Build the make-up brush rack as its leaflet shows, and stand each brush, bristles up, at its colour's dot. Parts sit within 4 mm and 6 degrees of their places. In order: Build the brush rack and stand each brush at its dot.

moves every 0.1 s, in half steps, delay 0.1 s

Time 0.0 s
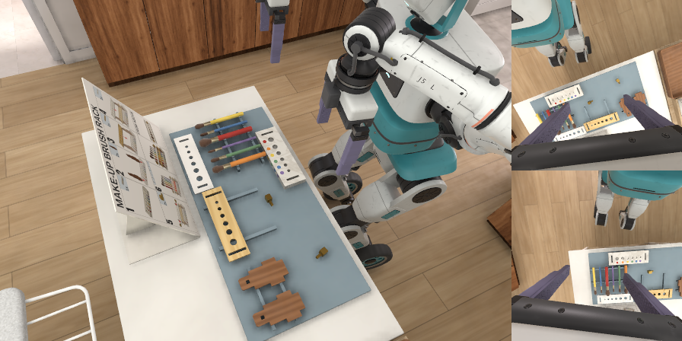C556 R514653457500600500518500402128e544599525 L545648367500600500518500402128e606596326

hold
B502500505
B506500518
B510500536
R499500496 L500502497 B515501551
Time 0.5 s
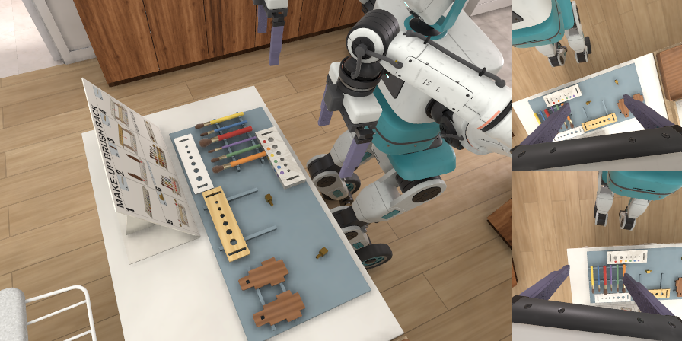C556 R512653453500600500522500402128e541599523 L546648364500600500522500402128e607596325

B518501560
L500500497 B519501563
B518501561
R500500500 B516501553
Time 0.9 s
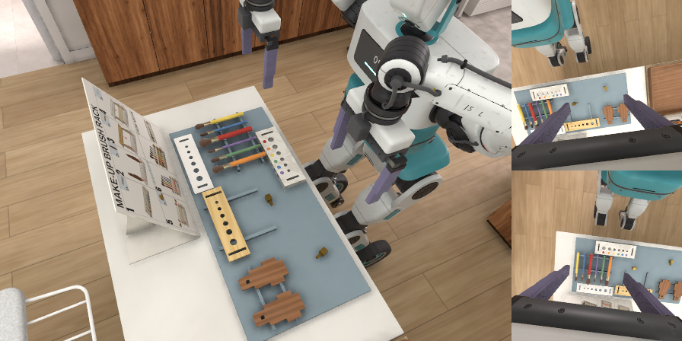C556 R505653429500600500540500408128e521598505 L555648348500600500539500408128e621596322

B512501541
B508500525
R501500504 L500500503
hold
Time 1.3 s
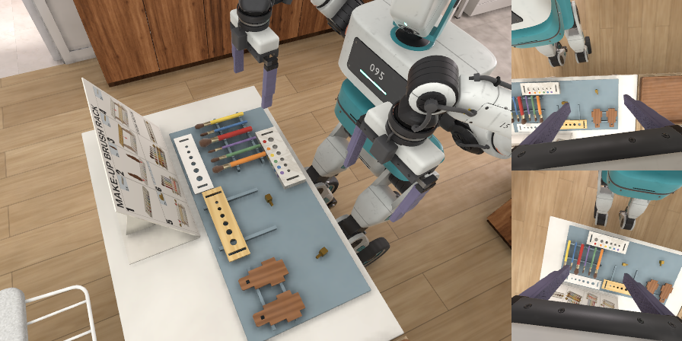C556 R502653415500600500549500413128e509599489 L561648340500600500549500413128e632596321

hold
L500500500
hold
hold
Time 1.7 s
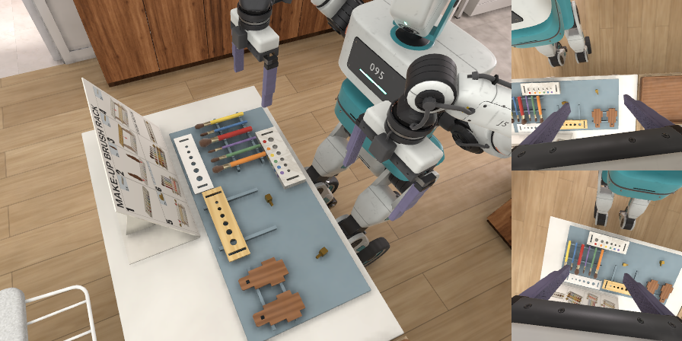C556 R503653416500600500549500413128e509599490 L560648341500600500549500413128e631596322

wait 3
L498502497500500503500
L493504491499502506500
L488504484499502508500
L484506480497502512500
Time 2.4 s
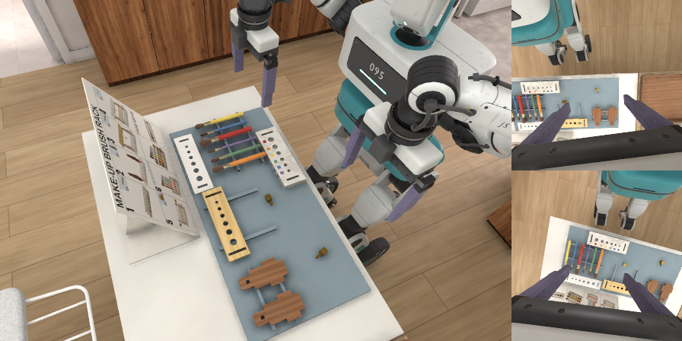C556 R502653416500600500549500413128e509599490 L560648340498600500548501412128e632596321

L480508475497504515500
L477506470495506519500
L472506464494506522500
L468506459491508525500
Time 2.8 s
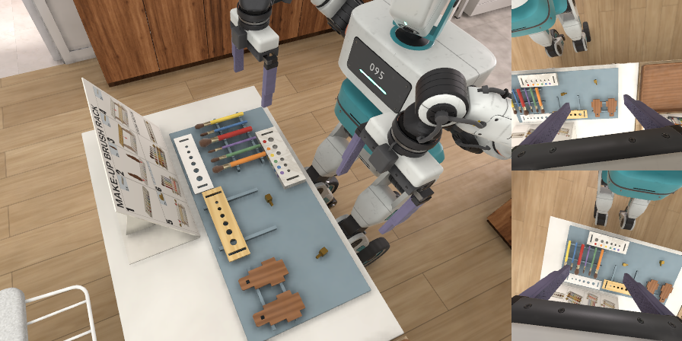C556 R502653416500600500549500413128e509599490 L555650334486599497545504411128e636600319

L464504454489508529500
L462500451488510530500
L462496448486512534500
L460492445483512536500
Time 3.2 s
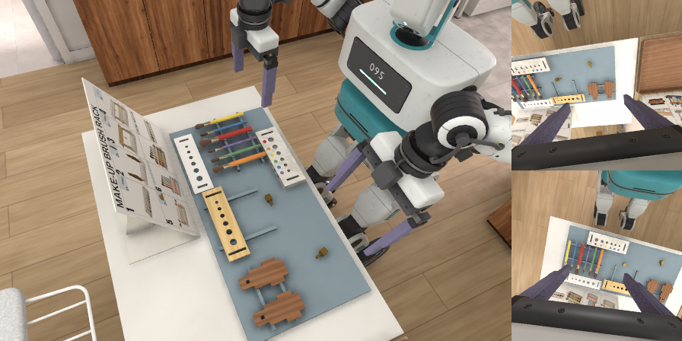C556 R502653416500600500549500413128e509599490 L547651324466594492538506408128e642607315

L460484442480512539500
L461478444477512538500
L464472444474514541500
L470464445468514543500
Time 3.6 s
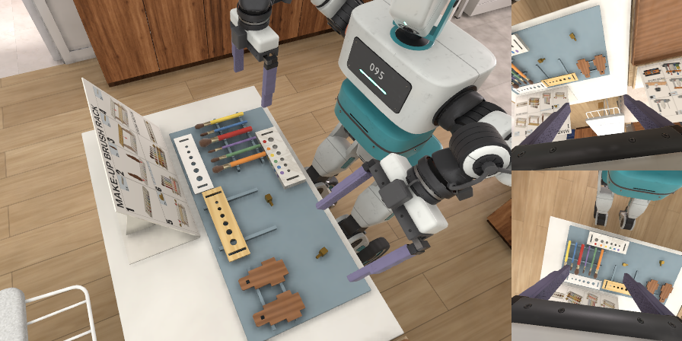C556 R502653416500600500549500413128e509599490 L538647312439578484528501404128e650618311

L478454449463514544500
L483444455460514546500
L488436461457512549500
L489426476460508549500
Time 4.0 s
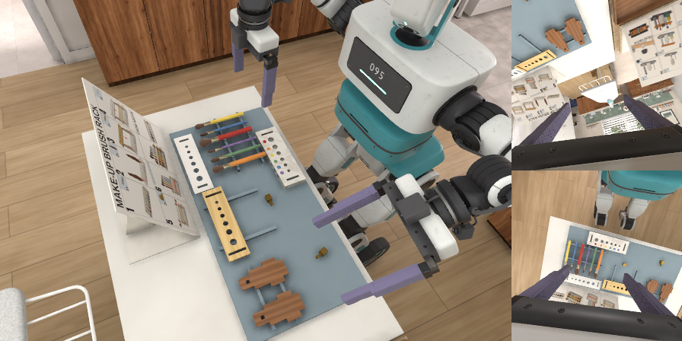C556 R502653416500600500549500413128e509599490 L533637301415547475519482403128e659634310

L479422496471508548500
L468432517488510543500
L462446530502514534500
L464458536508518527500e493472501
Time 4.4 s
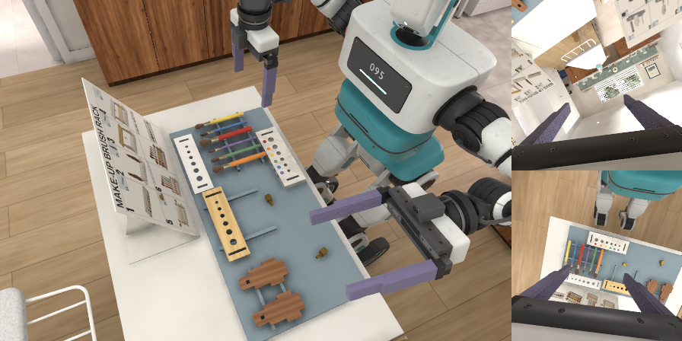C556 R502653416500600500549500413128e509599490 L528621299403508475521469407128e663644311

L472468539510520523500e494462502
L483474536509522518500e502462506
L494484525507522515500e505478506
L505490506502520516500e508502504
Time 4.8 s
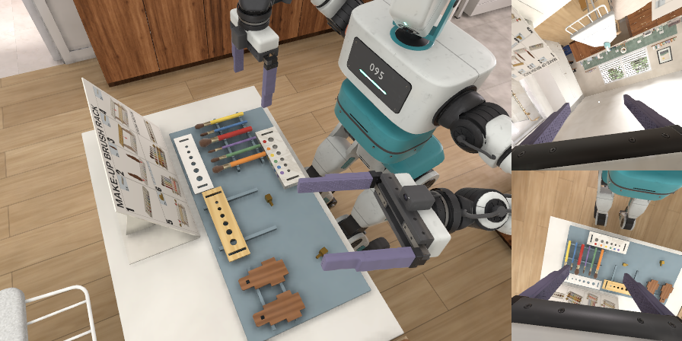C556 R502653416500600500549500413128e509599490 L522613308401492490511479403128e662636311

L514494492496518518500
L517500486491516517500
L514508492488516517500
L507518505488518517500
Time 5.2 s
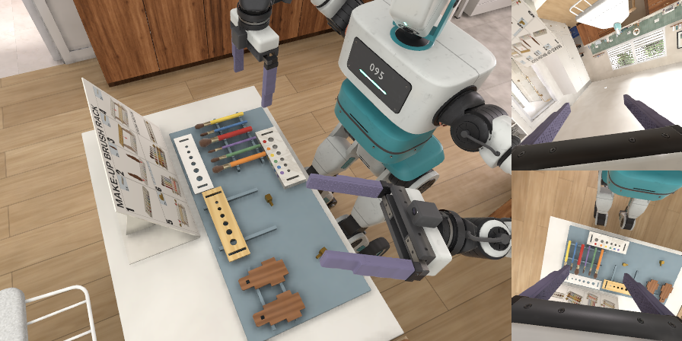C556 R502653416500600500549500413128e509599490 L524612307402479505500477403128e664640311

L499528518485522514500e477560487
L493536533483526511500e469550486
L488542550482528509500e465540487
L484550564478530507500e457540488
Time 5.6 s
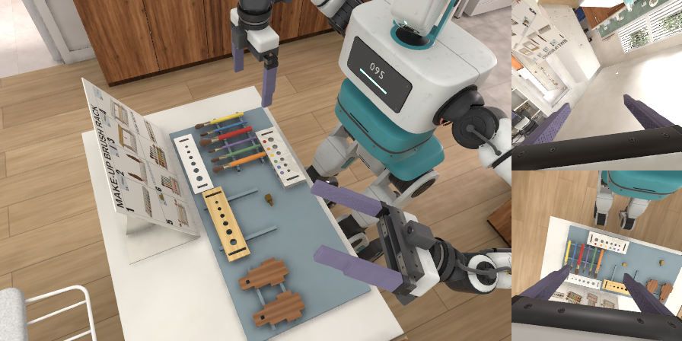C556 R502653416500600500549500413128e509598490 L525617311408470524487465407128e659651309

L481554576472532507500e449534487
L478556586463534508500e438528485
L477560594456536509500e430522486
L478568601451536508500e425514488
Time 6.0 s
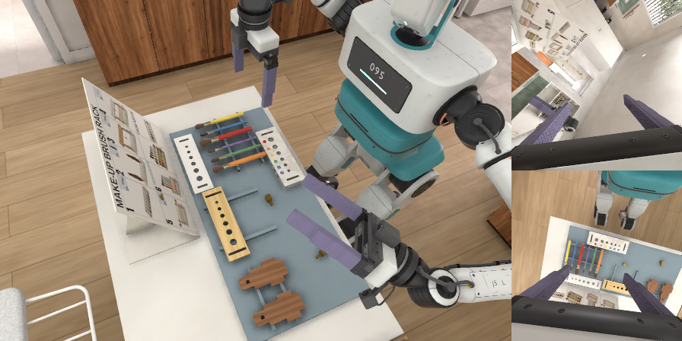C556 R502653416500600500549500413128e509599490 L520629328419473552469445423128e648659306

L482576600448538505500e423500489
L487582594447538504500e423490492
L493586585446538502500e425482495
L498592572445538498500e423476499
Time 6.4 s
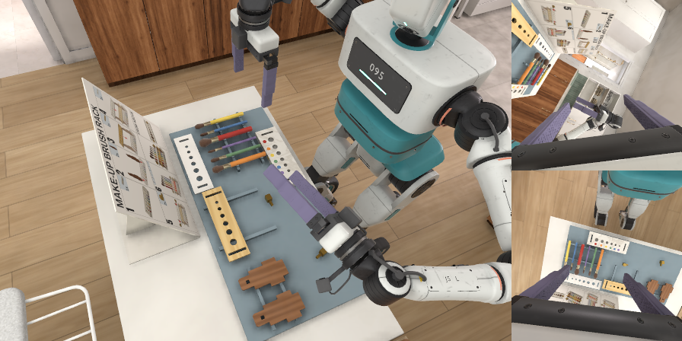C556 R502653416500600500549500413128e509599490 L516646350440496580455419462128e631660304

L502592554444538496500e426468502
L507590535444536496500e432458505
L512586516444534493500e438456508
L514578499444532490500e445452510
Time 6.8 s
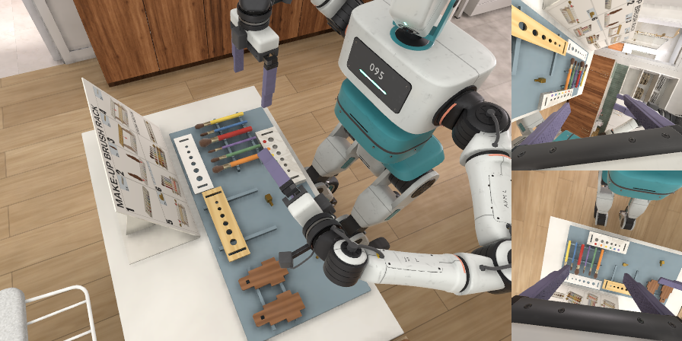C556 R502653416500600500549500413128e509599490 L517666363466534588450415513128e614653304

L514568482444528490500e450448514
L514558466446524489500e454448516
L515546455449522489500e462450517
L515534445453520489500e464452518
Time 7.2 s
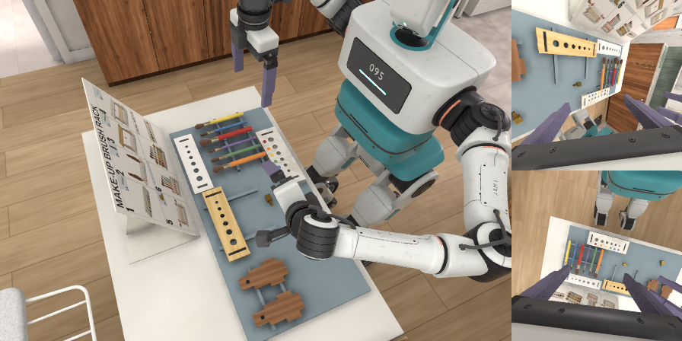C556 R502653416500600500549500413128e509599490 L520682359489570571452434558128e603642307

L514522440455516487500e469454519
L513510439456514489500e475456520
L513502439460512488500e478460520
L512494440464508490500e481464518
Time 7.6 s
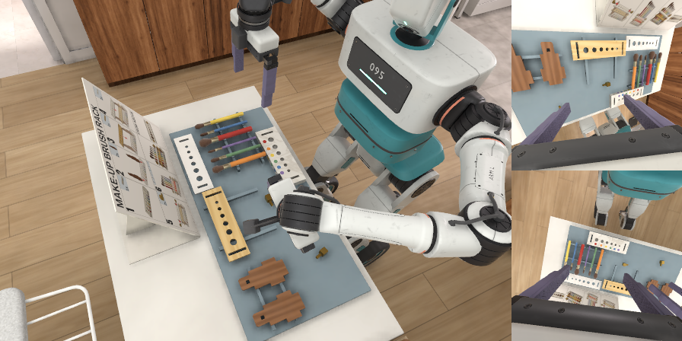C556 R502653416500600500549500413128e509599490 L523687346503591542457463583128e596632312

L511490446468506492500e487466515
L510488454473504491500e490470516
L508486461477502493500e488474514
L507486467481502495500
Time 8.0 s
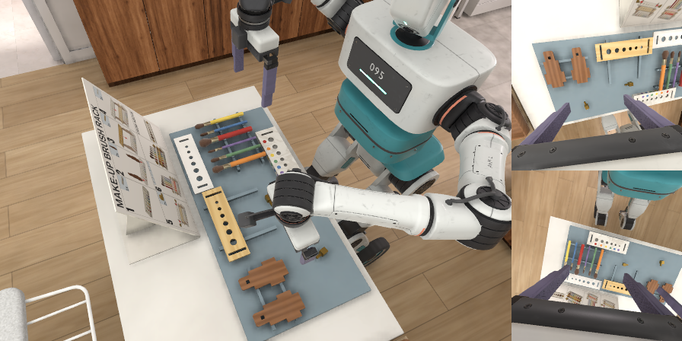C556 R502653416500600500549500413128e509599490 L526685334512598519460488591128e592625315

L506488475486502495500
L503492485492502496500
L502496493496500498500
hold
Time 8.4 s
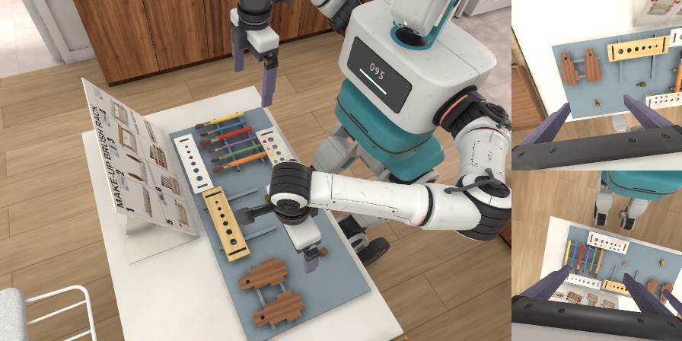C556 R502653416500600500549500413128e509599490 L527683328516598508461499592128e591622317

hold
R493502511 L492512496500500500460
R485504527 L481526492500500500460
R471508551 L467550487500500500460
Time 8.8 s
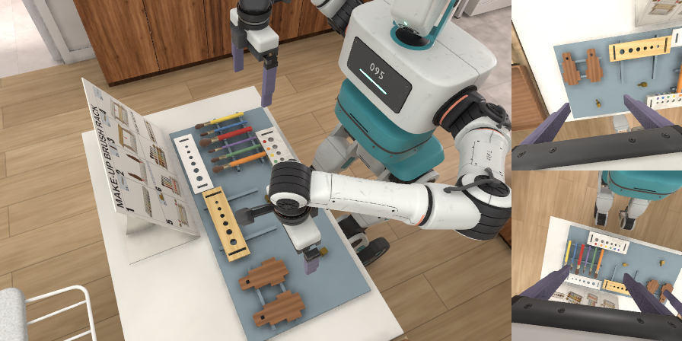C556 R502653417500600500549500413128e508599491 L526684327516599507461500592128e591622317

R459510570 L455570482
R449512588e500526574 L446584476500500500460
R446514596e504530580 L443588476498500501478
R449512591e504532570 L454582480
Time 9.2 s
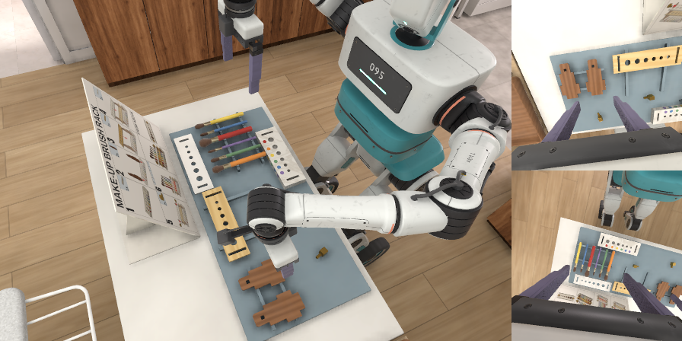C556 R493655432500600500549500413128e507604504 L517698323517598507460500592071e581630321

R456510580e506530556 L466568486
R470508556 L481546492
R482504532 L493524498
R491500515 L499508498
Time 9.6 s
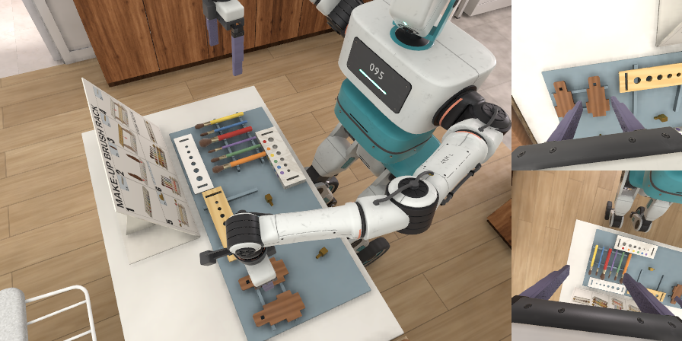C556 R484658449500600499549499413128e509611517 L510713320516598507461500592068e573639327

hold
R500500500
L500500500
L500502500
L500510500500502500500
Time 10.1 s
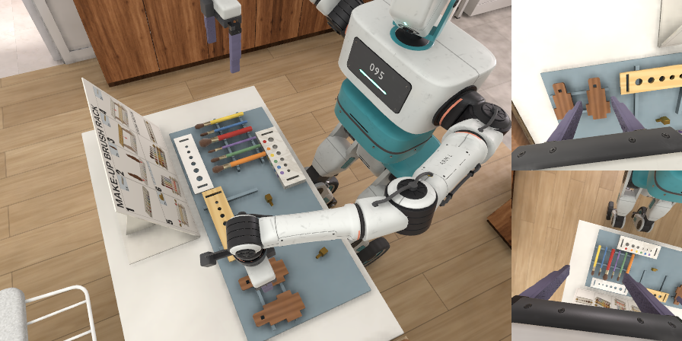C556 R483658451500600500549500413128e509611518 L510714320516599507461500592068e573640327

L500520500
L500532500
L500540500
L500530500
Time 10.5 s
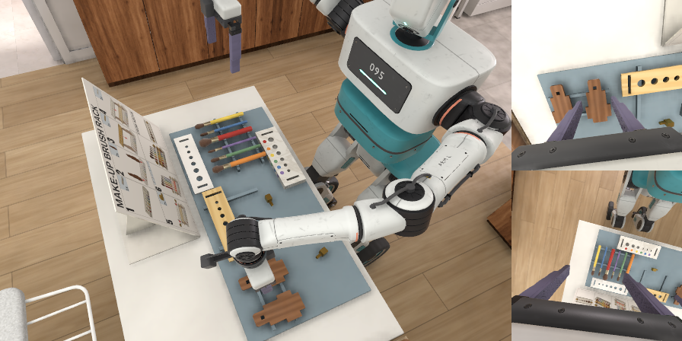C556 R483658451500600500549500413128e509611518 L510718320516598506461500592068e572642327

L501516502
L500506500
hold
hold
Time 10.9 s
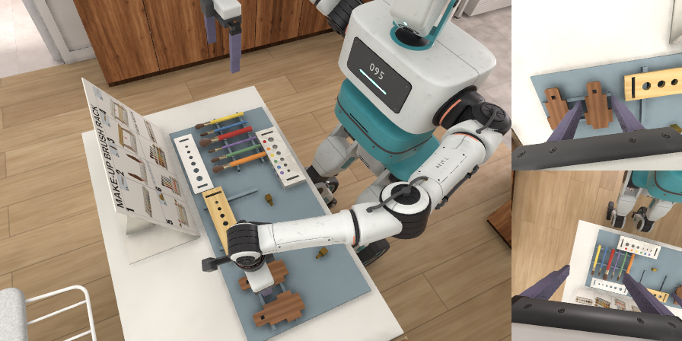C556 R483658451500600500549500413128e509611518 L510723320516598506461500592068e572644327

hold
L500500500500500500460
L500500500500500500460
L500500500500500500460
hold
L500500500500500500460
L500500500500500500490
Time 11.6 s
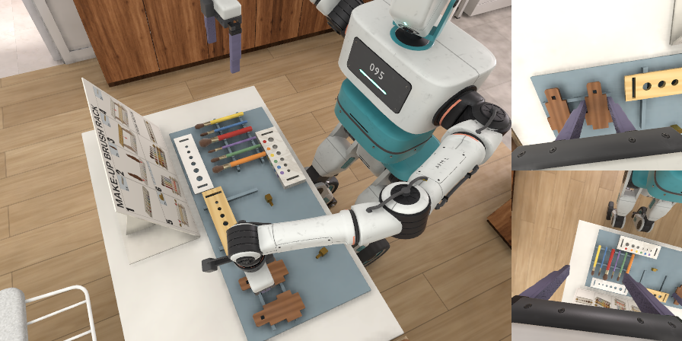C556 R483658451500600500549500413128e509611518 L510723320516599506461500592047e572644327

L500496500500500500490
L500492500500500500490
L499482506501502502500
L499470511502504503500
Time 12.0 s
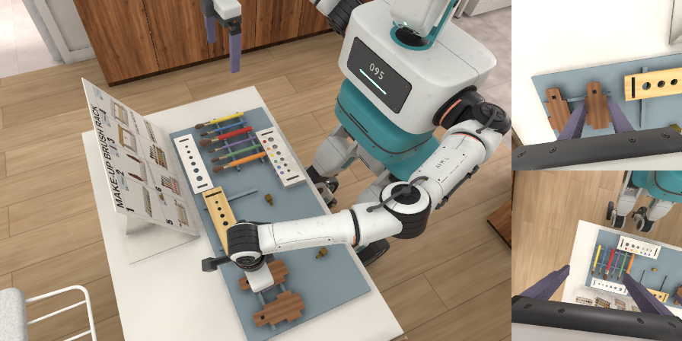C556 R483658451500600500549500413128e509611518 L510722320516599506461500592047e572644327

L500462526506508511500
L499460551509514521500
L499460577513522530500
R500500500 L499462600517530538500e570474453
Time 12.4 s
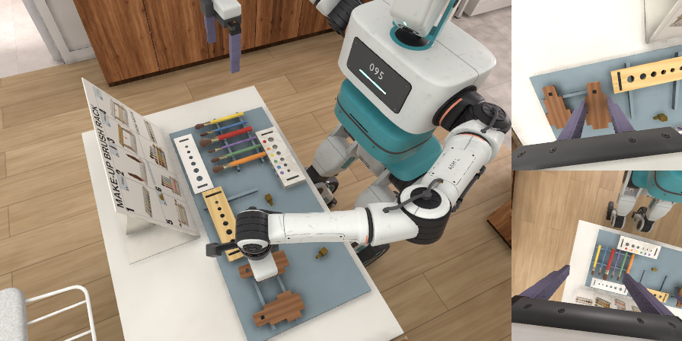C556 R483658451500600500549500413128e509611518 L509714329504599510470492595047e583637318

L499466612518534542500
L498470618520534545500
L500472620523536546500
L501474621520536545500
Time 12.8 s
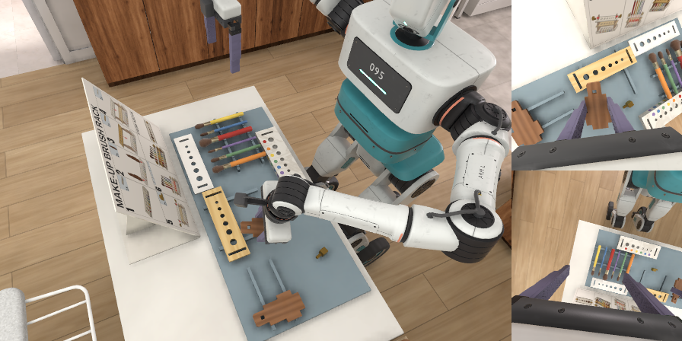C556 R483658451500600500549500413128e509611518 L509707350480595523497476597047e594636312

L501476621520536545500
L502478623521536547500
L504480622521536547500
L505482623520536548500e506544498
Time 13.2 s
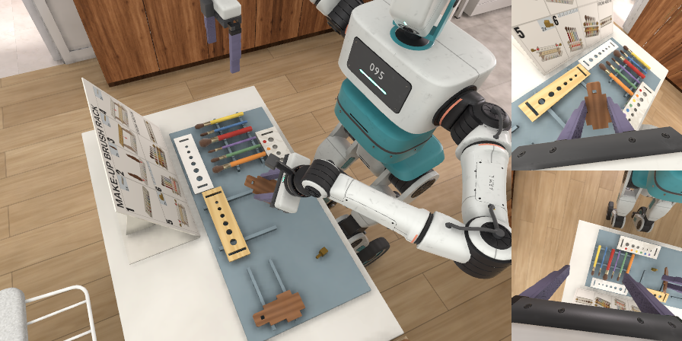C556 R483658451500600500549500413128e509611518 L510701377458579545533467589047e602642308

L505484623520536548500e491546505
L508486623521538547500
L511490621521538547500
L511490621520536548500
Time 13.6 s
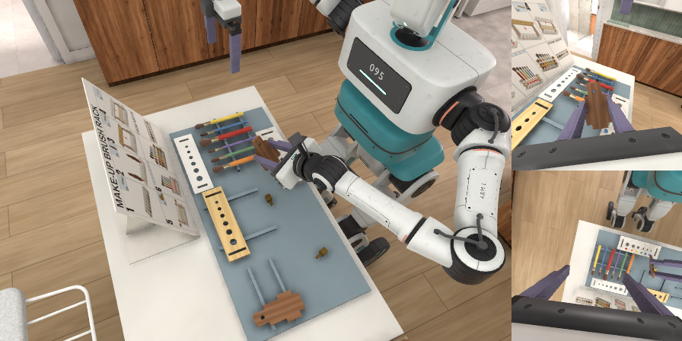C556 R483658451500600500549500413128e509612518 L511697405450553568567474569047e600653308

L513496614517532545500
L512504603516530540500
L510510581513524533500
L508518552510516523500
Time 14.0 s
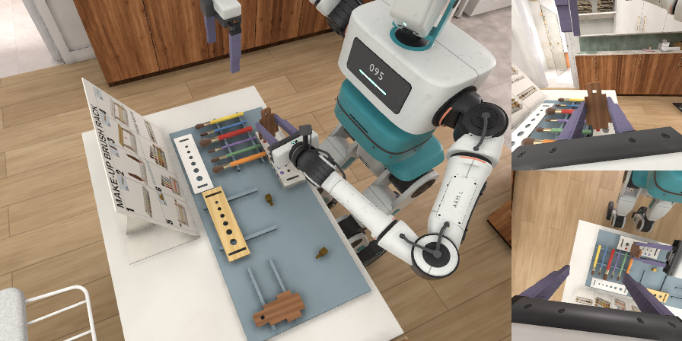C556 R483658451500600500549500413128e509611518 L514696430457526586588492547047e595677317

L505520529505508513500
L503516510
L501510502
hold
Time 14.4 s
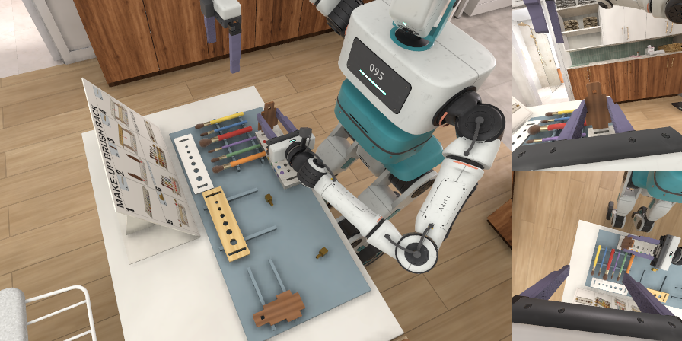C556 R483658451500600500549500413128e509611518 L515700438461517591592500540047e596690325

L500502500499502498500
hold
hold
L500502500
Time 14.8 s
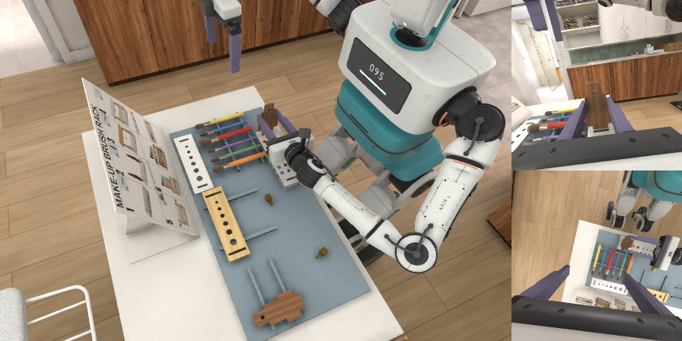C556 R483658451500600500549500413128e509611518 L515701438462517591592500539047e596690325

L502506499500500503500
L502512499
L502514499
L500512500
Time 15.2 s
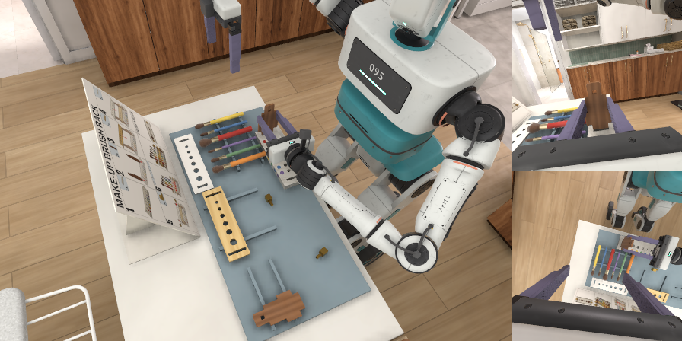C556 R483658451500600500549500413128e509612518 L515702438461517591592501539047e597691325

L500508500
L500504500
hold
hold
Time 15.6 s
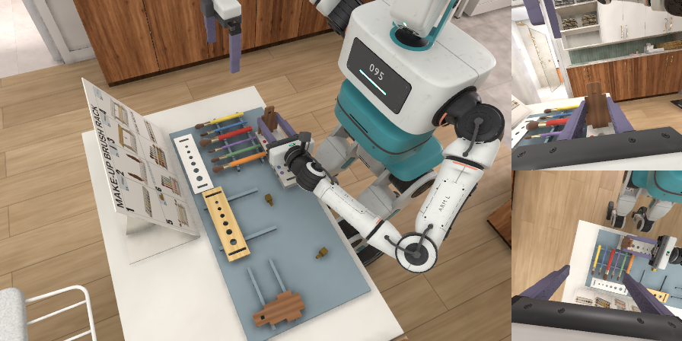C556 R483658451500600500549500413128e509611518 L515704437461517591592501539047e597693326

L500506500
L500512500
L500514500
L500510500
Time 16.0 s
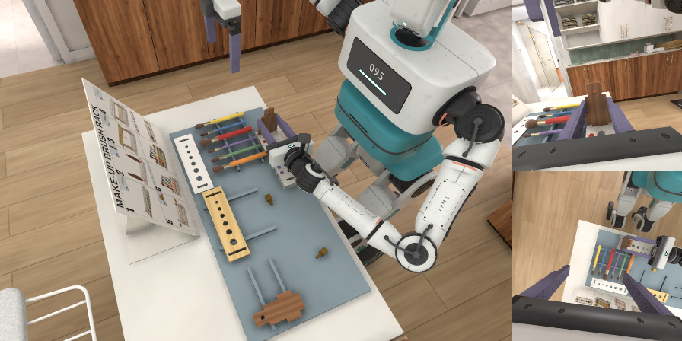C556 R483658451500600500549500413128e509612518 L515706438462517591592501539047e598694327

hold
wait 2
L500500500500500500521
hold
hold
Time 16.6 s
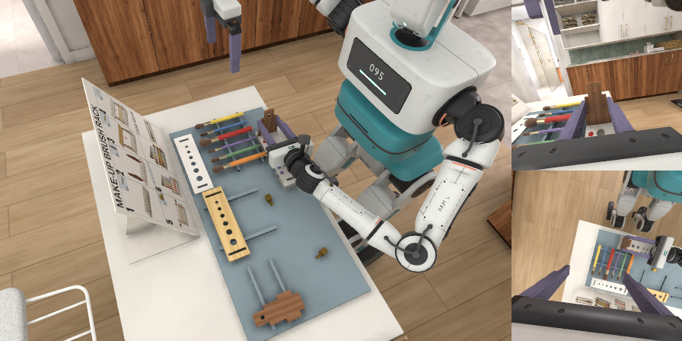C556 R483658451500600500549500413128e509611518 L515707438461517591592501539047e598694327

hold
hold
hold
L500500497
L504498492
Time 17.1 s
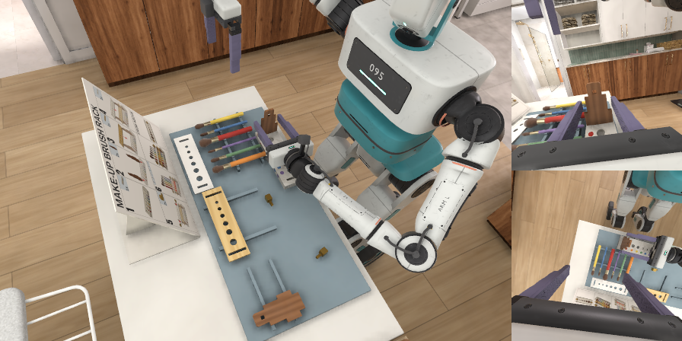C556 R483658451500600500549500413128e509611518 L515707437461517591592501539068e598695327

L508492484
L511488471
L511486456499496496500
L510488439496490488500
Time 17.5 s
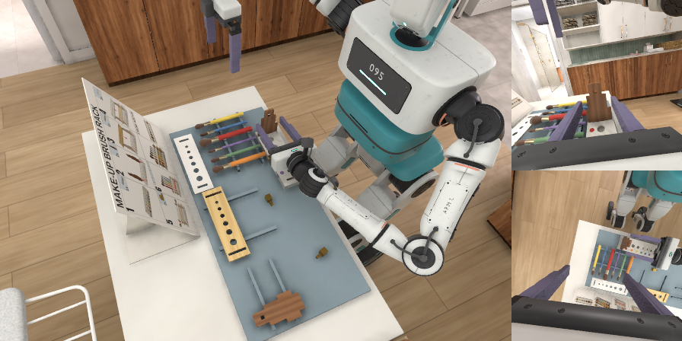C556 R483658451500600500549500413128e509611518 L517705432461518590592500539068e601694325

L506492419491484479500
L499500402488478471500
L495506390486474463500
L494508385485470458500
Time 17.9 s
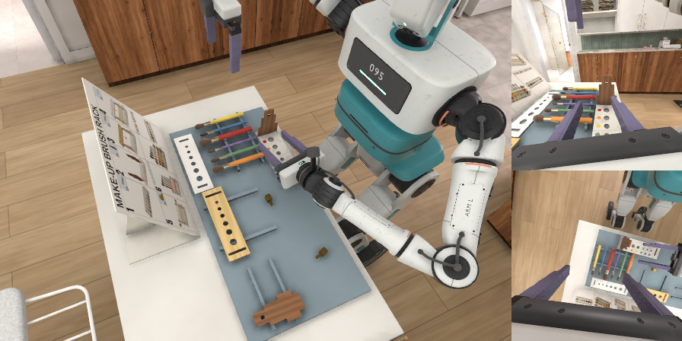C556 R483658451500600500549500413128e509612518 L518704413453532582584488553068e608680313

L493508381484468457500e524404466
L495510380483468455500e521418476
L496512378481468456500e516436485
L496512378482468458500
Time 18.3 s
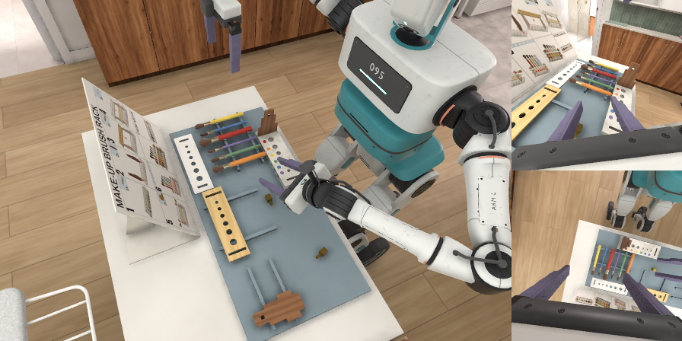C556 R483658451500600500549500413128e509611518 L517706386450558564561471574068e614661305

L498508377484466457500
L499508379483466455500
L500508380481468456500
L500508380481468456500
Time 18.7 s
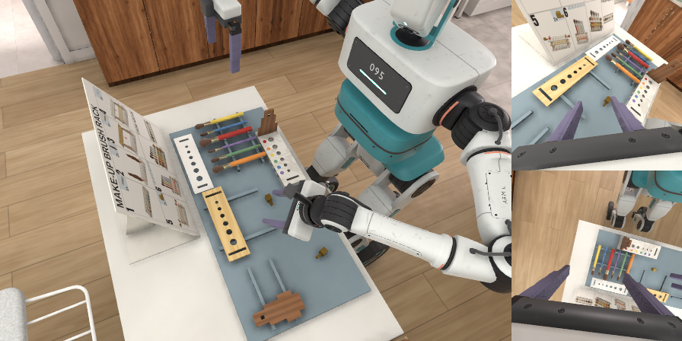C556 R483658451500600500549500413128e509611518 L516708359459580543529467590068e615651304

L502508379481468456500e457464510
L503506381481468456500e448462515
L506504381481468456500
L504504382481468456500
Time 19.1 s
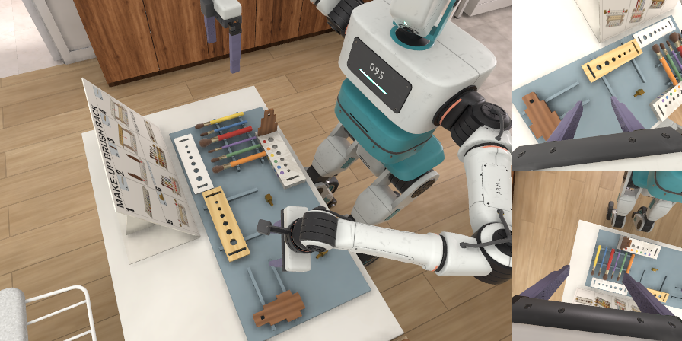C556 R483658451500600500549500413128e509611518 L517709331481595523496475597068e606643306

L504506388484470460500
L504508398484474464500
L503512414485478468500
L502518438489484476500
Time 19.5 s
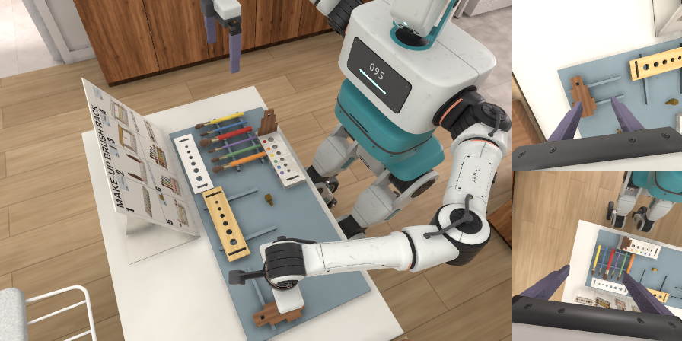C556 R483658451500600500549500413128e509611518 L518709307506599511469492595068e590640313

L499522460492490483500
L500522480495496491500
L499516496
hold
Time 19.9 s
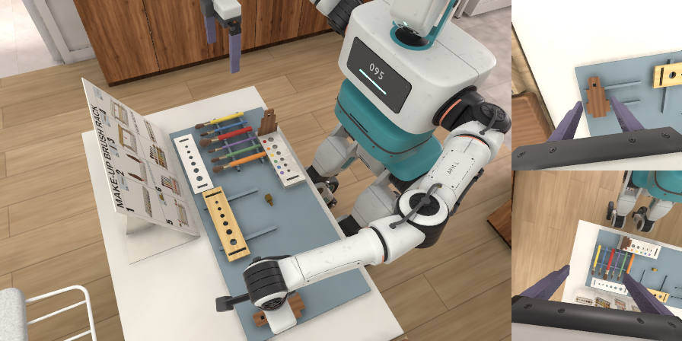C556 R483658451500600500549500413128e509611518 L519713299516598508461499592068e577643322

L500504500498500501500
hold
hold
L498510501
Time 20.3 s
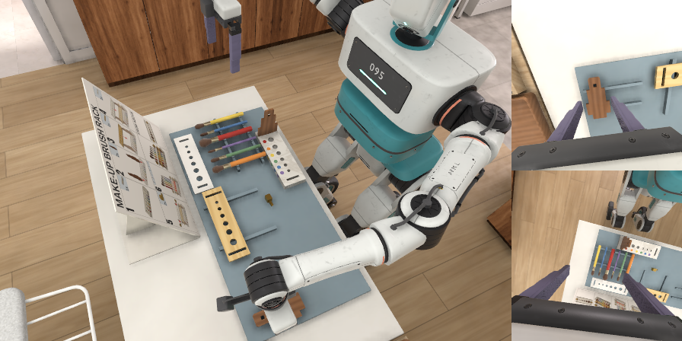C556 R483658451500600500549500413128e509611518 L519714299516598507461500592068e578643322

L498520501
L497534500
L497540500
L500532500
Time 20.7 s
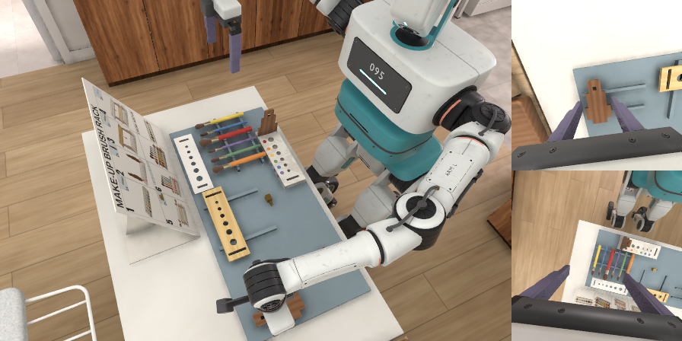C556 R483658451500600500549500413128e509611518 L518720300516598507461500592068e577645322

L500516500
L500508500
hold
hold
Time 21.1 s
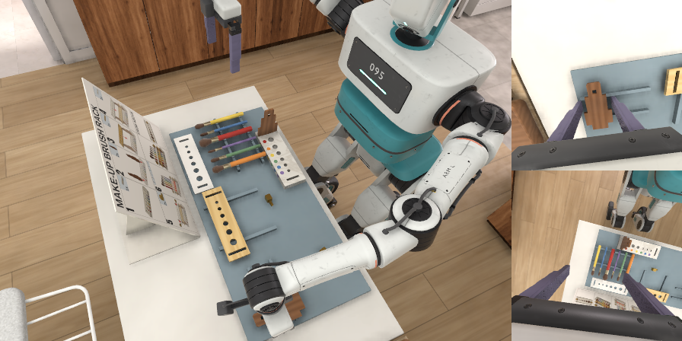C556 R483658451500600500549500413128e509611518 L518723300516598507461500592068e577648323

hold
L500498500500498500460
L500498500500498500460
L499500498500500500460
hold
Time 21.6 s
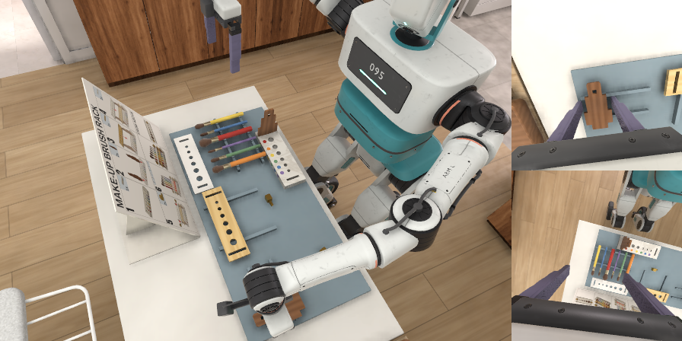C556 R483658451500600500549500413128e509611518 L518723300516598507461500592068e577648323

hold
L500500500500500500460
L500500500500500500490
L500500500500500500490
L500496500500500500490
L500492500
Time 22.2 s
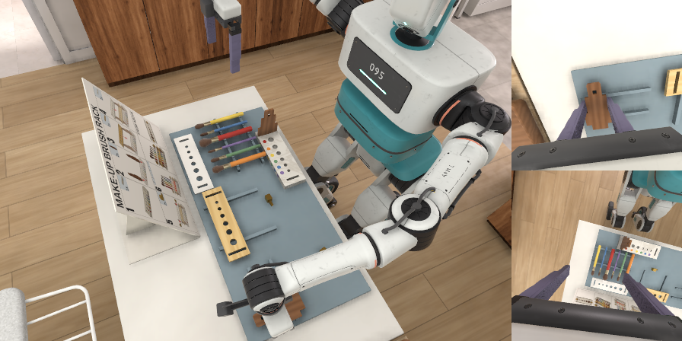C556 R483658451500600500549500413128e509611518 L518723299516598507461500592047e577648323

L501482504500502503500
L501472512502504506500
L503466526505510513500
L504468548510518523500
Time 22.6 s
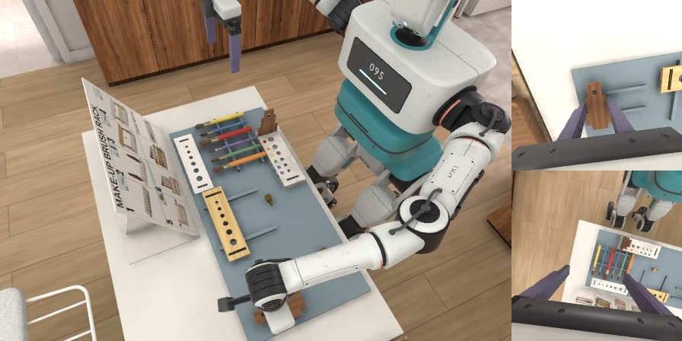C556 R483658451500600500549500413128e509611518 L518719301514599507462499593047e580645320

L506472566513524530500
L507478583518530539500
L507482596522534544500
L509482605523538548500e599518468
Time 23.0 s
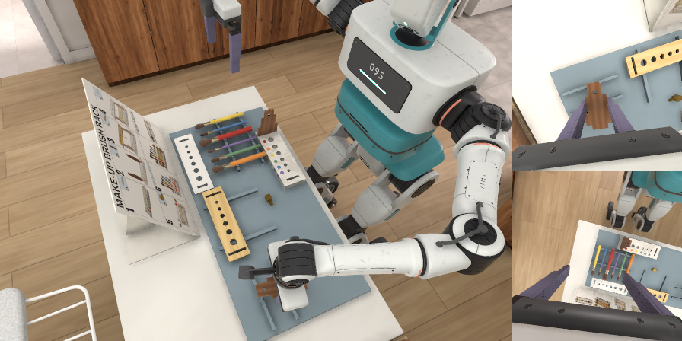C556 R483658451500600500549500413128e509611518 L519713314493599515482484597047e599642309

L509482609522540551500e596522476
L514478611524540553500e590528485
L515478610525540551500
L514476611524540550500
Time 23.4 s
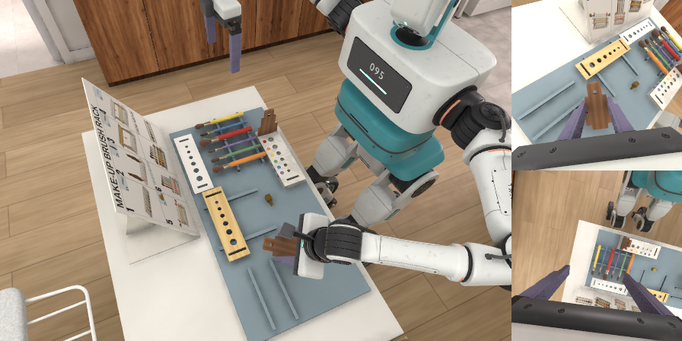C556 R483658451500600500549500413128e509611518 L522709338464586536520469593047e620647303

L514476611522540551500
L518476610524540553500
L519476609524540553500
L521474608521540552500
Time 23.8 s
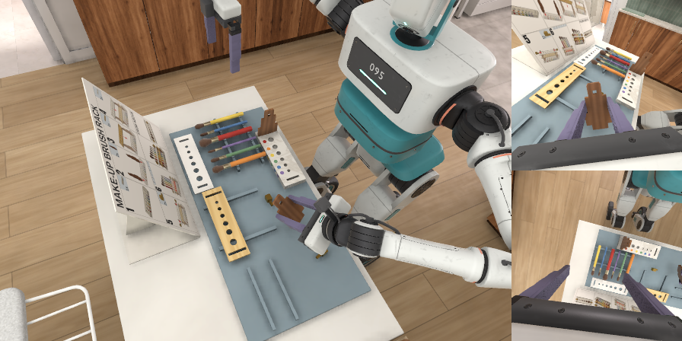C556 R483658451500600500549500413128e509611518 L526703363450560562558470575047e632655303

L521474605519538551500
L521480595520536548500
L523490584518532542500
L517502560513522530500
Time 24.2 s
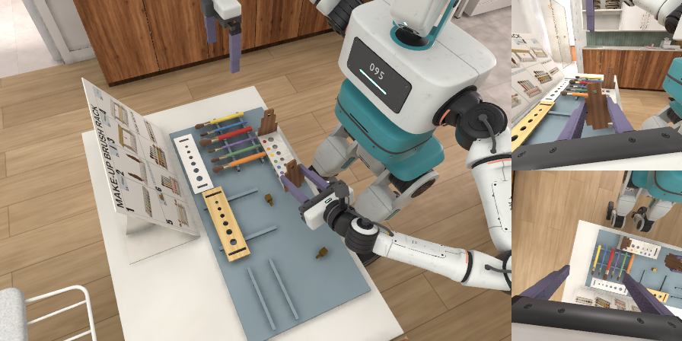C556 R483658451500600500549500413128e509611518 L531698386454530584585488551047e632668306

L510510535506514518500
L505514516502508509500
L501512504
hold
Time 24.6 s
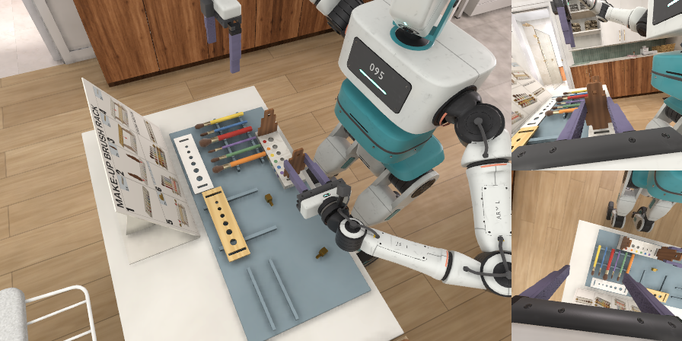C556 R483658451500600500549500413128e509611518 L533699395461517591592500539047e629677309

L500502500
hold
hold
L500504500
L500508500
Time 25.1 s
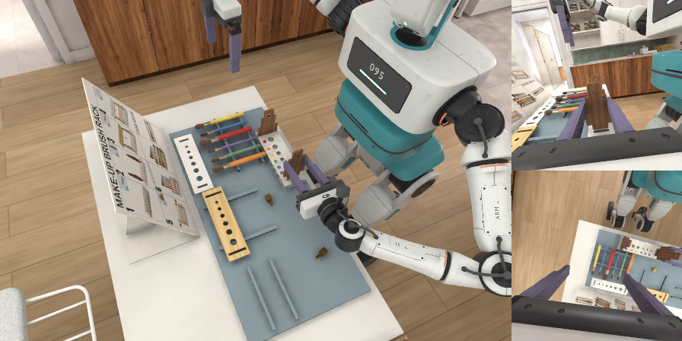C556 R483658451500600500549500413128e509611518 L533700395461517591592500539047e629677309

L500512500
L500514500
L500512500
L500508500
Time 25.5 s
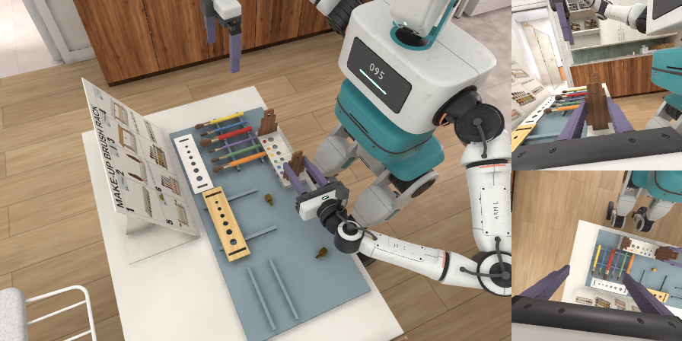C556 R483658451500600500549500413128e509611518 L533703395461517591592500539047e629678309

L501504502
hold
hold
L500500500
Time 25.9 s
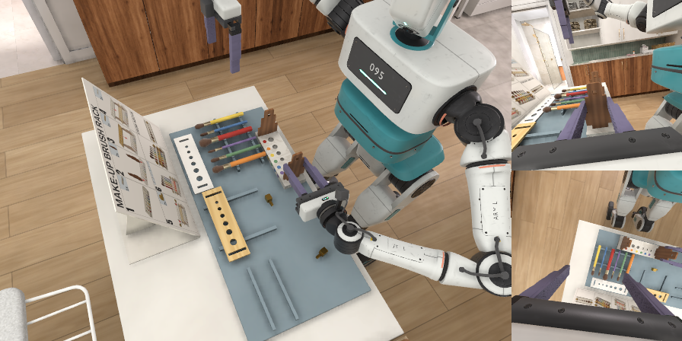C556 R483658451500600500549500413128e509611518 L533704395461518591592500539047e629678310

L500502500
L500506500e496496498
L500510500
L500512500
L500512500
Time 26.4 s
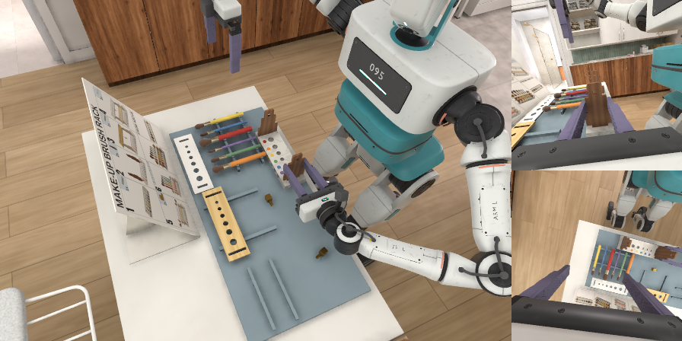C556 R483658451500600500549500413128e509611518 L533705395461517591592500539047e629678309

hold
hold
L500502500497500500526
hold
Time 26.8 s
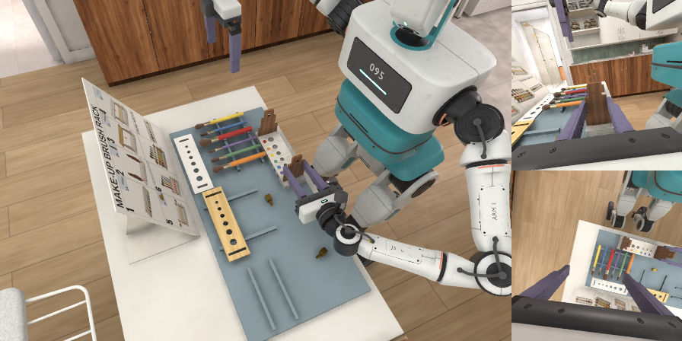C556 R483658451500600500549500413128e509611518 L533706395461517591592500539047e629679310

hold
hold
hold
hold
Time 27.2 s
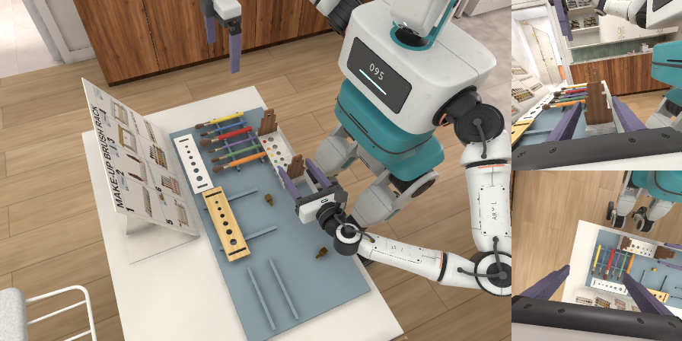C556 R483658451500600500549500413128e509611518 L533707395461518590592500539073e629679310

hold
L502498496
L504494489
L507490479
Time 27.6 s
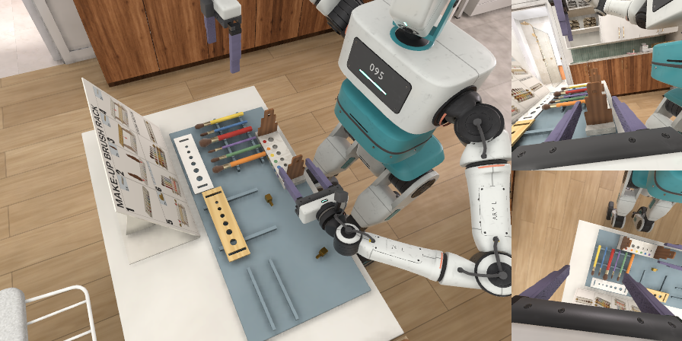C556 R483658451500600500549500413128e509611518 L533706395461518590592500539073e629678309

L509486470499500498500
L499488460491500495500
L482492458481500492500
L458502456466500486500
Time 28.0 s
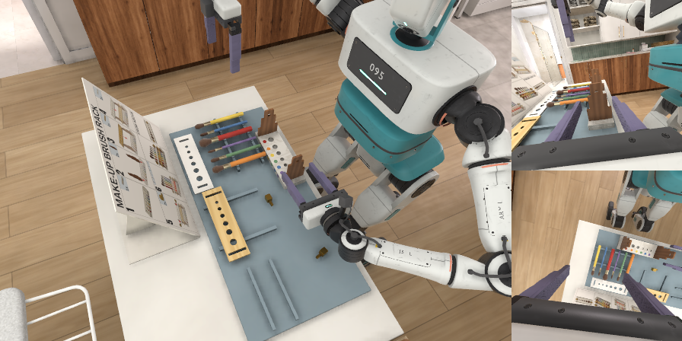C556 R483658451500600500549500413128e509611518 L534704388462522590592500539073e631675308

L438510457454500480500
L426514454446500476500
L419516452440500476500
L417514449437500475500
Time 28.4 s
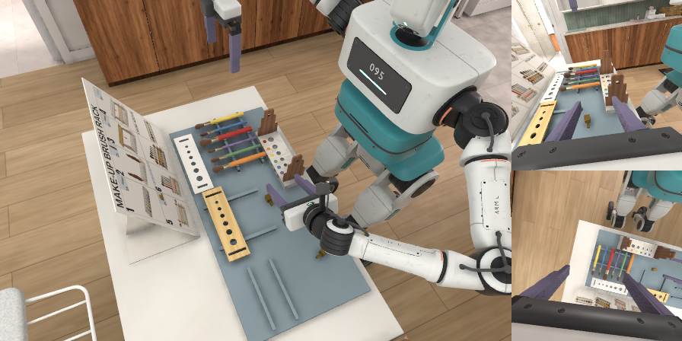C556 R483658451500600500549500413128e509611518 L522706379468554578592500539073e616664306

L415512447438498472500e365418542
L417512446439498474500
L420510446439500477500
L425510450442500477500
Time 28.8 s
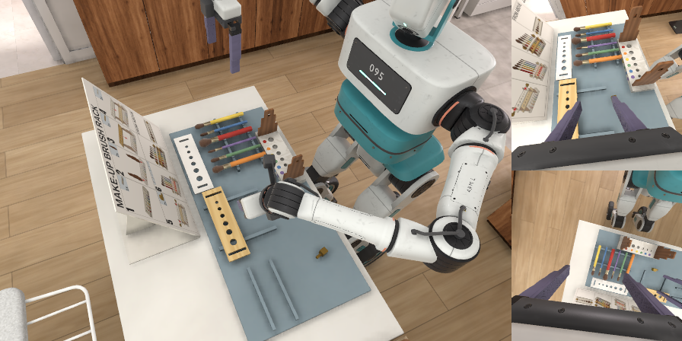C556 R483658451500600500549500413128e509612518 L503709367482588543592499539073e587648315

L431512455447500478500
L448518467459500484500
L467522477473500491500
L484522490486500495500
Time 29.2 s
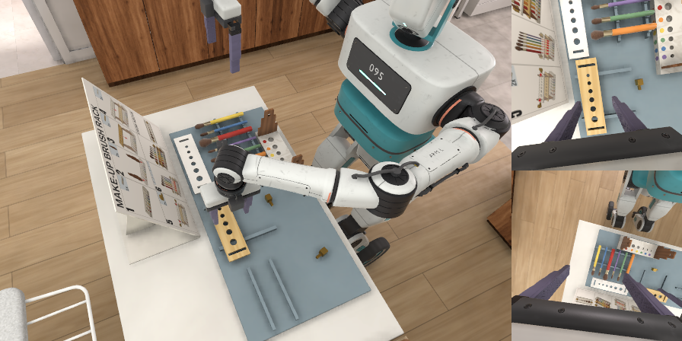C556 R483658451500600500549500413128e509612518 L489711357498600506592500539073e564640338

L494518499
L498510501
hold
hold
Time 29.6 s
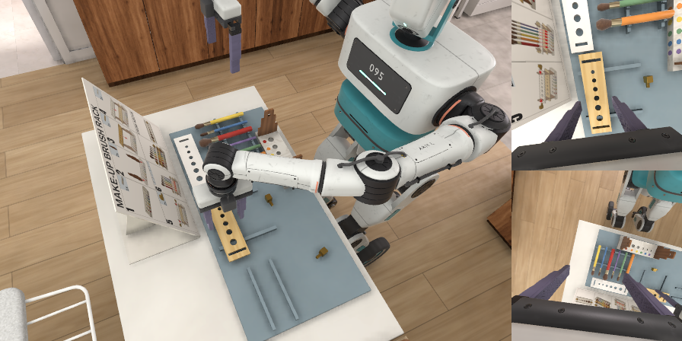C556 R483658451500600500549500413128e509612518 L486714355500600500592500539073e561642343

hold
hold
L500510500
L500522500
L500534500
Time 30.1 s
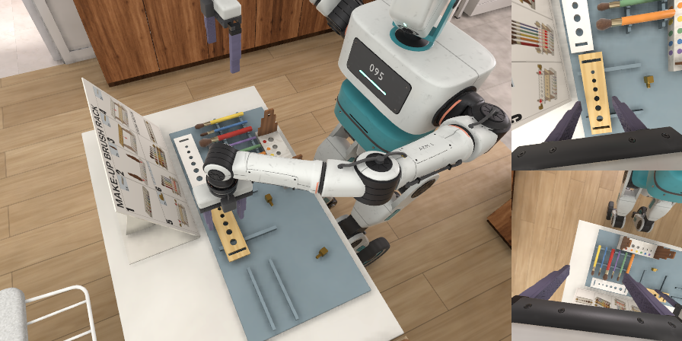C556 R483658451500600500549500413128e509612518 L486715355500600500592500539073e561642343

L500540500
L500530500
L501516502
L500506500
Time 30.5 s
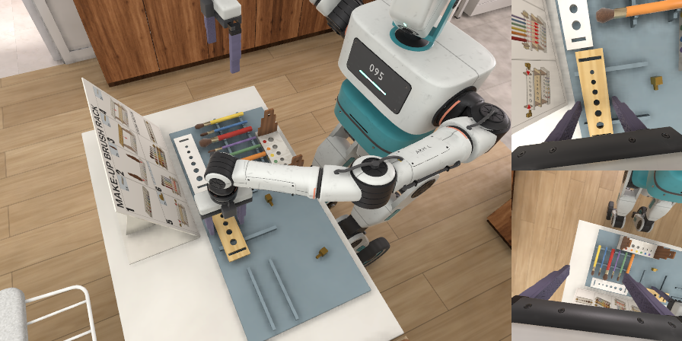C556 R483658451500600500549500413128e509612518 L486723355500600500592500539073e560646344

hold
hold
hold
L501500502499500498460
L500500500499500498460
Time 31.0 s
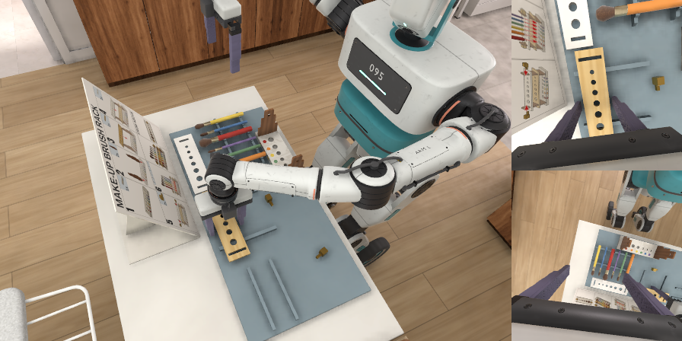C556 R483658451500600500549500413128e509612518 L486723355500600500592500539073e560647343

L500500500500500500460
L500500500500500500460
L500500500500500500490
L500500500500500500490
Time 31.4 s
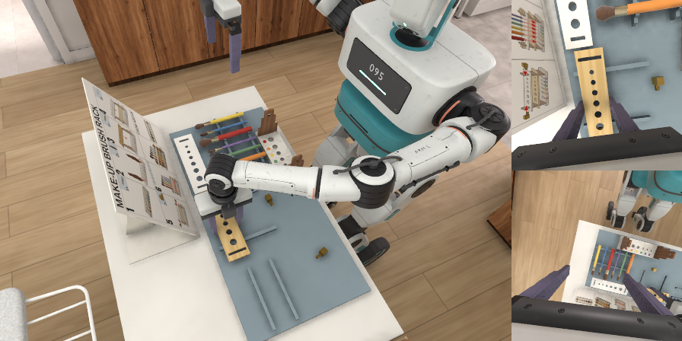C556 R483658451500600500549500413128e509612518 L487723355500600500592500539057e560647344

L500498500500500500490
L500492500
L500480503500498500500
L502466506500494500500
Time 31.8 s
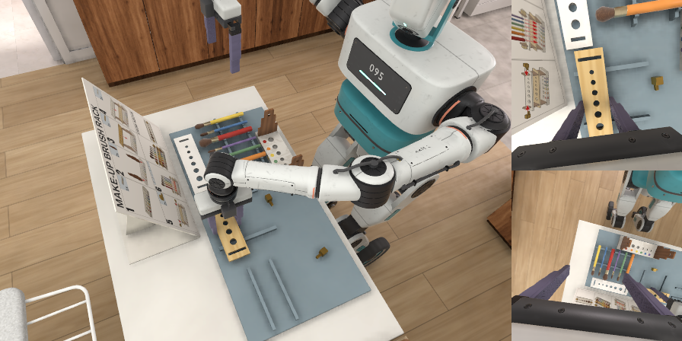C556 R483658451500600500549500413128e509612518 L487722355500600500592500540057e560646344

L508454514500482500500
L516446523500466500500
L521444530500452500500
L524448540500442500500
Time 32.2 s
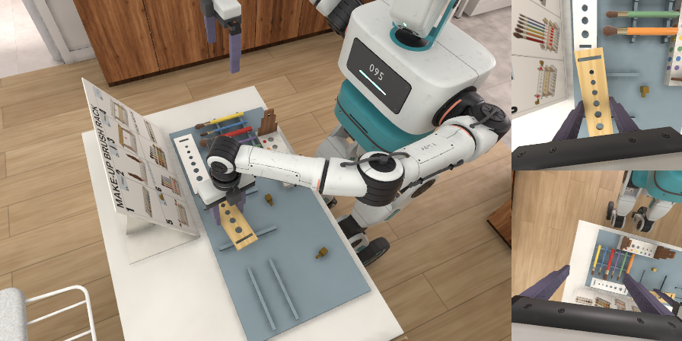C556 R483658451500600500549500413128e509612518 L489712359500600500582500557057e562641342

L529452546502436499500
L529454546502432499500
L529458546500432500500
L529460546500432500500e507460502
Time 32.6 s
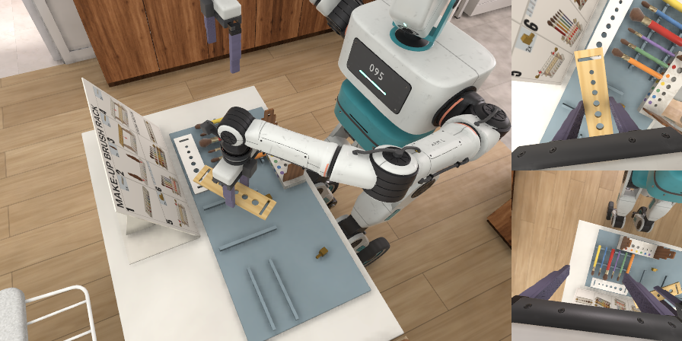C556 R483658451500600500549500413128e509612518 L495701369500600500545500589057e564633340

L529464546502432499500
L527468547502432499500
L527470547502432499500
L529472546500432500500
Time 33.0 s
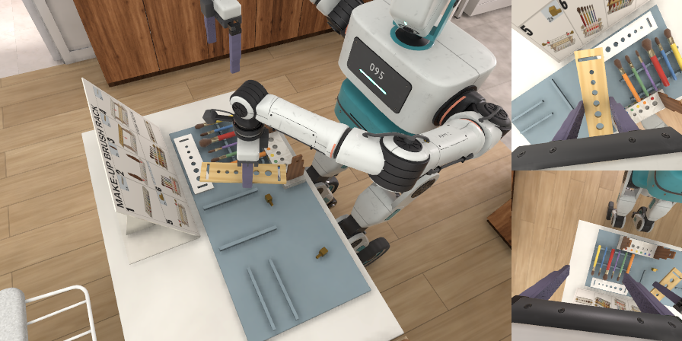C556 R483658451500600500549500413128e509611518 L501693380500600500495500600057e565625341

L529476546500432500500
L527480547502432499500
L527482547502432499500
L529484546500432500500
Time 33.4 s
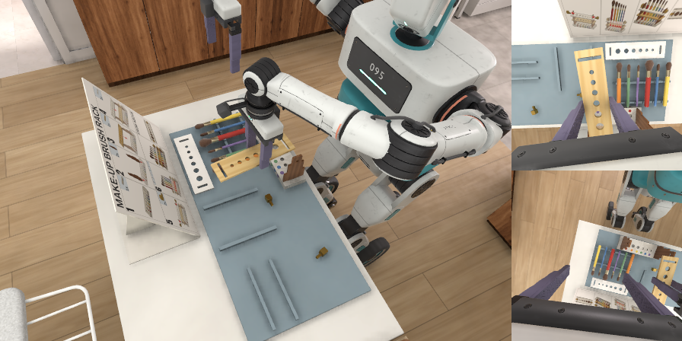C556 R483658451500600500549500413128e509611518 L508688390500600500445500584057e566619343

L529488546500432500500
L527492545500432500500
L527496547502432499500
L529498546502432499500e504468528
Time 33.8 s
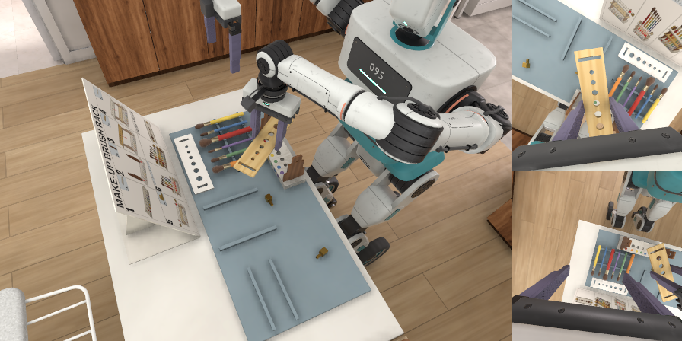C556 R483658451500600500549500413128e509611518 L514686400500600500411500545057e567613347

L527500545500432500500e505468529
L527504547500432500500
L527508545502434499500
L524512540502440499500
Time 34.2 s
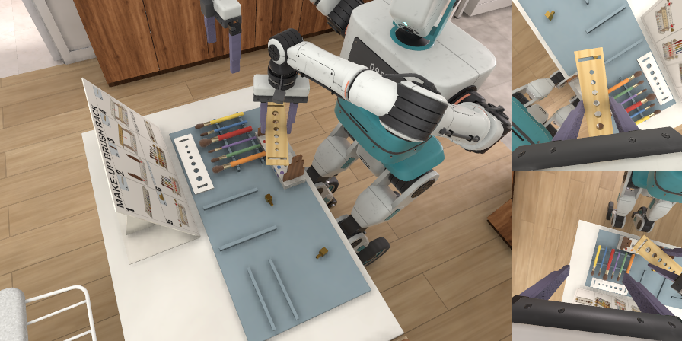C556 R483658451500600500549500413128e509611518 L520686411500600500400500494057e568607353

L519518531500452500500
L512522521500468500500
L508522514500482500500
L504518505
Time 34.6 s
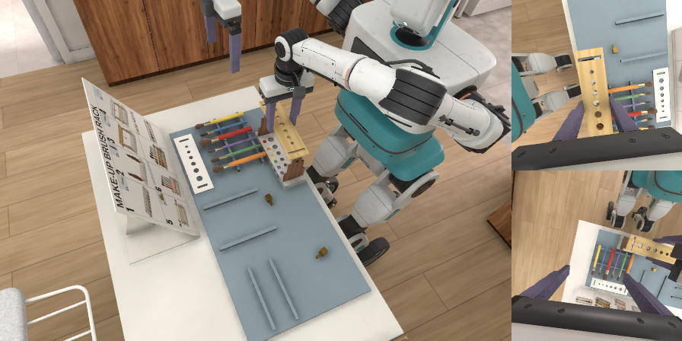C556 R483658451500600500549500413128e509611518 L524690417500600500407500463057e568604359

L500510500
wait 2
L500500500
hold
L500502500
L502504499502498499500
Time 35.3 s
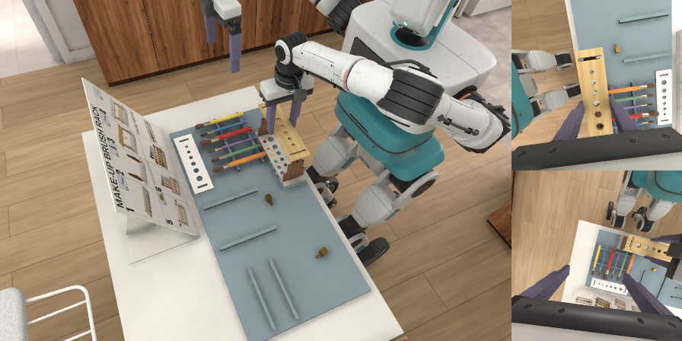C556 R483658451500600500549500413128e509611518 L524692417500600500408500461057e567604359

L500510497
L500514497
L500514500
L500512500
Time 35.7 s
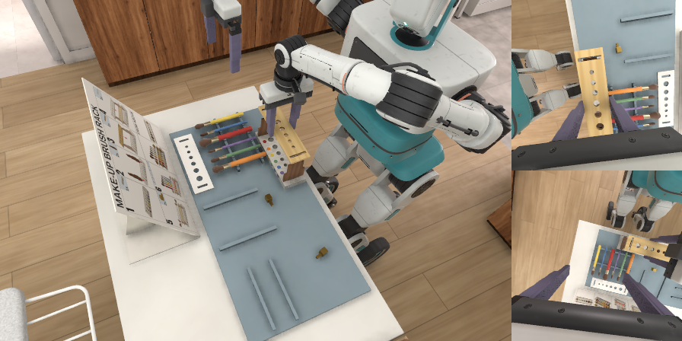C556 R483658451500600500549500413128e509611518 L524694417501600501408501461057e567605359

L500508500
hold
L500500500
hold
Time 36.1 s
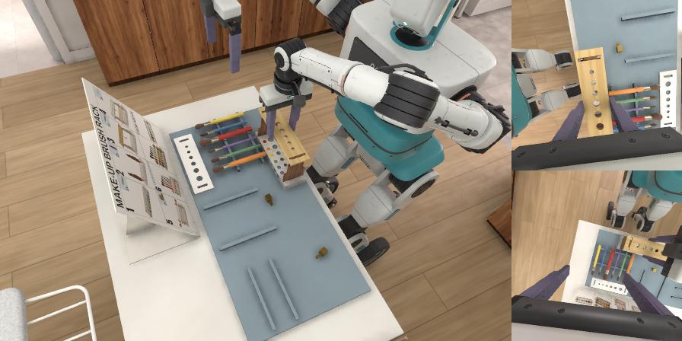C556 R483658451500600500549500413128e509611518 L524696417500600501408501461057e566606359

hold
L499506498500500497500
L499512498502500493500
L497518500504500489500
L496522498506500488500
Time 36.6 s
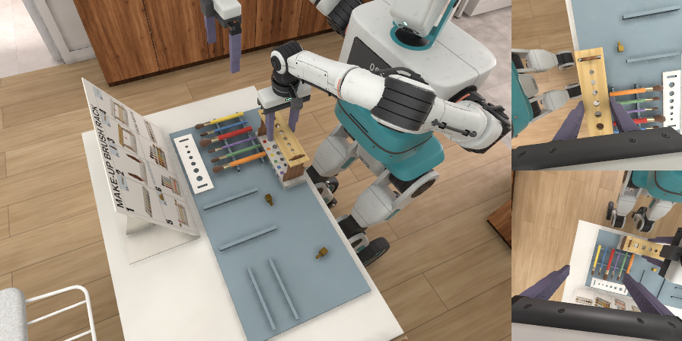C556 R483658451500600500549500413128e509611518 L524698417504600502408505461057e565607359

L499520498
L500514500502500499500
L504508502
L508504504
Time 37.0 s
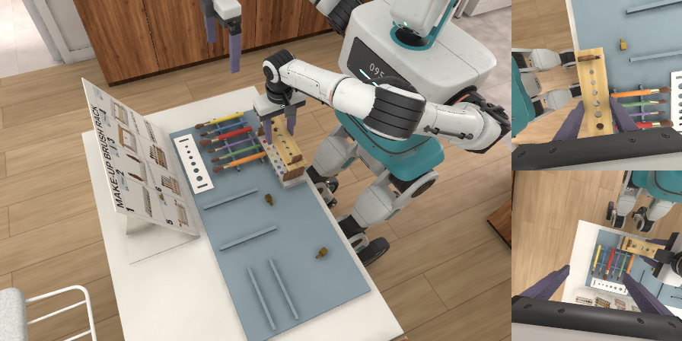C556 R483658451500600500549500413128e509611518 L524702417509600504408510461057e563612358

L508502504
L505504503498500504500
L501508502496498508500
L499510498496500511500
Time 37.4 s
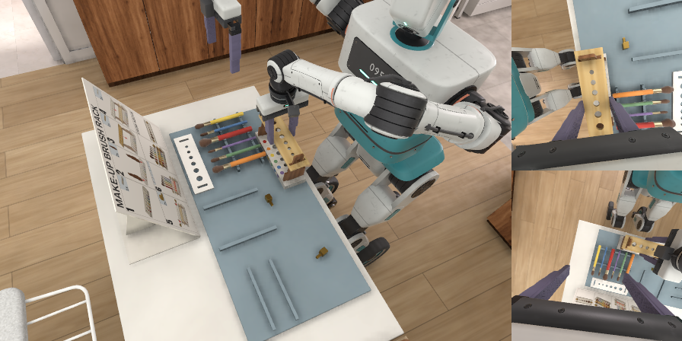C556 R483658451500600500549500413128e509611518 L525703417506600503408507461057e563611358

L498518497496500511500
L496526498496500508500
L497530500e495500514
L497530500e494502512
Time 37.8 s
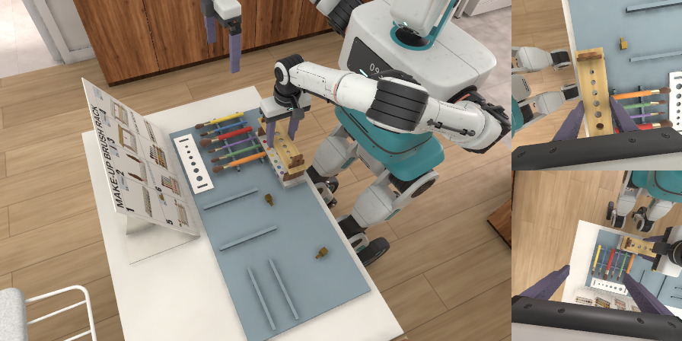C556 R483658451500600500549500413128e509611518 L525708417499600500408499461057e564609360

L499522498
L499512498
L500506500
hold
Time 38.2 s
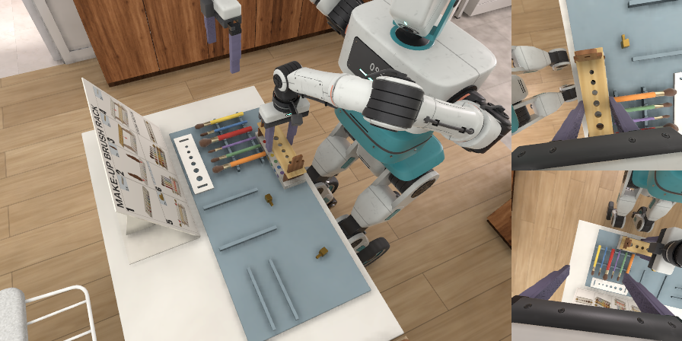C556 R483658451500600500549500413128e509611518 L524712417500600500408500460057e563610361

hold
R495508494500508500460 L500500500500500500515
R492520486500518500460
R483536472500532500460
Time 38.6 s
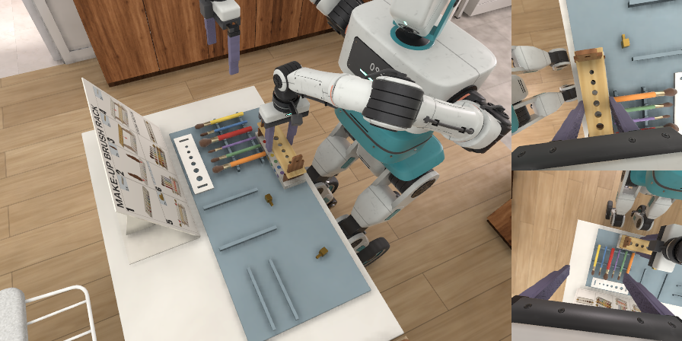C556 R482659450500600500545500411128e508611518 L524712417500600500408500461057e563610362

R476550460500546500500
R469562451500558500460e482500458
R467570445498564501472e482500451
R466574443498568501500
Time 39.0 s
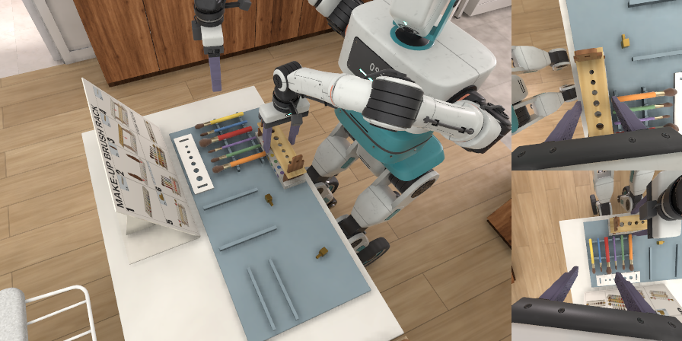C556 R476671441501600501508501400088e505612511 L524712417500600500408500461072e563610362

R464574444498568501500
R463574443498568501500 L500496500
R464574442500568500500 L500490500
R464572442500568500500e484518428 L500478497
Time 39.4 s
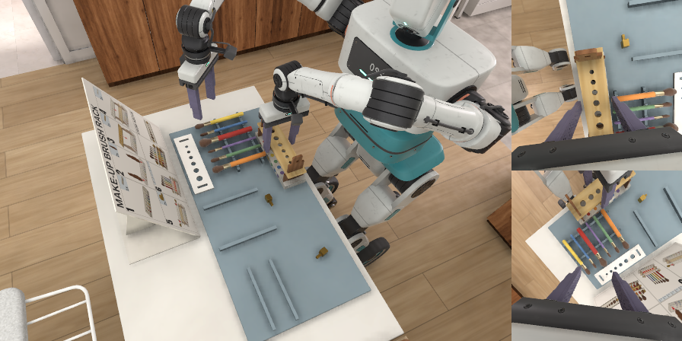C556 R469688428501600501457501410073e500614498 L524711417499600500408500461072e563610361

R466572443500568503500 L504466492
R467572445500566503500 L513460477
R469572451498560501500 L522460457
R476564460498546501500 L534464433
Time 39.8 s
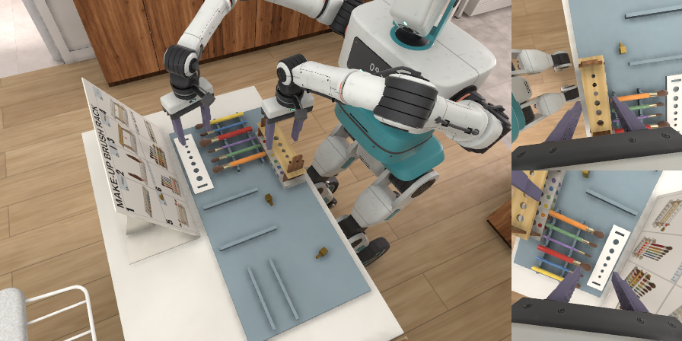C556 R461704416501600501418502443073e497620481 L526704413499600500408499461072e566607358

R483552472498532501500 L543468415
R490536485498516501500 L548474406
R496522495 L549480403
R499508498500500503500 L550484402
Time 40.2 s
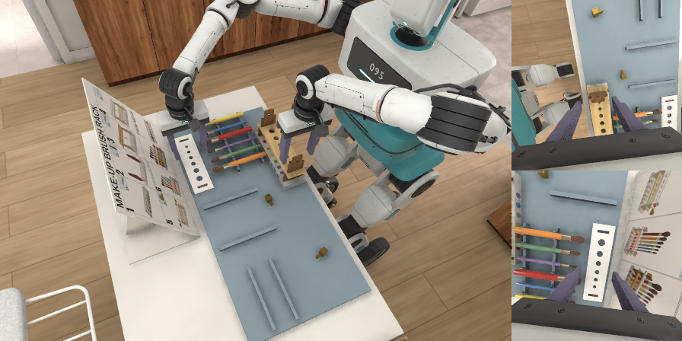C556 R458715411501600501408501461073e495628472 L536697394499600501408499461072e579601342

R500502500 L552488401
L551490399
L551494399
L551500399
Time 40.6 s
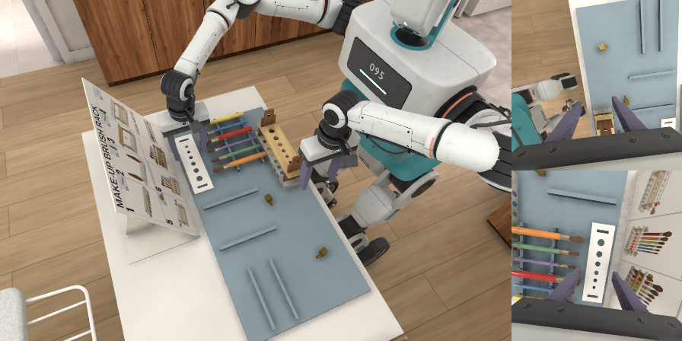C556 R458715411500600500408500461073e495628472 L547694372499600501408499461072e598602325

L552504398
L552506398
L549510401e592556458
L544512410e580564466
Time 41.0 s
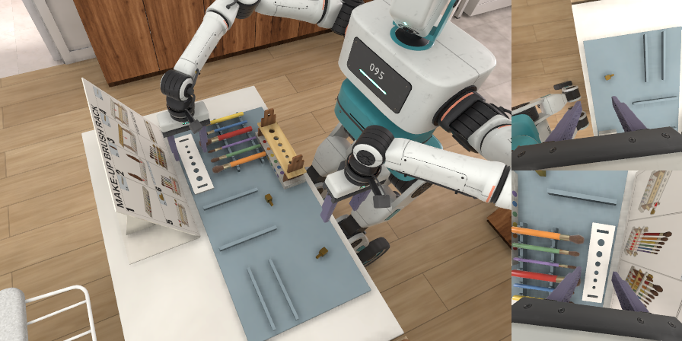C556 R458715411500600500408500461073e495628472 L558695350499600501408499461072e620609313

L536514423e566562474
L525510445e545544485
L515506468
L506502485
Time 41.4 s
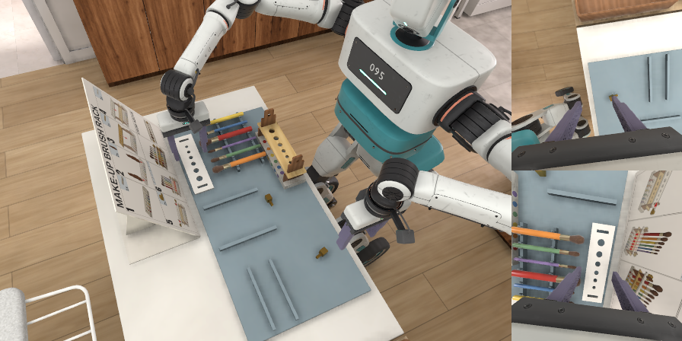C556 R458715411500600500408500461073e495628472 L566698335499600501408499461072e635623307

hold
hold
hold
R500510500
R500520500
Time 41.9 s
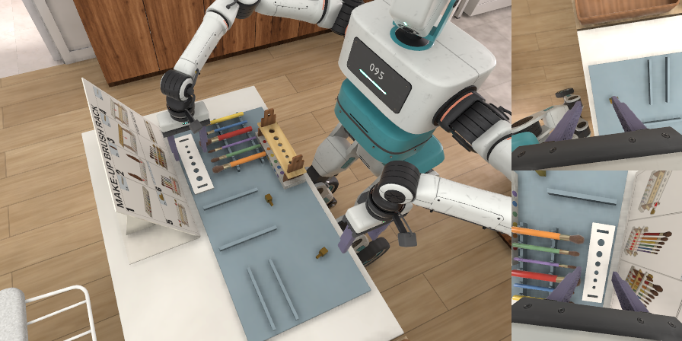C556 R458715411500600500408500461073e495628472 L566698334499600500408500461072e636624307

R500534500499502498500
R500540500
R500530500
R500516500
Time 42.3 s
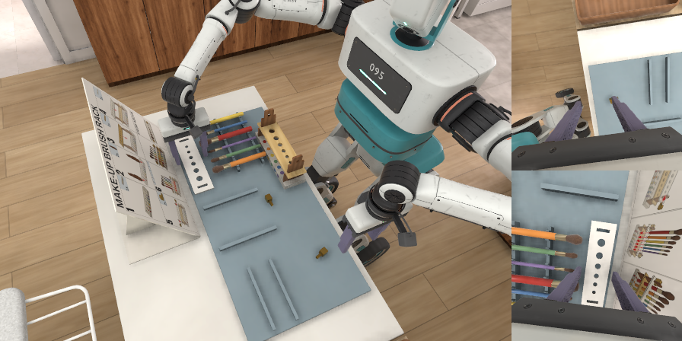C556 R458722411501600500408501461073e495632472 L566698334499600500408500460072e636623307

R500506500
hold
hold
R500500500500500500460
R500500500500500500460
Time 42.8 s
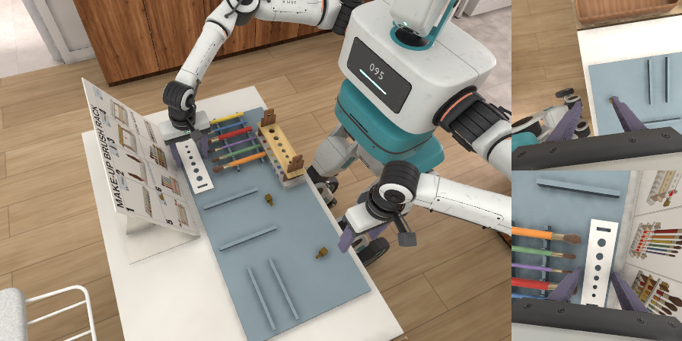C556 R458724411501600500408501461073e494633472 L566698334499600500408500460072e636623307

R500500500500500500460
hold
hold
R500500500500500500460
R500498500500500500490
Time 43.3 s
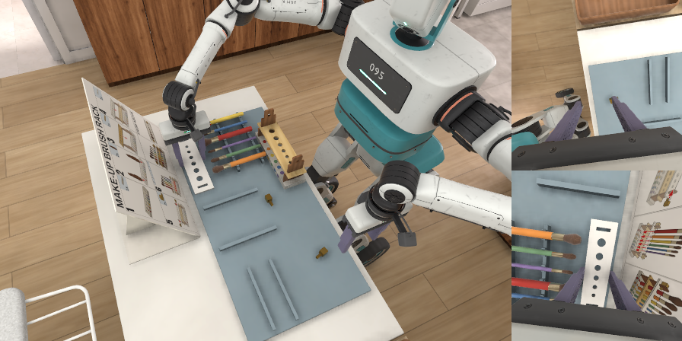C556 R458724411501600500408501461057e494633472 L566698334499600500408500460072e636623307

R500494500500500500490
R500488500500500500490
R500472500
R502454499500502500500
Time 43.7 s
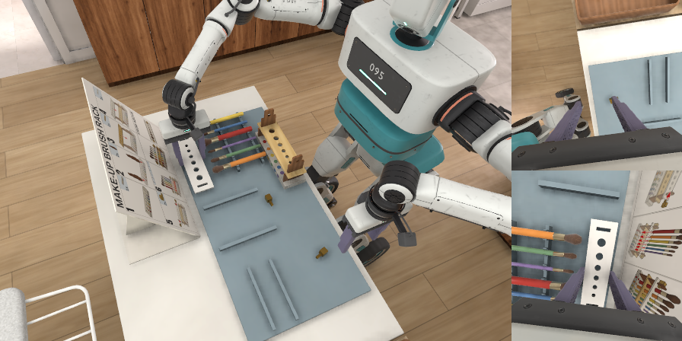C556 R458722411501600500408501461057e494632472 L566698334499600500408500460072e636623307

R507440499500510500500e509460508
R516432500500520500500
R527432502500534500500
R537440502502548499500
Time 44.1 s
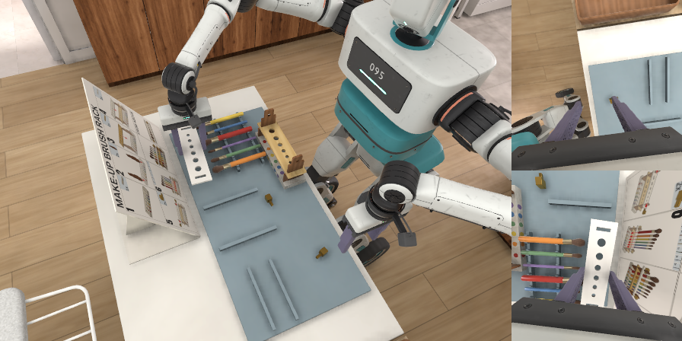C556 R460708411500600500404500472057e496624474 L566698334499600500408500460072e636623307

R544448501502558499500
R550456502500564500500e510468523
R550460502500566500500e510472523
R550462502502566499500e515466513
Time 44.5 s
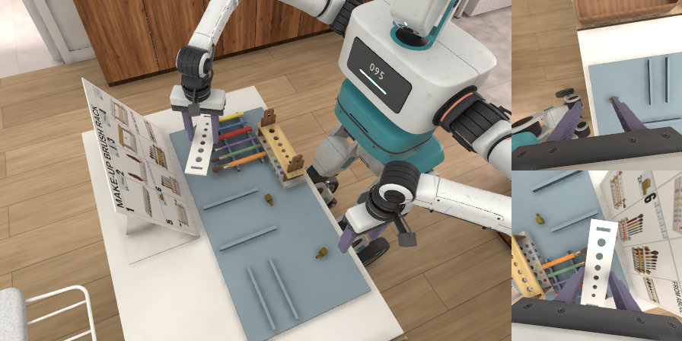C556 R471697411500600500402500518057e499615478 L566698334500600500408500460072e636623307

R551464501502566499500e519462508
R550468502500566500500e520462510
R550472502500568500500e514474512
R550474502499568498500e510482513
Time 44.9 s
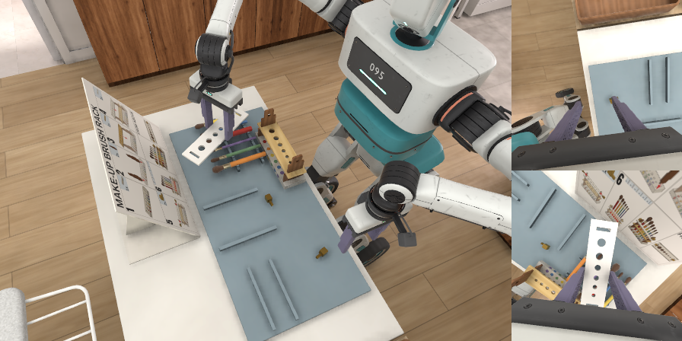C556 R482689411499600500423500564057e503607481 L566698334500600500408500460072e636623307

R548478500499566498500
R548480500502566499500
R550482502502566499500
R550486502500566500500
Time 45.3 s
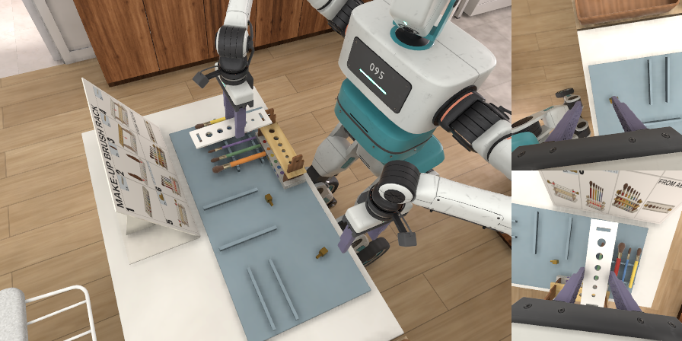C556 R493685411500600500464500593057e506601483 L566698334500600500408500460072e636623307

R550490502500566500500e515480503
R550492502502566499500e514482502
R550494502502566499500
R550498502500566500500
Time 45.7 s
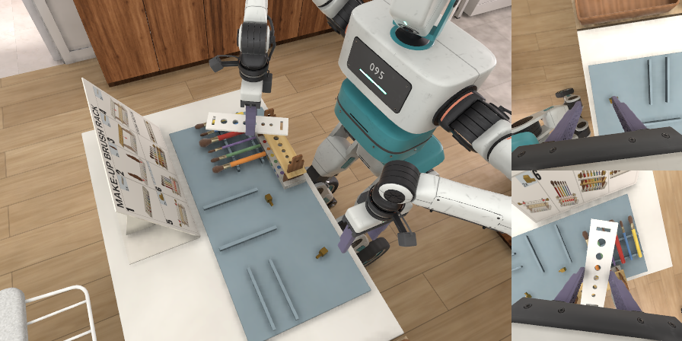C556 R504683412500600500515500599057e511596484 L566698334500600500408500460072e636623307

R551500501500566500500
R550504502500566500500e518484496
R550508502500566500500e516486495
R547510501499566498500
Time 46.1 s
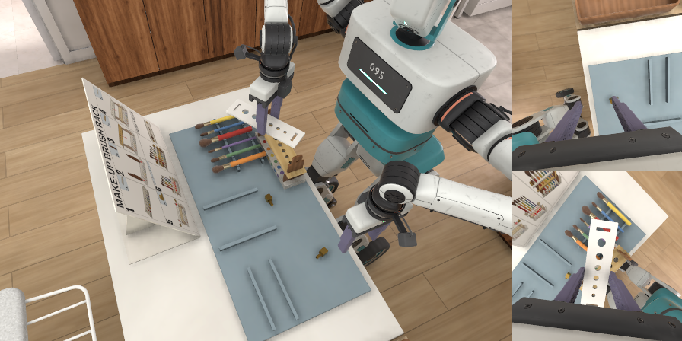C556 R515683412499600500561500579057e516590482 L566698334500600500408500460072e636623307

R544514501502560499500
R540518502502552499500
R528522501500538500500
R517524502500522500500
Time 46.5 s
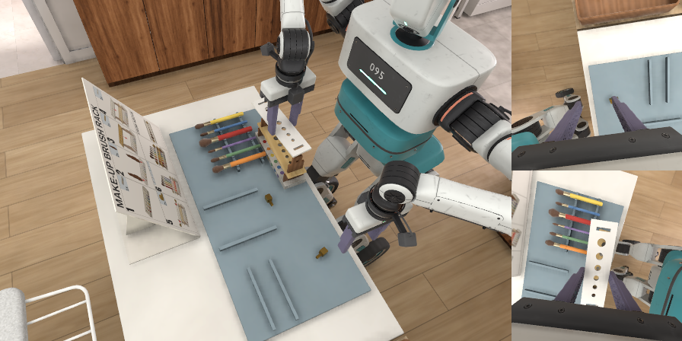C556 R525687412500600501589500546057e523585479 L566698334500600500408500460072e636623307

R507518499499510498500
R502512499
R500506500
R500502500
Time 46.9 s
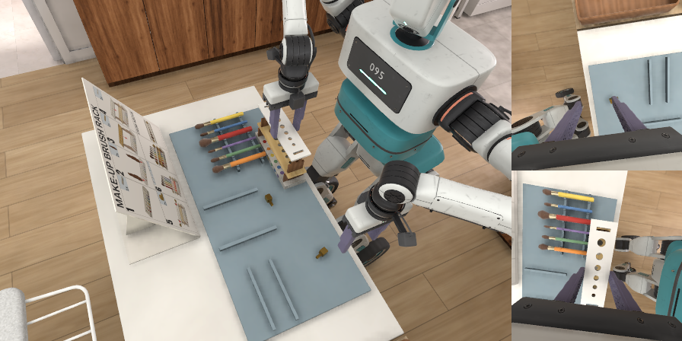C556 R526690412501600500592499539057e524584477 L566698334499600500408500461072e636623307

hold
hold
R500504500501500502500
R500508497500502503500
R500512497
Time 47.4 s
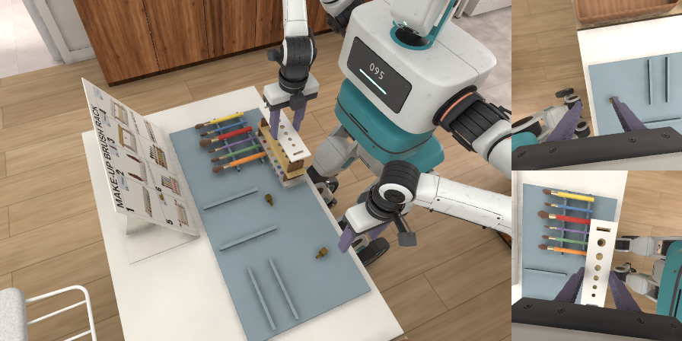C556 R526691412500600500592500539057e524584476 L566698334499600500408500460072e636623307

R500514500
R500514500
R500510500
hold
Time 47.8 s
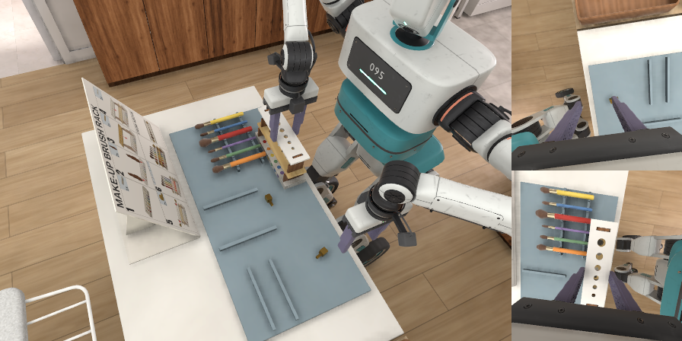C556 R526694412499600500592501539057e524585474 L566698334499600500408500460072e636623307

hold
R500500500
hold
R500502500
R500508500
R500514500
R500520500501500502500
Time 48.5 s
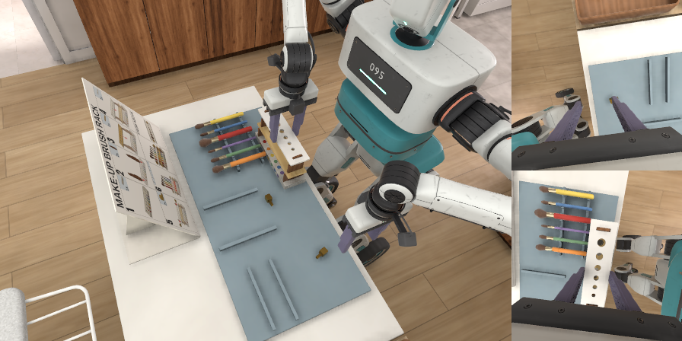C556 R526695412499600500592501539057e524585474 L566698334499600500408500460072e636623307

R500524500
R500518500
R500510500
hold
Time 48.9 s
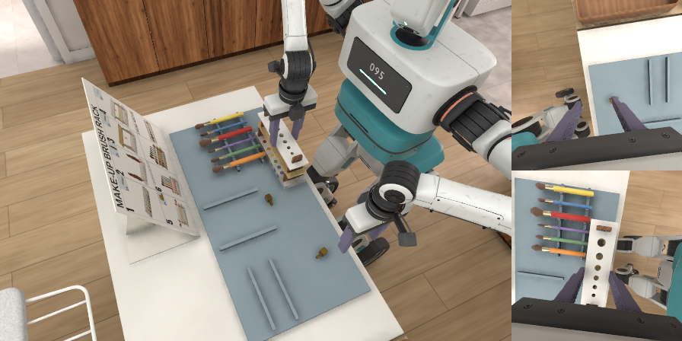C556 R526700412499600501592501539057e523586471 L566698334499600500408500460072e636623307

R500502500
hold
hold
R500502500500500500515
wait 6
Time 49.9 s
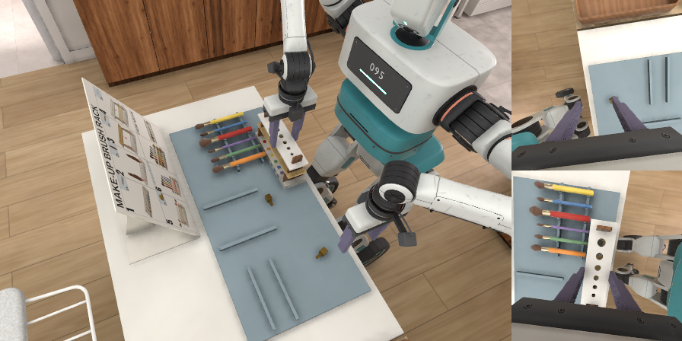C556 R526700412499600500592501539057e523586470 L566698334499600500408500460072e636623307

hold
R500500500
hold
R500496500
R500490500
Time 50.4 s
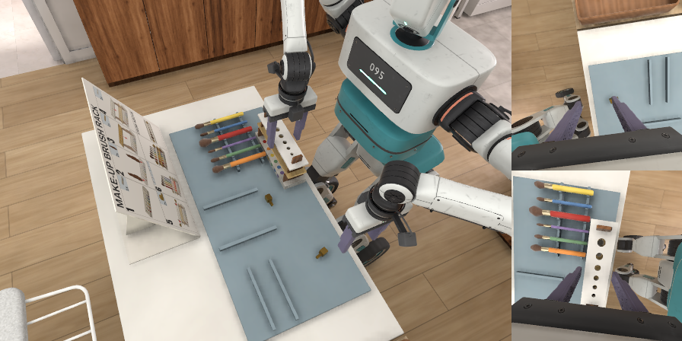C556 R526700412499600500592501539072e523586470 L566698334499600500408500460072e636623307

R500478500500498500500
R499466498500496500500
R498456494500486500500
R496450488500472500500
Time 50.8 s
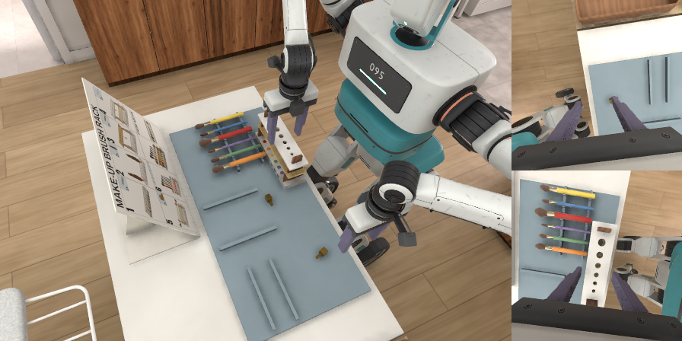C556 R526695412499600500591501542072e524585473 L566698334499600500408500460072e636623307

R495450484500456500500
R494454479500442500500
R491458476502436499500
R492462473502434499500
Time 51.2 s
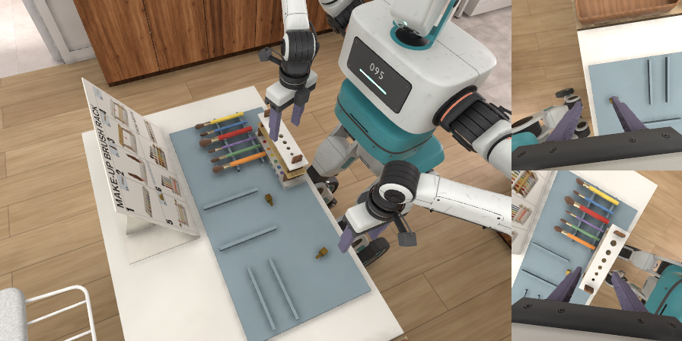C556 R525684408499600500569501572072e521586477 L566698334499600500408500460072e636623307

R493466475500432500500
R491470476498432501500
R491476476500432500500
R493482475500432500500
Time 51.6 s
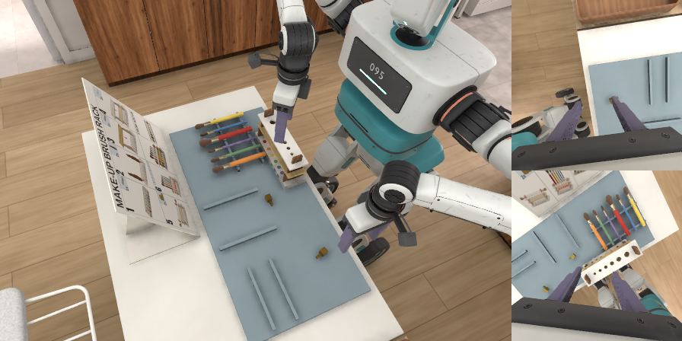C556 R523676402499600499524501597072e516591476 L566698334499600500408500460072e636623307

R492488473500432500500
R492492473500432500500
R493498475500432500500
R491504476498432501500
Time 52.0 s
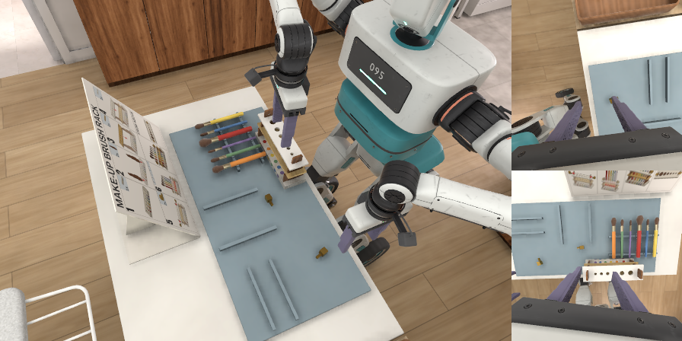C556 R521674396500600500472500596072e512596471 L566698334499600500408500460072e636623307

R491510476498434501500e490520477
R493514475500434500500
R493518475500432500500
R491526476500432500500
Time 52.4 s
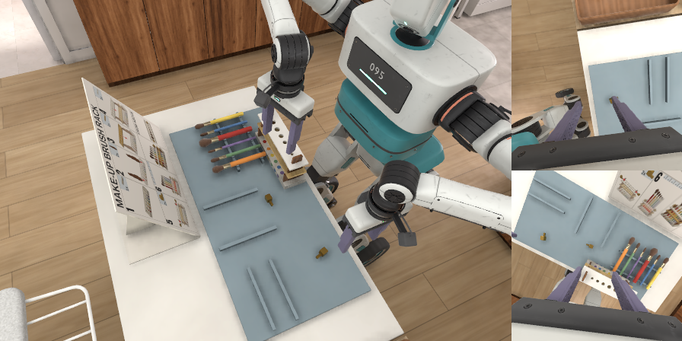C556 R520676391500600499428500569072e509601466 L566698334499600500408500460072e636623307

R491532476500432500500
R492536473500432500500
R492540473500432500500
R493544475498432501500
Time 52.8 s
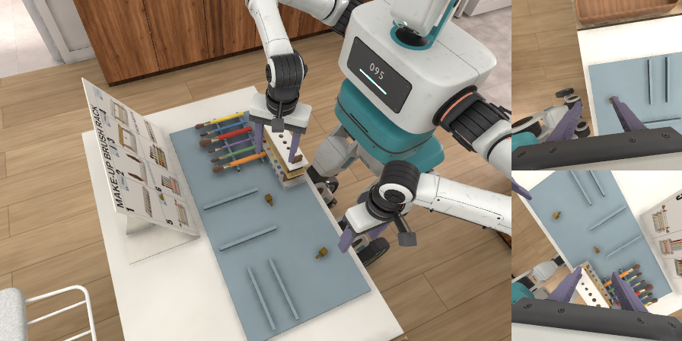C556 R518683385500600500403500523072e506609460 L566698334499600500408500460072e636623307

R491550476498434501500
R493558478500434500500e494538477
R494566479500442500500e494540477
R495574484500456500500e492544481
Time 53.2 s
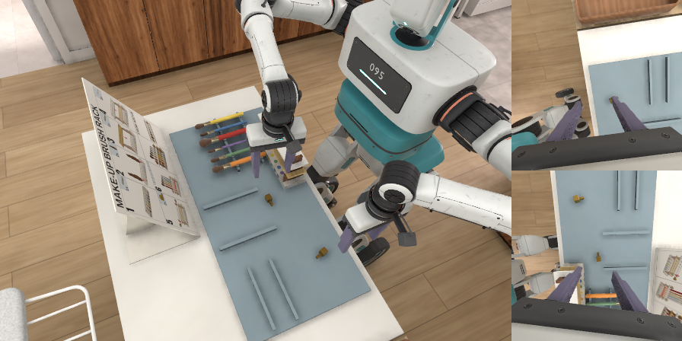C556 R516695380500600500404500473072e504618454 L566698334499600500408500460072e636623307

R496574488500470500500e493542485
R498570494498484501500e494536489
R499554498e496522495
R500532500e498514497
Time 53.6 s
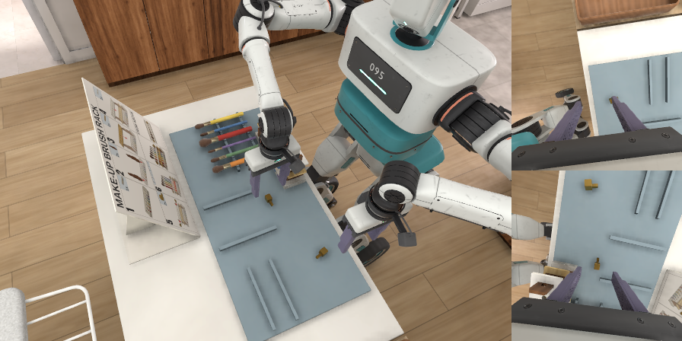C556 R515711378500600500411500454072e503628451 L566698334499600500408500460072e636623307

R500516500500500500500
hold
R500500500
hold
hold
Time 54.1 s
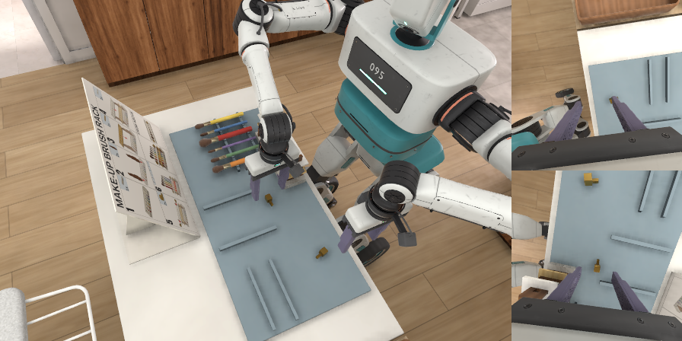C556 R515715378500600500411500454072e502630450 L566698334499600500408500460072e636623307

R500500500500500500460
R500500500500500500460
R500500500500500500460
hold
R500500500500500500473
hold
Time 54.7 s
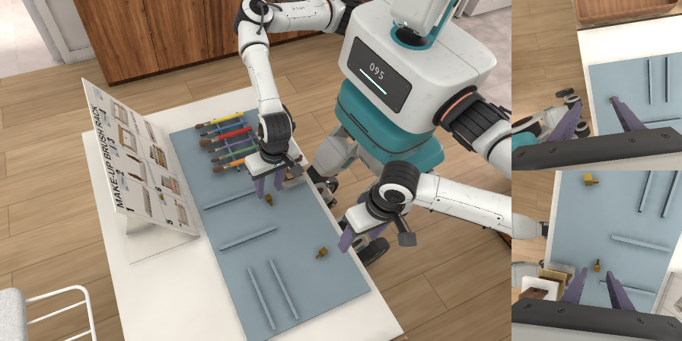C556 R515715378500600500411500454035e502630450 L566698334499600500408500460072e636623307

R500504500
R500514500
R500528500
R500538500
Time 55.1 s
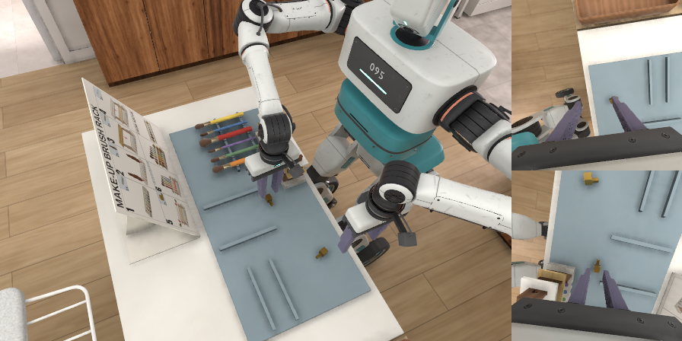C556 R515716378500600500411500454029e502631450 L566698334499600500408500460072e636623307

R500534500
R500522500
R500512500
hold
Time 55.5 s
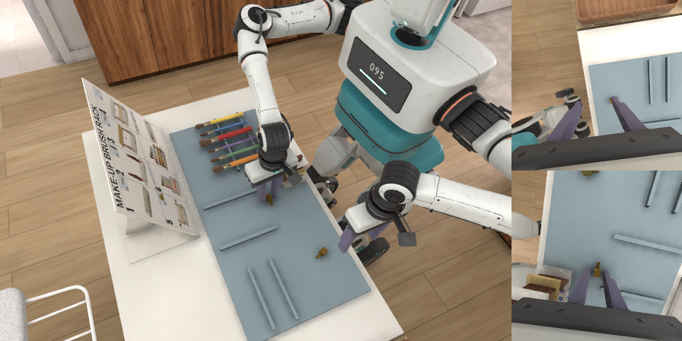C556 R515723378500600500411500454029e502634449 L566698334499600500408500460072e636623307

hold
hold
R500500500500500500470
hold
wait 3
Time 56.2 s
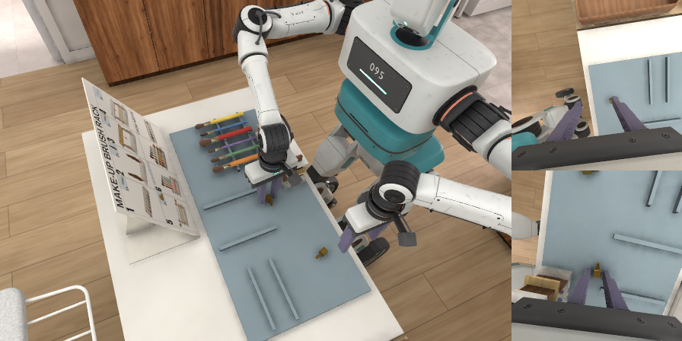C556 R515723378500600500411500454022e502635449 L566698334499600500408500460072e636623307

hold
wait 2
R500496500
R500492500
R500482503
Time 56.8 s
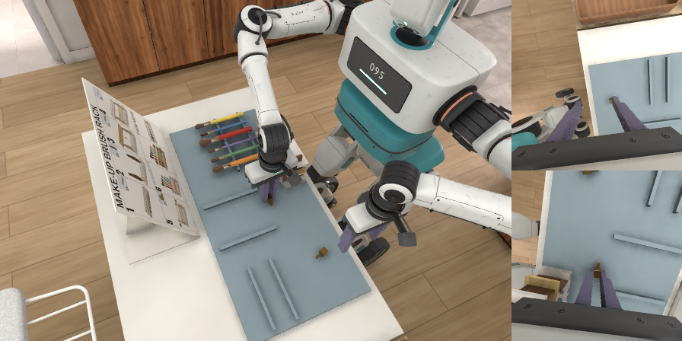C556 R515723378500600500411500454015e502634449 L566698334499600500408500460072e636623307

R499470506
R498454517
R499440534502502499500
R498430552503502500500
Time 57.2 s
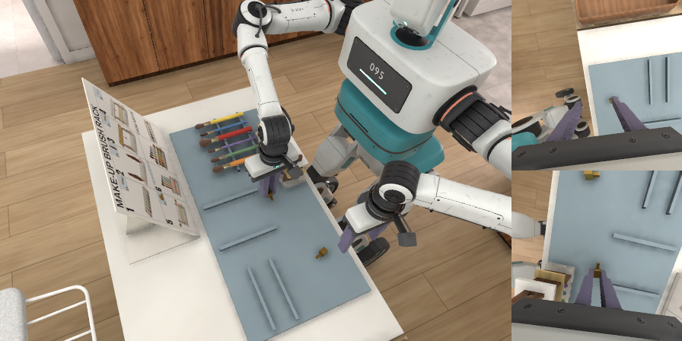C556 R515716380500600500411500454015e501631452 L566698334499600500408500460072e636623307

R496426569504502502500
R494430583506502501500
R493434589506502501500e494456581
R494442593506504501500e498460585
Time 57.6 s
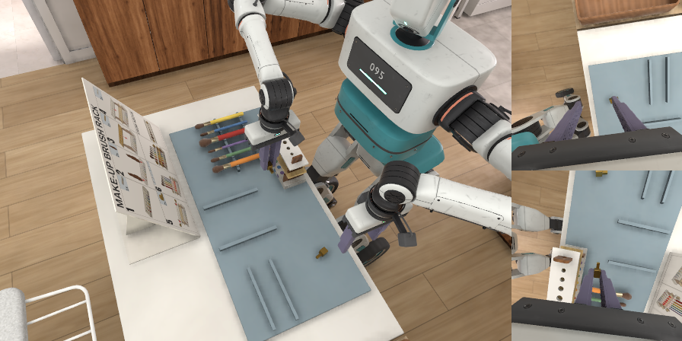C556 R514701394499600501410500455015e499621466 L566698334499600500408500460072e636623307

R494448599506504501500e501472588
R493458605506504501500e503482594
R494470606507504499500e506492595
R493484607507502499500e508502595
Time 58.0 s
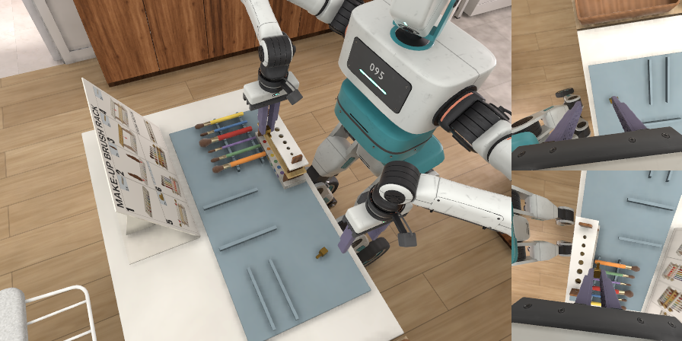C556 R513689416498600504409500458015e499614487 L566698334499600500408500460072e636623307

R493496607507502502500
R494514596507504502500
R496532576
R500540548504502499500
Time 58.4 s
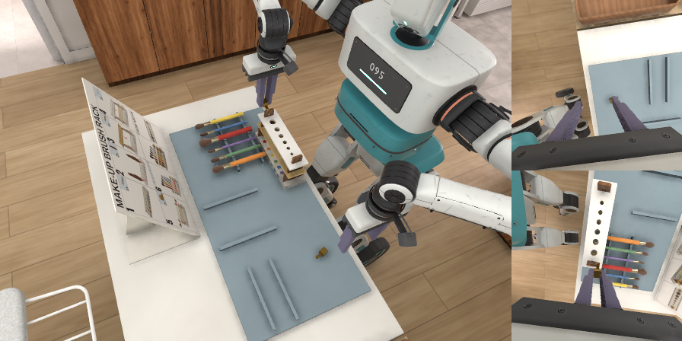C556 R512688439496600507408500460015e501617508 L566698334499600500408500460072e636623307

R504540518
R504532499
R503518495
R503506495
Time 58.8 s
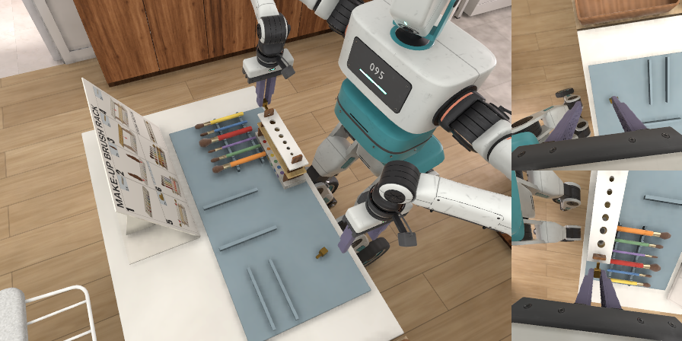C556 R512696445497599510408501461015e501621512 L566698334499600500408500460072e636623307

R502502496
hold
hold
hold
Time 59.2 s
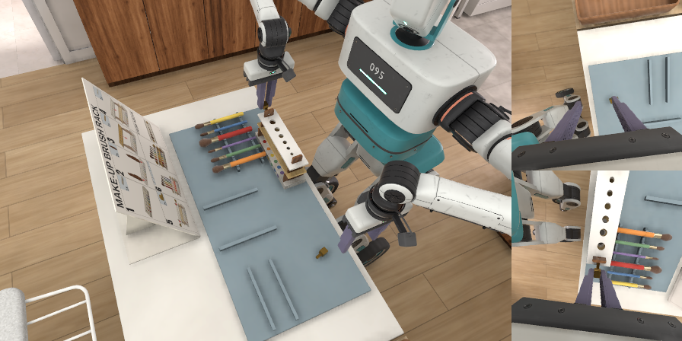C556 R513697444497600509408501461015e501621511 L566698334499600500408500460072e636623307

R499500498
R499502496498500501500
R502502493496500501500
R505502491494502499500
R504502492496502498500
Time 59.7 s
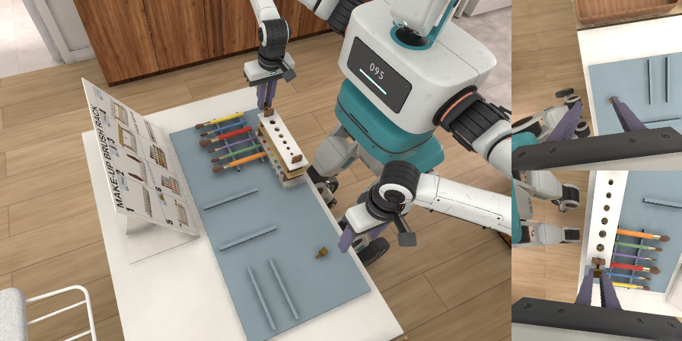C556 R513697443497600507408500461015e501622511 L566698334499600500408500460072e636623307

R502502493496500498500
hold
hold
hold
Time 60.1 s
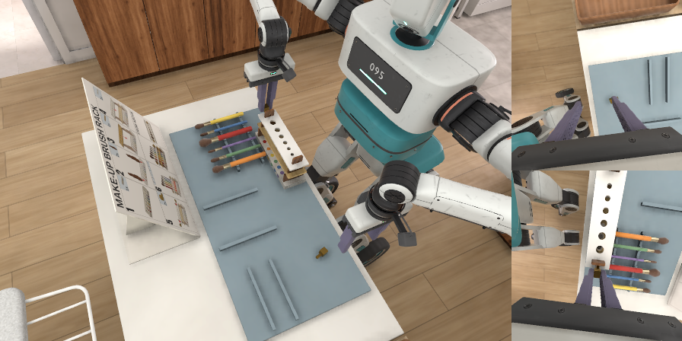C556 R513698442498600505408500461015e501622512 L566698334499600500408500460072e636623307

R501500502
hold
hold
hold
hold
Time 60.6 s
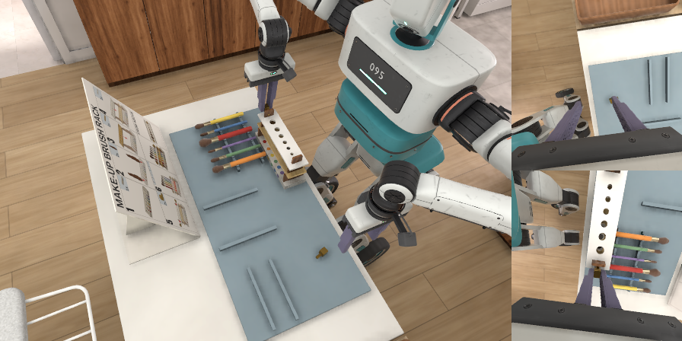C556 R513698442498600505408500461015e501622512 L566698334499600500408500460072e636623307

R503500498
R503500495499500498500
hold
R502500496497500500500e503494500
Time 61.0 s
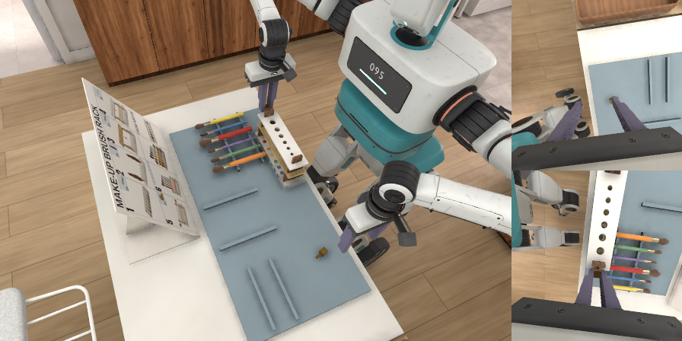C556 R514698442498600505408500461015e501622512 L566698334499600500408500460072e636623307

hold
hold
hold
R500500497
R502500493499500498500
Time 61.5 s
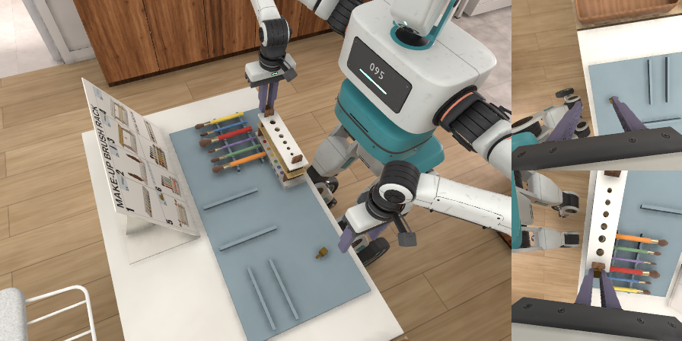C556 R514698441498600504408500461015e501622512 L566698334499600500408500460072e636623307

R502500493
R502500493497500500500
hold
hold
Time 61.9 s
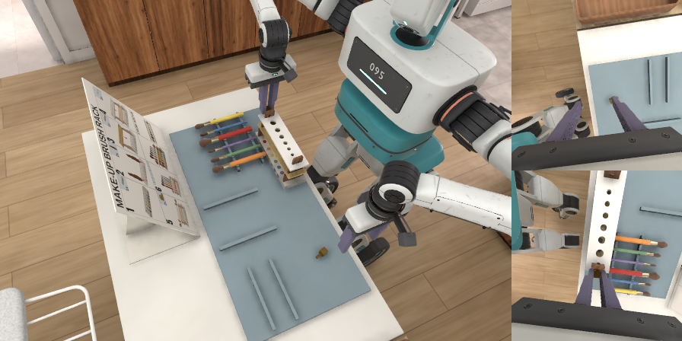C556 R514698440499600503408500461015e501622511 L566698334499600500408500460072e636623307

hold
R502500499
R502500496
R502500496
R502500496
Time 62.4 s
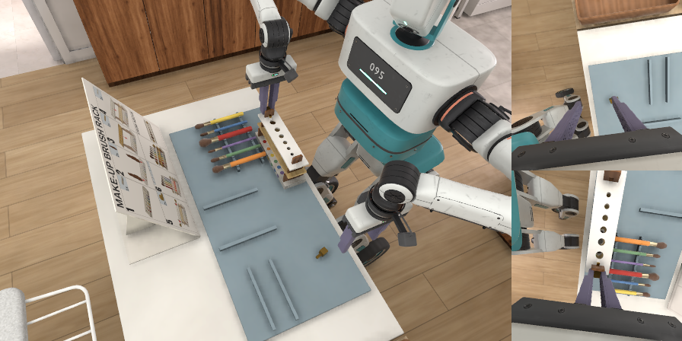C556 R515698439499600502408500461015e500622511 L566698334499600500408500460072e636623307

hold
hold
hold
R500500500500500500515 L497502500500506500460
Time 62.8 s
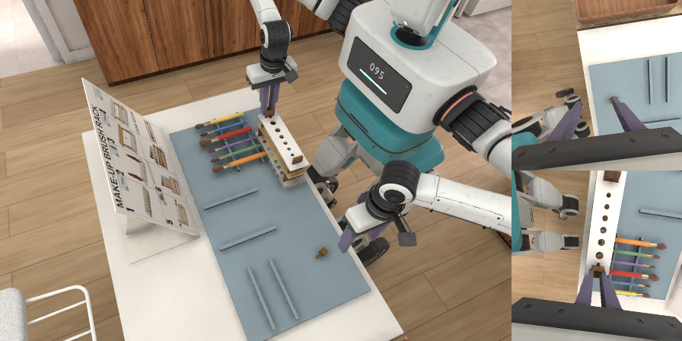C556 R515698439499600502408500461015e500621510 L566698334499600500408500460072e636623307

L493504501500516500460
L488508501500528500460
L485512504500542500469
L479516506500554500500
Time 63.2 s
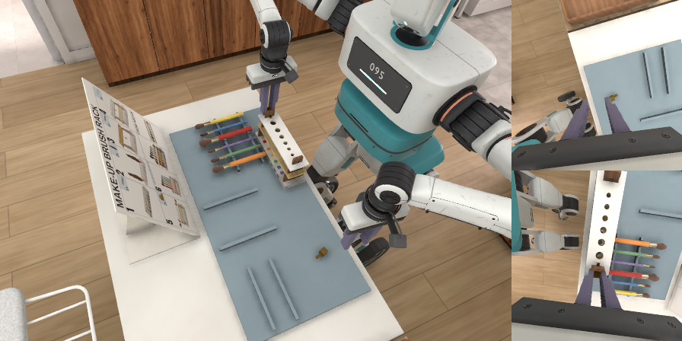C556 R515698439499600502408500461020e500621510 L564699334500600500403500476032e634623306

L475518507500560500500
L475520507500564500500
R500498500 L477520506498564501500e471498502
R500494500 L477520506500564503500e472496504
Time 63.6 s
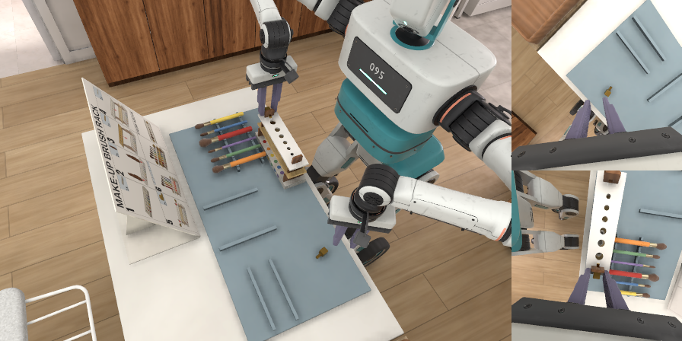C556 R515698439499600502408500461030e500621510 L559704336500600500403500523030e628624306

R498488501 L477518506500564500500
R498478504 L477522506500560500500
R495468509 L478526504500554500500
R484468528 L485526504500540500500
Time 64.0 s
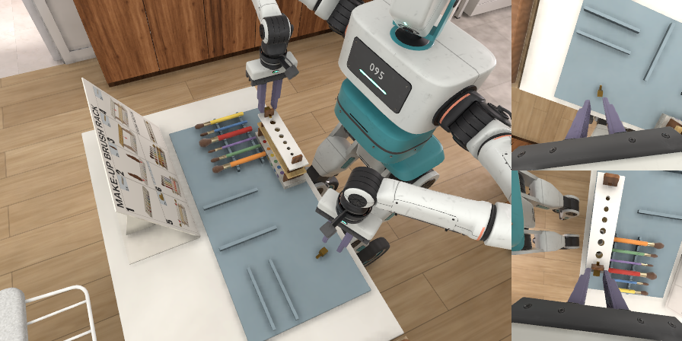C556 R515694439499600502408500461030e501621511 L554709337501600500424500565030e621624306

R473474547 L490526503500526503500
R466484560 L494522502500514503500
R465494563e528524565 L498514501500506500500
R473500549e523518546 L500506500
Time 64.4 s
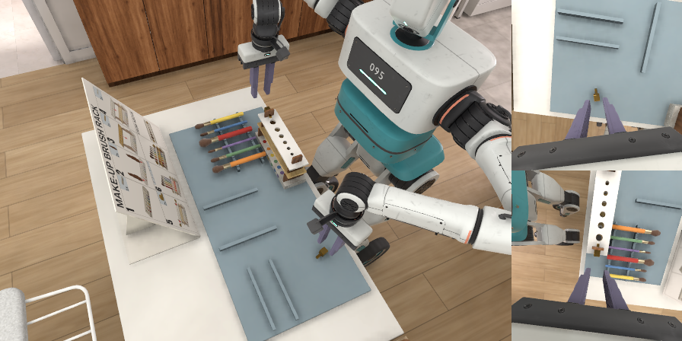C556 R508689450499600501408500462030e505624522 L552714338500600500437500578030e617626306

R482500532 L500502500
R491500515
hold
hold
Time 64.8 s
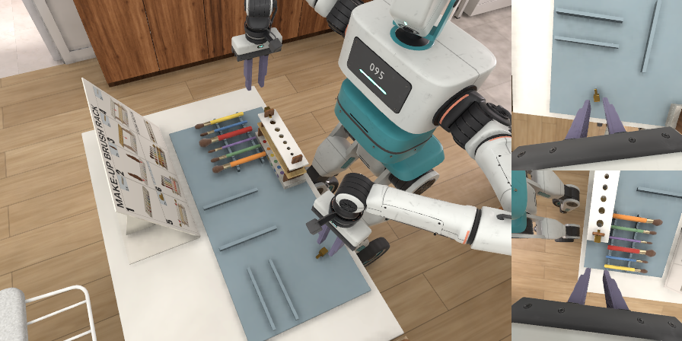C556 R505689456499600502408500461030e509627530 L552714338500600500437500578030e617626306

L500510500
L500522500
L500534500
L500540500
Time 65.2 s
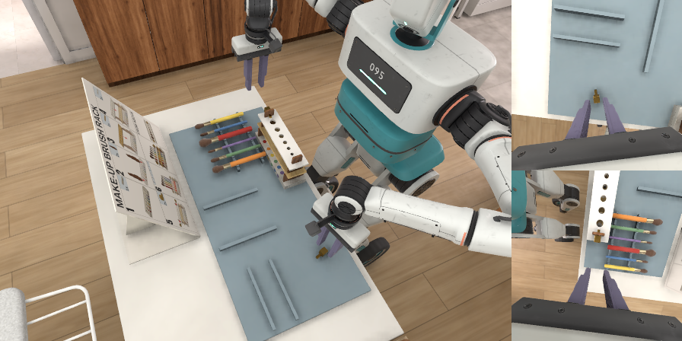C556 R505689456499600502408500461030e509627530 L552718338500600500437500578030e616627306

L503532500
L500518500
hold
hold
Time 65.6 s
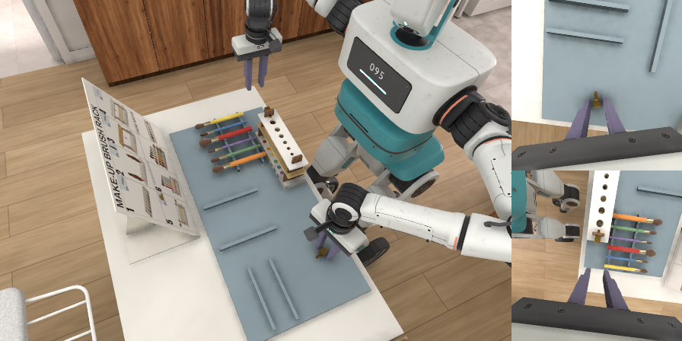C556 R505689456499600502408500461030e509627529 L552724338500600500437500578030e615630306

hold
L500500500500500500470
hold
hold
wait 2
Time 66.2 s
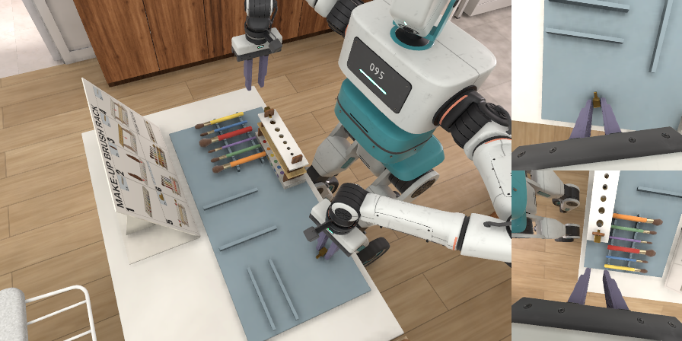C556 R505689456499600502408500461030e509627529 L552724338500600500437500578015e615630306

hold
L500496500
L500492500
L498482501500504500500e506488501
L499470506500508500500e501484504
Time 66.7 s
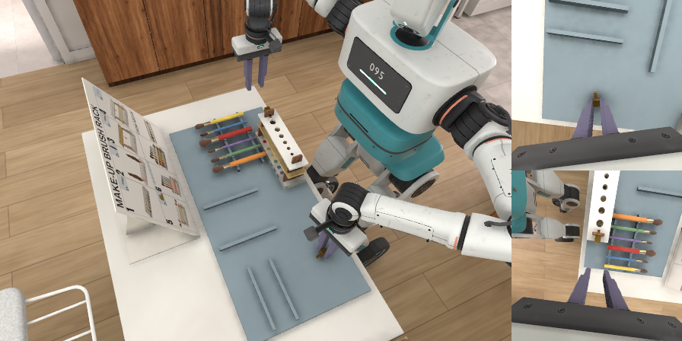C556 R505689456499600502408500461030e509627529 L552723338500600500437500578015e615630306

L497464515502516499500e497480505
L493462526500532497500
L490464539499546496500
L485470550499558496500
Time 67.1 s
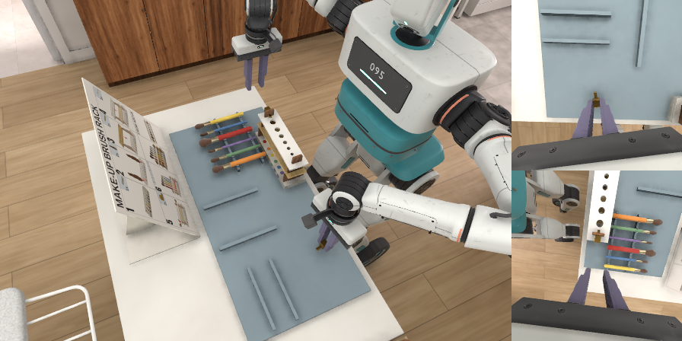C556 R505689456499600502408500461030e509627529 L551715341501600500449500586015e614626307

L485474552499564496500
L485476555499566496500
L485476555501566494500
L485474555502566496500e454484526
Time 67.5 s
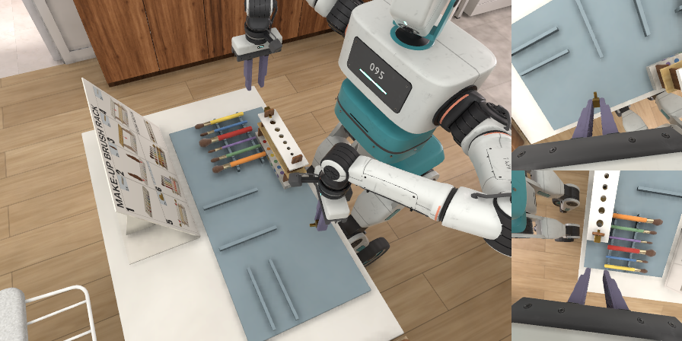C556 R505689456499600502408500461030e509627529 L548709353504600497495503600015e604622311

L484474554500566497500e457480529
L484476554499566496500
L482476555499566496500
L482476555500568497500
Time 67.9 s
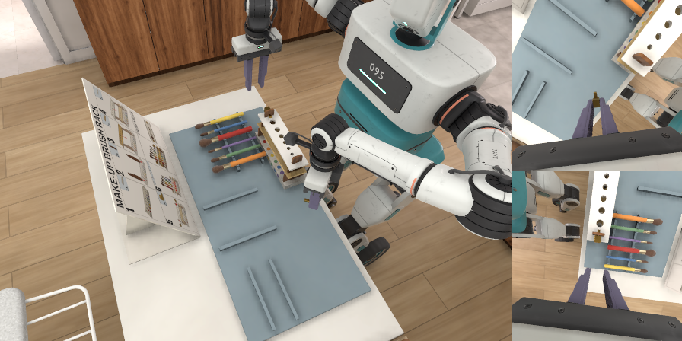C556 R505689456499600502408500461030e509627529 L544703365505600495545502589015e593619317

L484476554501566494500
L484478554501560494500
L484484548500552497500
L486492541499538498500e471492531
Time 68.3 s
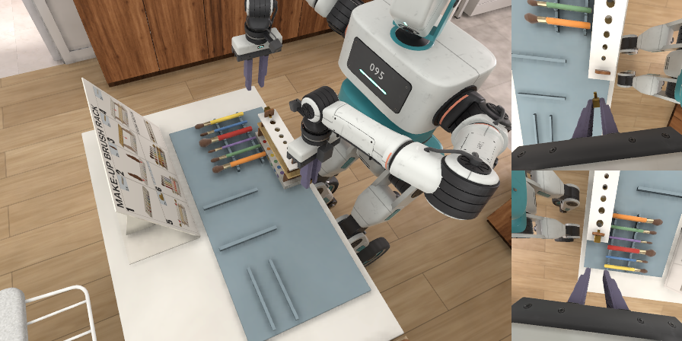C556 R505689456499600502408500461030e509627529 L540698377506599492582500557015e583617325

L489498531500522500500
L492502519500510500500
L495502509
L498502504
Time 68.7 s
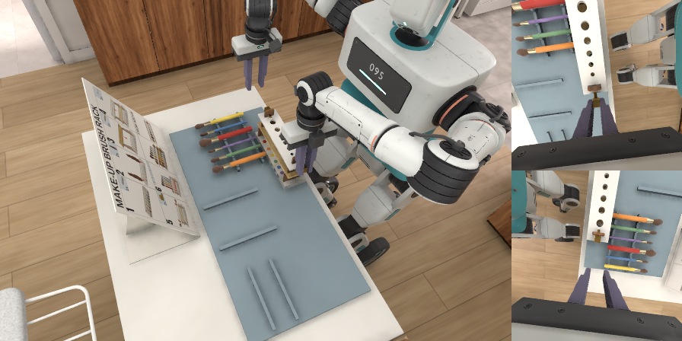C556 R505689456499600502408500461030e509627529 L538697384505599490592500539015e578617330

hold
hold
hold
L500500500503500500500
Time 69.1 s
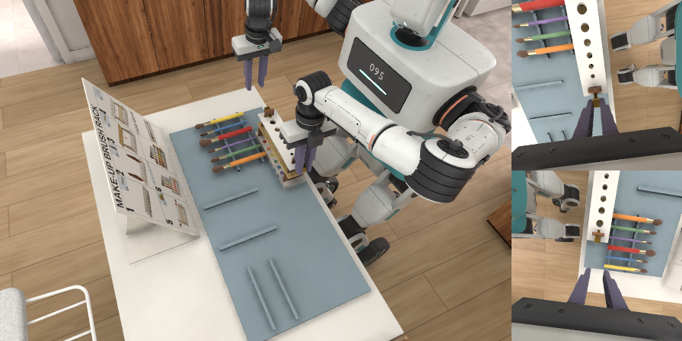C556 R505689456499600502408500461030e509627529 L538697385505599490592500539015e577617331

L500502503504500502500
L499502506505500503500
L497502510507500502500
L496502508
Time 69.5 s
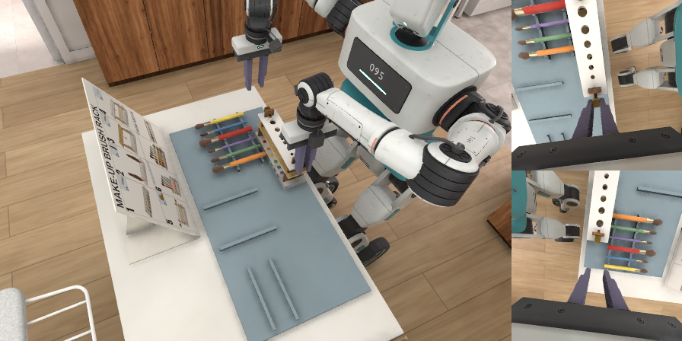C556 R505689456499600502408500461030e509627529 L538697386503600493592500539015e578617329

L497502505503500500500
L500500503501500502500
L500500500
hold
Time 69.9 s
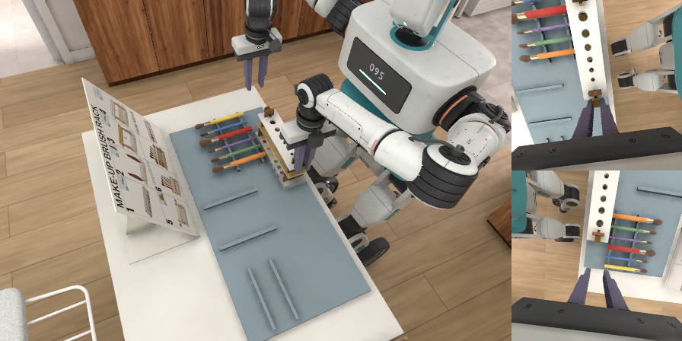C556 R505689456499600502408500461030e509627529 L537698387502600495592500539015e578618329

hold
L500500503
L499500506503500500500
L496500508504500502500
L496502511504500502500
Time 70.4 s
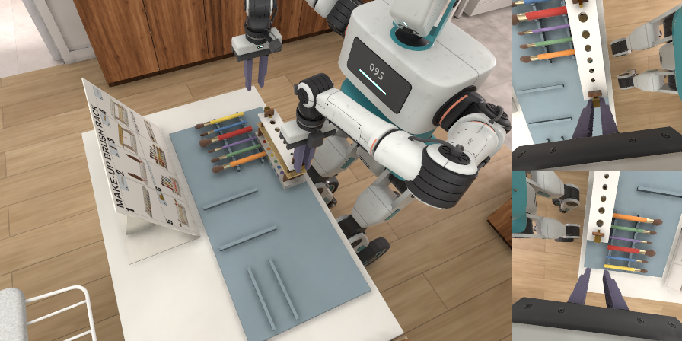C556 R505689456499600502408500461030e509627529 L537698387502600496592499539015e578618329

L496502511
L497500505503500500500
L498500501
L500500500
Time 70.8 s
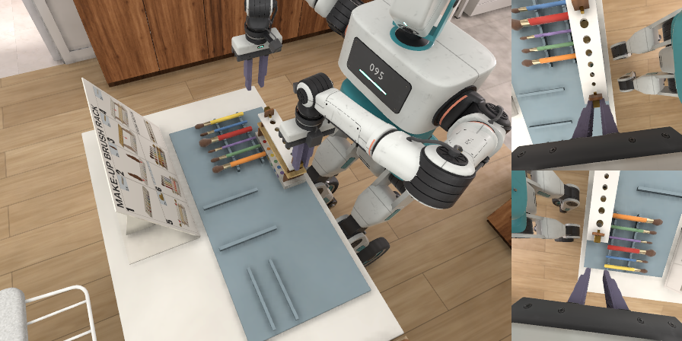C556 R505689456499600502408500461030e509627529 L536698389501600498592499539015e577619329

hold
hold
R496502495502506499488 L500500500500500500515
R491506489506516498500
R484514477509530495500
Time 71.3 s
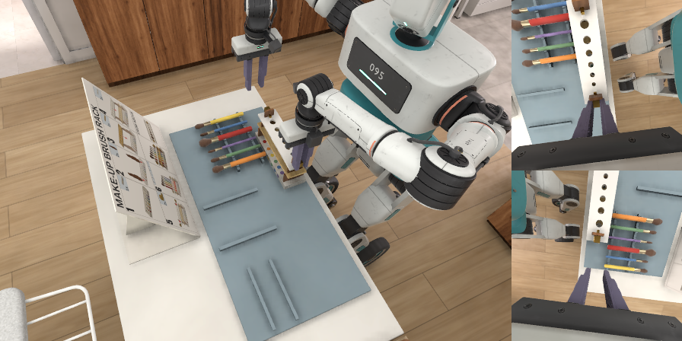C556 R505689456499600503407500463030e508627529 L536698389501600499592499539015e578619329

R477518467513542495500
R471522459516552495500e468478423
R466526453518560494500e470482417
R465526452518562494500e472492413
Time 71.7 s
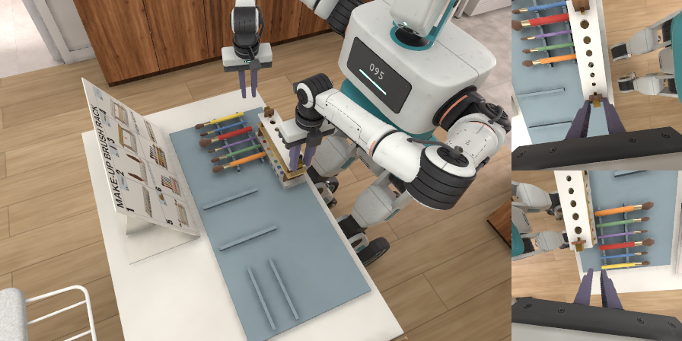C556 R500693449506599512400507494018e502623515 L536698389501600499592499539030e578619329

R466526450518562494500e476502414
R468526449518562494500e480508416 L500498500
R468526449519562492500e486514420 L500492500
R466524447518562494500 L500480500
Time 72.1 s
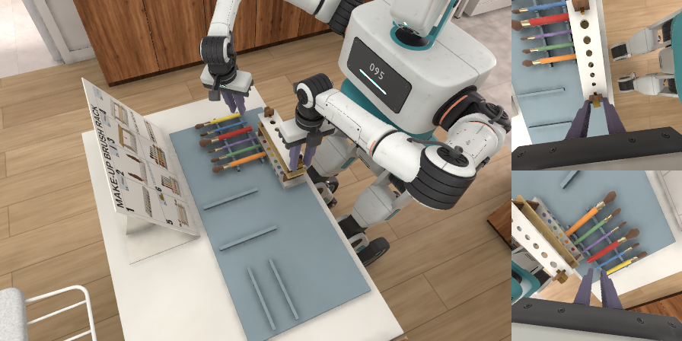C556 R492699438520596521410510542018e496623495 L536698389501600499592499539030e578619329

R466526447518562494500 L503472495
R468528449518560494500 L511468481
R471530454516554495500 L520470464
R477530464513540497500 L534480443
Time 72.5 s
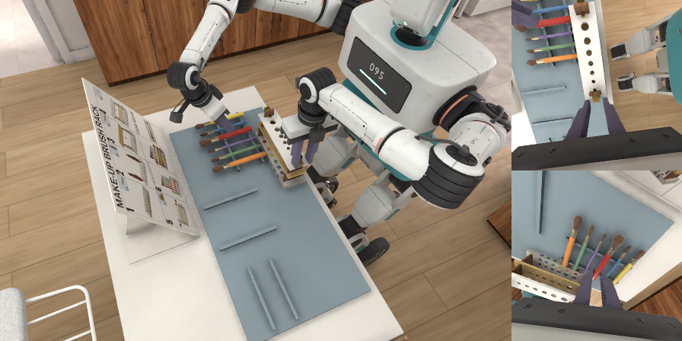C556 R485705426537590521441505580018e494629477 L537692387501600499592499539030e580617327

R484530477507526499500 L543490425
R492524486503514500500 L549496413e585508443
R496516495 L551498409e592512448
R497508500 L549500416e586518458
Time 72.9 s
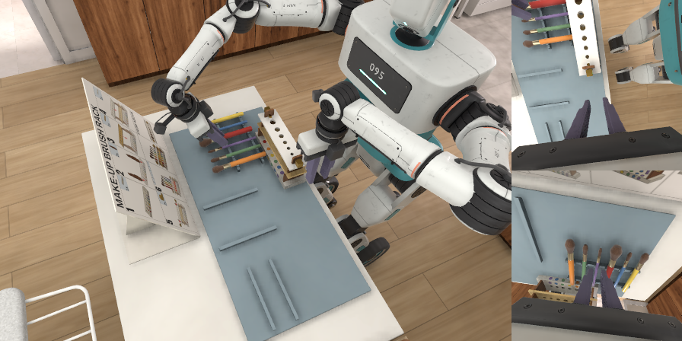C556 R482711420544588519460500592018e495636468 L546689371501600499592500539030e596618316

L541500430
L527500453
L516500472
L507500487
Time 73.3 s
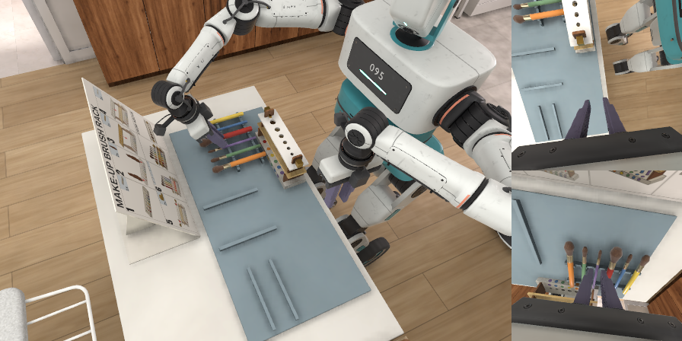C556 R481712420543588519460500592018e495637467 L555689356501600500592500539030e612622309

hold
hold
hold
R500510500500502500500
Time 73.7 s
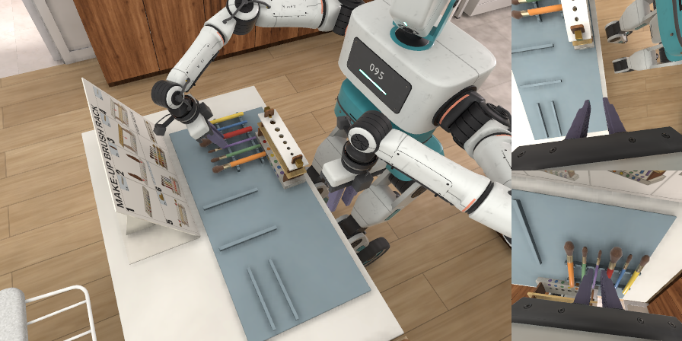C556 R481712420543588518460500592018e495637468 L556689354501600499592499539030e614622308

R500522500
R500534500
R500538500
R500530500
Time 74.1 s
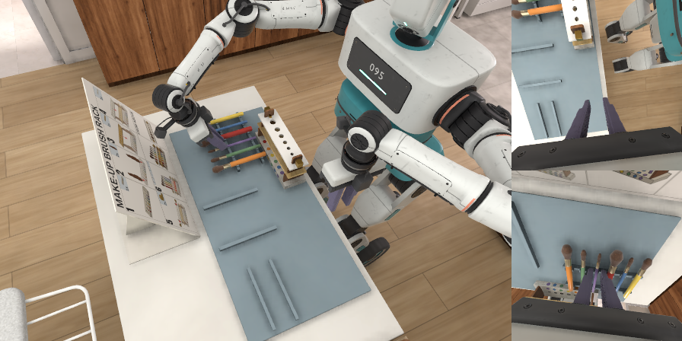C556 R481717420544588518461500592018e494639467 L556689354501600499592499539030e614622308

R500518500
hold
hold
hold
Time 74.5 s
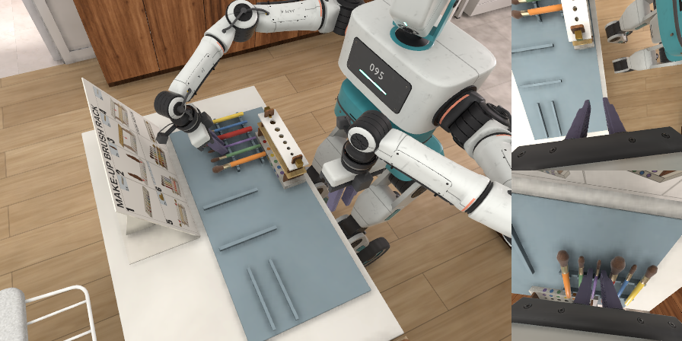C556 R481721420544588518461500592018e494642467 L556689354501600499592499539030e614622308

R500500500500500500482
hold
hold
hold
hold
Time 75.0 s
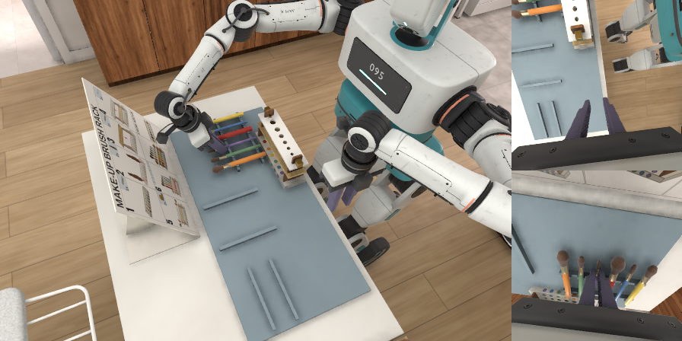C556 R481721420544588518461500592007e494642467 L556689354501600499592499539030e613622308

hold
R500498500
R500492500
R496478498
R492460496
R489442493497498502500
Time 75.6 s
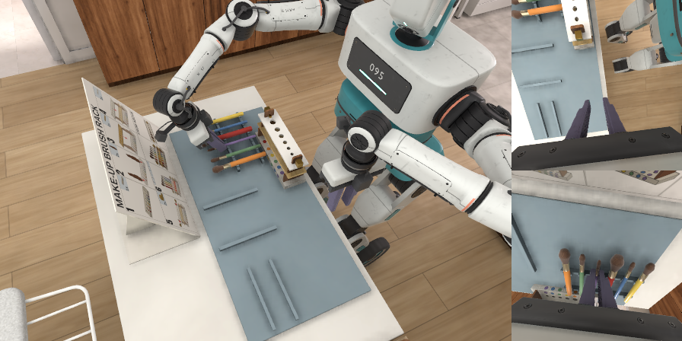C556 R481718420544588518461500592007e494641467 L556689354501600499592499539030e613622308

R490424487492494503500
R500410484484486505500e506440523
R516404482473478511500
R532400483463474514500
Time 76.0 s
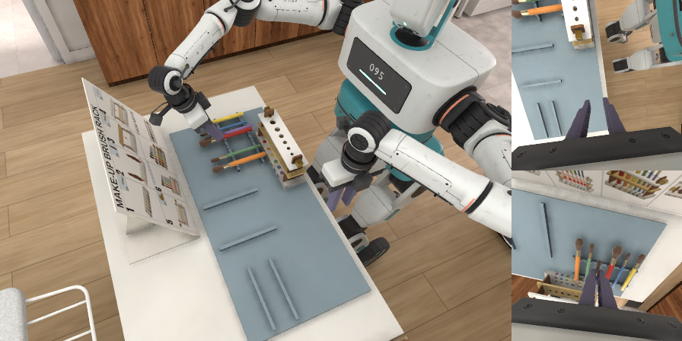C556 R480700417538592513454507588007e495631469 L556689354501600499592499539030e613622308

R545400480458468515500
R552404479454464516500
R557410478451462518500
R558420477448462518500 L500500500
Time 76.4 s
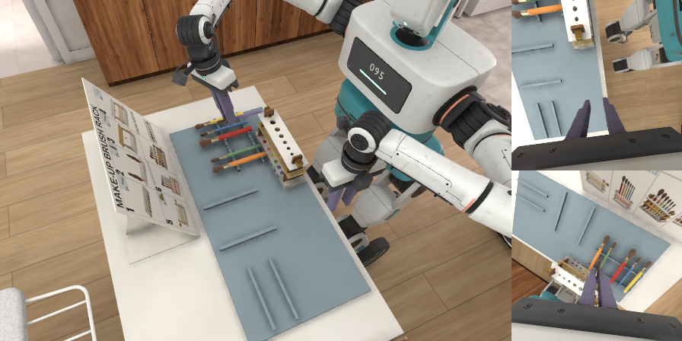C556 R490678412525596489431526568007e497618488 L556689354501600499592499539030e613622308

R560430476450462517500
R561440475451462518500
R563450473449460519500
R564462475448460518500e512530567
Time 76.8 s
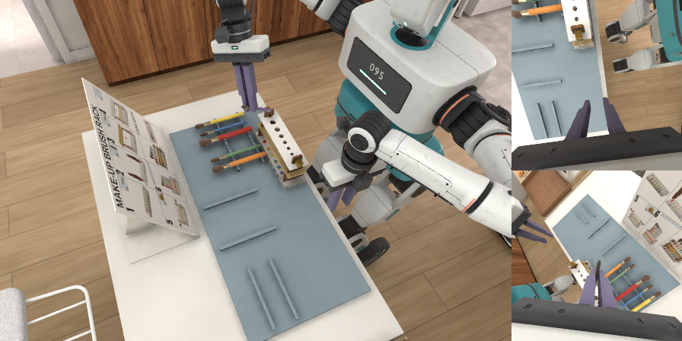C556 R504663407517589458411532532007e501617506 L556689354501600499592499539030e614622308

R564474478448460518500
R564486478448460518500
R567498478448460518500
R564510481451462518500
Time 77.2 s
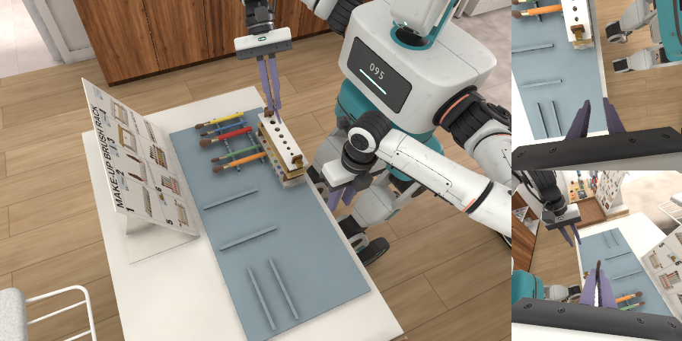C556 R519658402522570432403522491007e503626520 L556689354501600499592499539030e614622308

R559520484455466517500
R549526487464472513500
R532530493476480509500
R518528496487490505500
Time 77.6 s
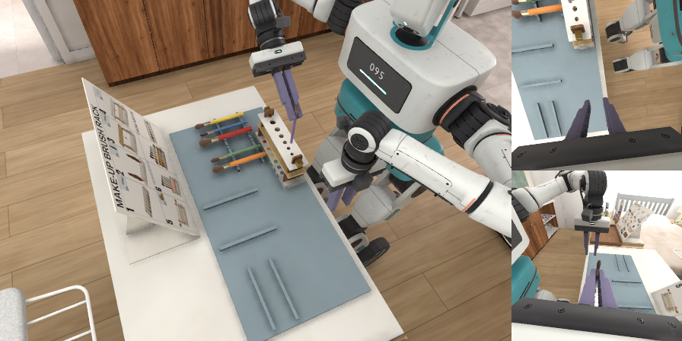C556 R531663399533550420407503464007e505638527 L556689354501600499592499539030e614622308

R506520498494496502500
R502512499
hold
hold
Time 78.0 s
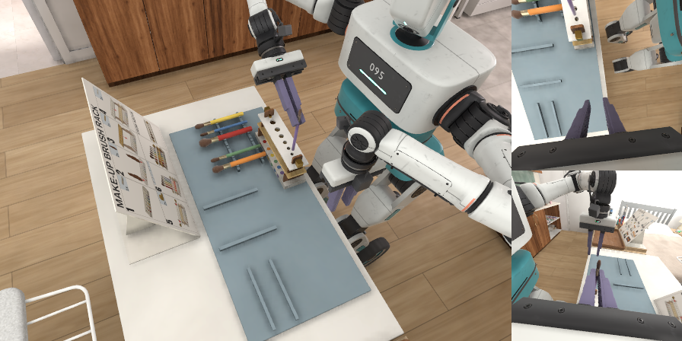C556 R532667398535547419408500461007e505641528 L556689354501600499592499539030e614622308

hold
R498506501
R498512501
R500518500
R501524502
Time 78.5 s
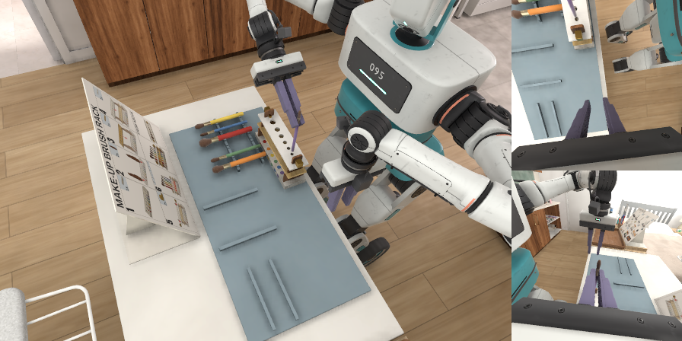C556 R532668398534547419408500461007e505642528 L556689354501600499592499539030e613622308

R501528502
R500530500
R500536500501500502500e499504496
R500544500e499506498
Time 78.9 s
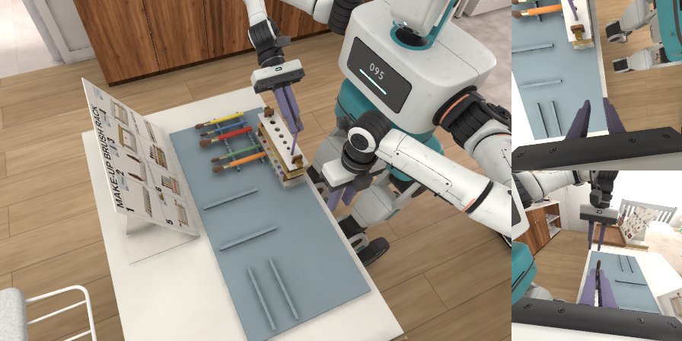C556 R532675398534547419408500461007e505644528 L556689354501600499592499539030e613622308

R500542500e499510498
R500540500
R498542501
R498544501
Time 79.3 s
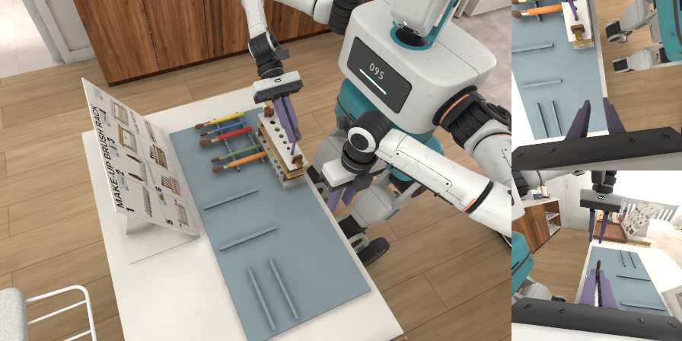C556 R532684398534547419408500461007e505646528 L556689354501600499592499539030e613622308

R500540500
R500530500
R500520500
R500512500
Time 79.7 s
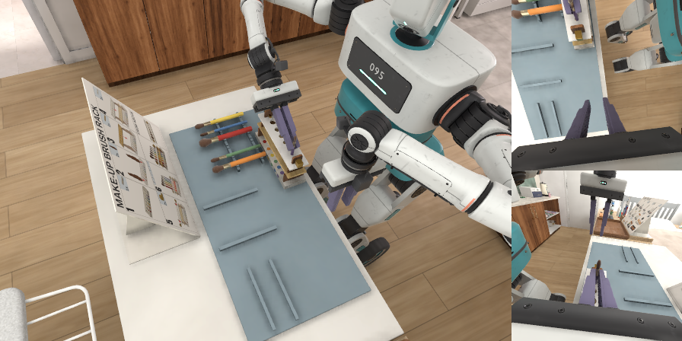C556 R532692398534548419408500461007e504650527 L556689354501600499592499539030e613622308

R500506500
hold
hold
R500500500500500500512
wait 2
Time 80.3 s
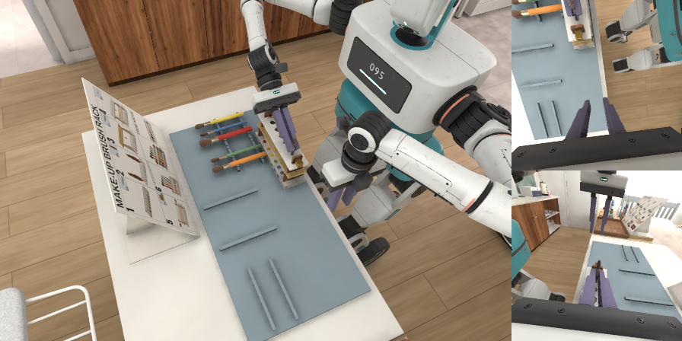C556 R532694398534548419408500461007e504650527 L556689354501600499592499539030e613622308

hold
hold
hold
R498500501
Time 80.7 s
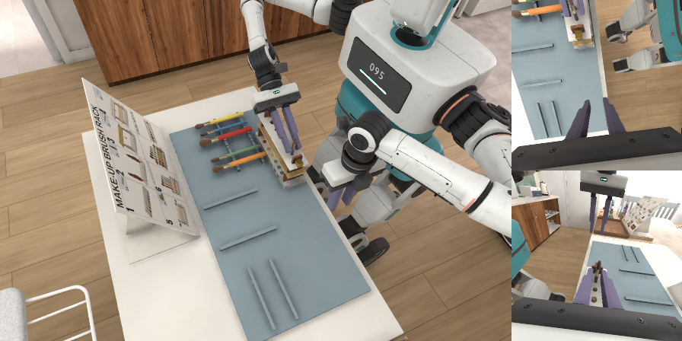C556 R532694398534548419408500461019e504650527 L556689354501600499592499539030e613622308

R497496505
R495492509
R489484519503502498500
R482480529508504497500
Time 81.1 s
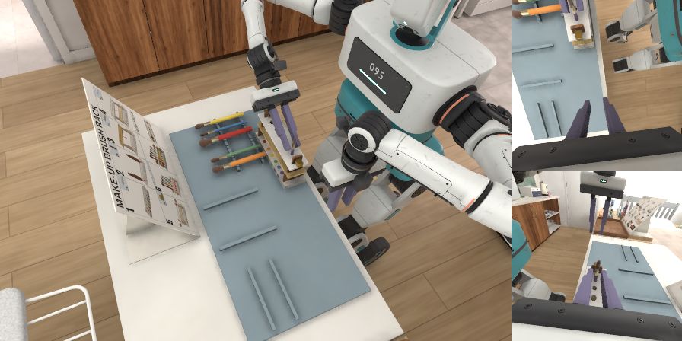C556 R531692400534548419408500461019e505650529 L556689354501600499592499539030e613622308

R467482533515512493500
R457488533525520490500
R445496533537528486500
R436504532546536481500
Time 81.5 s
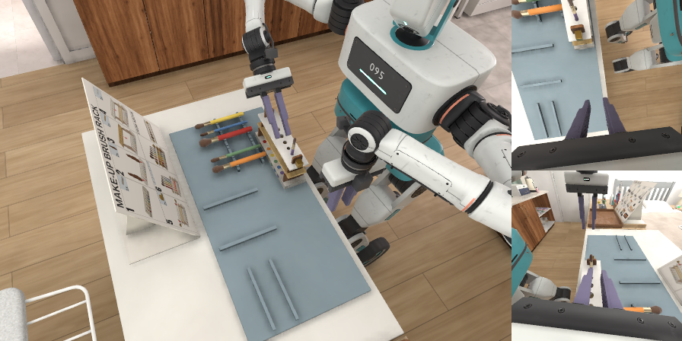C556 R523689408528558424404511473019e509647534 L556689354501600499592499539030e613622308

R435510533551538481500e482464474
R435514533552540479500e477458464
R436516535552540479500
R437518537552540479500
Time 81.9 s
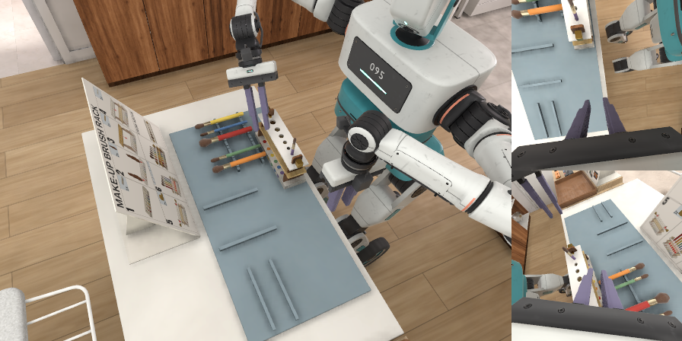C556 R509691415519580444405530511019e506639529 L556689354501600499592499539030e613622308

R437520537552540479500
R438522538551538481500
R441526538551538481500
R441528538552538482500
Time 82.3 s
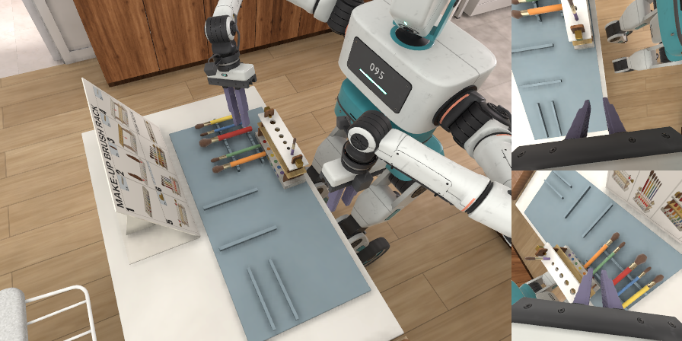C556 R495696424521594473420533550019e500632516 L556689354501600499592499539030e613622308

R441530538554538481500
R443532537551538481500
R446536535548538483500
R451538531545534485500
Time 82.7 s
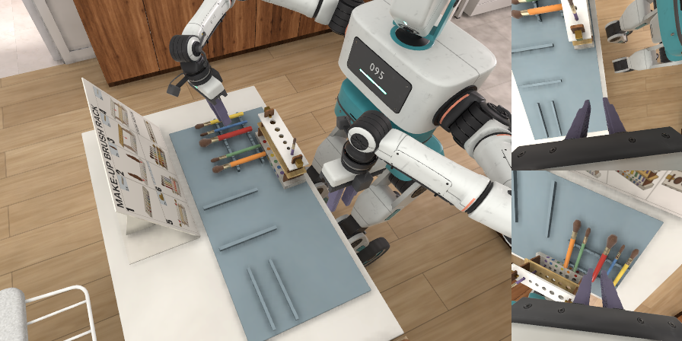C556 R482702432533594503444517581019e495631499 L556689354501600499592499539030e613622308

R462538522536526487500
R474538515524516491500
R486530508512508496500
R495520504
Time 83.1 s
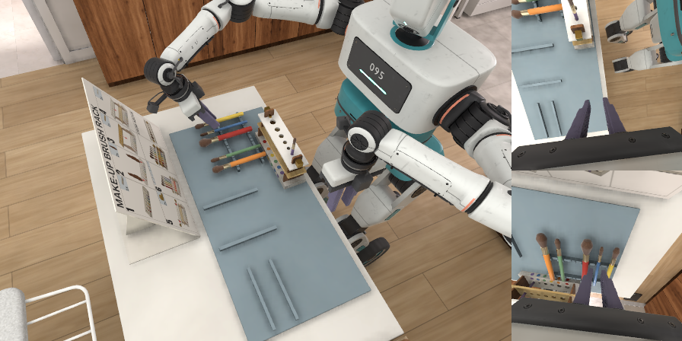C556 R475710437544588518461501592019e493637482 L556689354501600499592499539030e613622308

R498510501
R498502501500500503500
hold
R500500500
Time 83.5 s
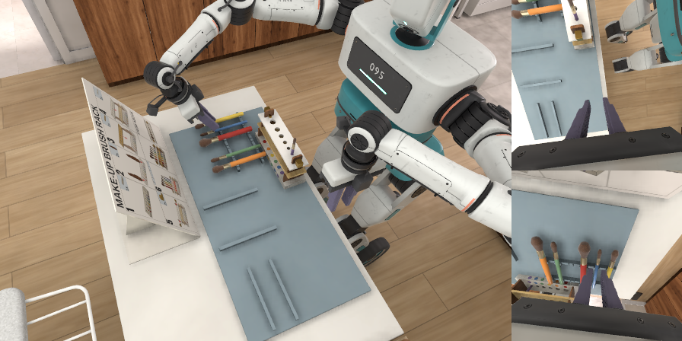C556 R474712437544588518461500592019e492638481 L556689354501600499592499539030e613622308

R500502500
R499510498
R499520498
R500534500e499510493
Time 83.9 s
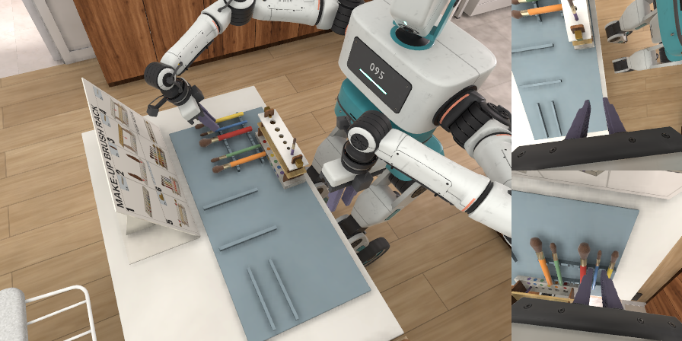C556 R474714437543588518461500592019e492639481 L556689354501600499592499539030e613622308

R500542500
R500530500
R500516497
R500506500
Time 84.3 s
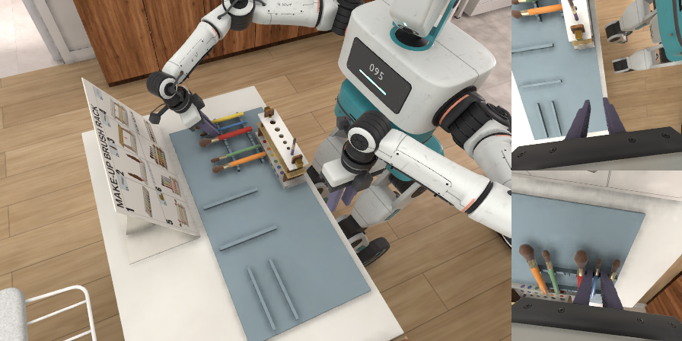C556 R474721437543588518461500592019e492642479 L556689354501600499592499539030e614622308

R500502500
hold
hold
R500500500500500500481
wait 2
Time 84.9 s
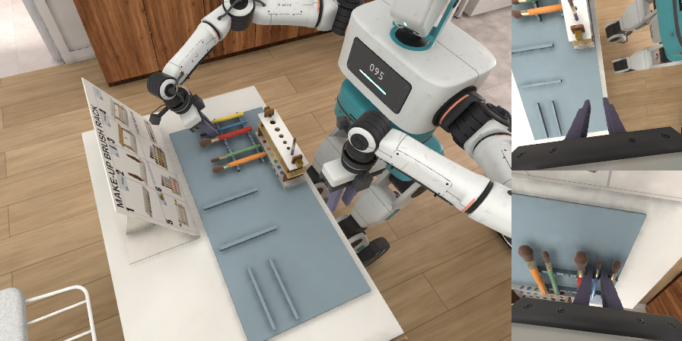C556 R474721437543588518461500592018e492642479 L556689354501600499592499539030e614622308

hold
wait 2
R500498500
R500494500
R502480499498498501500
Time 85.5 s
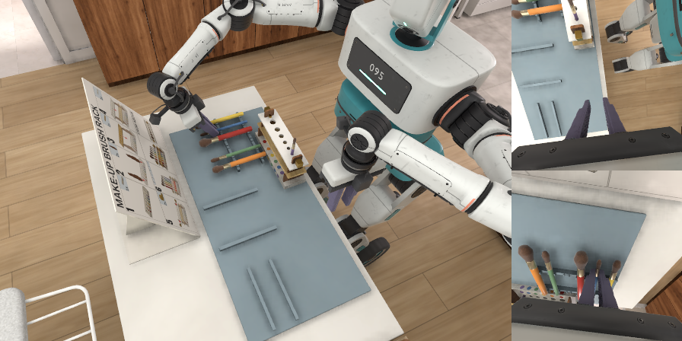C556 R474721437543588518461500592008e492642479 L556689354501600499592499539030e614622308

R503464498496496501500
R511446494491494502500
R519430488484488505500
R528416481475482510500
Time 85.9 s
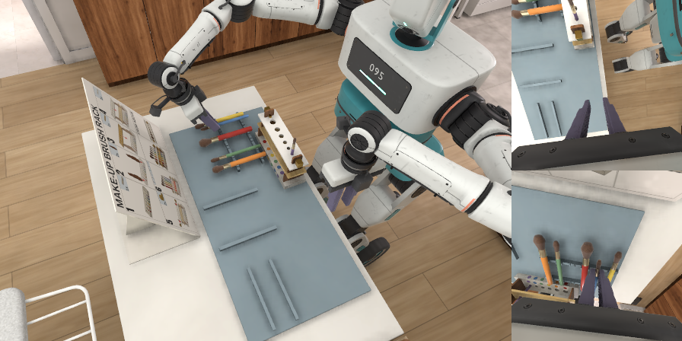C556 R476712436541590515457504590008e493637483 L556689354501600499592499539030e614622308

R537406476467476513500
R543404471463470514500
R547406469458468515500e521462570
R551410468455466515500
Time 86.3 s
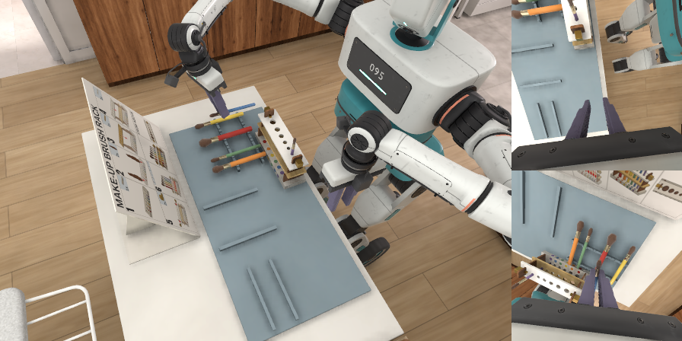C556 R484691430529596498439520576008e495627498 L556689354501600499592499539030e614622308

R554412465454464516500
R556420461452464517500
R559430462452464517500
R560440463451462518500
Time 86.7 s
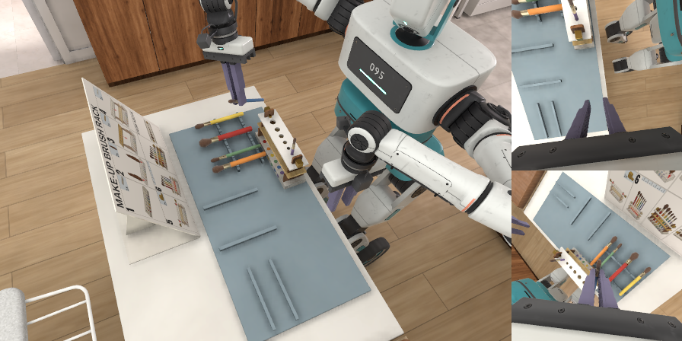C556 R497672422519593470417532546008e500623512 L556689354501600499592499539030e614622308

R559450462451462518500
R562460462450462517500
R563470463450462517500
R563480463451462518500
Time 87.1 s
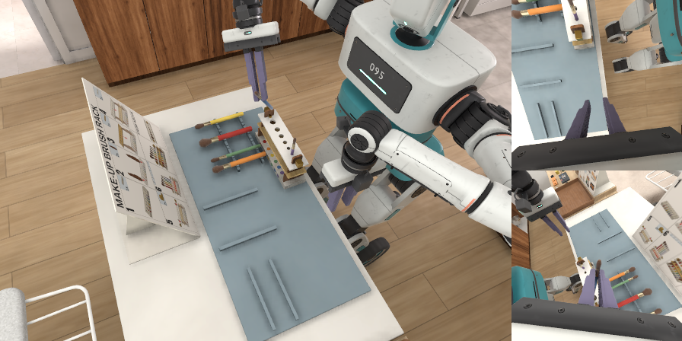C556 R512661412520577439404527503008e505630526 L556689354501600499592499539030e614622308

R564492465451462518500e516536536
R561504468452464517500e515536532
R555514472457468516500
R544522478466474512500
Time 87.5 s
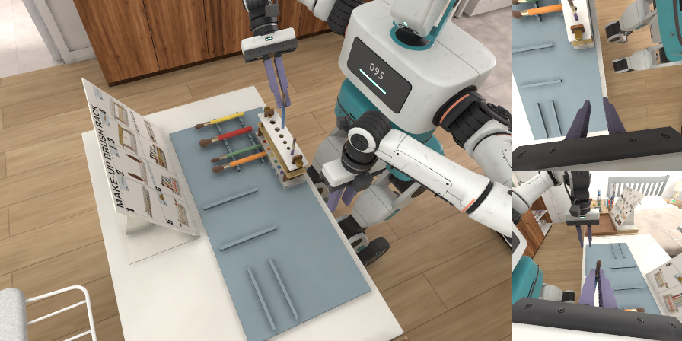C556 R524661406528557423404510473008e507636531 L556689354501600499592499539030e614622308

R530526487478482507500
R518524494488490504500
R506518498
R500510500
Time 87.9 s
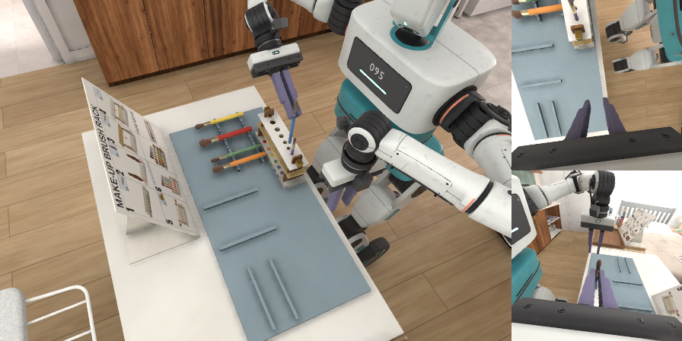C556 R530666403535547419408500461008e508642533 L556689354501600499592499539030e614622308

R500504500
hold
hold
R500506500
R500512500
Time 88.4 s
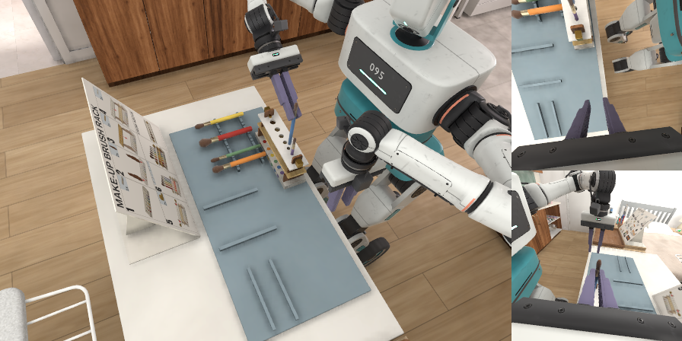C556 R530667403535547419408500461008e508643533 L556689354501600499592499539030e613622308

R500518500498500501500
R498524501
R498528501
R500530500
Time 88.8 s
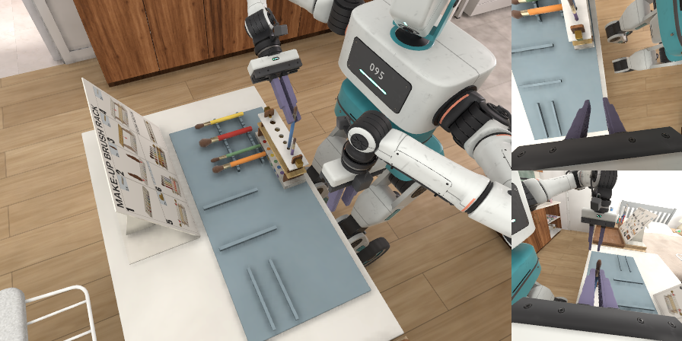C556 R530670403534547419408500461008e508644533 L556689354501600499592499539030e613622308

R500536500
R500544500
R500542500
R500540500
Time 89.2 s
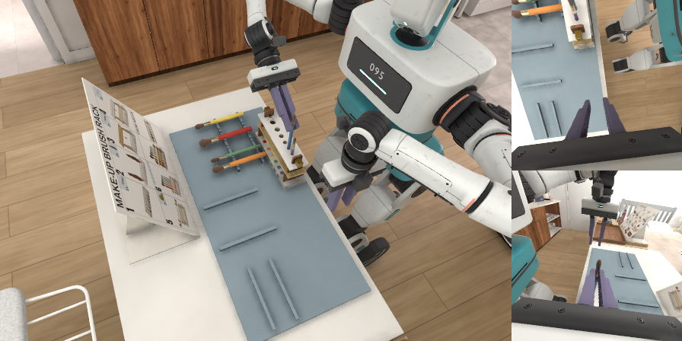C556 R530679403535547418408500461008e508647533 L556689354501600499592499539030e613622308

R498542501
R498546501
R500540500
R500530500
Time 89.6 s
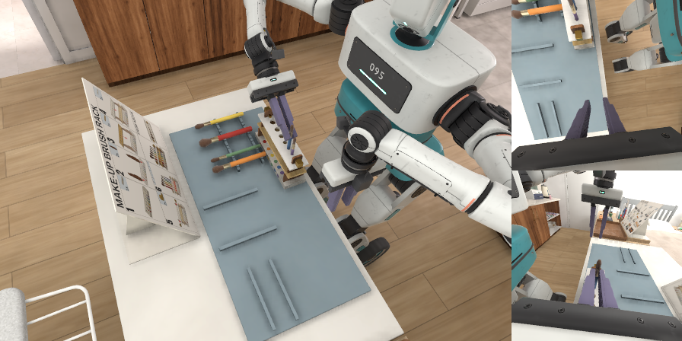C556 R530688403534547418408500461008e508650533 L556689354501600499592499539030e613622308

R500520500
R500512500
R500506500
hold
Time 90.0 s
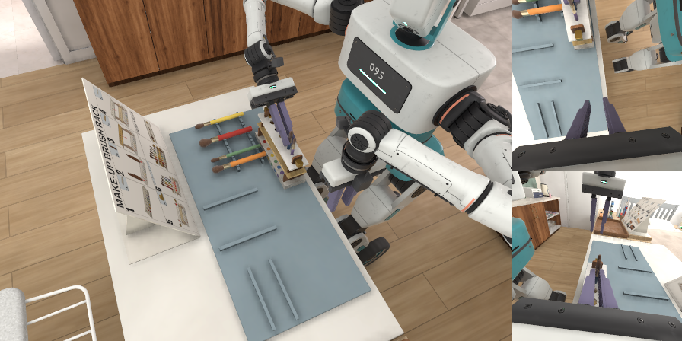C556 R530693403534547418408500461008e508652533 L556689354501600499592499539030e613622308

hold
hold
R500500500500500500513
hold
hold
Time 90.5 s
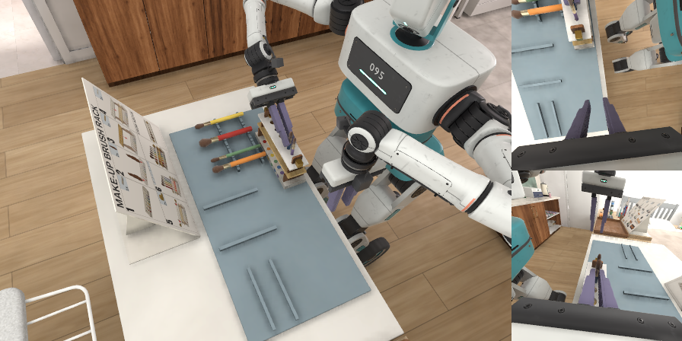C556 R530694403534547419408500461009e508652533 L556689354501600499592499539030e613622308

hold
R500498503
R498494507
R494486512
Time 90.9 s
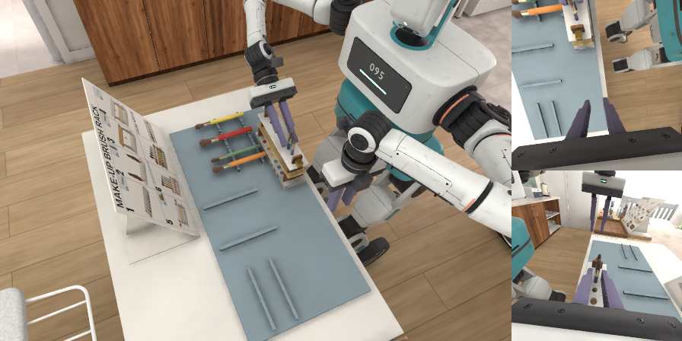C556 R530693404534547419408500461021e508652533 L556689354501600499592499539030e613622308

R490476520
R487468523504502499500
R482464522508506497500
R477470516517512492500
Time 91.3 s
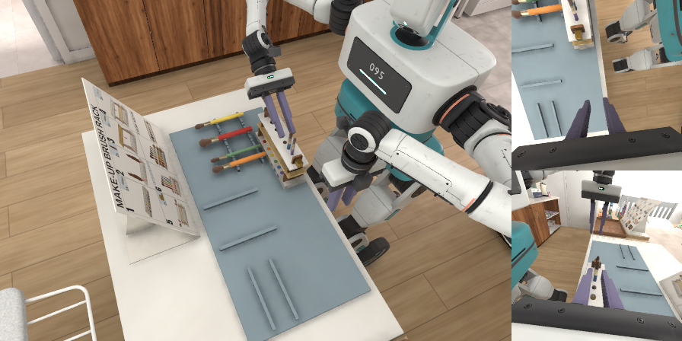C556 R527687408533548419407501462021e511650537 L556689354501600499592499539030e613622308

R469486506527520489500e489472489 Le500500500
R459504499537528486500
R452522500545534483500
R449532499548538480500
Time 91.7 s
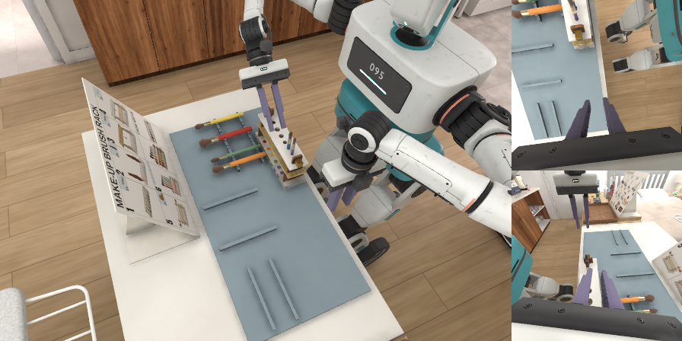C556 R519686409525564427403517481021e510644535 L556689354501600499592499539030e613622308

R450534501551538481500
R451532503551538481500
R451530503551540481500
R452530504551540481500e470462417
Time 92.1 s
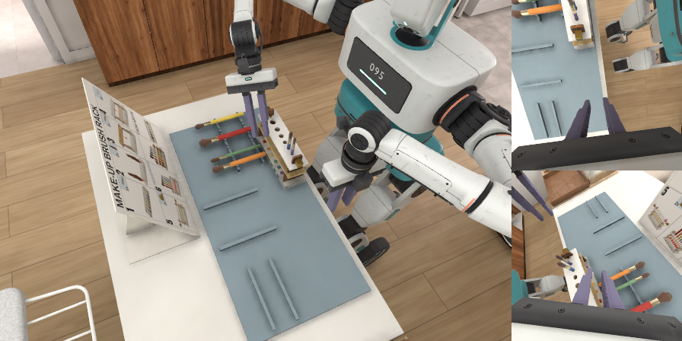C556 R508693410519584450407532519021e501638521 L556689354501600499592499539030e613622308

R455530505549538482500e476464414
R455528505549538482500
R455526505549538482500
R457526503549538482500
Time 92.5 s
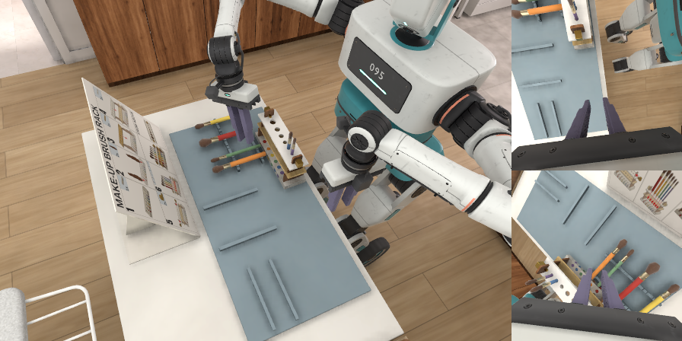C556 R498699411522595479424530557021e495631502 L556689354501600499592499539030e613622308

R457526503549538482500
R460526504546536481500
R461526502545534483500
R468526502537528486500
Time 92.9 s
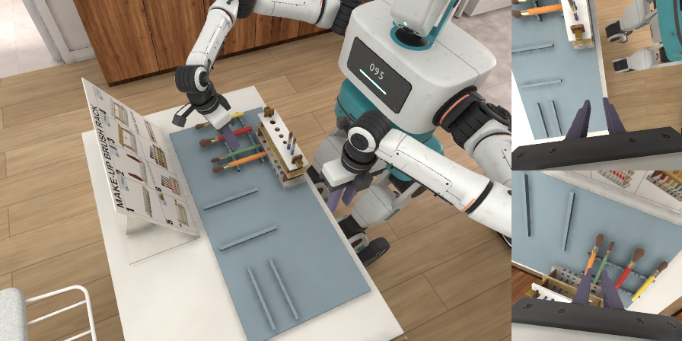C556 R489705412536593507448513584021e494632479 L556689354501600499592499539030e613622308

R477528500527520492500
R486526501516512498500
R493520501507506499500
R497514500
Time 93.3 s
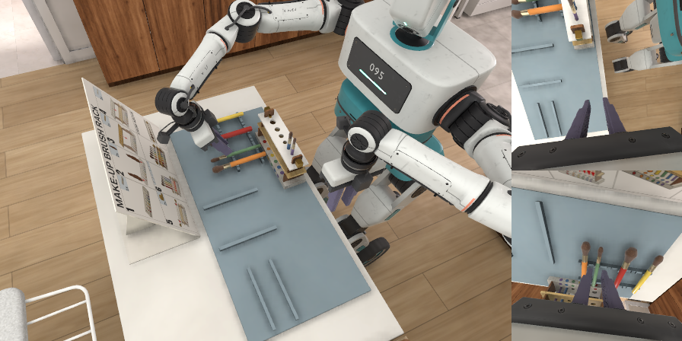C556 R485711412543588519460500592021e496639462 L556689354501600499592499539030e613622308

hold
hold
hold
R498510501
R498520501
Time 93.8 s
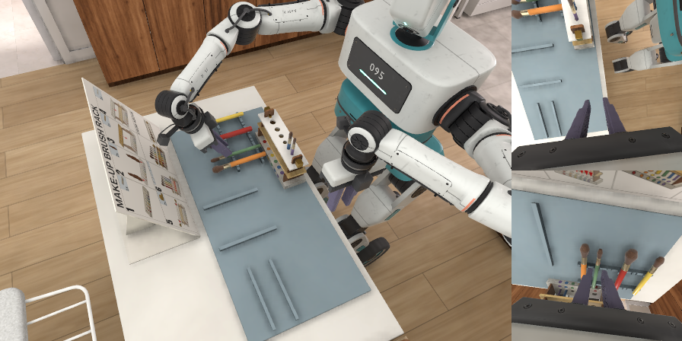C556 R485712412543588519461500592021e496640461 L556689354501600499592499539030e613622308

R500532500
R500540500
R500532500
R499516498498500501500
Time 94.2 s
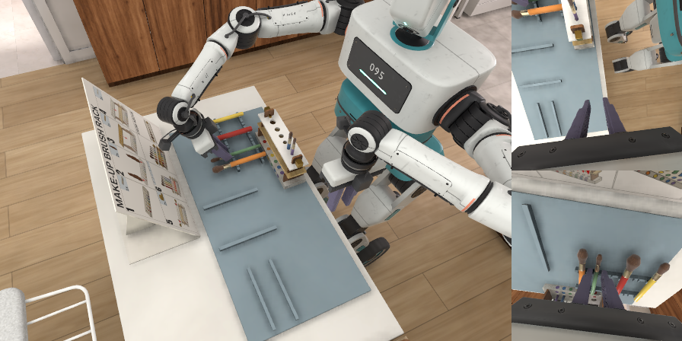C556 R485719412543588519461500592021e496643461 L556689354501600499592499539030e613622308

R499506498
hold
hold
hold
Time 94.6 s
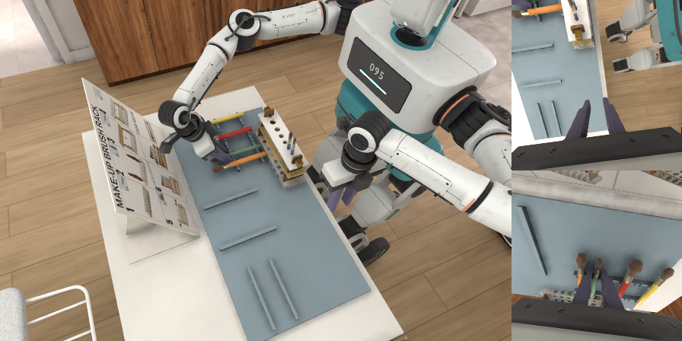C556 R485721412543589518461500592021e496644461 L556689354501600499592499539030e614622308

R500498500500500500479
hold
R500500500
hold
hold
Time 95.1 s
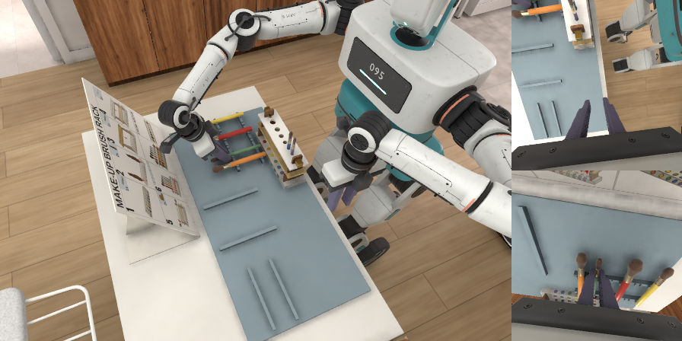C556 R485721412543589518461500592010e496644461 L556689354501600499592499539030e614622308

hold
R500498500
R500492500
R497478500
R492462496
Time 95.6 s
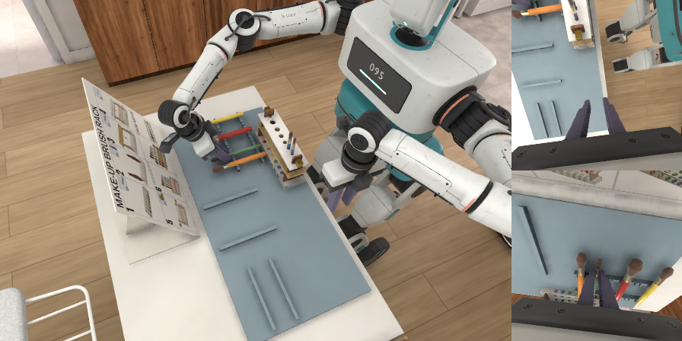C556 R485720412543589518461500592010e496644461 L556689354501600499592499539030e613622308

R489444493497498500500
R491426492491494502500
R497410492482486506500
R511402494473478511500
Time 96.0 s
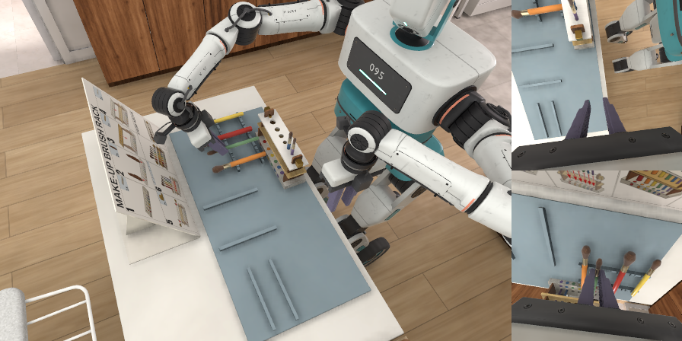C556 R482708411542589516459503591010e496638461 L556689354501600499592499539030e613622308

R526398495463472514500e496428589
R539398498457468516500e502436603
R547404499452466517500e505458608
R549410497450462517500e510474604
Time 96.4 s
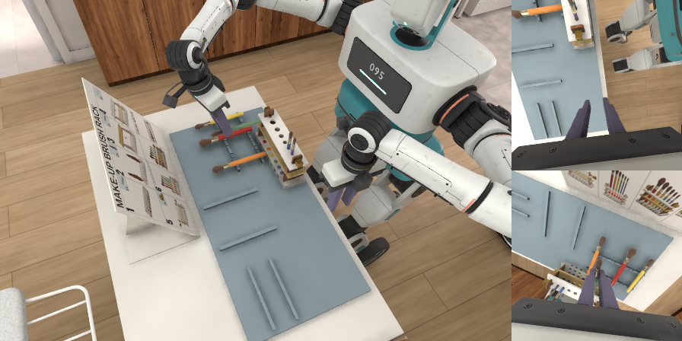C556 R488685409529596499439519577010e496623480 L556689354501600499592499539030e614622308

R550418496450460517500
R553430496451462518500
R553442496451462518500
R553450496448460518500
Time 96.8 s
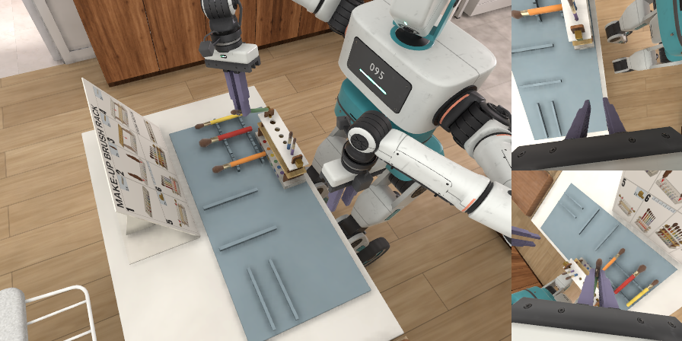C556 R499667409519593469417532545010e499620502 L556689354501600499592499539030e614622308

R554464498448460518500
R554476498448460518500
R557488498451460518500
R558498500451460518500
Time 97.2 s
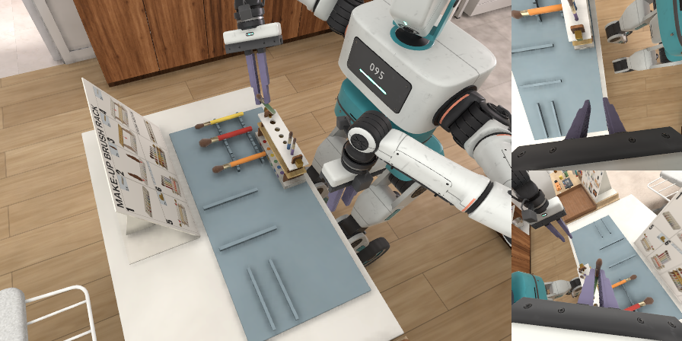C556 R511658408519577440404528505010e503629521 L556689354501600499592499539030e614622308

R557510501451462518500
R551520501454466516500
R541526501464472513500
R527530502476482509500
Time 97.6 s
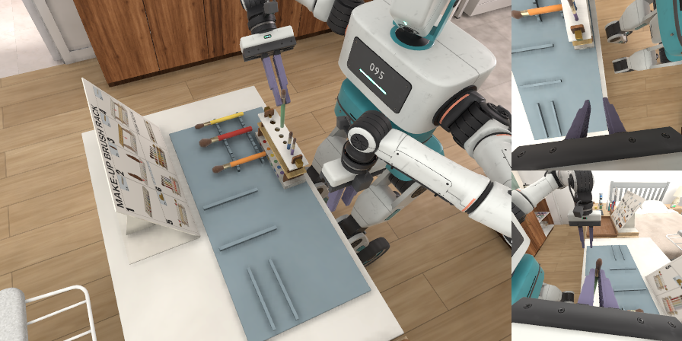C556 R524660408530555422405509470010e509641534 L556689355501600499592499539030e614622308

R515526503487490505500
R507520502
R502512499
hold
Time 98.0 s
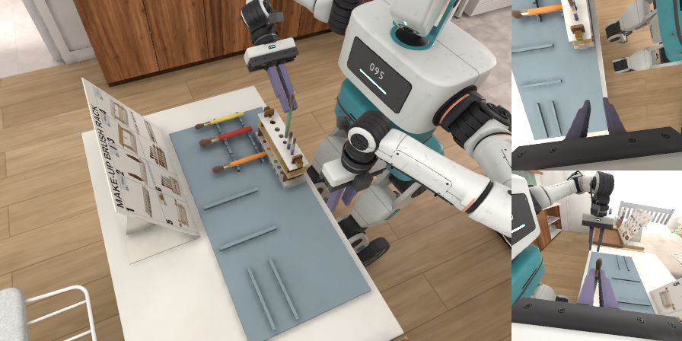C556 R528666409534546418408500461010e512645538 L556689354501600499592499539030e614622308

hold
hold
R500506500
R498512501498498501500
R498520501
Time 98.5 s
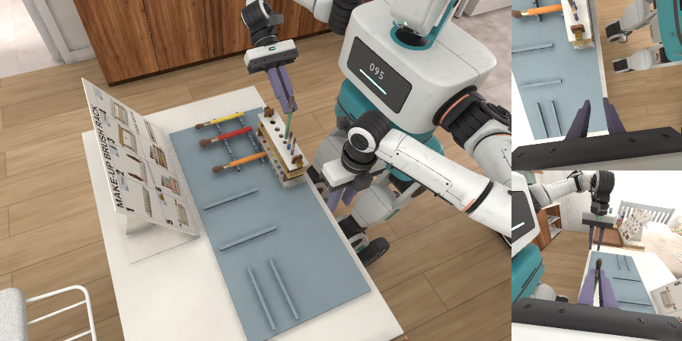C556 R528667409535547419408500461010e512645538 L556689354501600499592499539030e613622308

R500524500
R500526500
R500530500
R500538500
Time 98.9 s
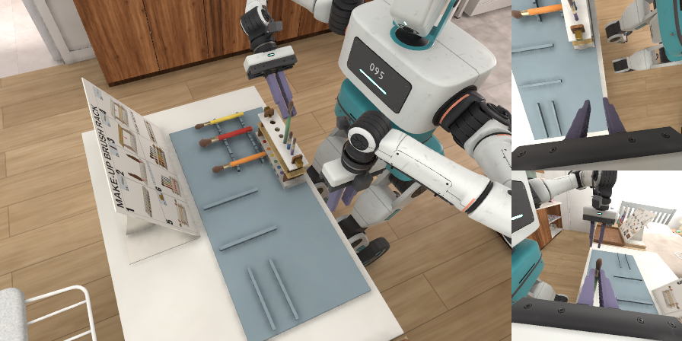C556 R528672409535546418408500460010e513647538 L556689354501600499592499539030e613622308

R500544500
R501542502501500502500e501502504
R498540501
R498542501
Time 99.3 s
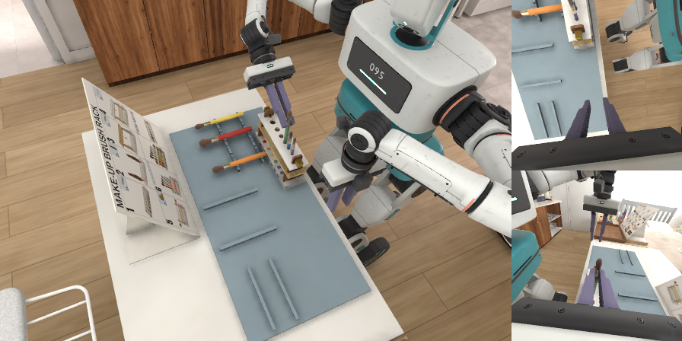C556 R528681409535546419408499460010e513649538 L556689354501600499592499539030e613622308

R500546500
R500540500
R500530500
R500520500
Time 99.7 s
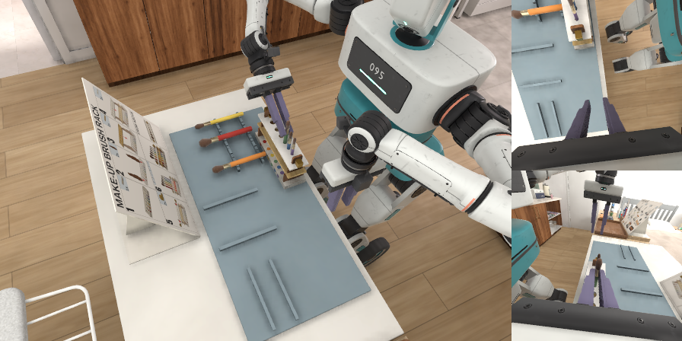C556 R528690409535547419408499460010e513651538 L556689354501600499592499539030e614622308

R500514500
hold
hold
hold
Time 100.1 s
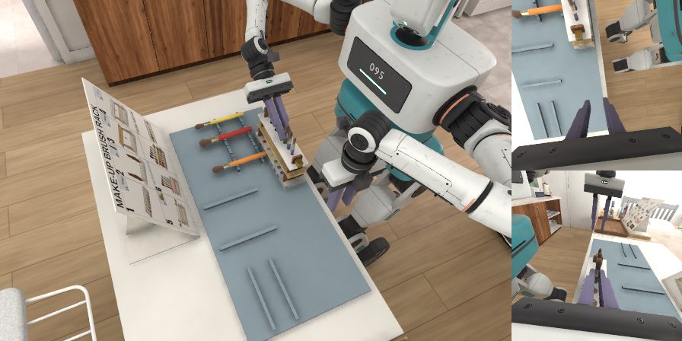C556 R528693409535547419408499460010e512652538 L556689354501600499592499539030e614622308

R500500500500500500513
hold
hold
hold
R498498504
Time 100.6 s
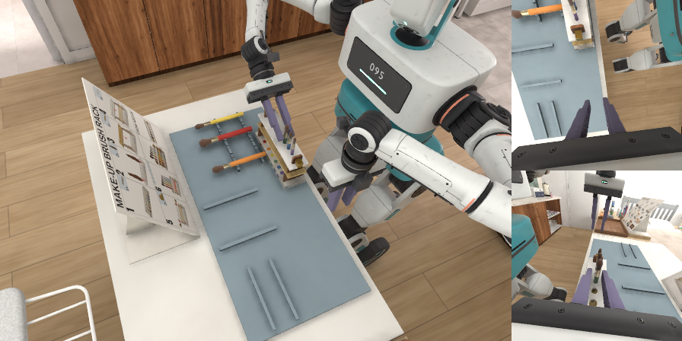C556 R528693409535547419408499460023e512652538 L556689354501600499592499539030e614622308

R498494507
R494488512
R490476520
R484468525502502499500
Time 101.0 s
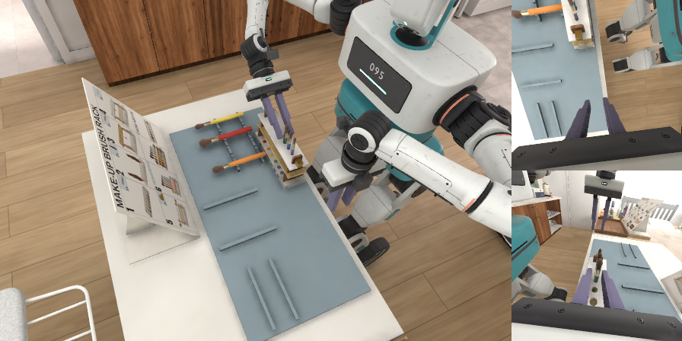C556 R527692410535547419408499460023e514651539 L556689354501600499592499539030e614622308

R481464525508506497500
R471470525518514494500
R460486524529522488500
R449504522538528483500
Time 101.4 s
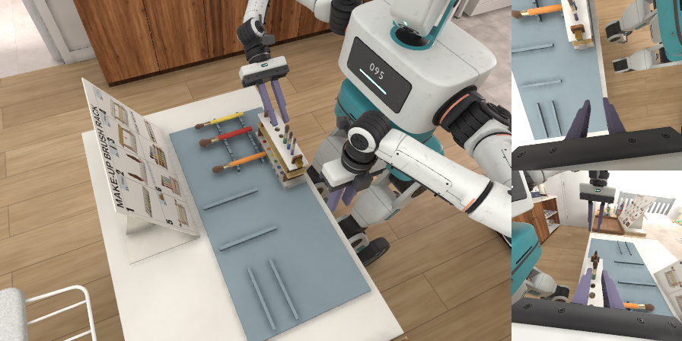C556 R522685416531551420406504466023e518648543 L556689354501600499592499539030e614622308

R441522526545534483500
R437530529549538482500
R438532531550538479500
R439534532550538479500e464480457
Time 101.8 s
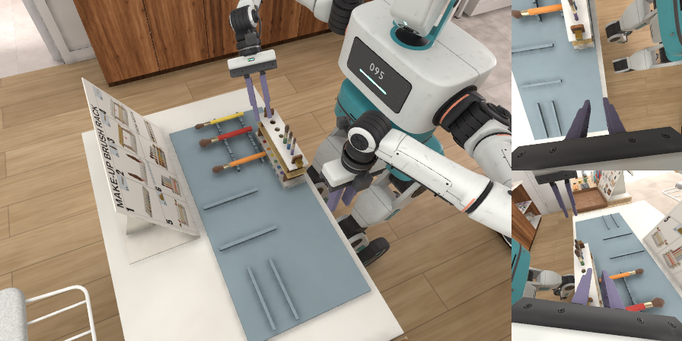C556 R510688422521572434403524495023e514646539 L556689354501600499592499539030e613622308

R440532534551538481500e462478451
R440530534551538481500e460478442
R442530533551538481500
R443528534551538481500
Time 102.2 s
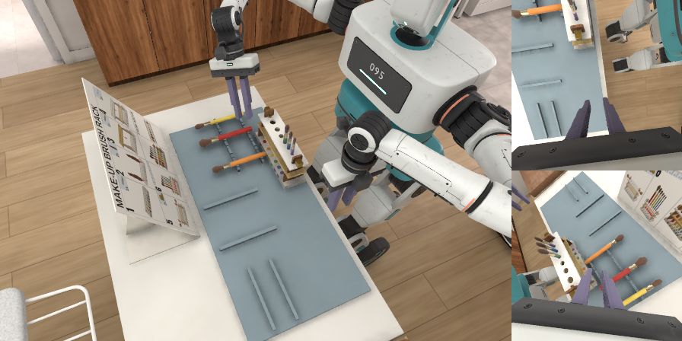C556 R496695430519590460412534534023e505641528 L556689354501600499592499539030e613622308

R443526534551538481500
R443526534549538482500
R446526535549538482500
R449526532549536482500
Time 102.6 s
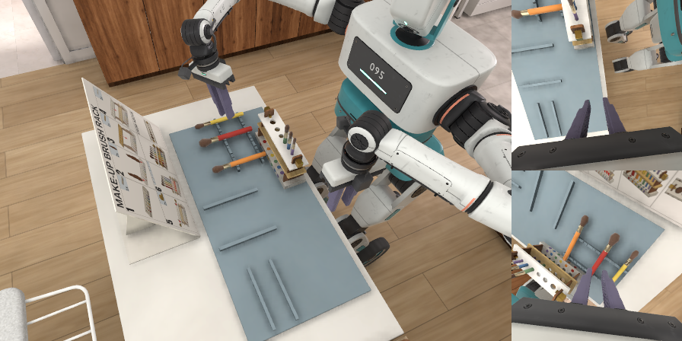C556 R483701437527596490433526569023e497638512 L556689354501600499592499539030e613622308

R452526530546532484500
R460528524537528486500
R472530517527520489500
R485528510516510495500
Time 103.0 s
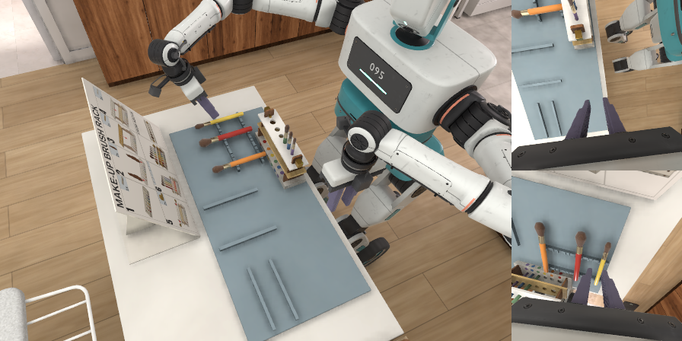C556 R473707444541590513456506590023e493640493 L556689354501600499592499539030e613622308

R494522505507504499500
R497514502
hold
hold
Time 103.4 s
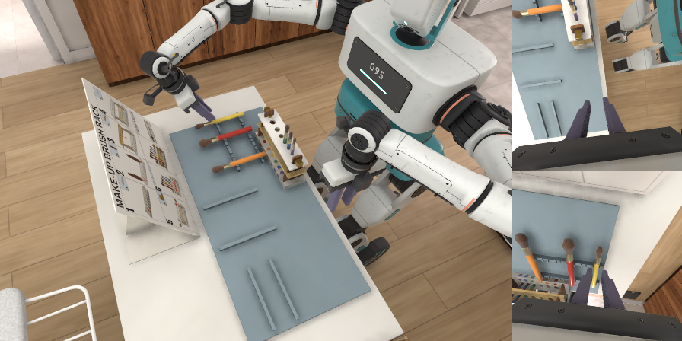C556 R471711446544588518461500592023e492643488 L556689354501600499592499539030e613622308

hold
hold
R502510499
R502520499
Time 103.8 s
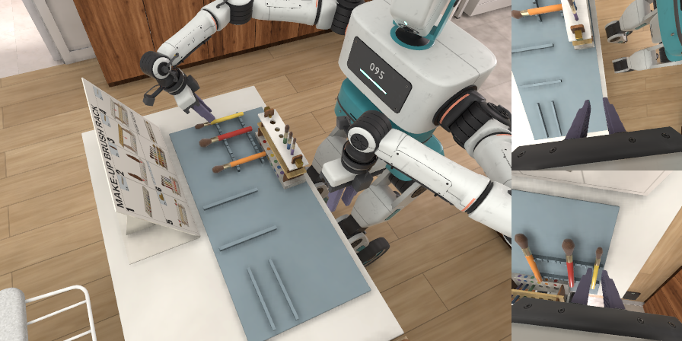C556 R471712445544588518461500592023e492643488 L556689354501600499592499539030e613622308

R500534500
R499540498
R499532498
R502518499
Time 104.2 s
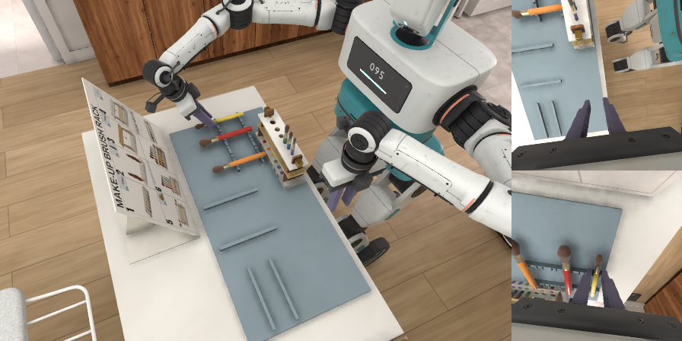C556 R471719445544588518461500592023e492646487 L556689354501600499592499539030e613622308

hold
R500502500
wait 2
R500500500501500502477
hold
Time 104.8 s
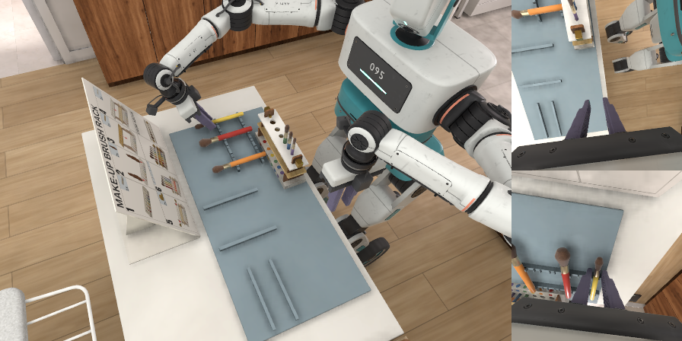C556 R471721445544588518461500592023e492647487 L556689354501600499592499539030e613622308

hold
hold
hold
hold
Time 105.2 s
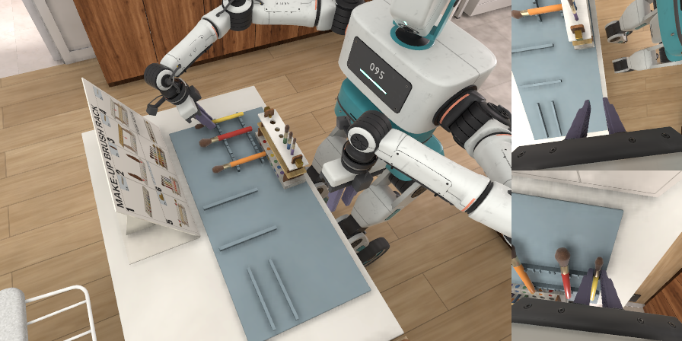C556 R471721445543588519461500592012e492647487 L556689354501600499592499539030e613622308

R500498500
R500494500
R500488500
R503472498496498501500
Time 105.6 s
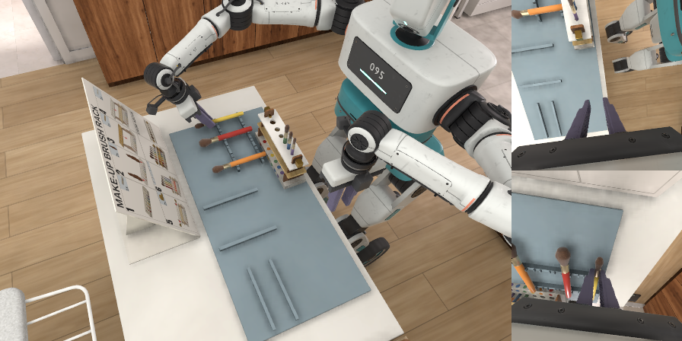C556 R471720445543588519461500592012e492647487 L556689354501600499592499539030e613622308

R508456494491494502500
R519438488484488505500e506460543
R529422482475480510500
R540412476463474514500
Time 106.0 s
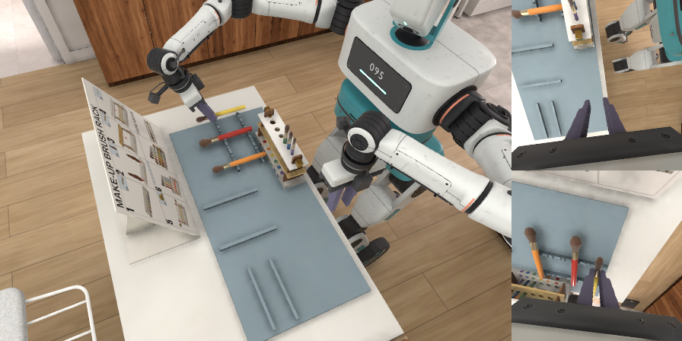C556 R474709443538592513454507589012e492641492 L556689354501600499592499539030e613622308

R548410470455468515500
R554412468452464517500
R556414464451462518500
R557418463451462518500
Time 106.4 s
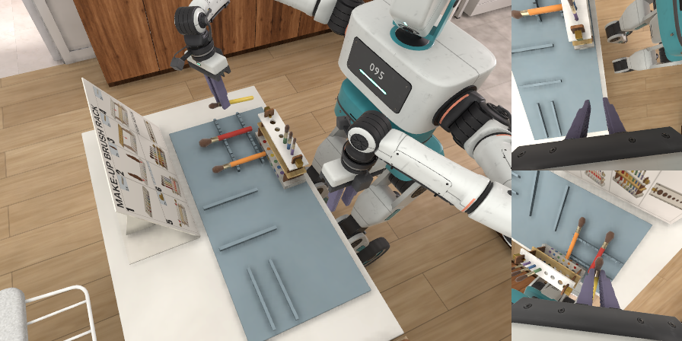C556 R484689436524596488431525568012e497634510 L556689354501600499592499539030e614622308

R558422464450462517500
R558428464448460518500
R560436463448460518500
R560442463451462518500
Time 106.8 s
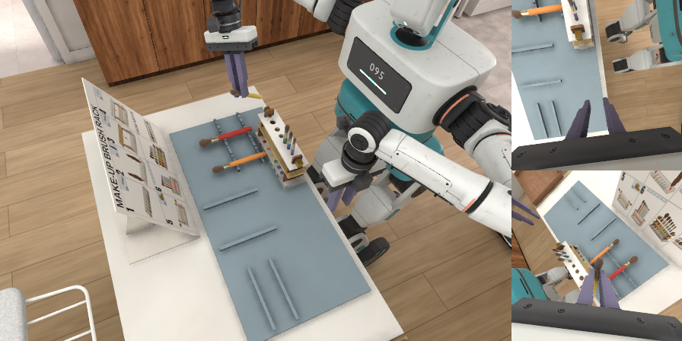C556 R498672428518589458411533532012e503635524 L556689354501600499592499539030e614622308

R561446465451462518500e529512543
R563452466448460518500
R564458468448462518500
R562468469451464518500
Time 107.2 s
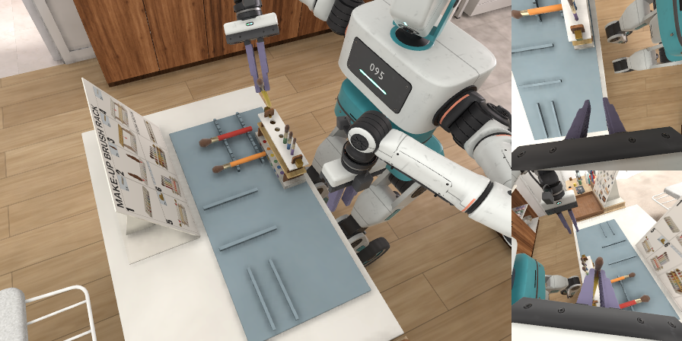C556 R512661421522570433403523493012e510638534 L556689354501600499592499539030e614622308

R557480473455464517500
R547502479463470514500
R533524484472480509500
R521538491484488505500
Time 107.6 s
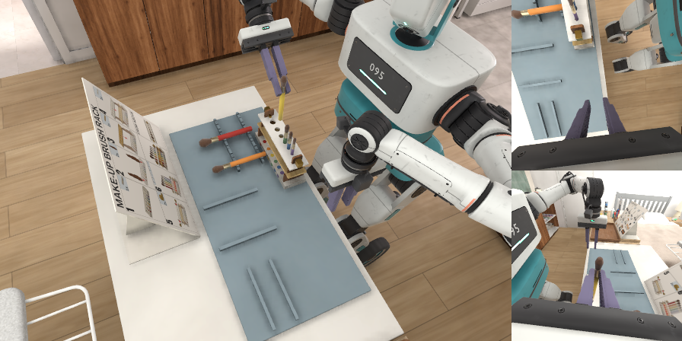C556 R523659415532550420406504465012e515643540 L556689354501600499592499539030e614622308

R509542498494494502500
R503532500498498501500
R500518500
hold
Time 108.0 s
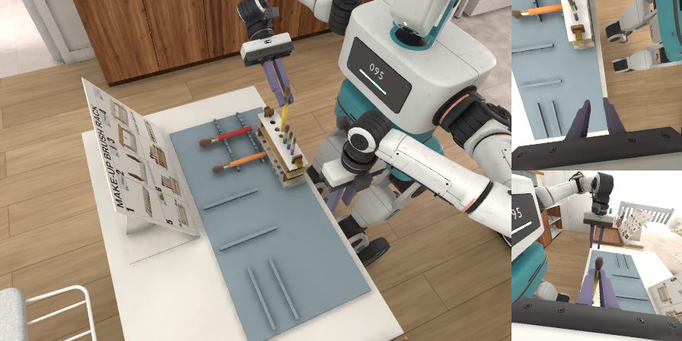C556 R525666414535546418408500461012e517646542 L556689354501600499592499539030e614622308

hold
hold
R500506500
R500514500
R500520500501500502500
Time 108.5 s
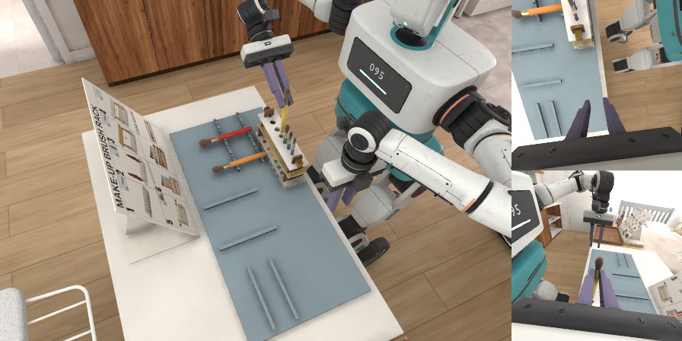C556 R525667414535547419408501461012e517646542 L556689354501600499592499539030e613622308

R499524498
R499526498
R500530500
R501536502
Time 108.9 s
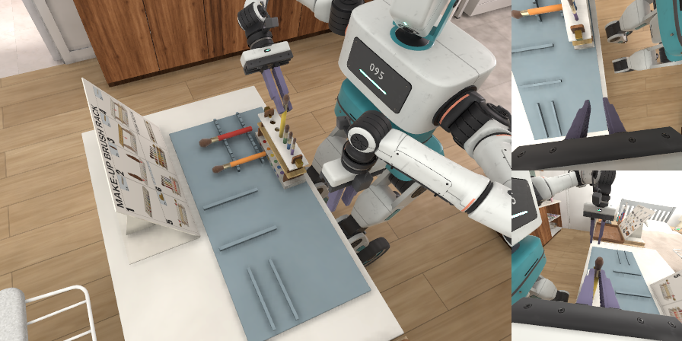C556 R525673414534547419408500461012e517647542 L556689354501600499592499539030e613622308

R500542500
R500544500
R500542500
R500542500
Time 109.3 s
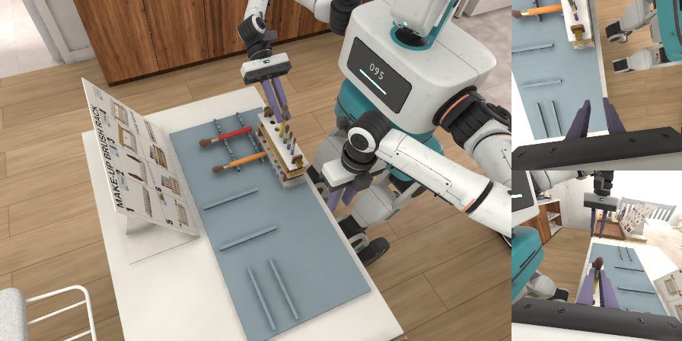C556 R525682414534547419408500461012e517649543 L556689354501600499592499539030e613622308

R500544500
R498540501
R498530501
R500520500
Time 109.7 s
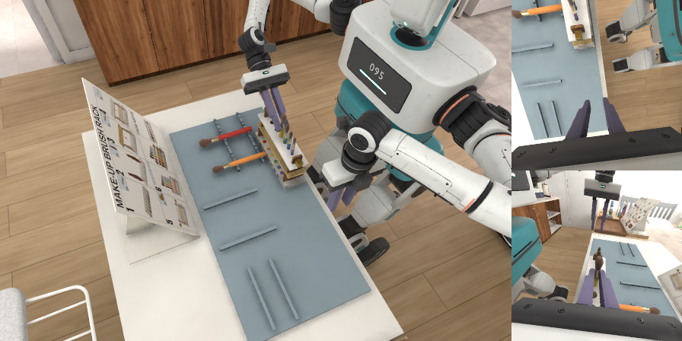C556 R525691414534547419408500461012e517651542 L556689354501600499592499539030e614622308

R500514500
hold
hold
hold
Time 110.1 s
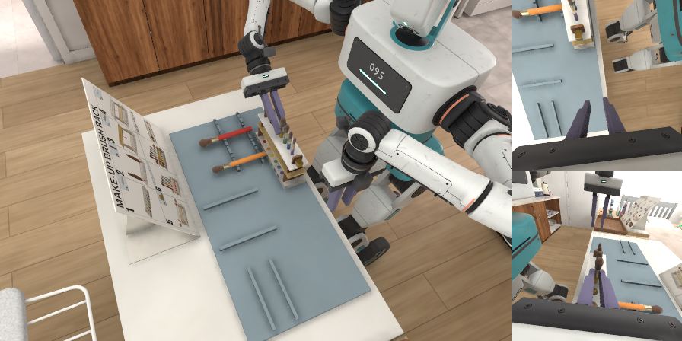C556 R525694414534547419408500461012e517652542 L556689354501600499592499539030e614622308

R500500500500500500513
hold
hold
hold
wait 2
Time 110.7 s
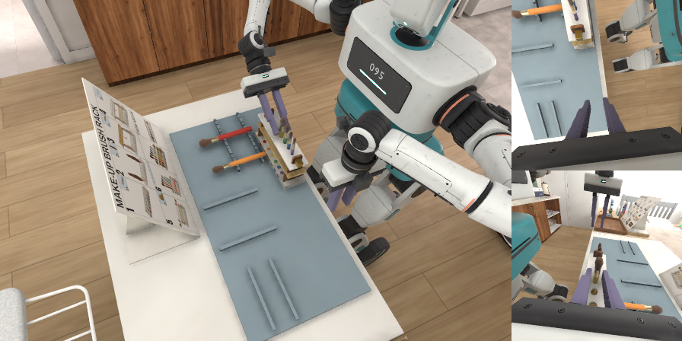C556 R525694414534547419408500461025e517652542 L556689354501600499592499539030e613622308

R500498503
R498494507
R494488512
R492478519
R490462523
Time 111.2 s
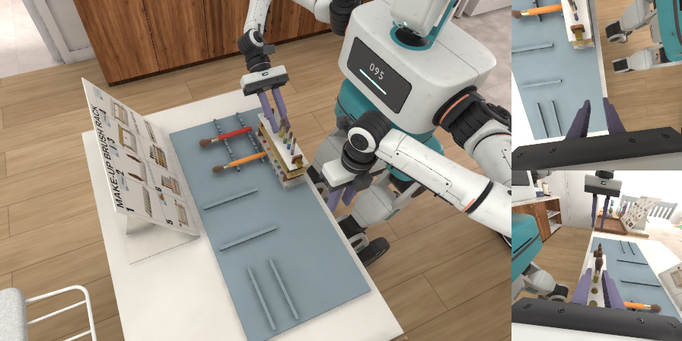C556 R525692416534547419408500461025e518651543 L556689354501600499592499539030e613622308

R490442523
R491434515503502498500
R488434501509506495500
R481450492519514492500
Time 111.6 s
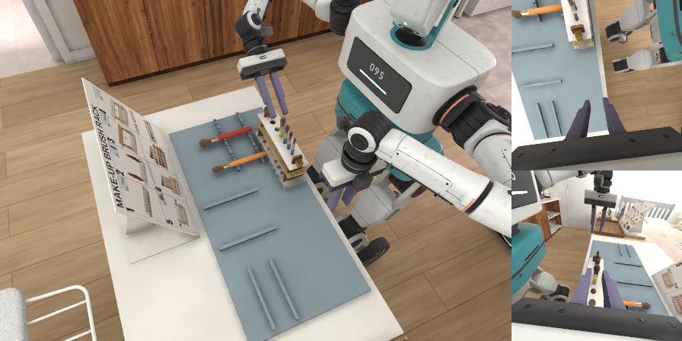C556 R522681420534548419407501462025e522648547 L556689354501600499592499539030e613622308

R473474485531522488500e463484468 Le502500499
R465498482539530485500
R461516480544536481500
R460528481548538480500
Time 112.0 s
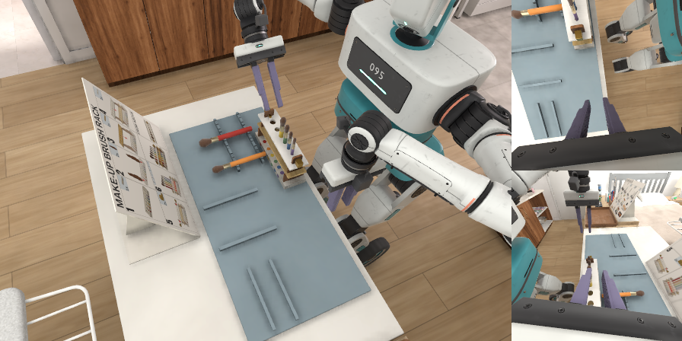C556 R517674418526563427403515479025e514645540 L556689354501600499592499539030e613622308

R460530481550538479500
R460532481550538479500
R461536482549538482500
R464538483549540482500e464464406
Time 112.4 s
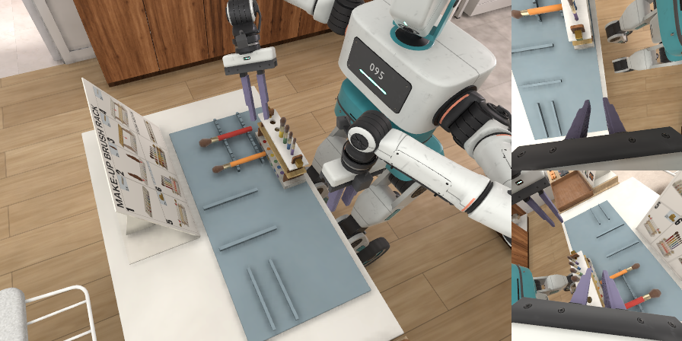C556 R508681413520583448407532516025e501639522 L556689354501600499592499539030e613622308

R465540484549540482500
R465540484549538482500
R466544483549536482500
R466546483548536483500
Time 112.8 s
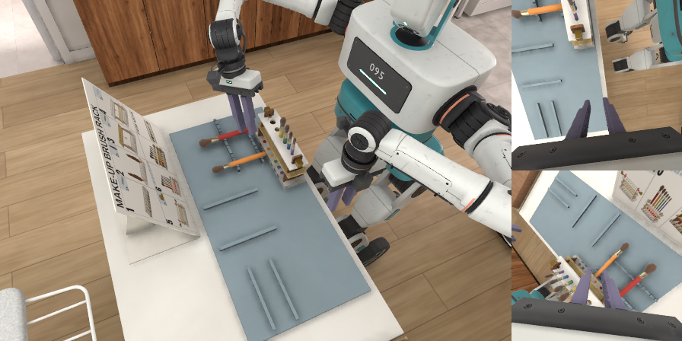C556 R499689410522595477422531555025e494633499 L556689354501600499592499539030e613622308

R469548483548538483500
R469550483545536483500
R469552483543534484500
R475550487536528487500
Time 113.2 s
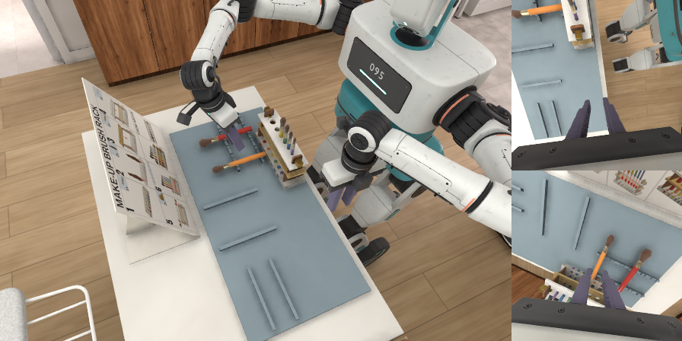C556 R493700406534594505445515582025e494635474 L556689354501600499592499539030e613622308

R483544488524520491500
R489534493515512496500
R494524499
R497514500
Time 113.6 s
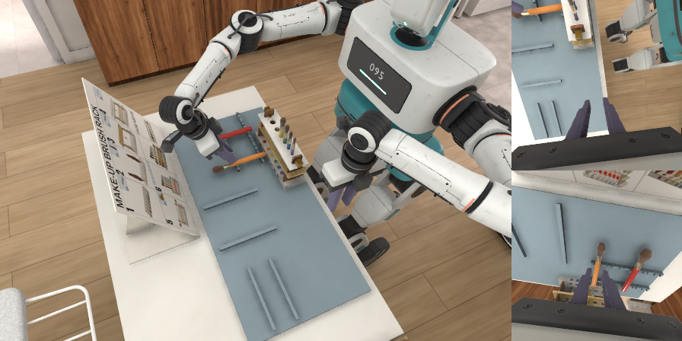C556 R489710404544588518461501592025e498643455 L556689354501600499592499539030e613622308

hold
hold
hold
R499510498
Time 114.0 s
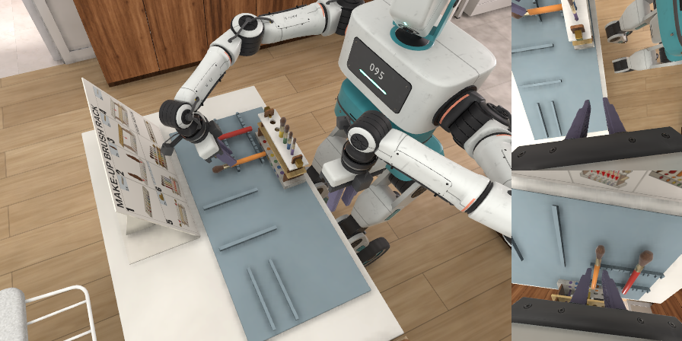C556 R488711404543588518461500592025e498644455 L556689354501600499592499539030e613622308

R499522498
R500534500
R500540500500502500500
R500530500
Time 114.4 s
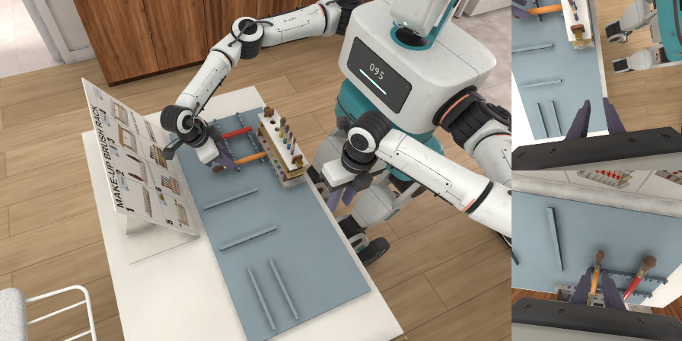C556 R488717404543588518461500592025e498646454 L556689354501600499592499539030e613622308

R500516500
R500508500
hold
hold
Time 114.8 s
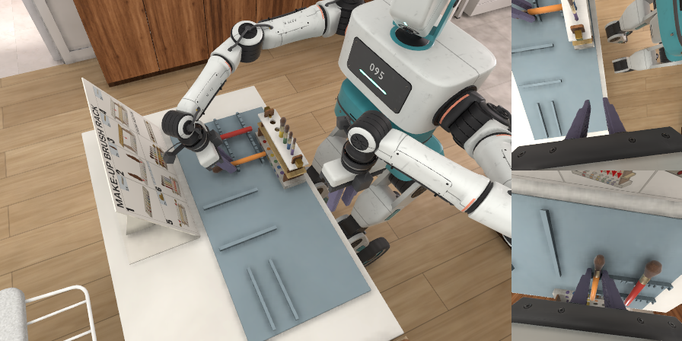C556 R488721404543588518461500592025e499649454 L556689354501600499592499539030e614622308

hold
R500498500500500500475
hold
hold
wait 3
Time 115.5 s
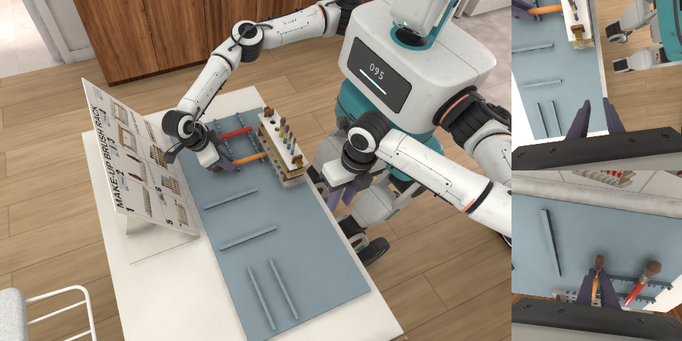C556 R488720404543588518461500592014e499648454 L556689354501600499592499539030e613622308

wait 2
R498498501
R500492500
R496480498
R492462496
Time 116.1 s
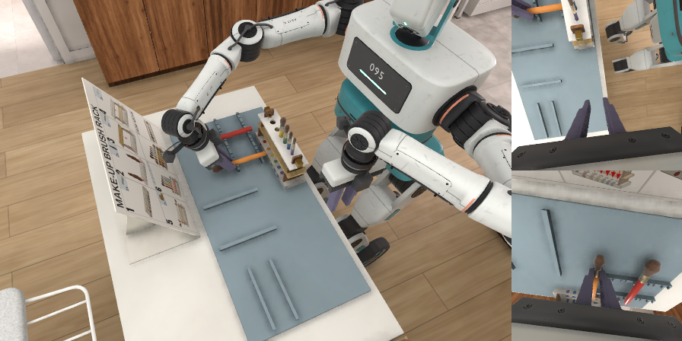C556 R488719404543588518461500592014e498648454 L556689354501600499592499539030e613622308

R489442496498496501500
R488424494492492503500
R493412498482486506500
R508402507472480509500
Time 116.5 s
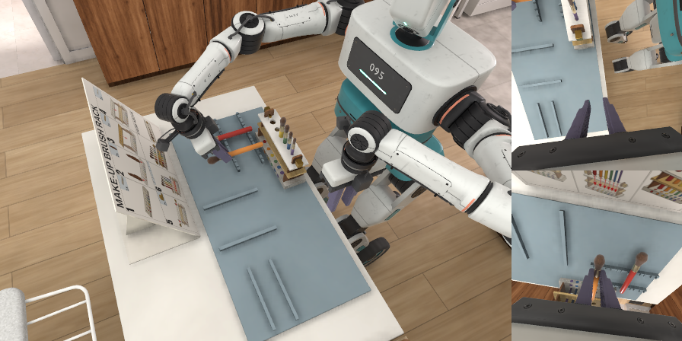C556 R486705402541590516457503590014e499642454 L556689354501600499592499539030e613622308

R520398512463474514500
R531398517457468516500e488440618
R538404519452462517500
R540410519451460518500
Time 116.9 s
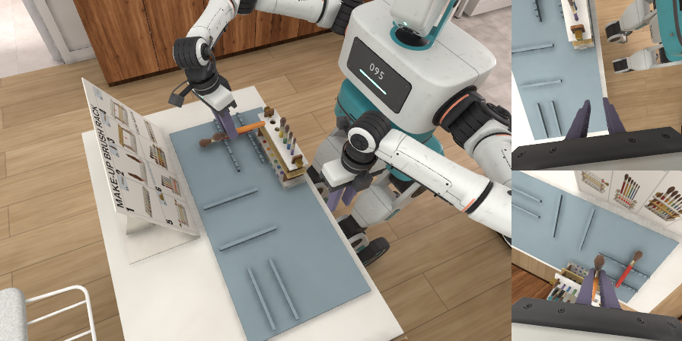C556 R491682405527596495437522575014e495628476 L556689354501600499592499539030e614622308

R540420519451462518500
R540430519450462517500
R543442520448460518500
R543452520449460519500
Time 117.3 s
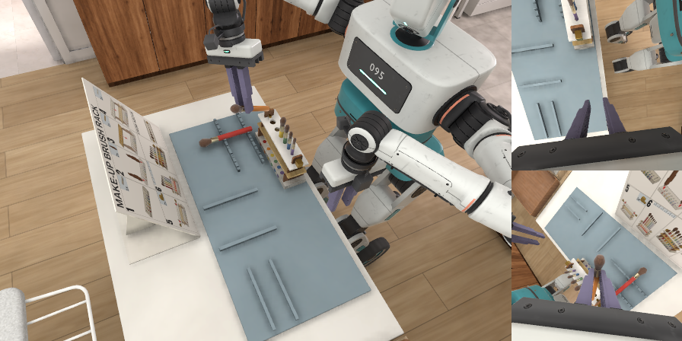C556 R500665410518592465415533541014e497625502 L556689354501600499592499539030e614622308

R545464518449460519500
R546476520451460518500
R547488521451460518500
R547500521448460518500
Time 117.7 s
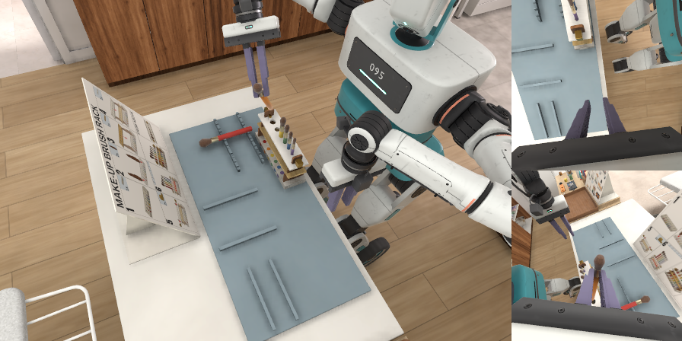C556 R510658414519575437403526501014e503634523 L556689354501600499592499539030e614622308

R546512523451462518500
R543520522457464516500
R536526517465472514500
R524530511476482511500
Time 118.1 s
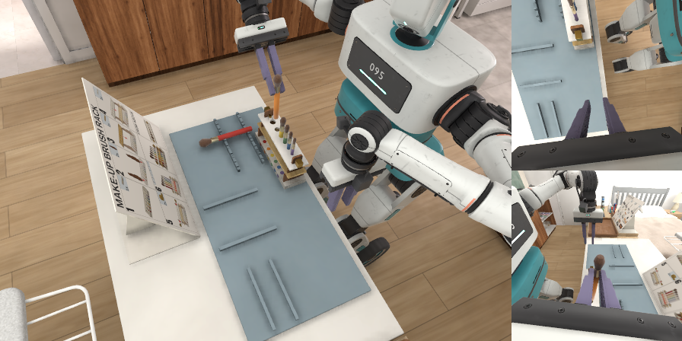C556 R520661419531553421405507468014e516645541 L556689354501600499592499539030e614622308

R513526507487488505500
R504520502
R500512500
hold
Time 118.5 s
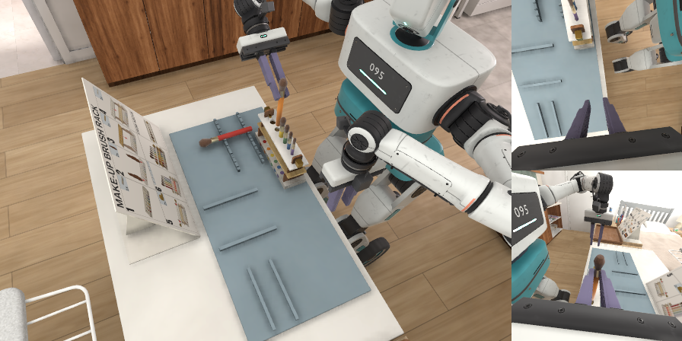C556 R523666420534547419408500461014e521646546 L556689354501600499592499539030e614622308

hold
hold
R500506500
R500514500
R498520501
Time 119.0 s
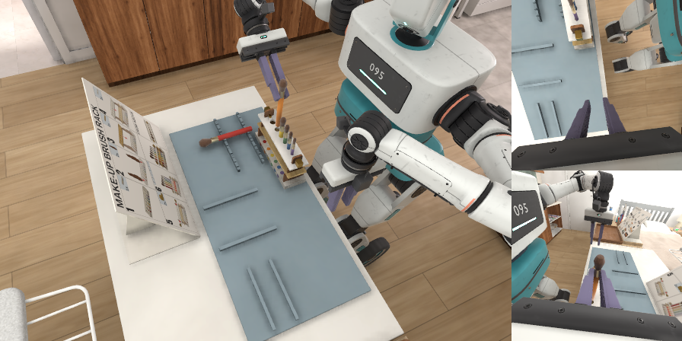C556 R523667420534547419408500461014e521647546 L556689354501600499592499539030e613622308

R500524503
R501526502
R500528500
R500536500
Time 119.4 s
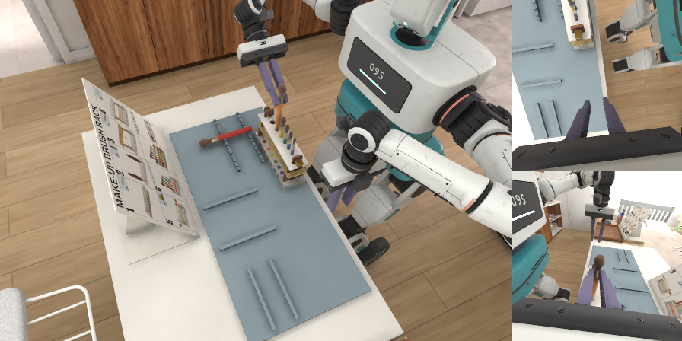C556 R523672421534547419408500461014e522647547 L556689354501600499592499539030e613622308

R500544500
R500544500501500502500
R498540501
R500542500
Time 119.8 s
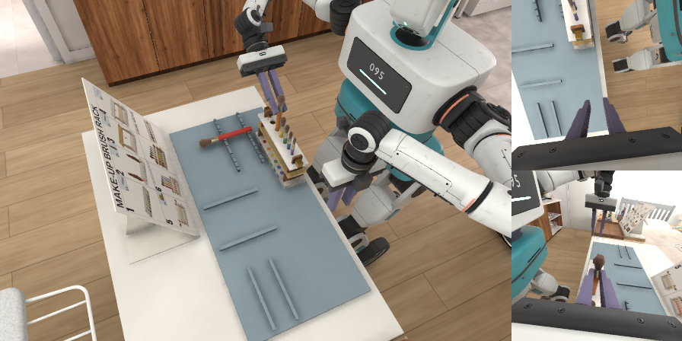C556 R523681421534547419408500461014e522648547 L556689354501600499592499539030e613622308

R500546500
R500540500
R500530500
R500522500
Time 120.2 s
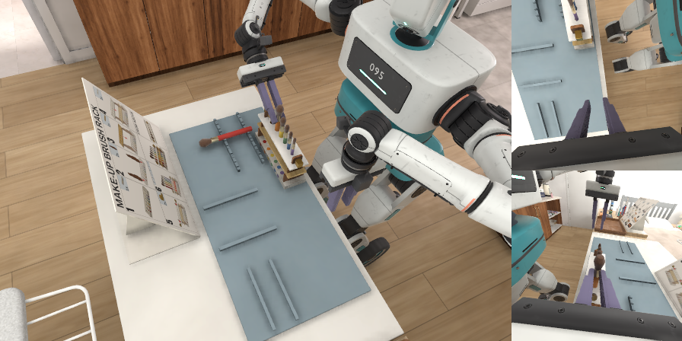C556 R523690421534547419408500461014e522650547 L556689354501600499592499539030e613622308

R498512501
R500506500
R500502500
R500500500
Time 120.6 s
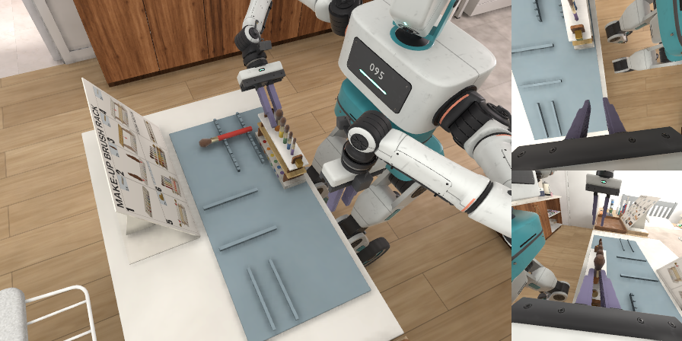C556 R523694421534548419408500461014e522650546 L556689354501600499592499539030e613622308

hold
R500500500500500500513
hold
hold
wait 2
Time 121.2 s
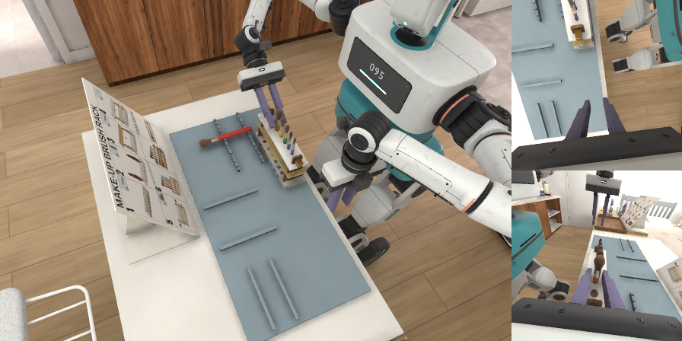C556 R523694421534548419408500461027e522650546 L556689354501600499592499539030e613622308

R498496504
R496490511
R489482521
R483476531502502499500
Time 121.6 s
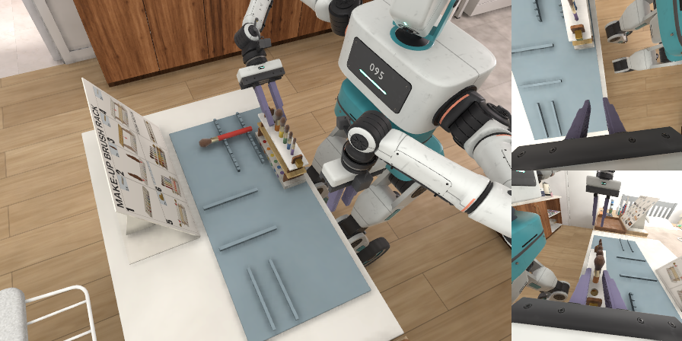C556 R522692422534548419408500461027e523650547 L556689354501600499592499539030e613622308

R475472530509508495500
R467474526519516492500
R457486516530526487500
R451498505539534485500
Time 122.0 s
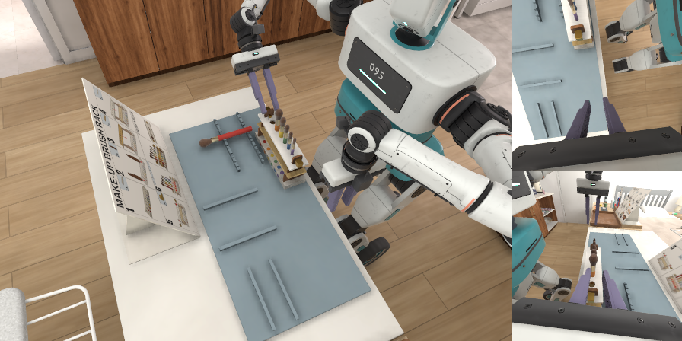C556 R515687429529555421405508470027e527647550 L556689354501600499592499539030e613622308

R448506498545538483500
R445512495548542480500e441496450 Le502500499
R446516496550544479500
R448518498549546482500
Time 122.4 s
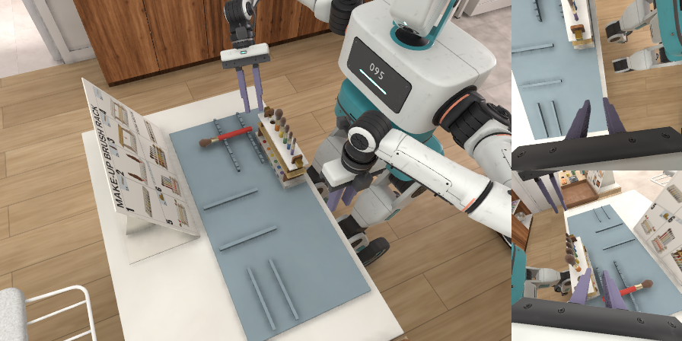C556 R504688428517576438404526505027e517647543 L556689354501600499592499539030e614622308

R450524498549546482500
R450526498549544482500
R450528498548544480500
R453530499548544480500
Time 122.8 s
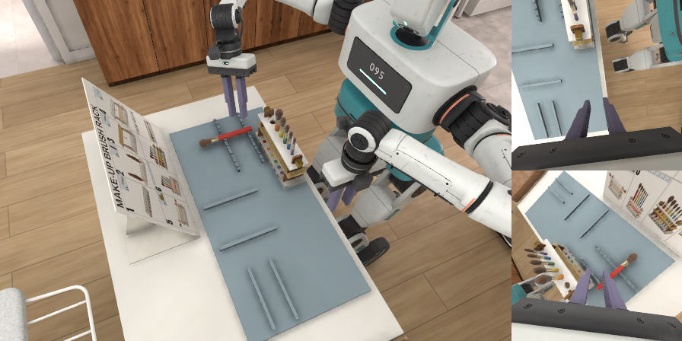C556 R492693428513593466417529547027e503645526 L556689354501600499592499539030e613622308

R454534500549542482500
R456536499549542482500
R459538499548540483500
R462540500542538485500
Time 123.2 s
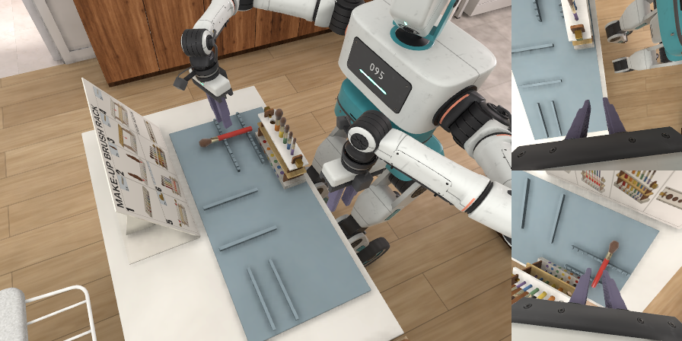C556 R482701428522597497442516580027e494642503 L556689354501600499592499539030e613622308

R472542499533530490500
R482540499522520493500
R490530500510510497500
R496520501
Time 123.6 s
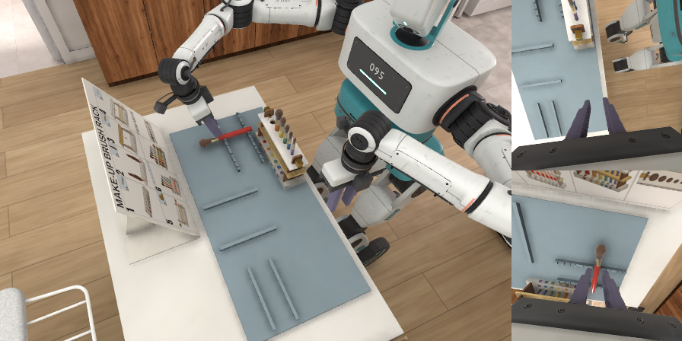C556 R477709428532594513460501592027e492644485 L556689354501600499592499539030e613622308

R497510500
hold
R500500500500500500500
hold
R502502499
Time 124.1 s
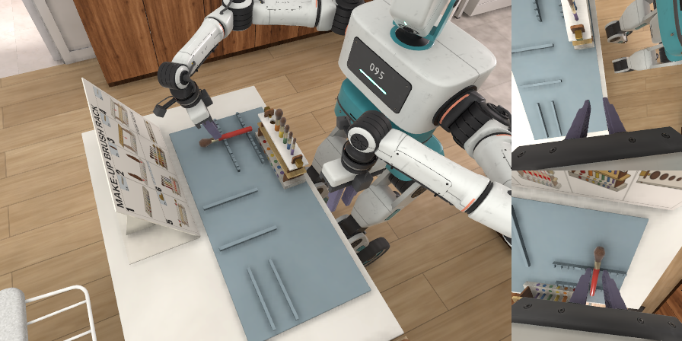C556 R476711428531594513461500592027e492646484 L556689354501600499592499539030e613622308

R502510499
R500520500
R500532500
R502538499
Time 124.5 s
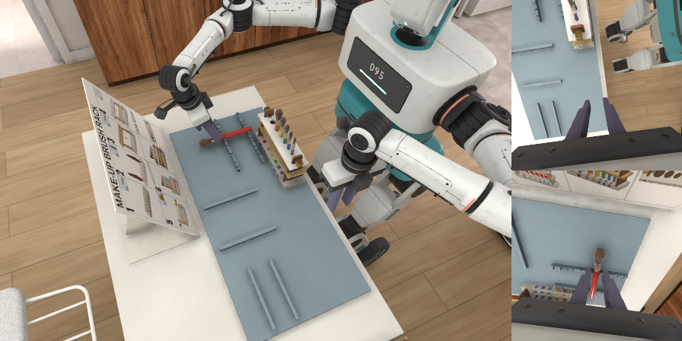C556 R476714428531594513461500592027e492647484 L556689354501600499592499539030e613622308

R502530499
R500518500
hold
hold
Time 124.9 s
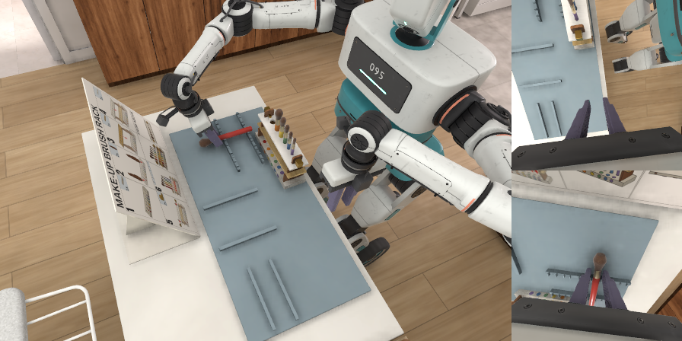C556 R476720428532594513461500592027e492650484 L556689354501600499592499539030e613622308

R500500500
hold
R500500500500500500473
hold
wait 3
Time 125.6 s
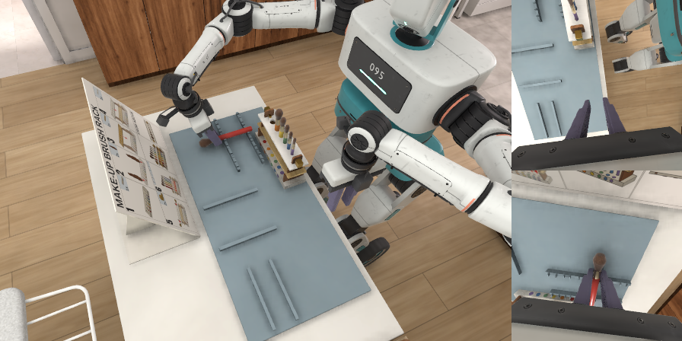C556 R476720428531594513461500592016e492650484 L556689354501600499592499539030e613622308

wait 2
R500496500
R498488501
R497474500
R495458497497498502500e498474504
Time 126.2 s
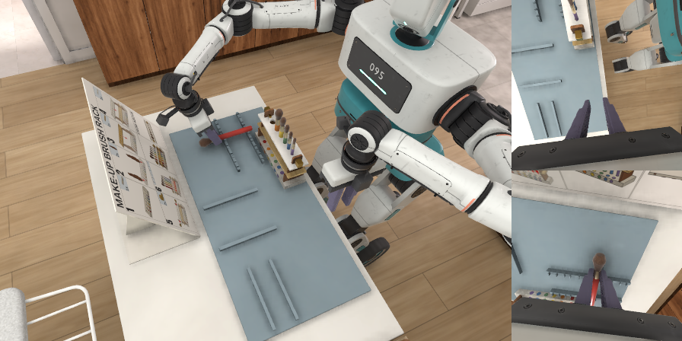C556 R476719428531594513461500592016e492649484 L556689354501600499592499539030e613622308

R499440496490492503500e500466520
R506422495482486506500
R518410496473478511500
R526402497463472514500
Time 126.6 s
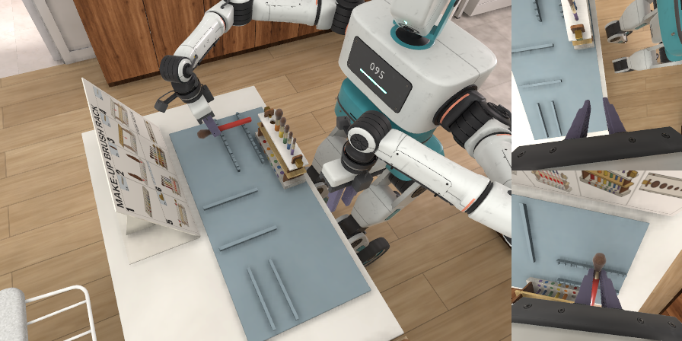C556 R476706427527596508455506589016e492642489 L556689354501600499592499539030e613622308

R534398498458468515500
R542400498455466515500
R544408498452464517500
R547414499451462518500
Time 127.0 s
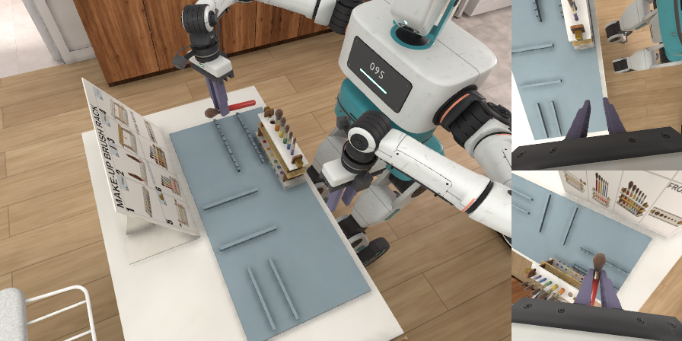C556 R484684426516597482434524571016e496637508 L556689354501600499592499539030e613622308

R547424499451462518500
R549434497451462515500
R550446499451462515500
R551454501451462518500
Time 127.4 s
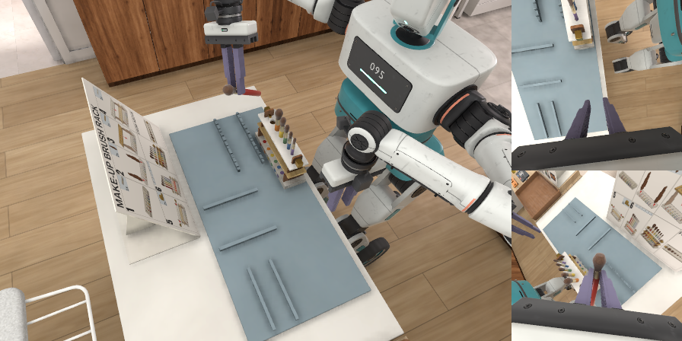C556 R496665426512584447411533532016e506640530 L556689354501600499592499539030e613622308

R551466501451462518500
R551476501451462518500
R554490504451460518500
R555500505451460518500
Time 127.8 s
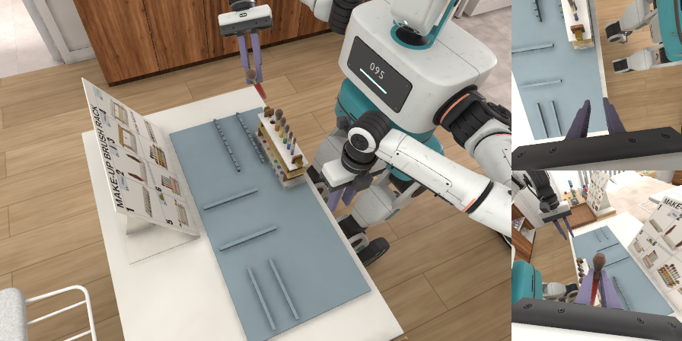C556 R506658426518565426403525498016e516644542 L556689354501600499592499539030e614622308

R549510505455466517500
R541520506461470515500
R529524505471478512500
R520526502483486508500
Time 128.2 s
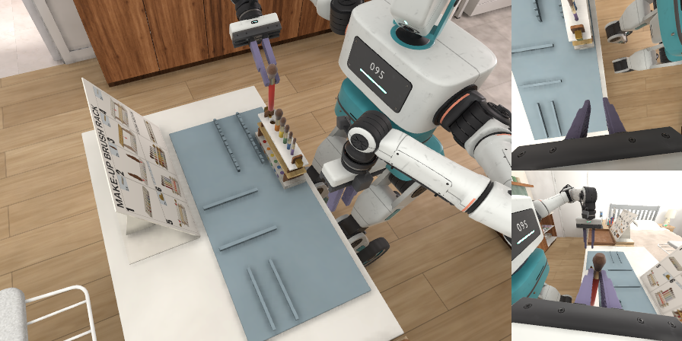C556 R517660427533540414406507467016e529645551 L556689354501600499592499539030e613622308

R510520500
R503514500498498501500
hold
R498502501
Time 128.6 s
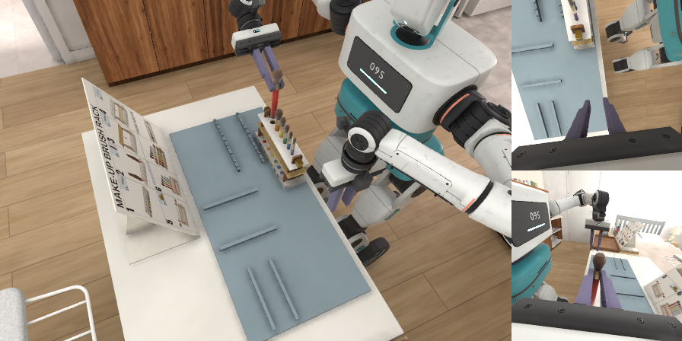C556 R520665428537534414408501461016e530645552 L556689354501600499592499539030e613622308

hold
hold
R502506499
R502512499
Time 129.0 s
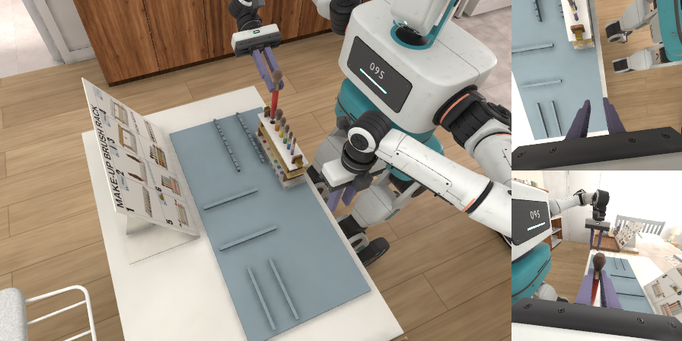C556 R519665428537534413408500461016e530645552 L556689354501600499592499539030e613622308

R502518499
R500524500
R500528500
R500530500
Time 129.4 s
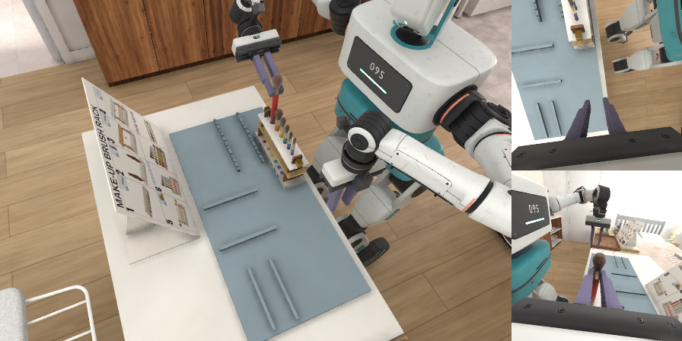C556 R520670428537534413408500461016e530645552 L556689354501600499592499539030e613622308

R500538500
R500542500
R500542500
R500540500
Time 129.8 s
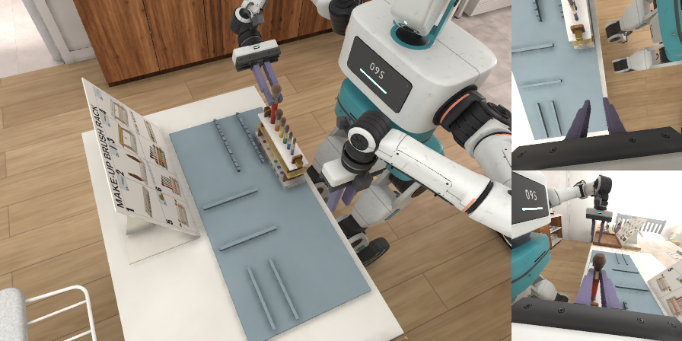C556 R520678428537534413408500461016e530645552 L556689354501600499592499539030e613622308

R501542502
R500544500
R500540500
R500532500
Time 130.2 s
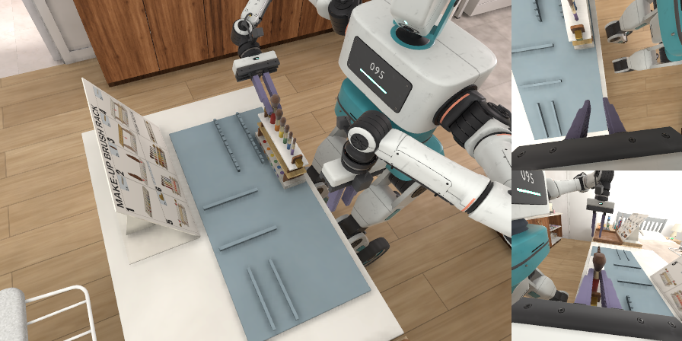C556 R520688427537534413408500461016e528647551 L556689354501600499592499539030e613622308

R500520500
R500512500
R500506500
hold
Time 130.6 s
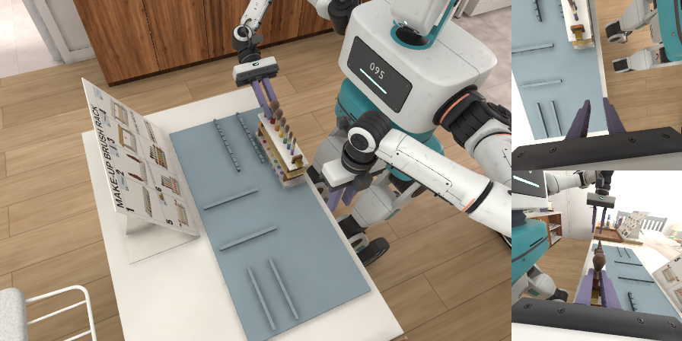C556 R520692428537534413408500461016e527648550 L556689354501600499592499539030e613622308

hold
R500500500498498501511
hold
R500500500500500500500
hold
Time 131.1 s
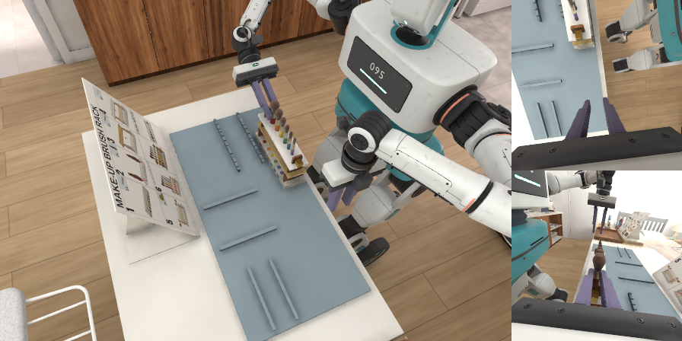C556 R520692428537534414408500460016e527648550 L556689354501600499592499539030e613622308

hold
hold
hold
R498496504
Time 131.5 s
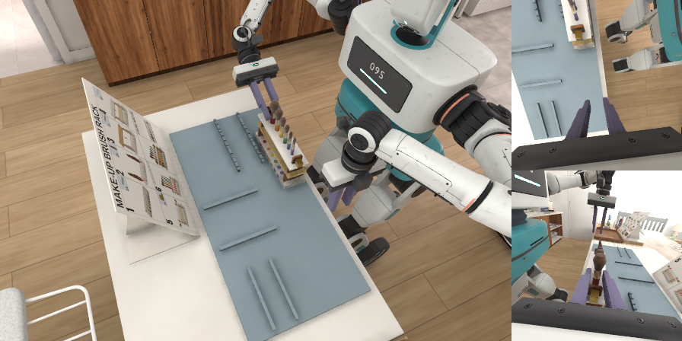C556 R520692428537534414408500461027e527648550 L556689354501600499592499539030e613622308

R496494511
R490486520
R488476530
R482462542e532486521
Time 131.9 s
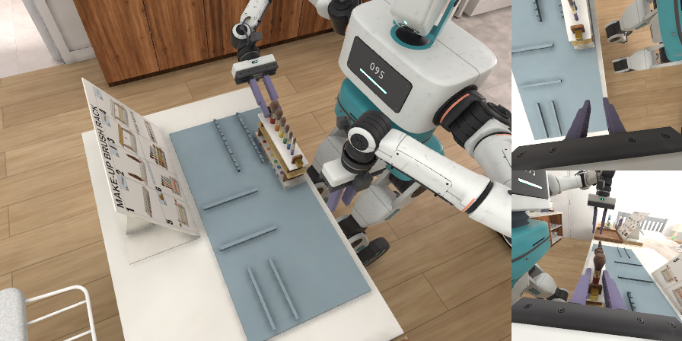C556 R519690430537534414408500461027e529647551 L556689354501600499592499539030e613622308

R478450550e537488522
R478444550e535490518
R482446545
R486458531
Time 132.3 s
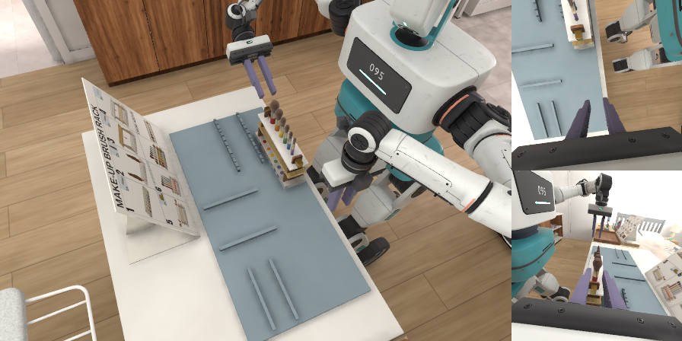C556 R514680440537534413408500461027e537644556 L556689354501600499592499539030e614622308

R492474519
R496488508
hold
hold
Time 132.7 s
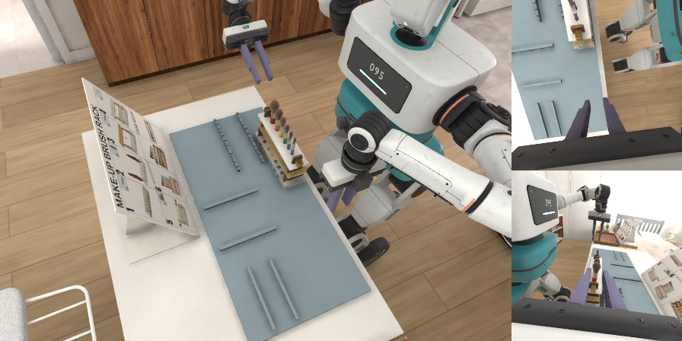C556 R512674445537534414408500461027e540643557 L556689354501600499592499539030e613622308

hold
hold
hold
hold
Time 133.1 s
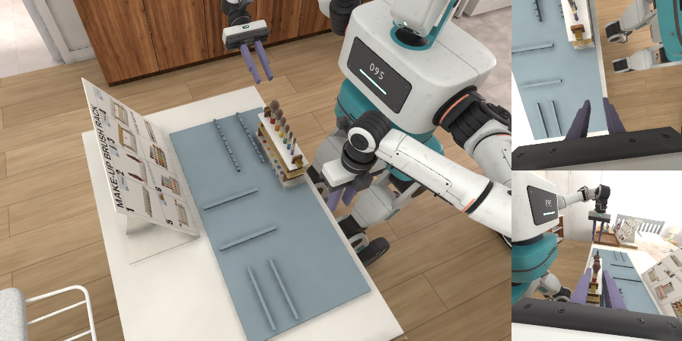C556 R512674445537534414408500461027e540643557 L556689354501600499592499539030e613622308

hold
hold
hold
hold
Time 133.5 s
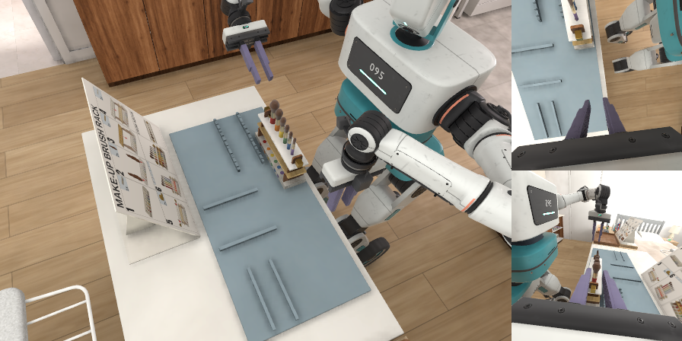C556 R512674445537534414408500461027e540643557 L556689354501600499592499539030e613622308

done
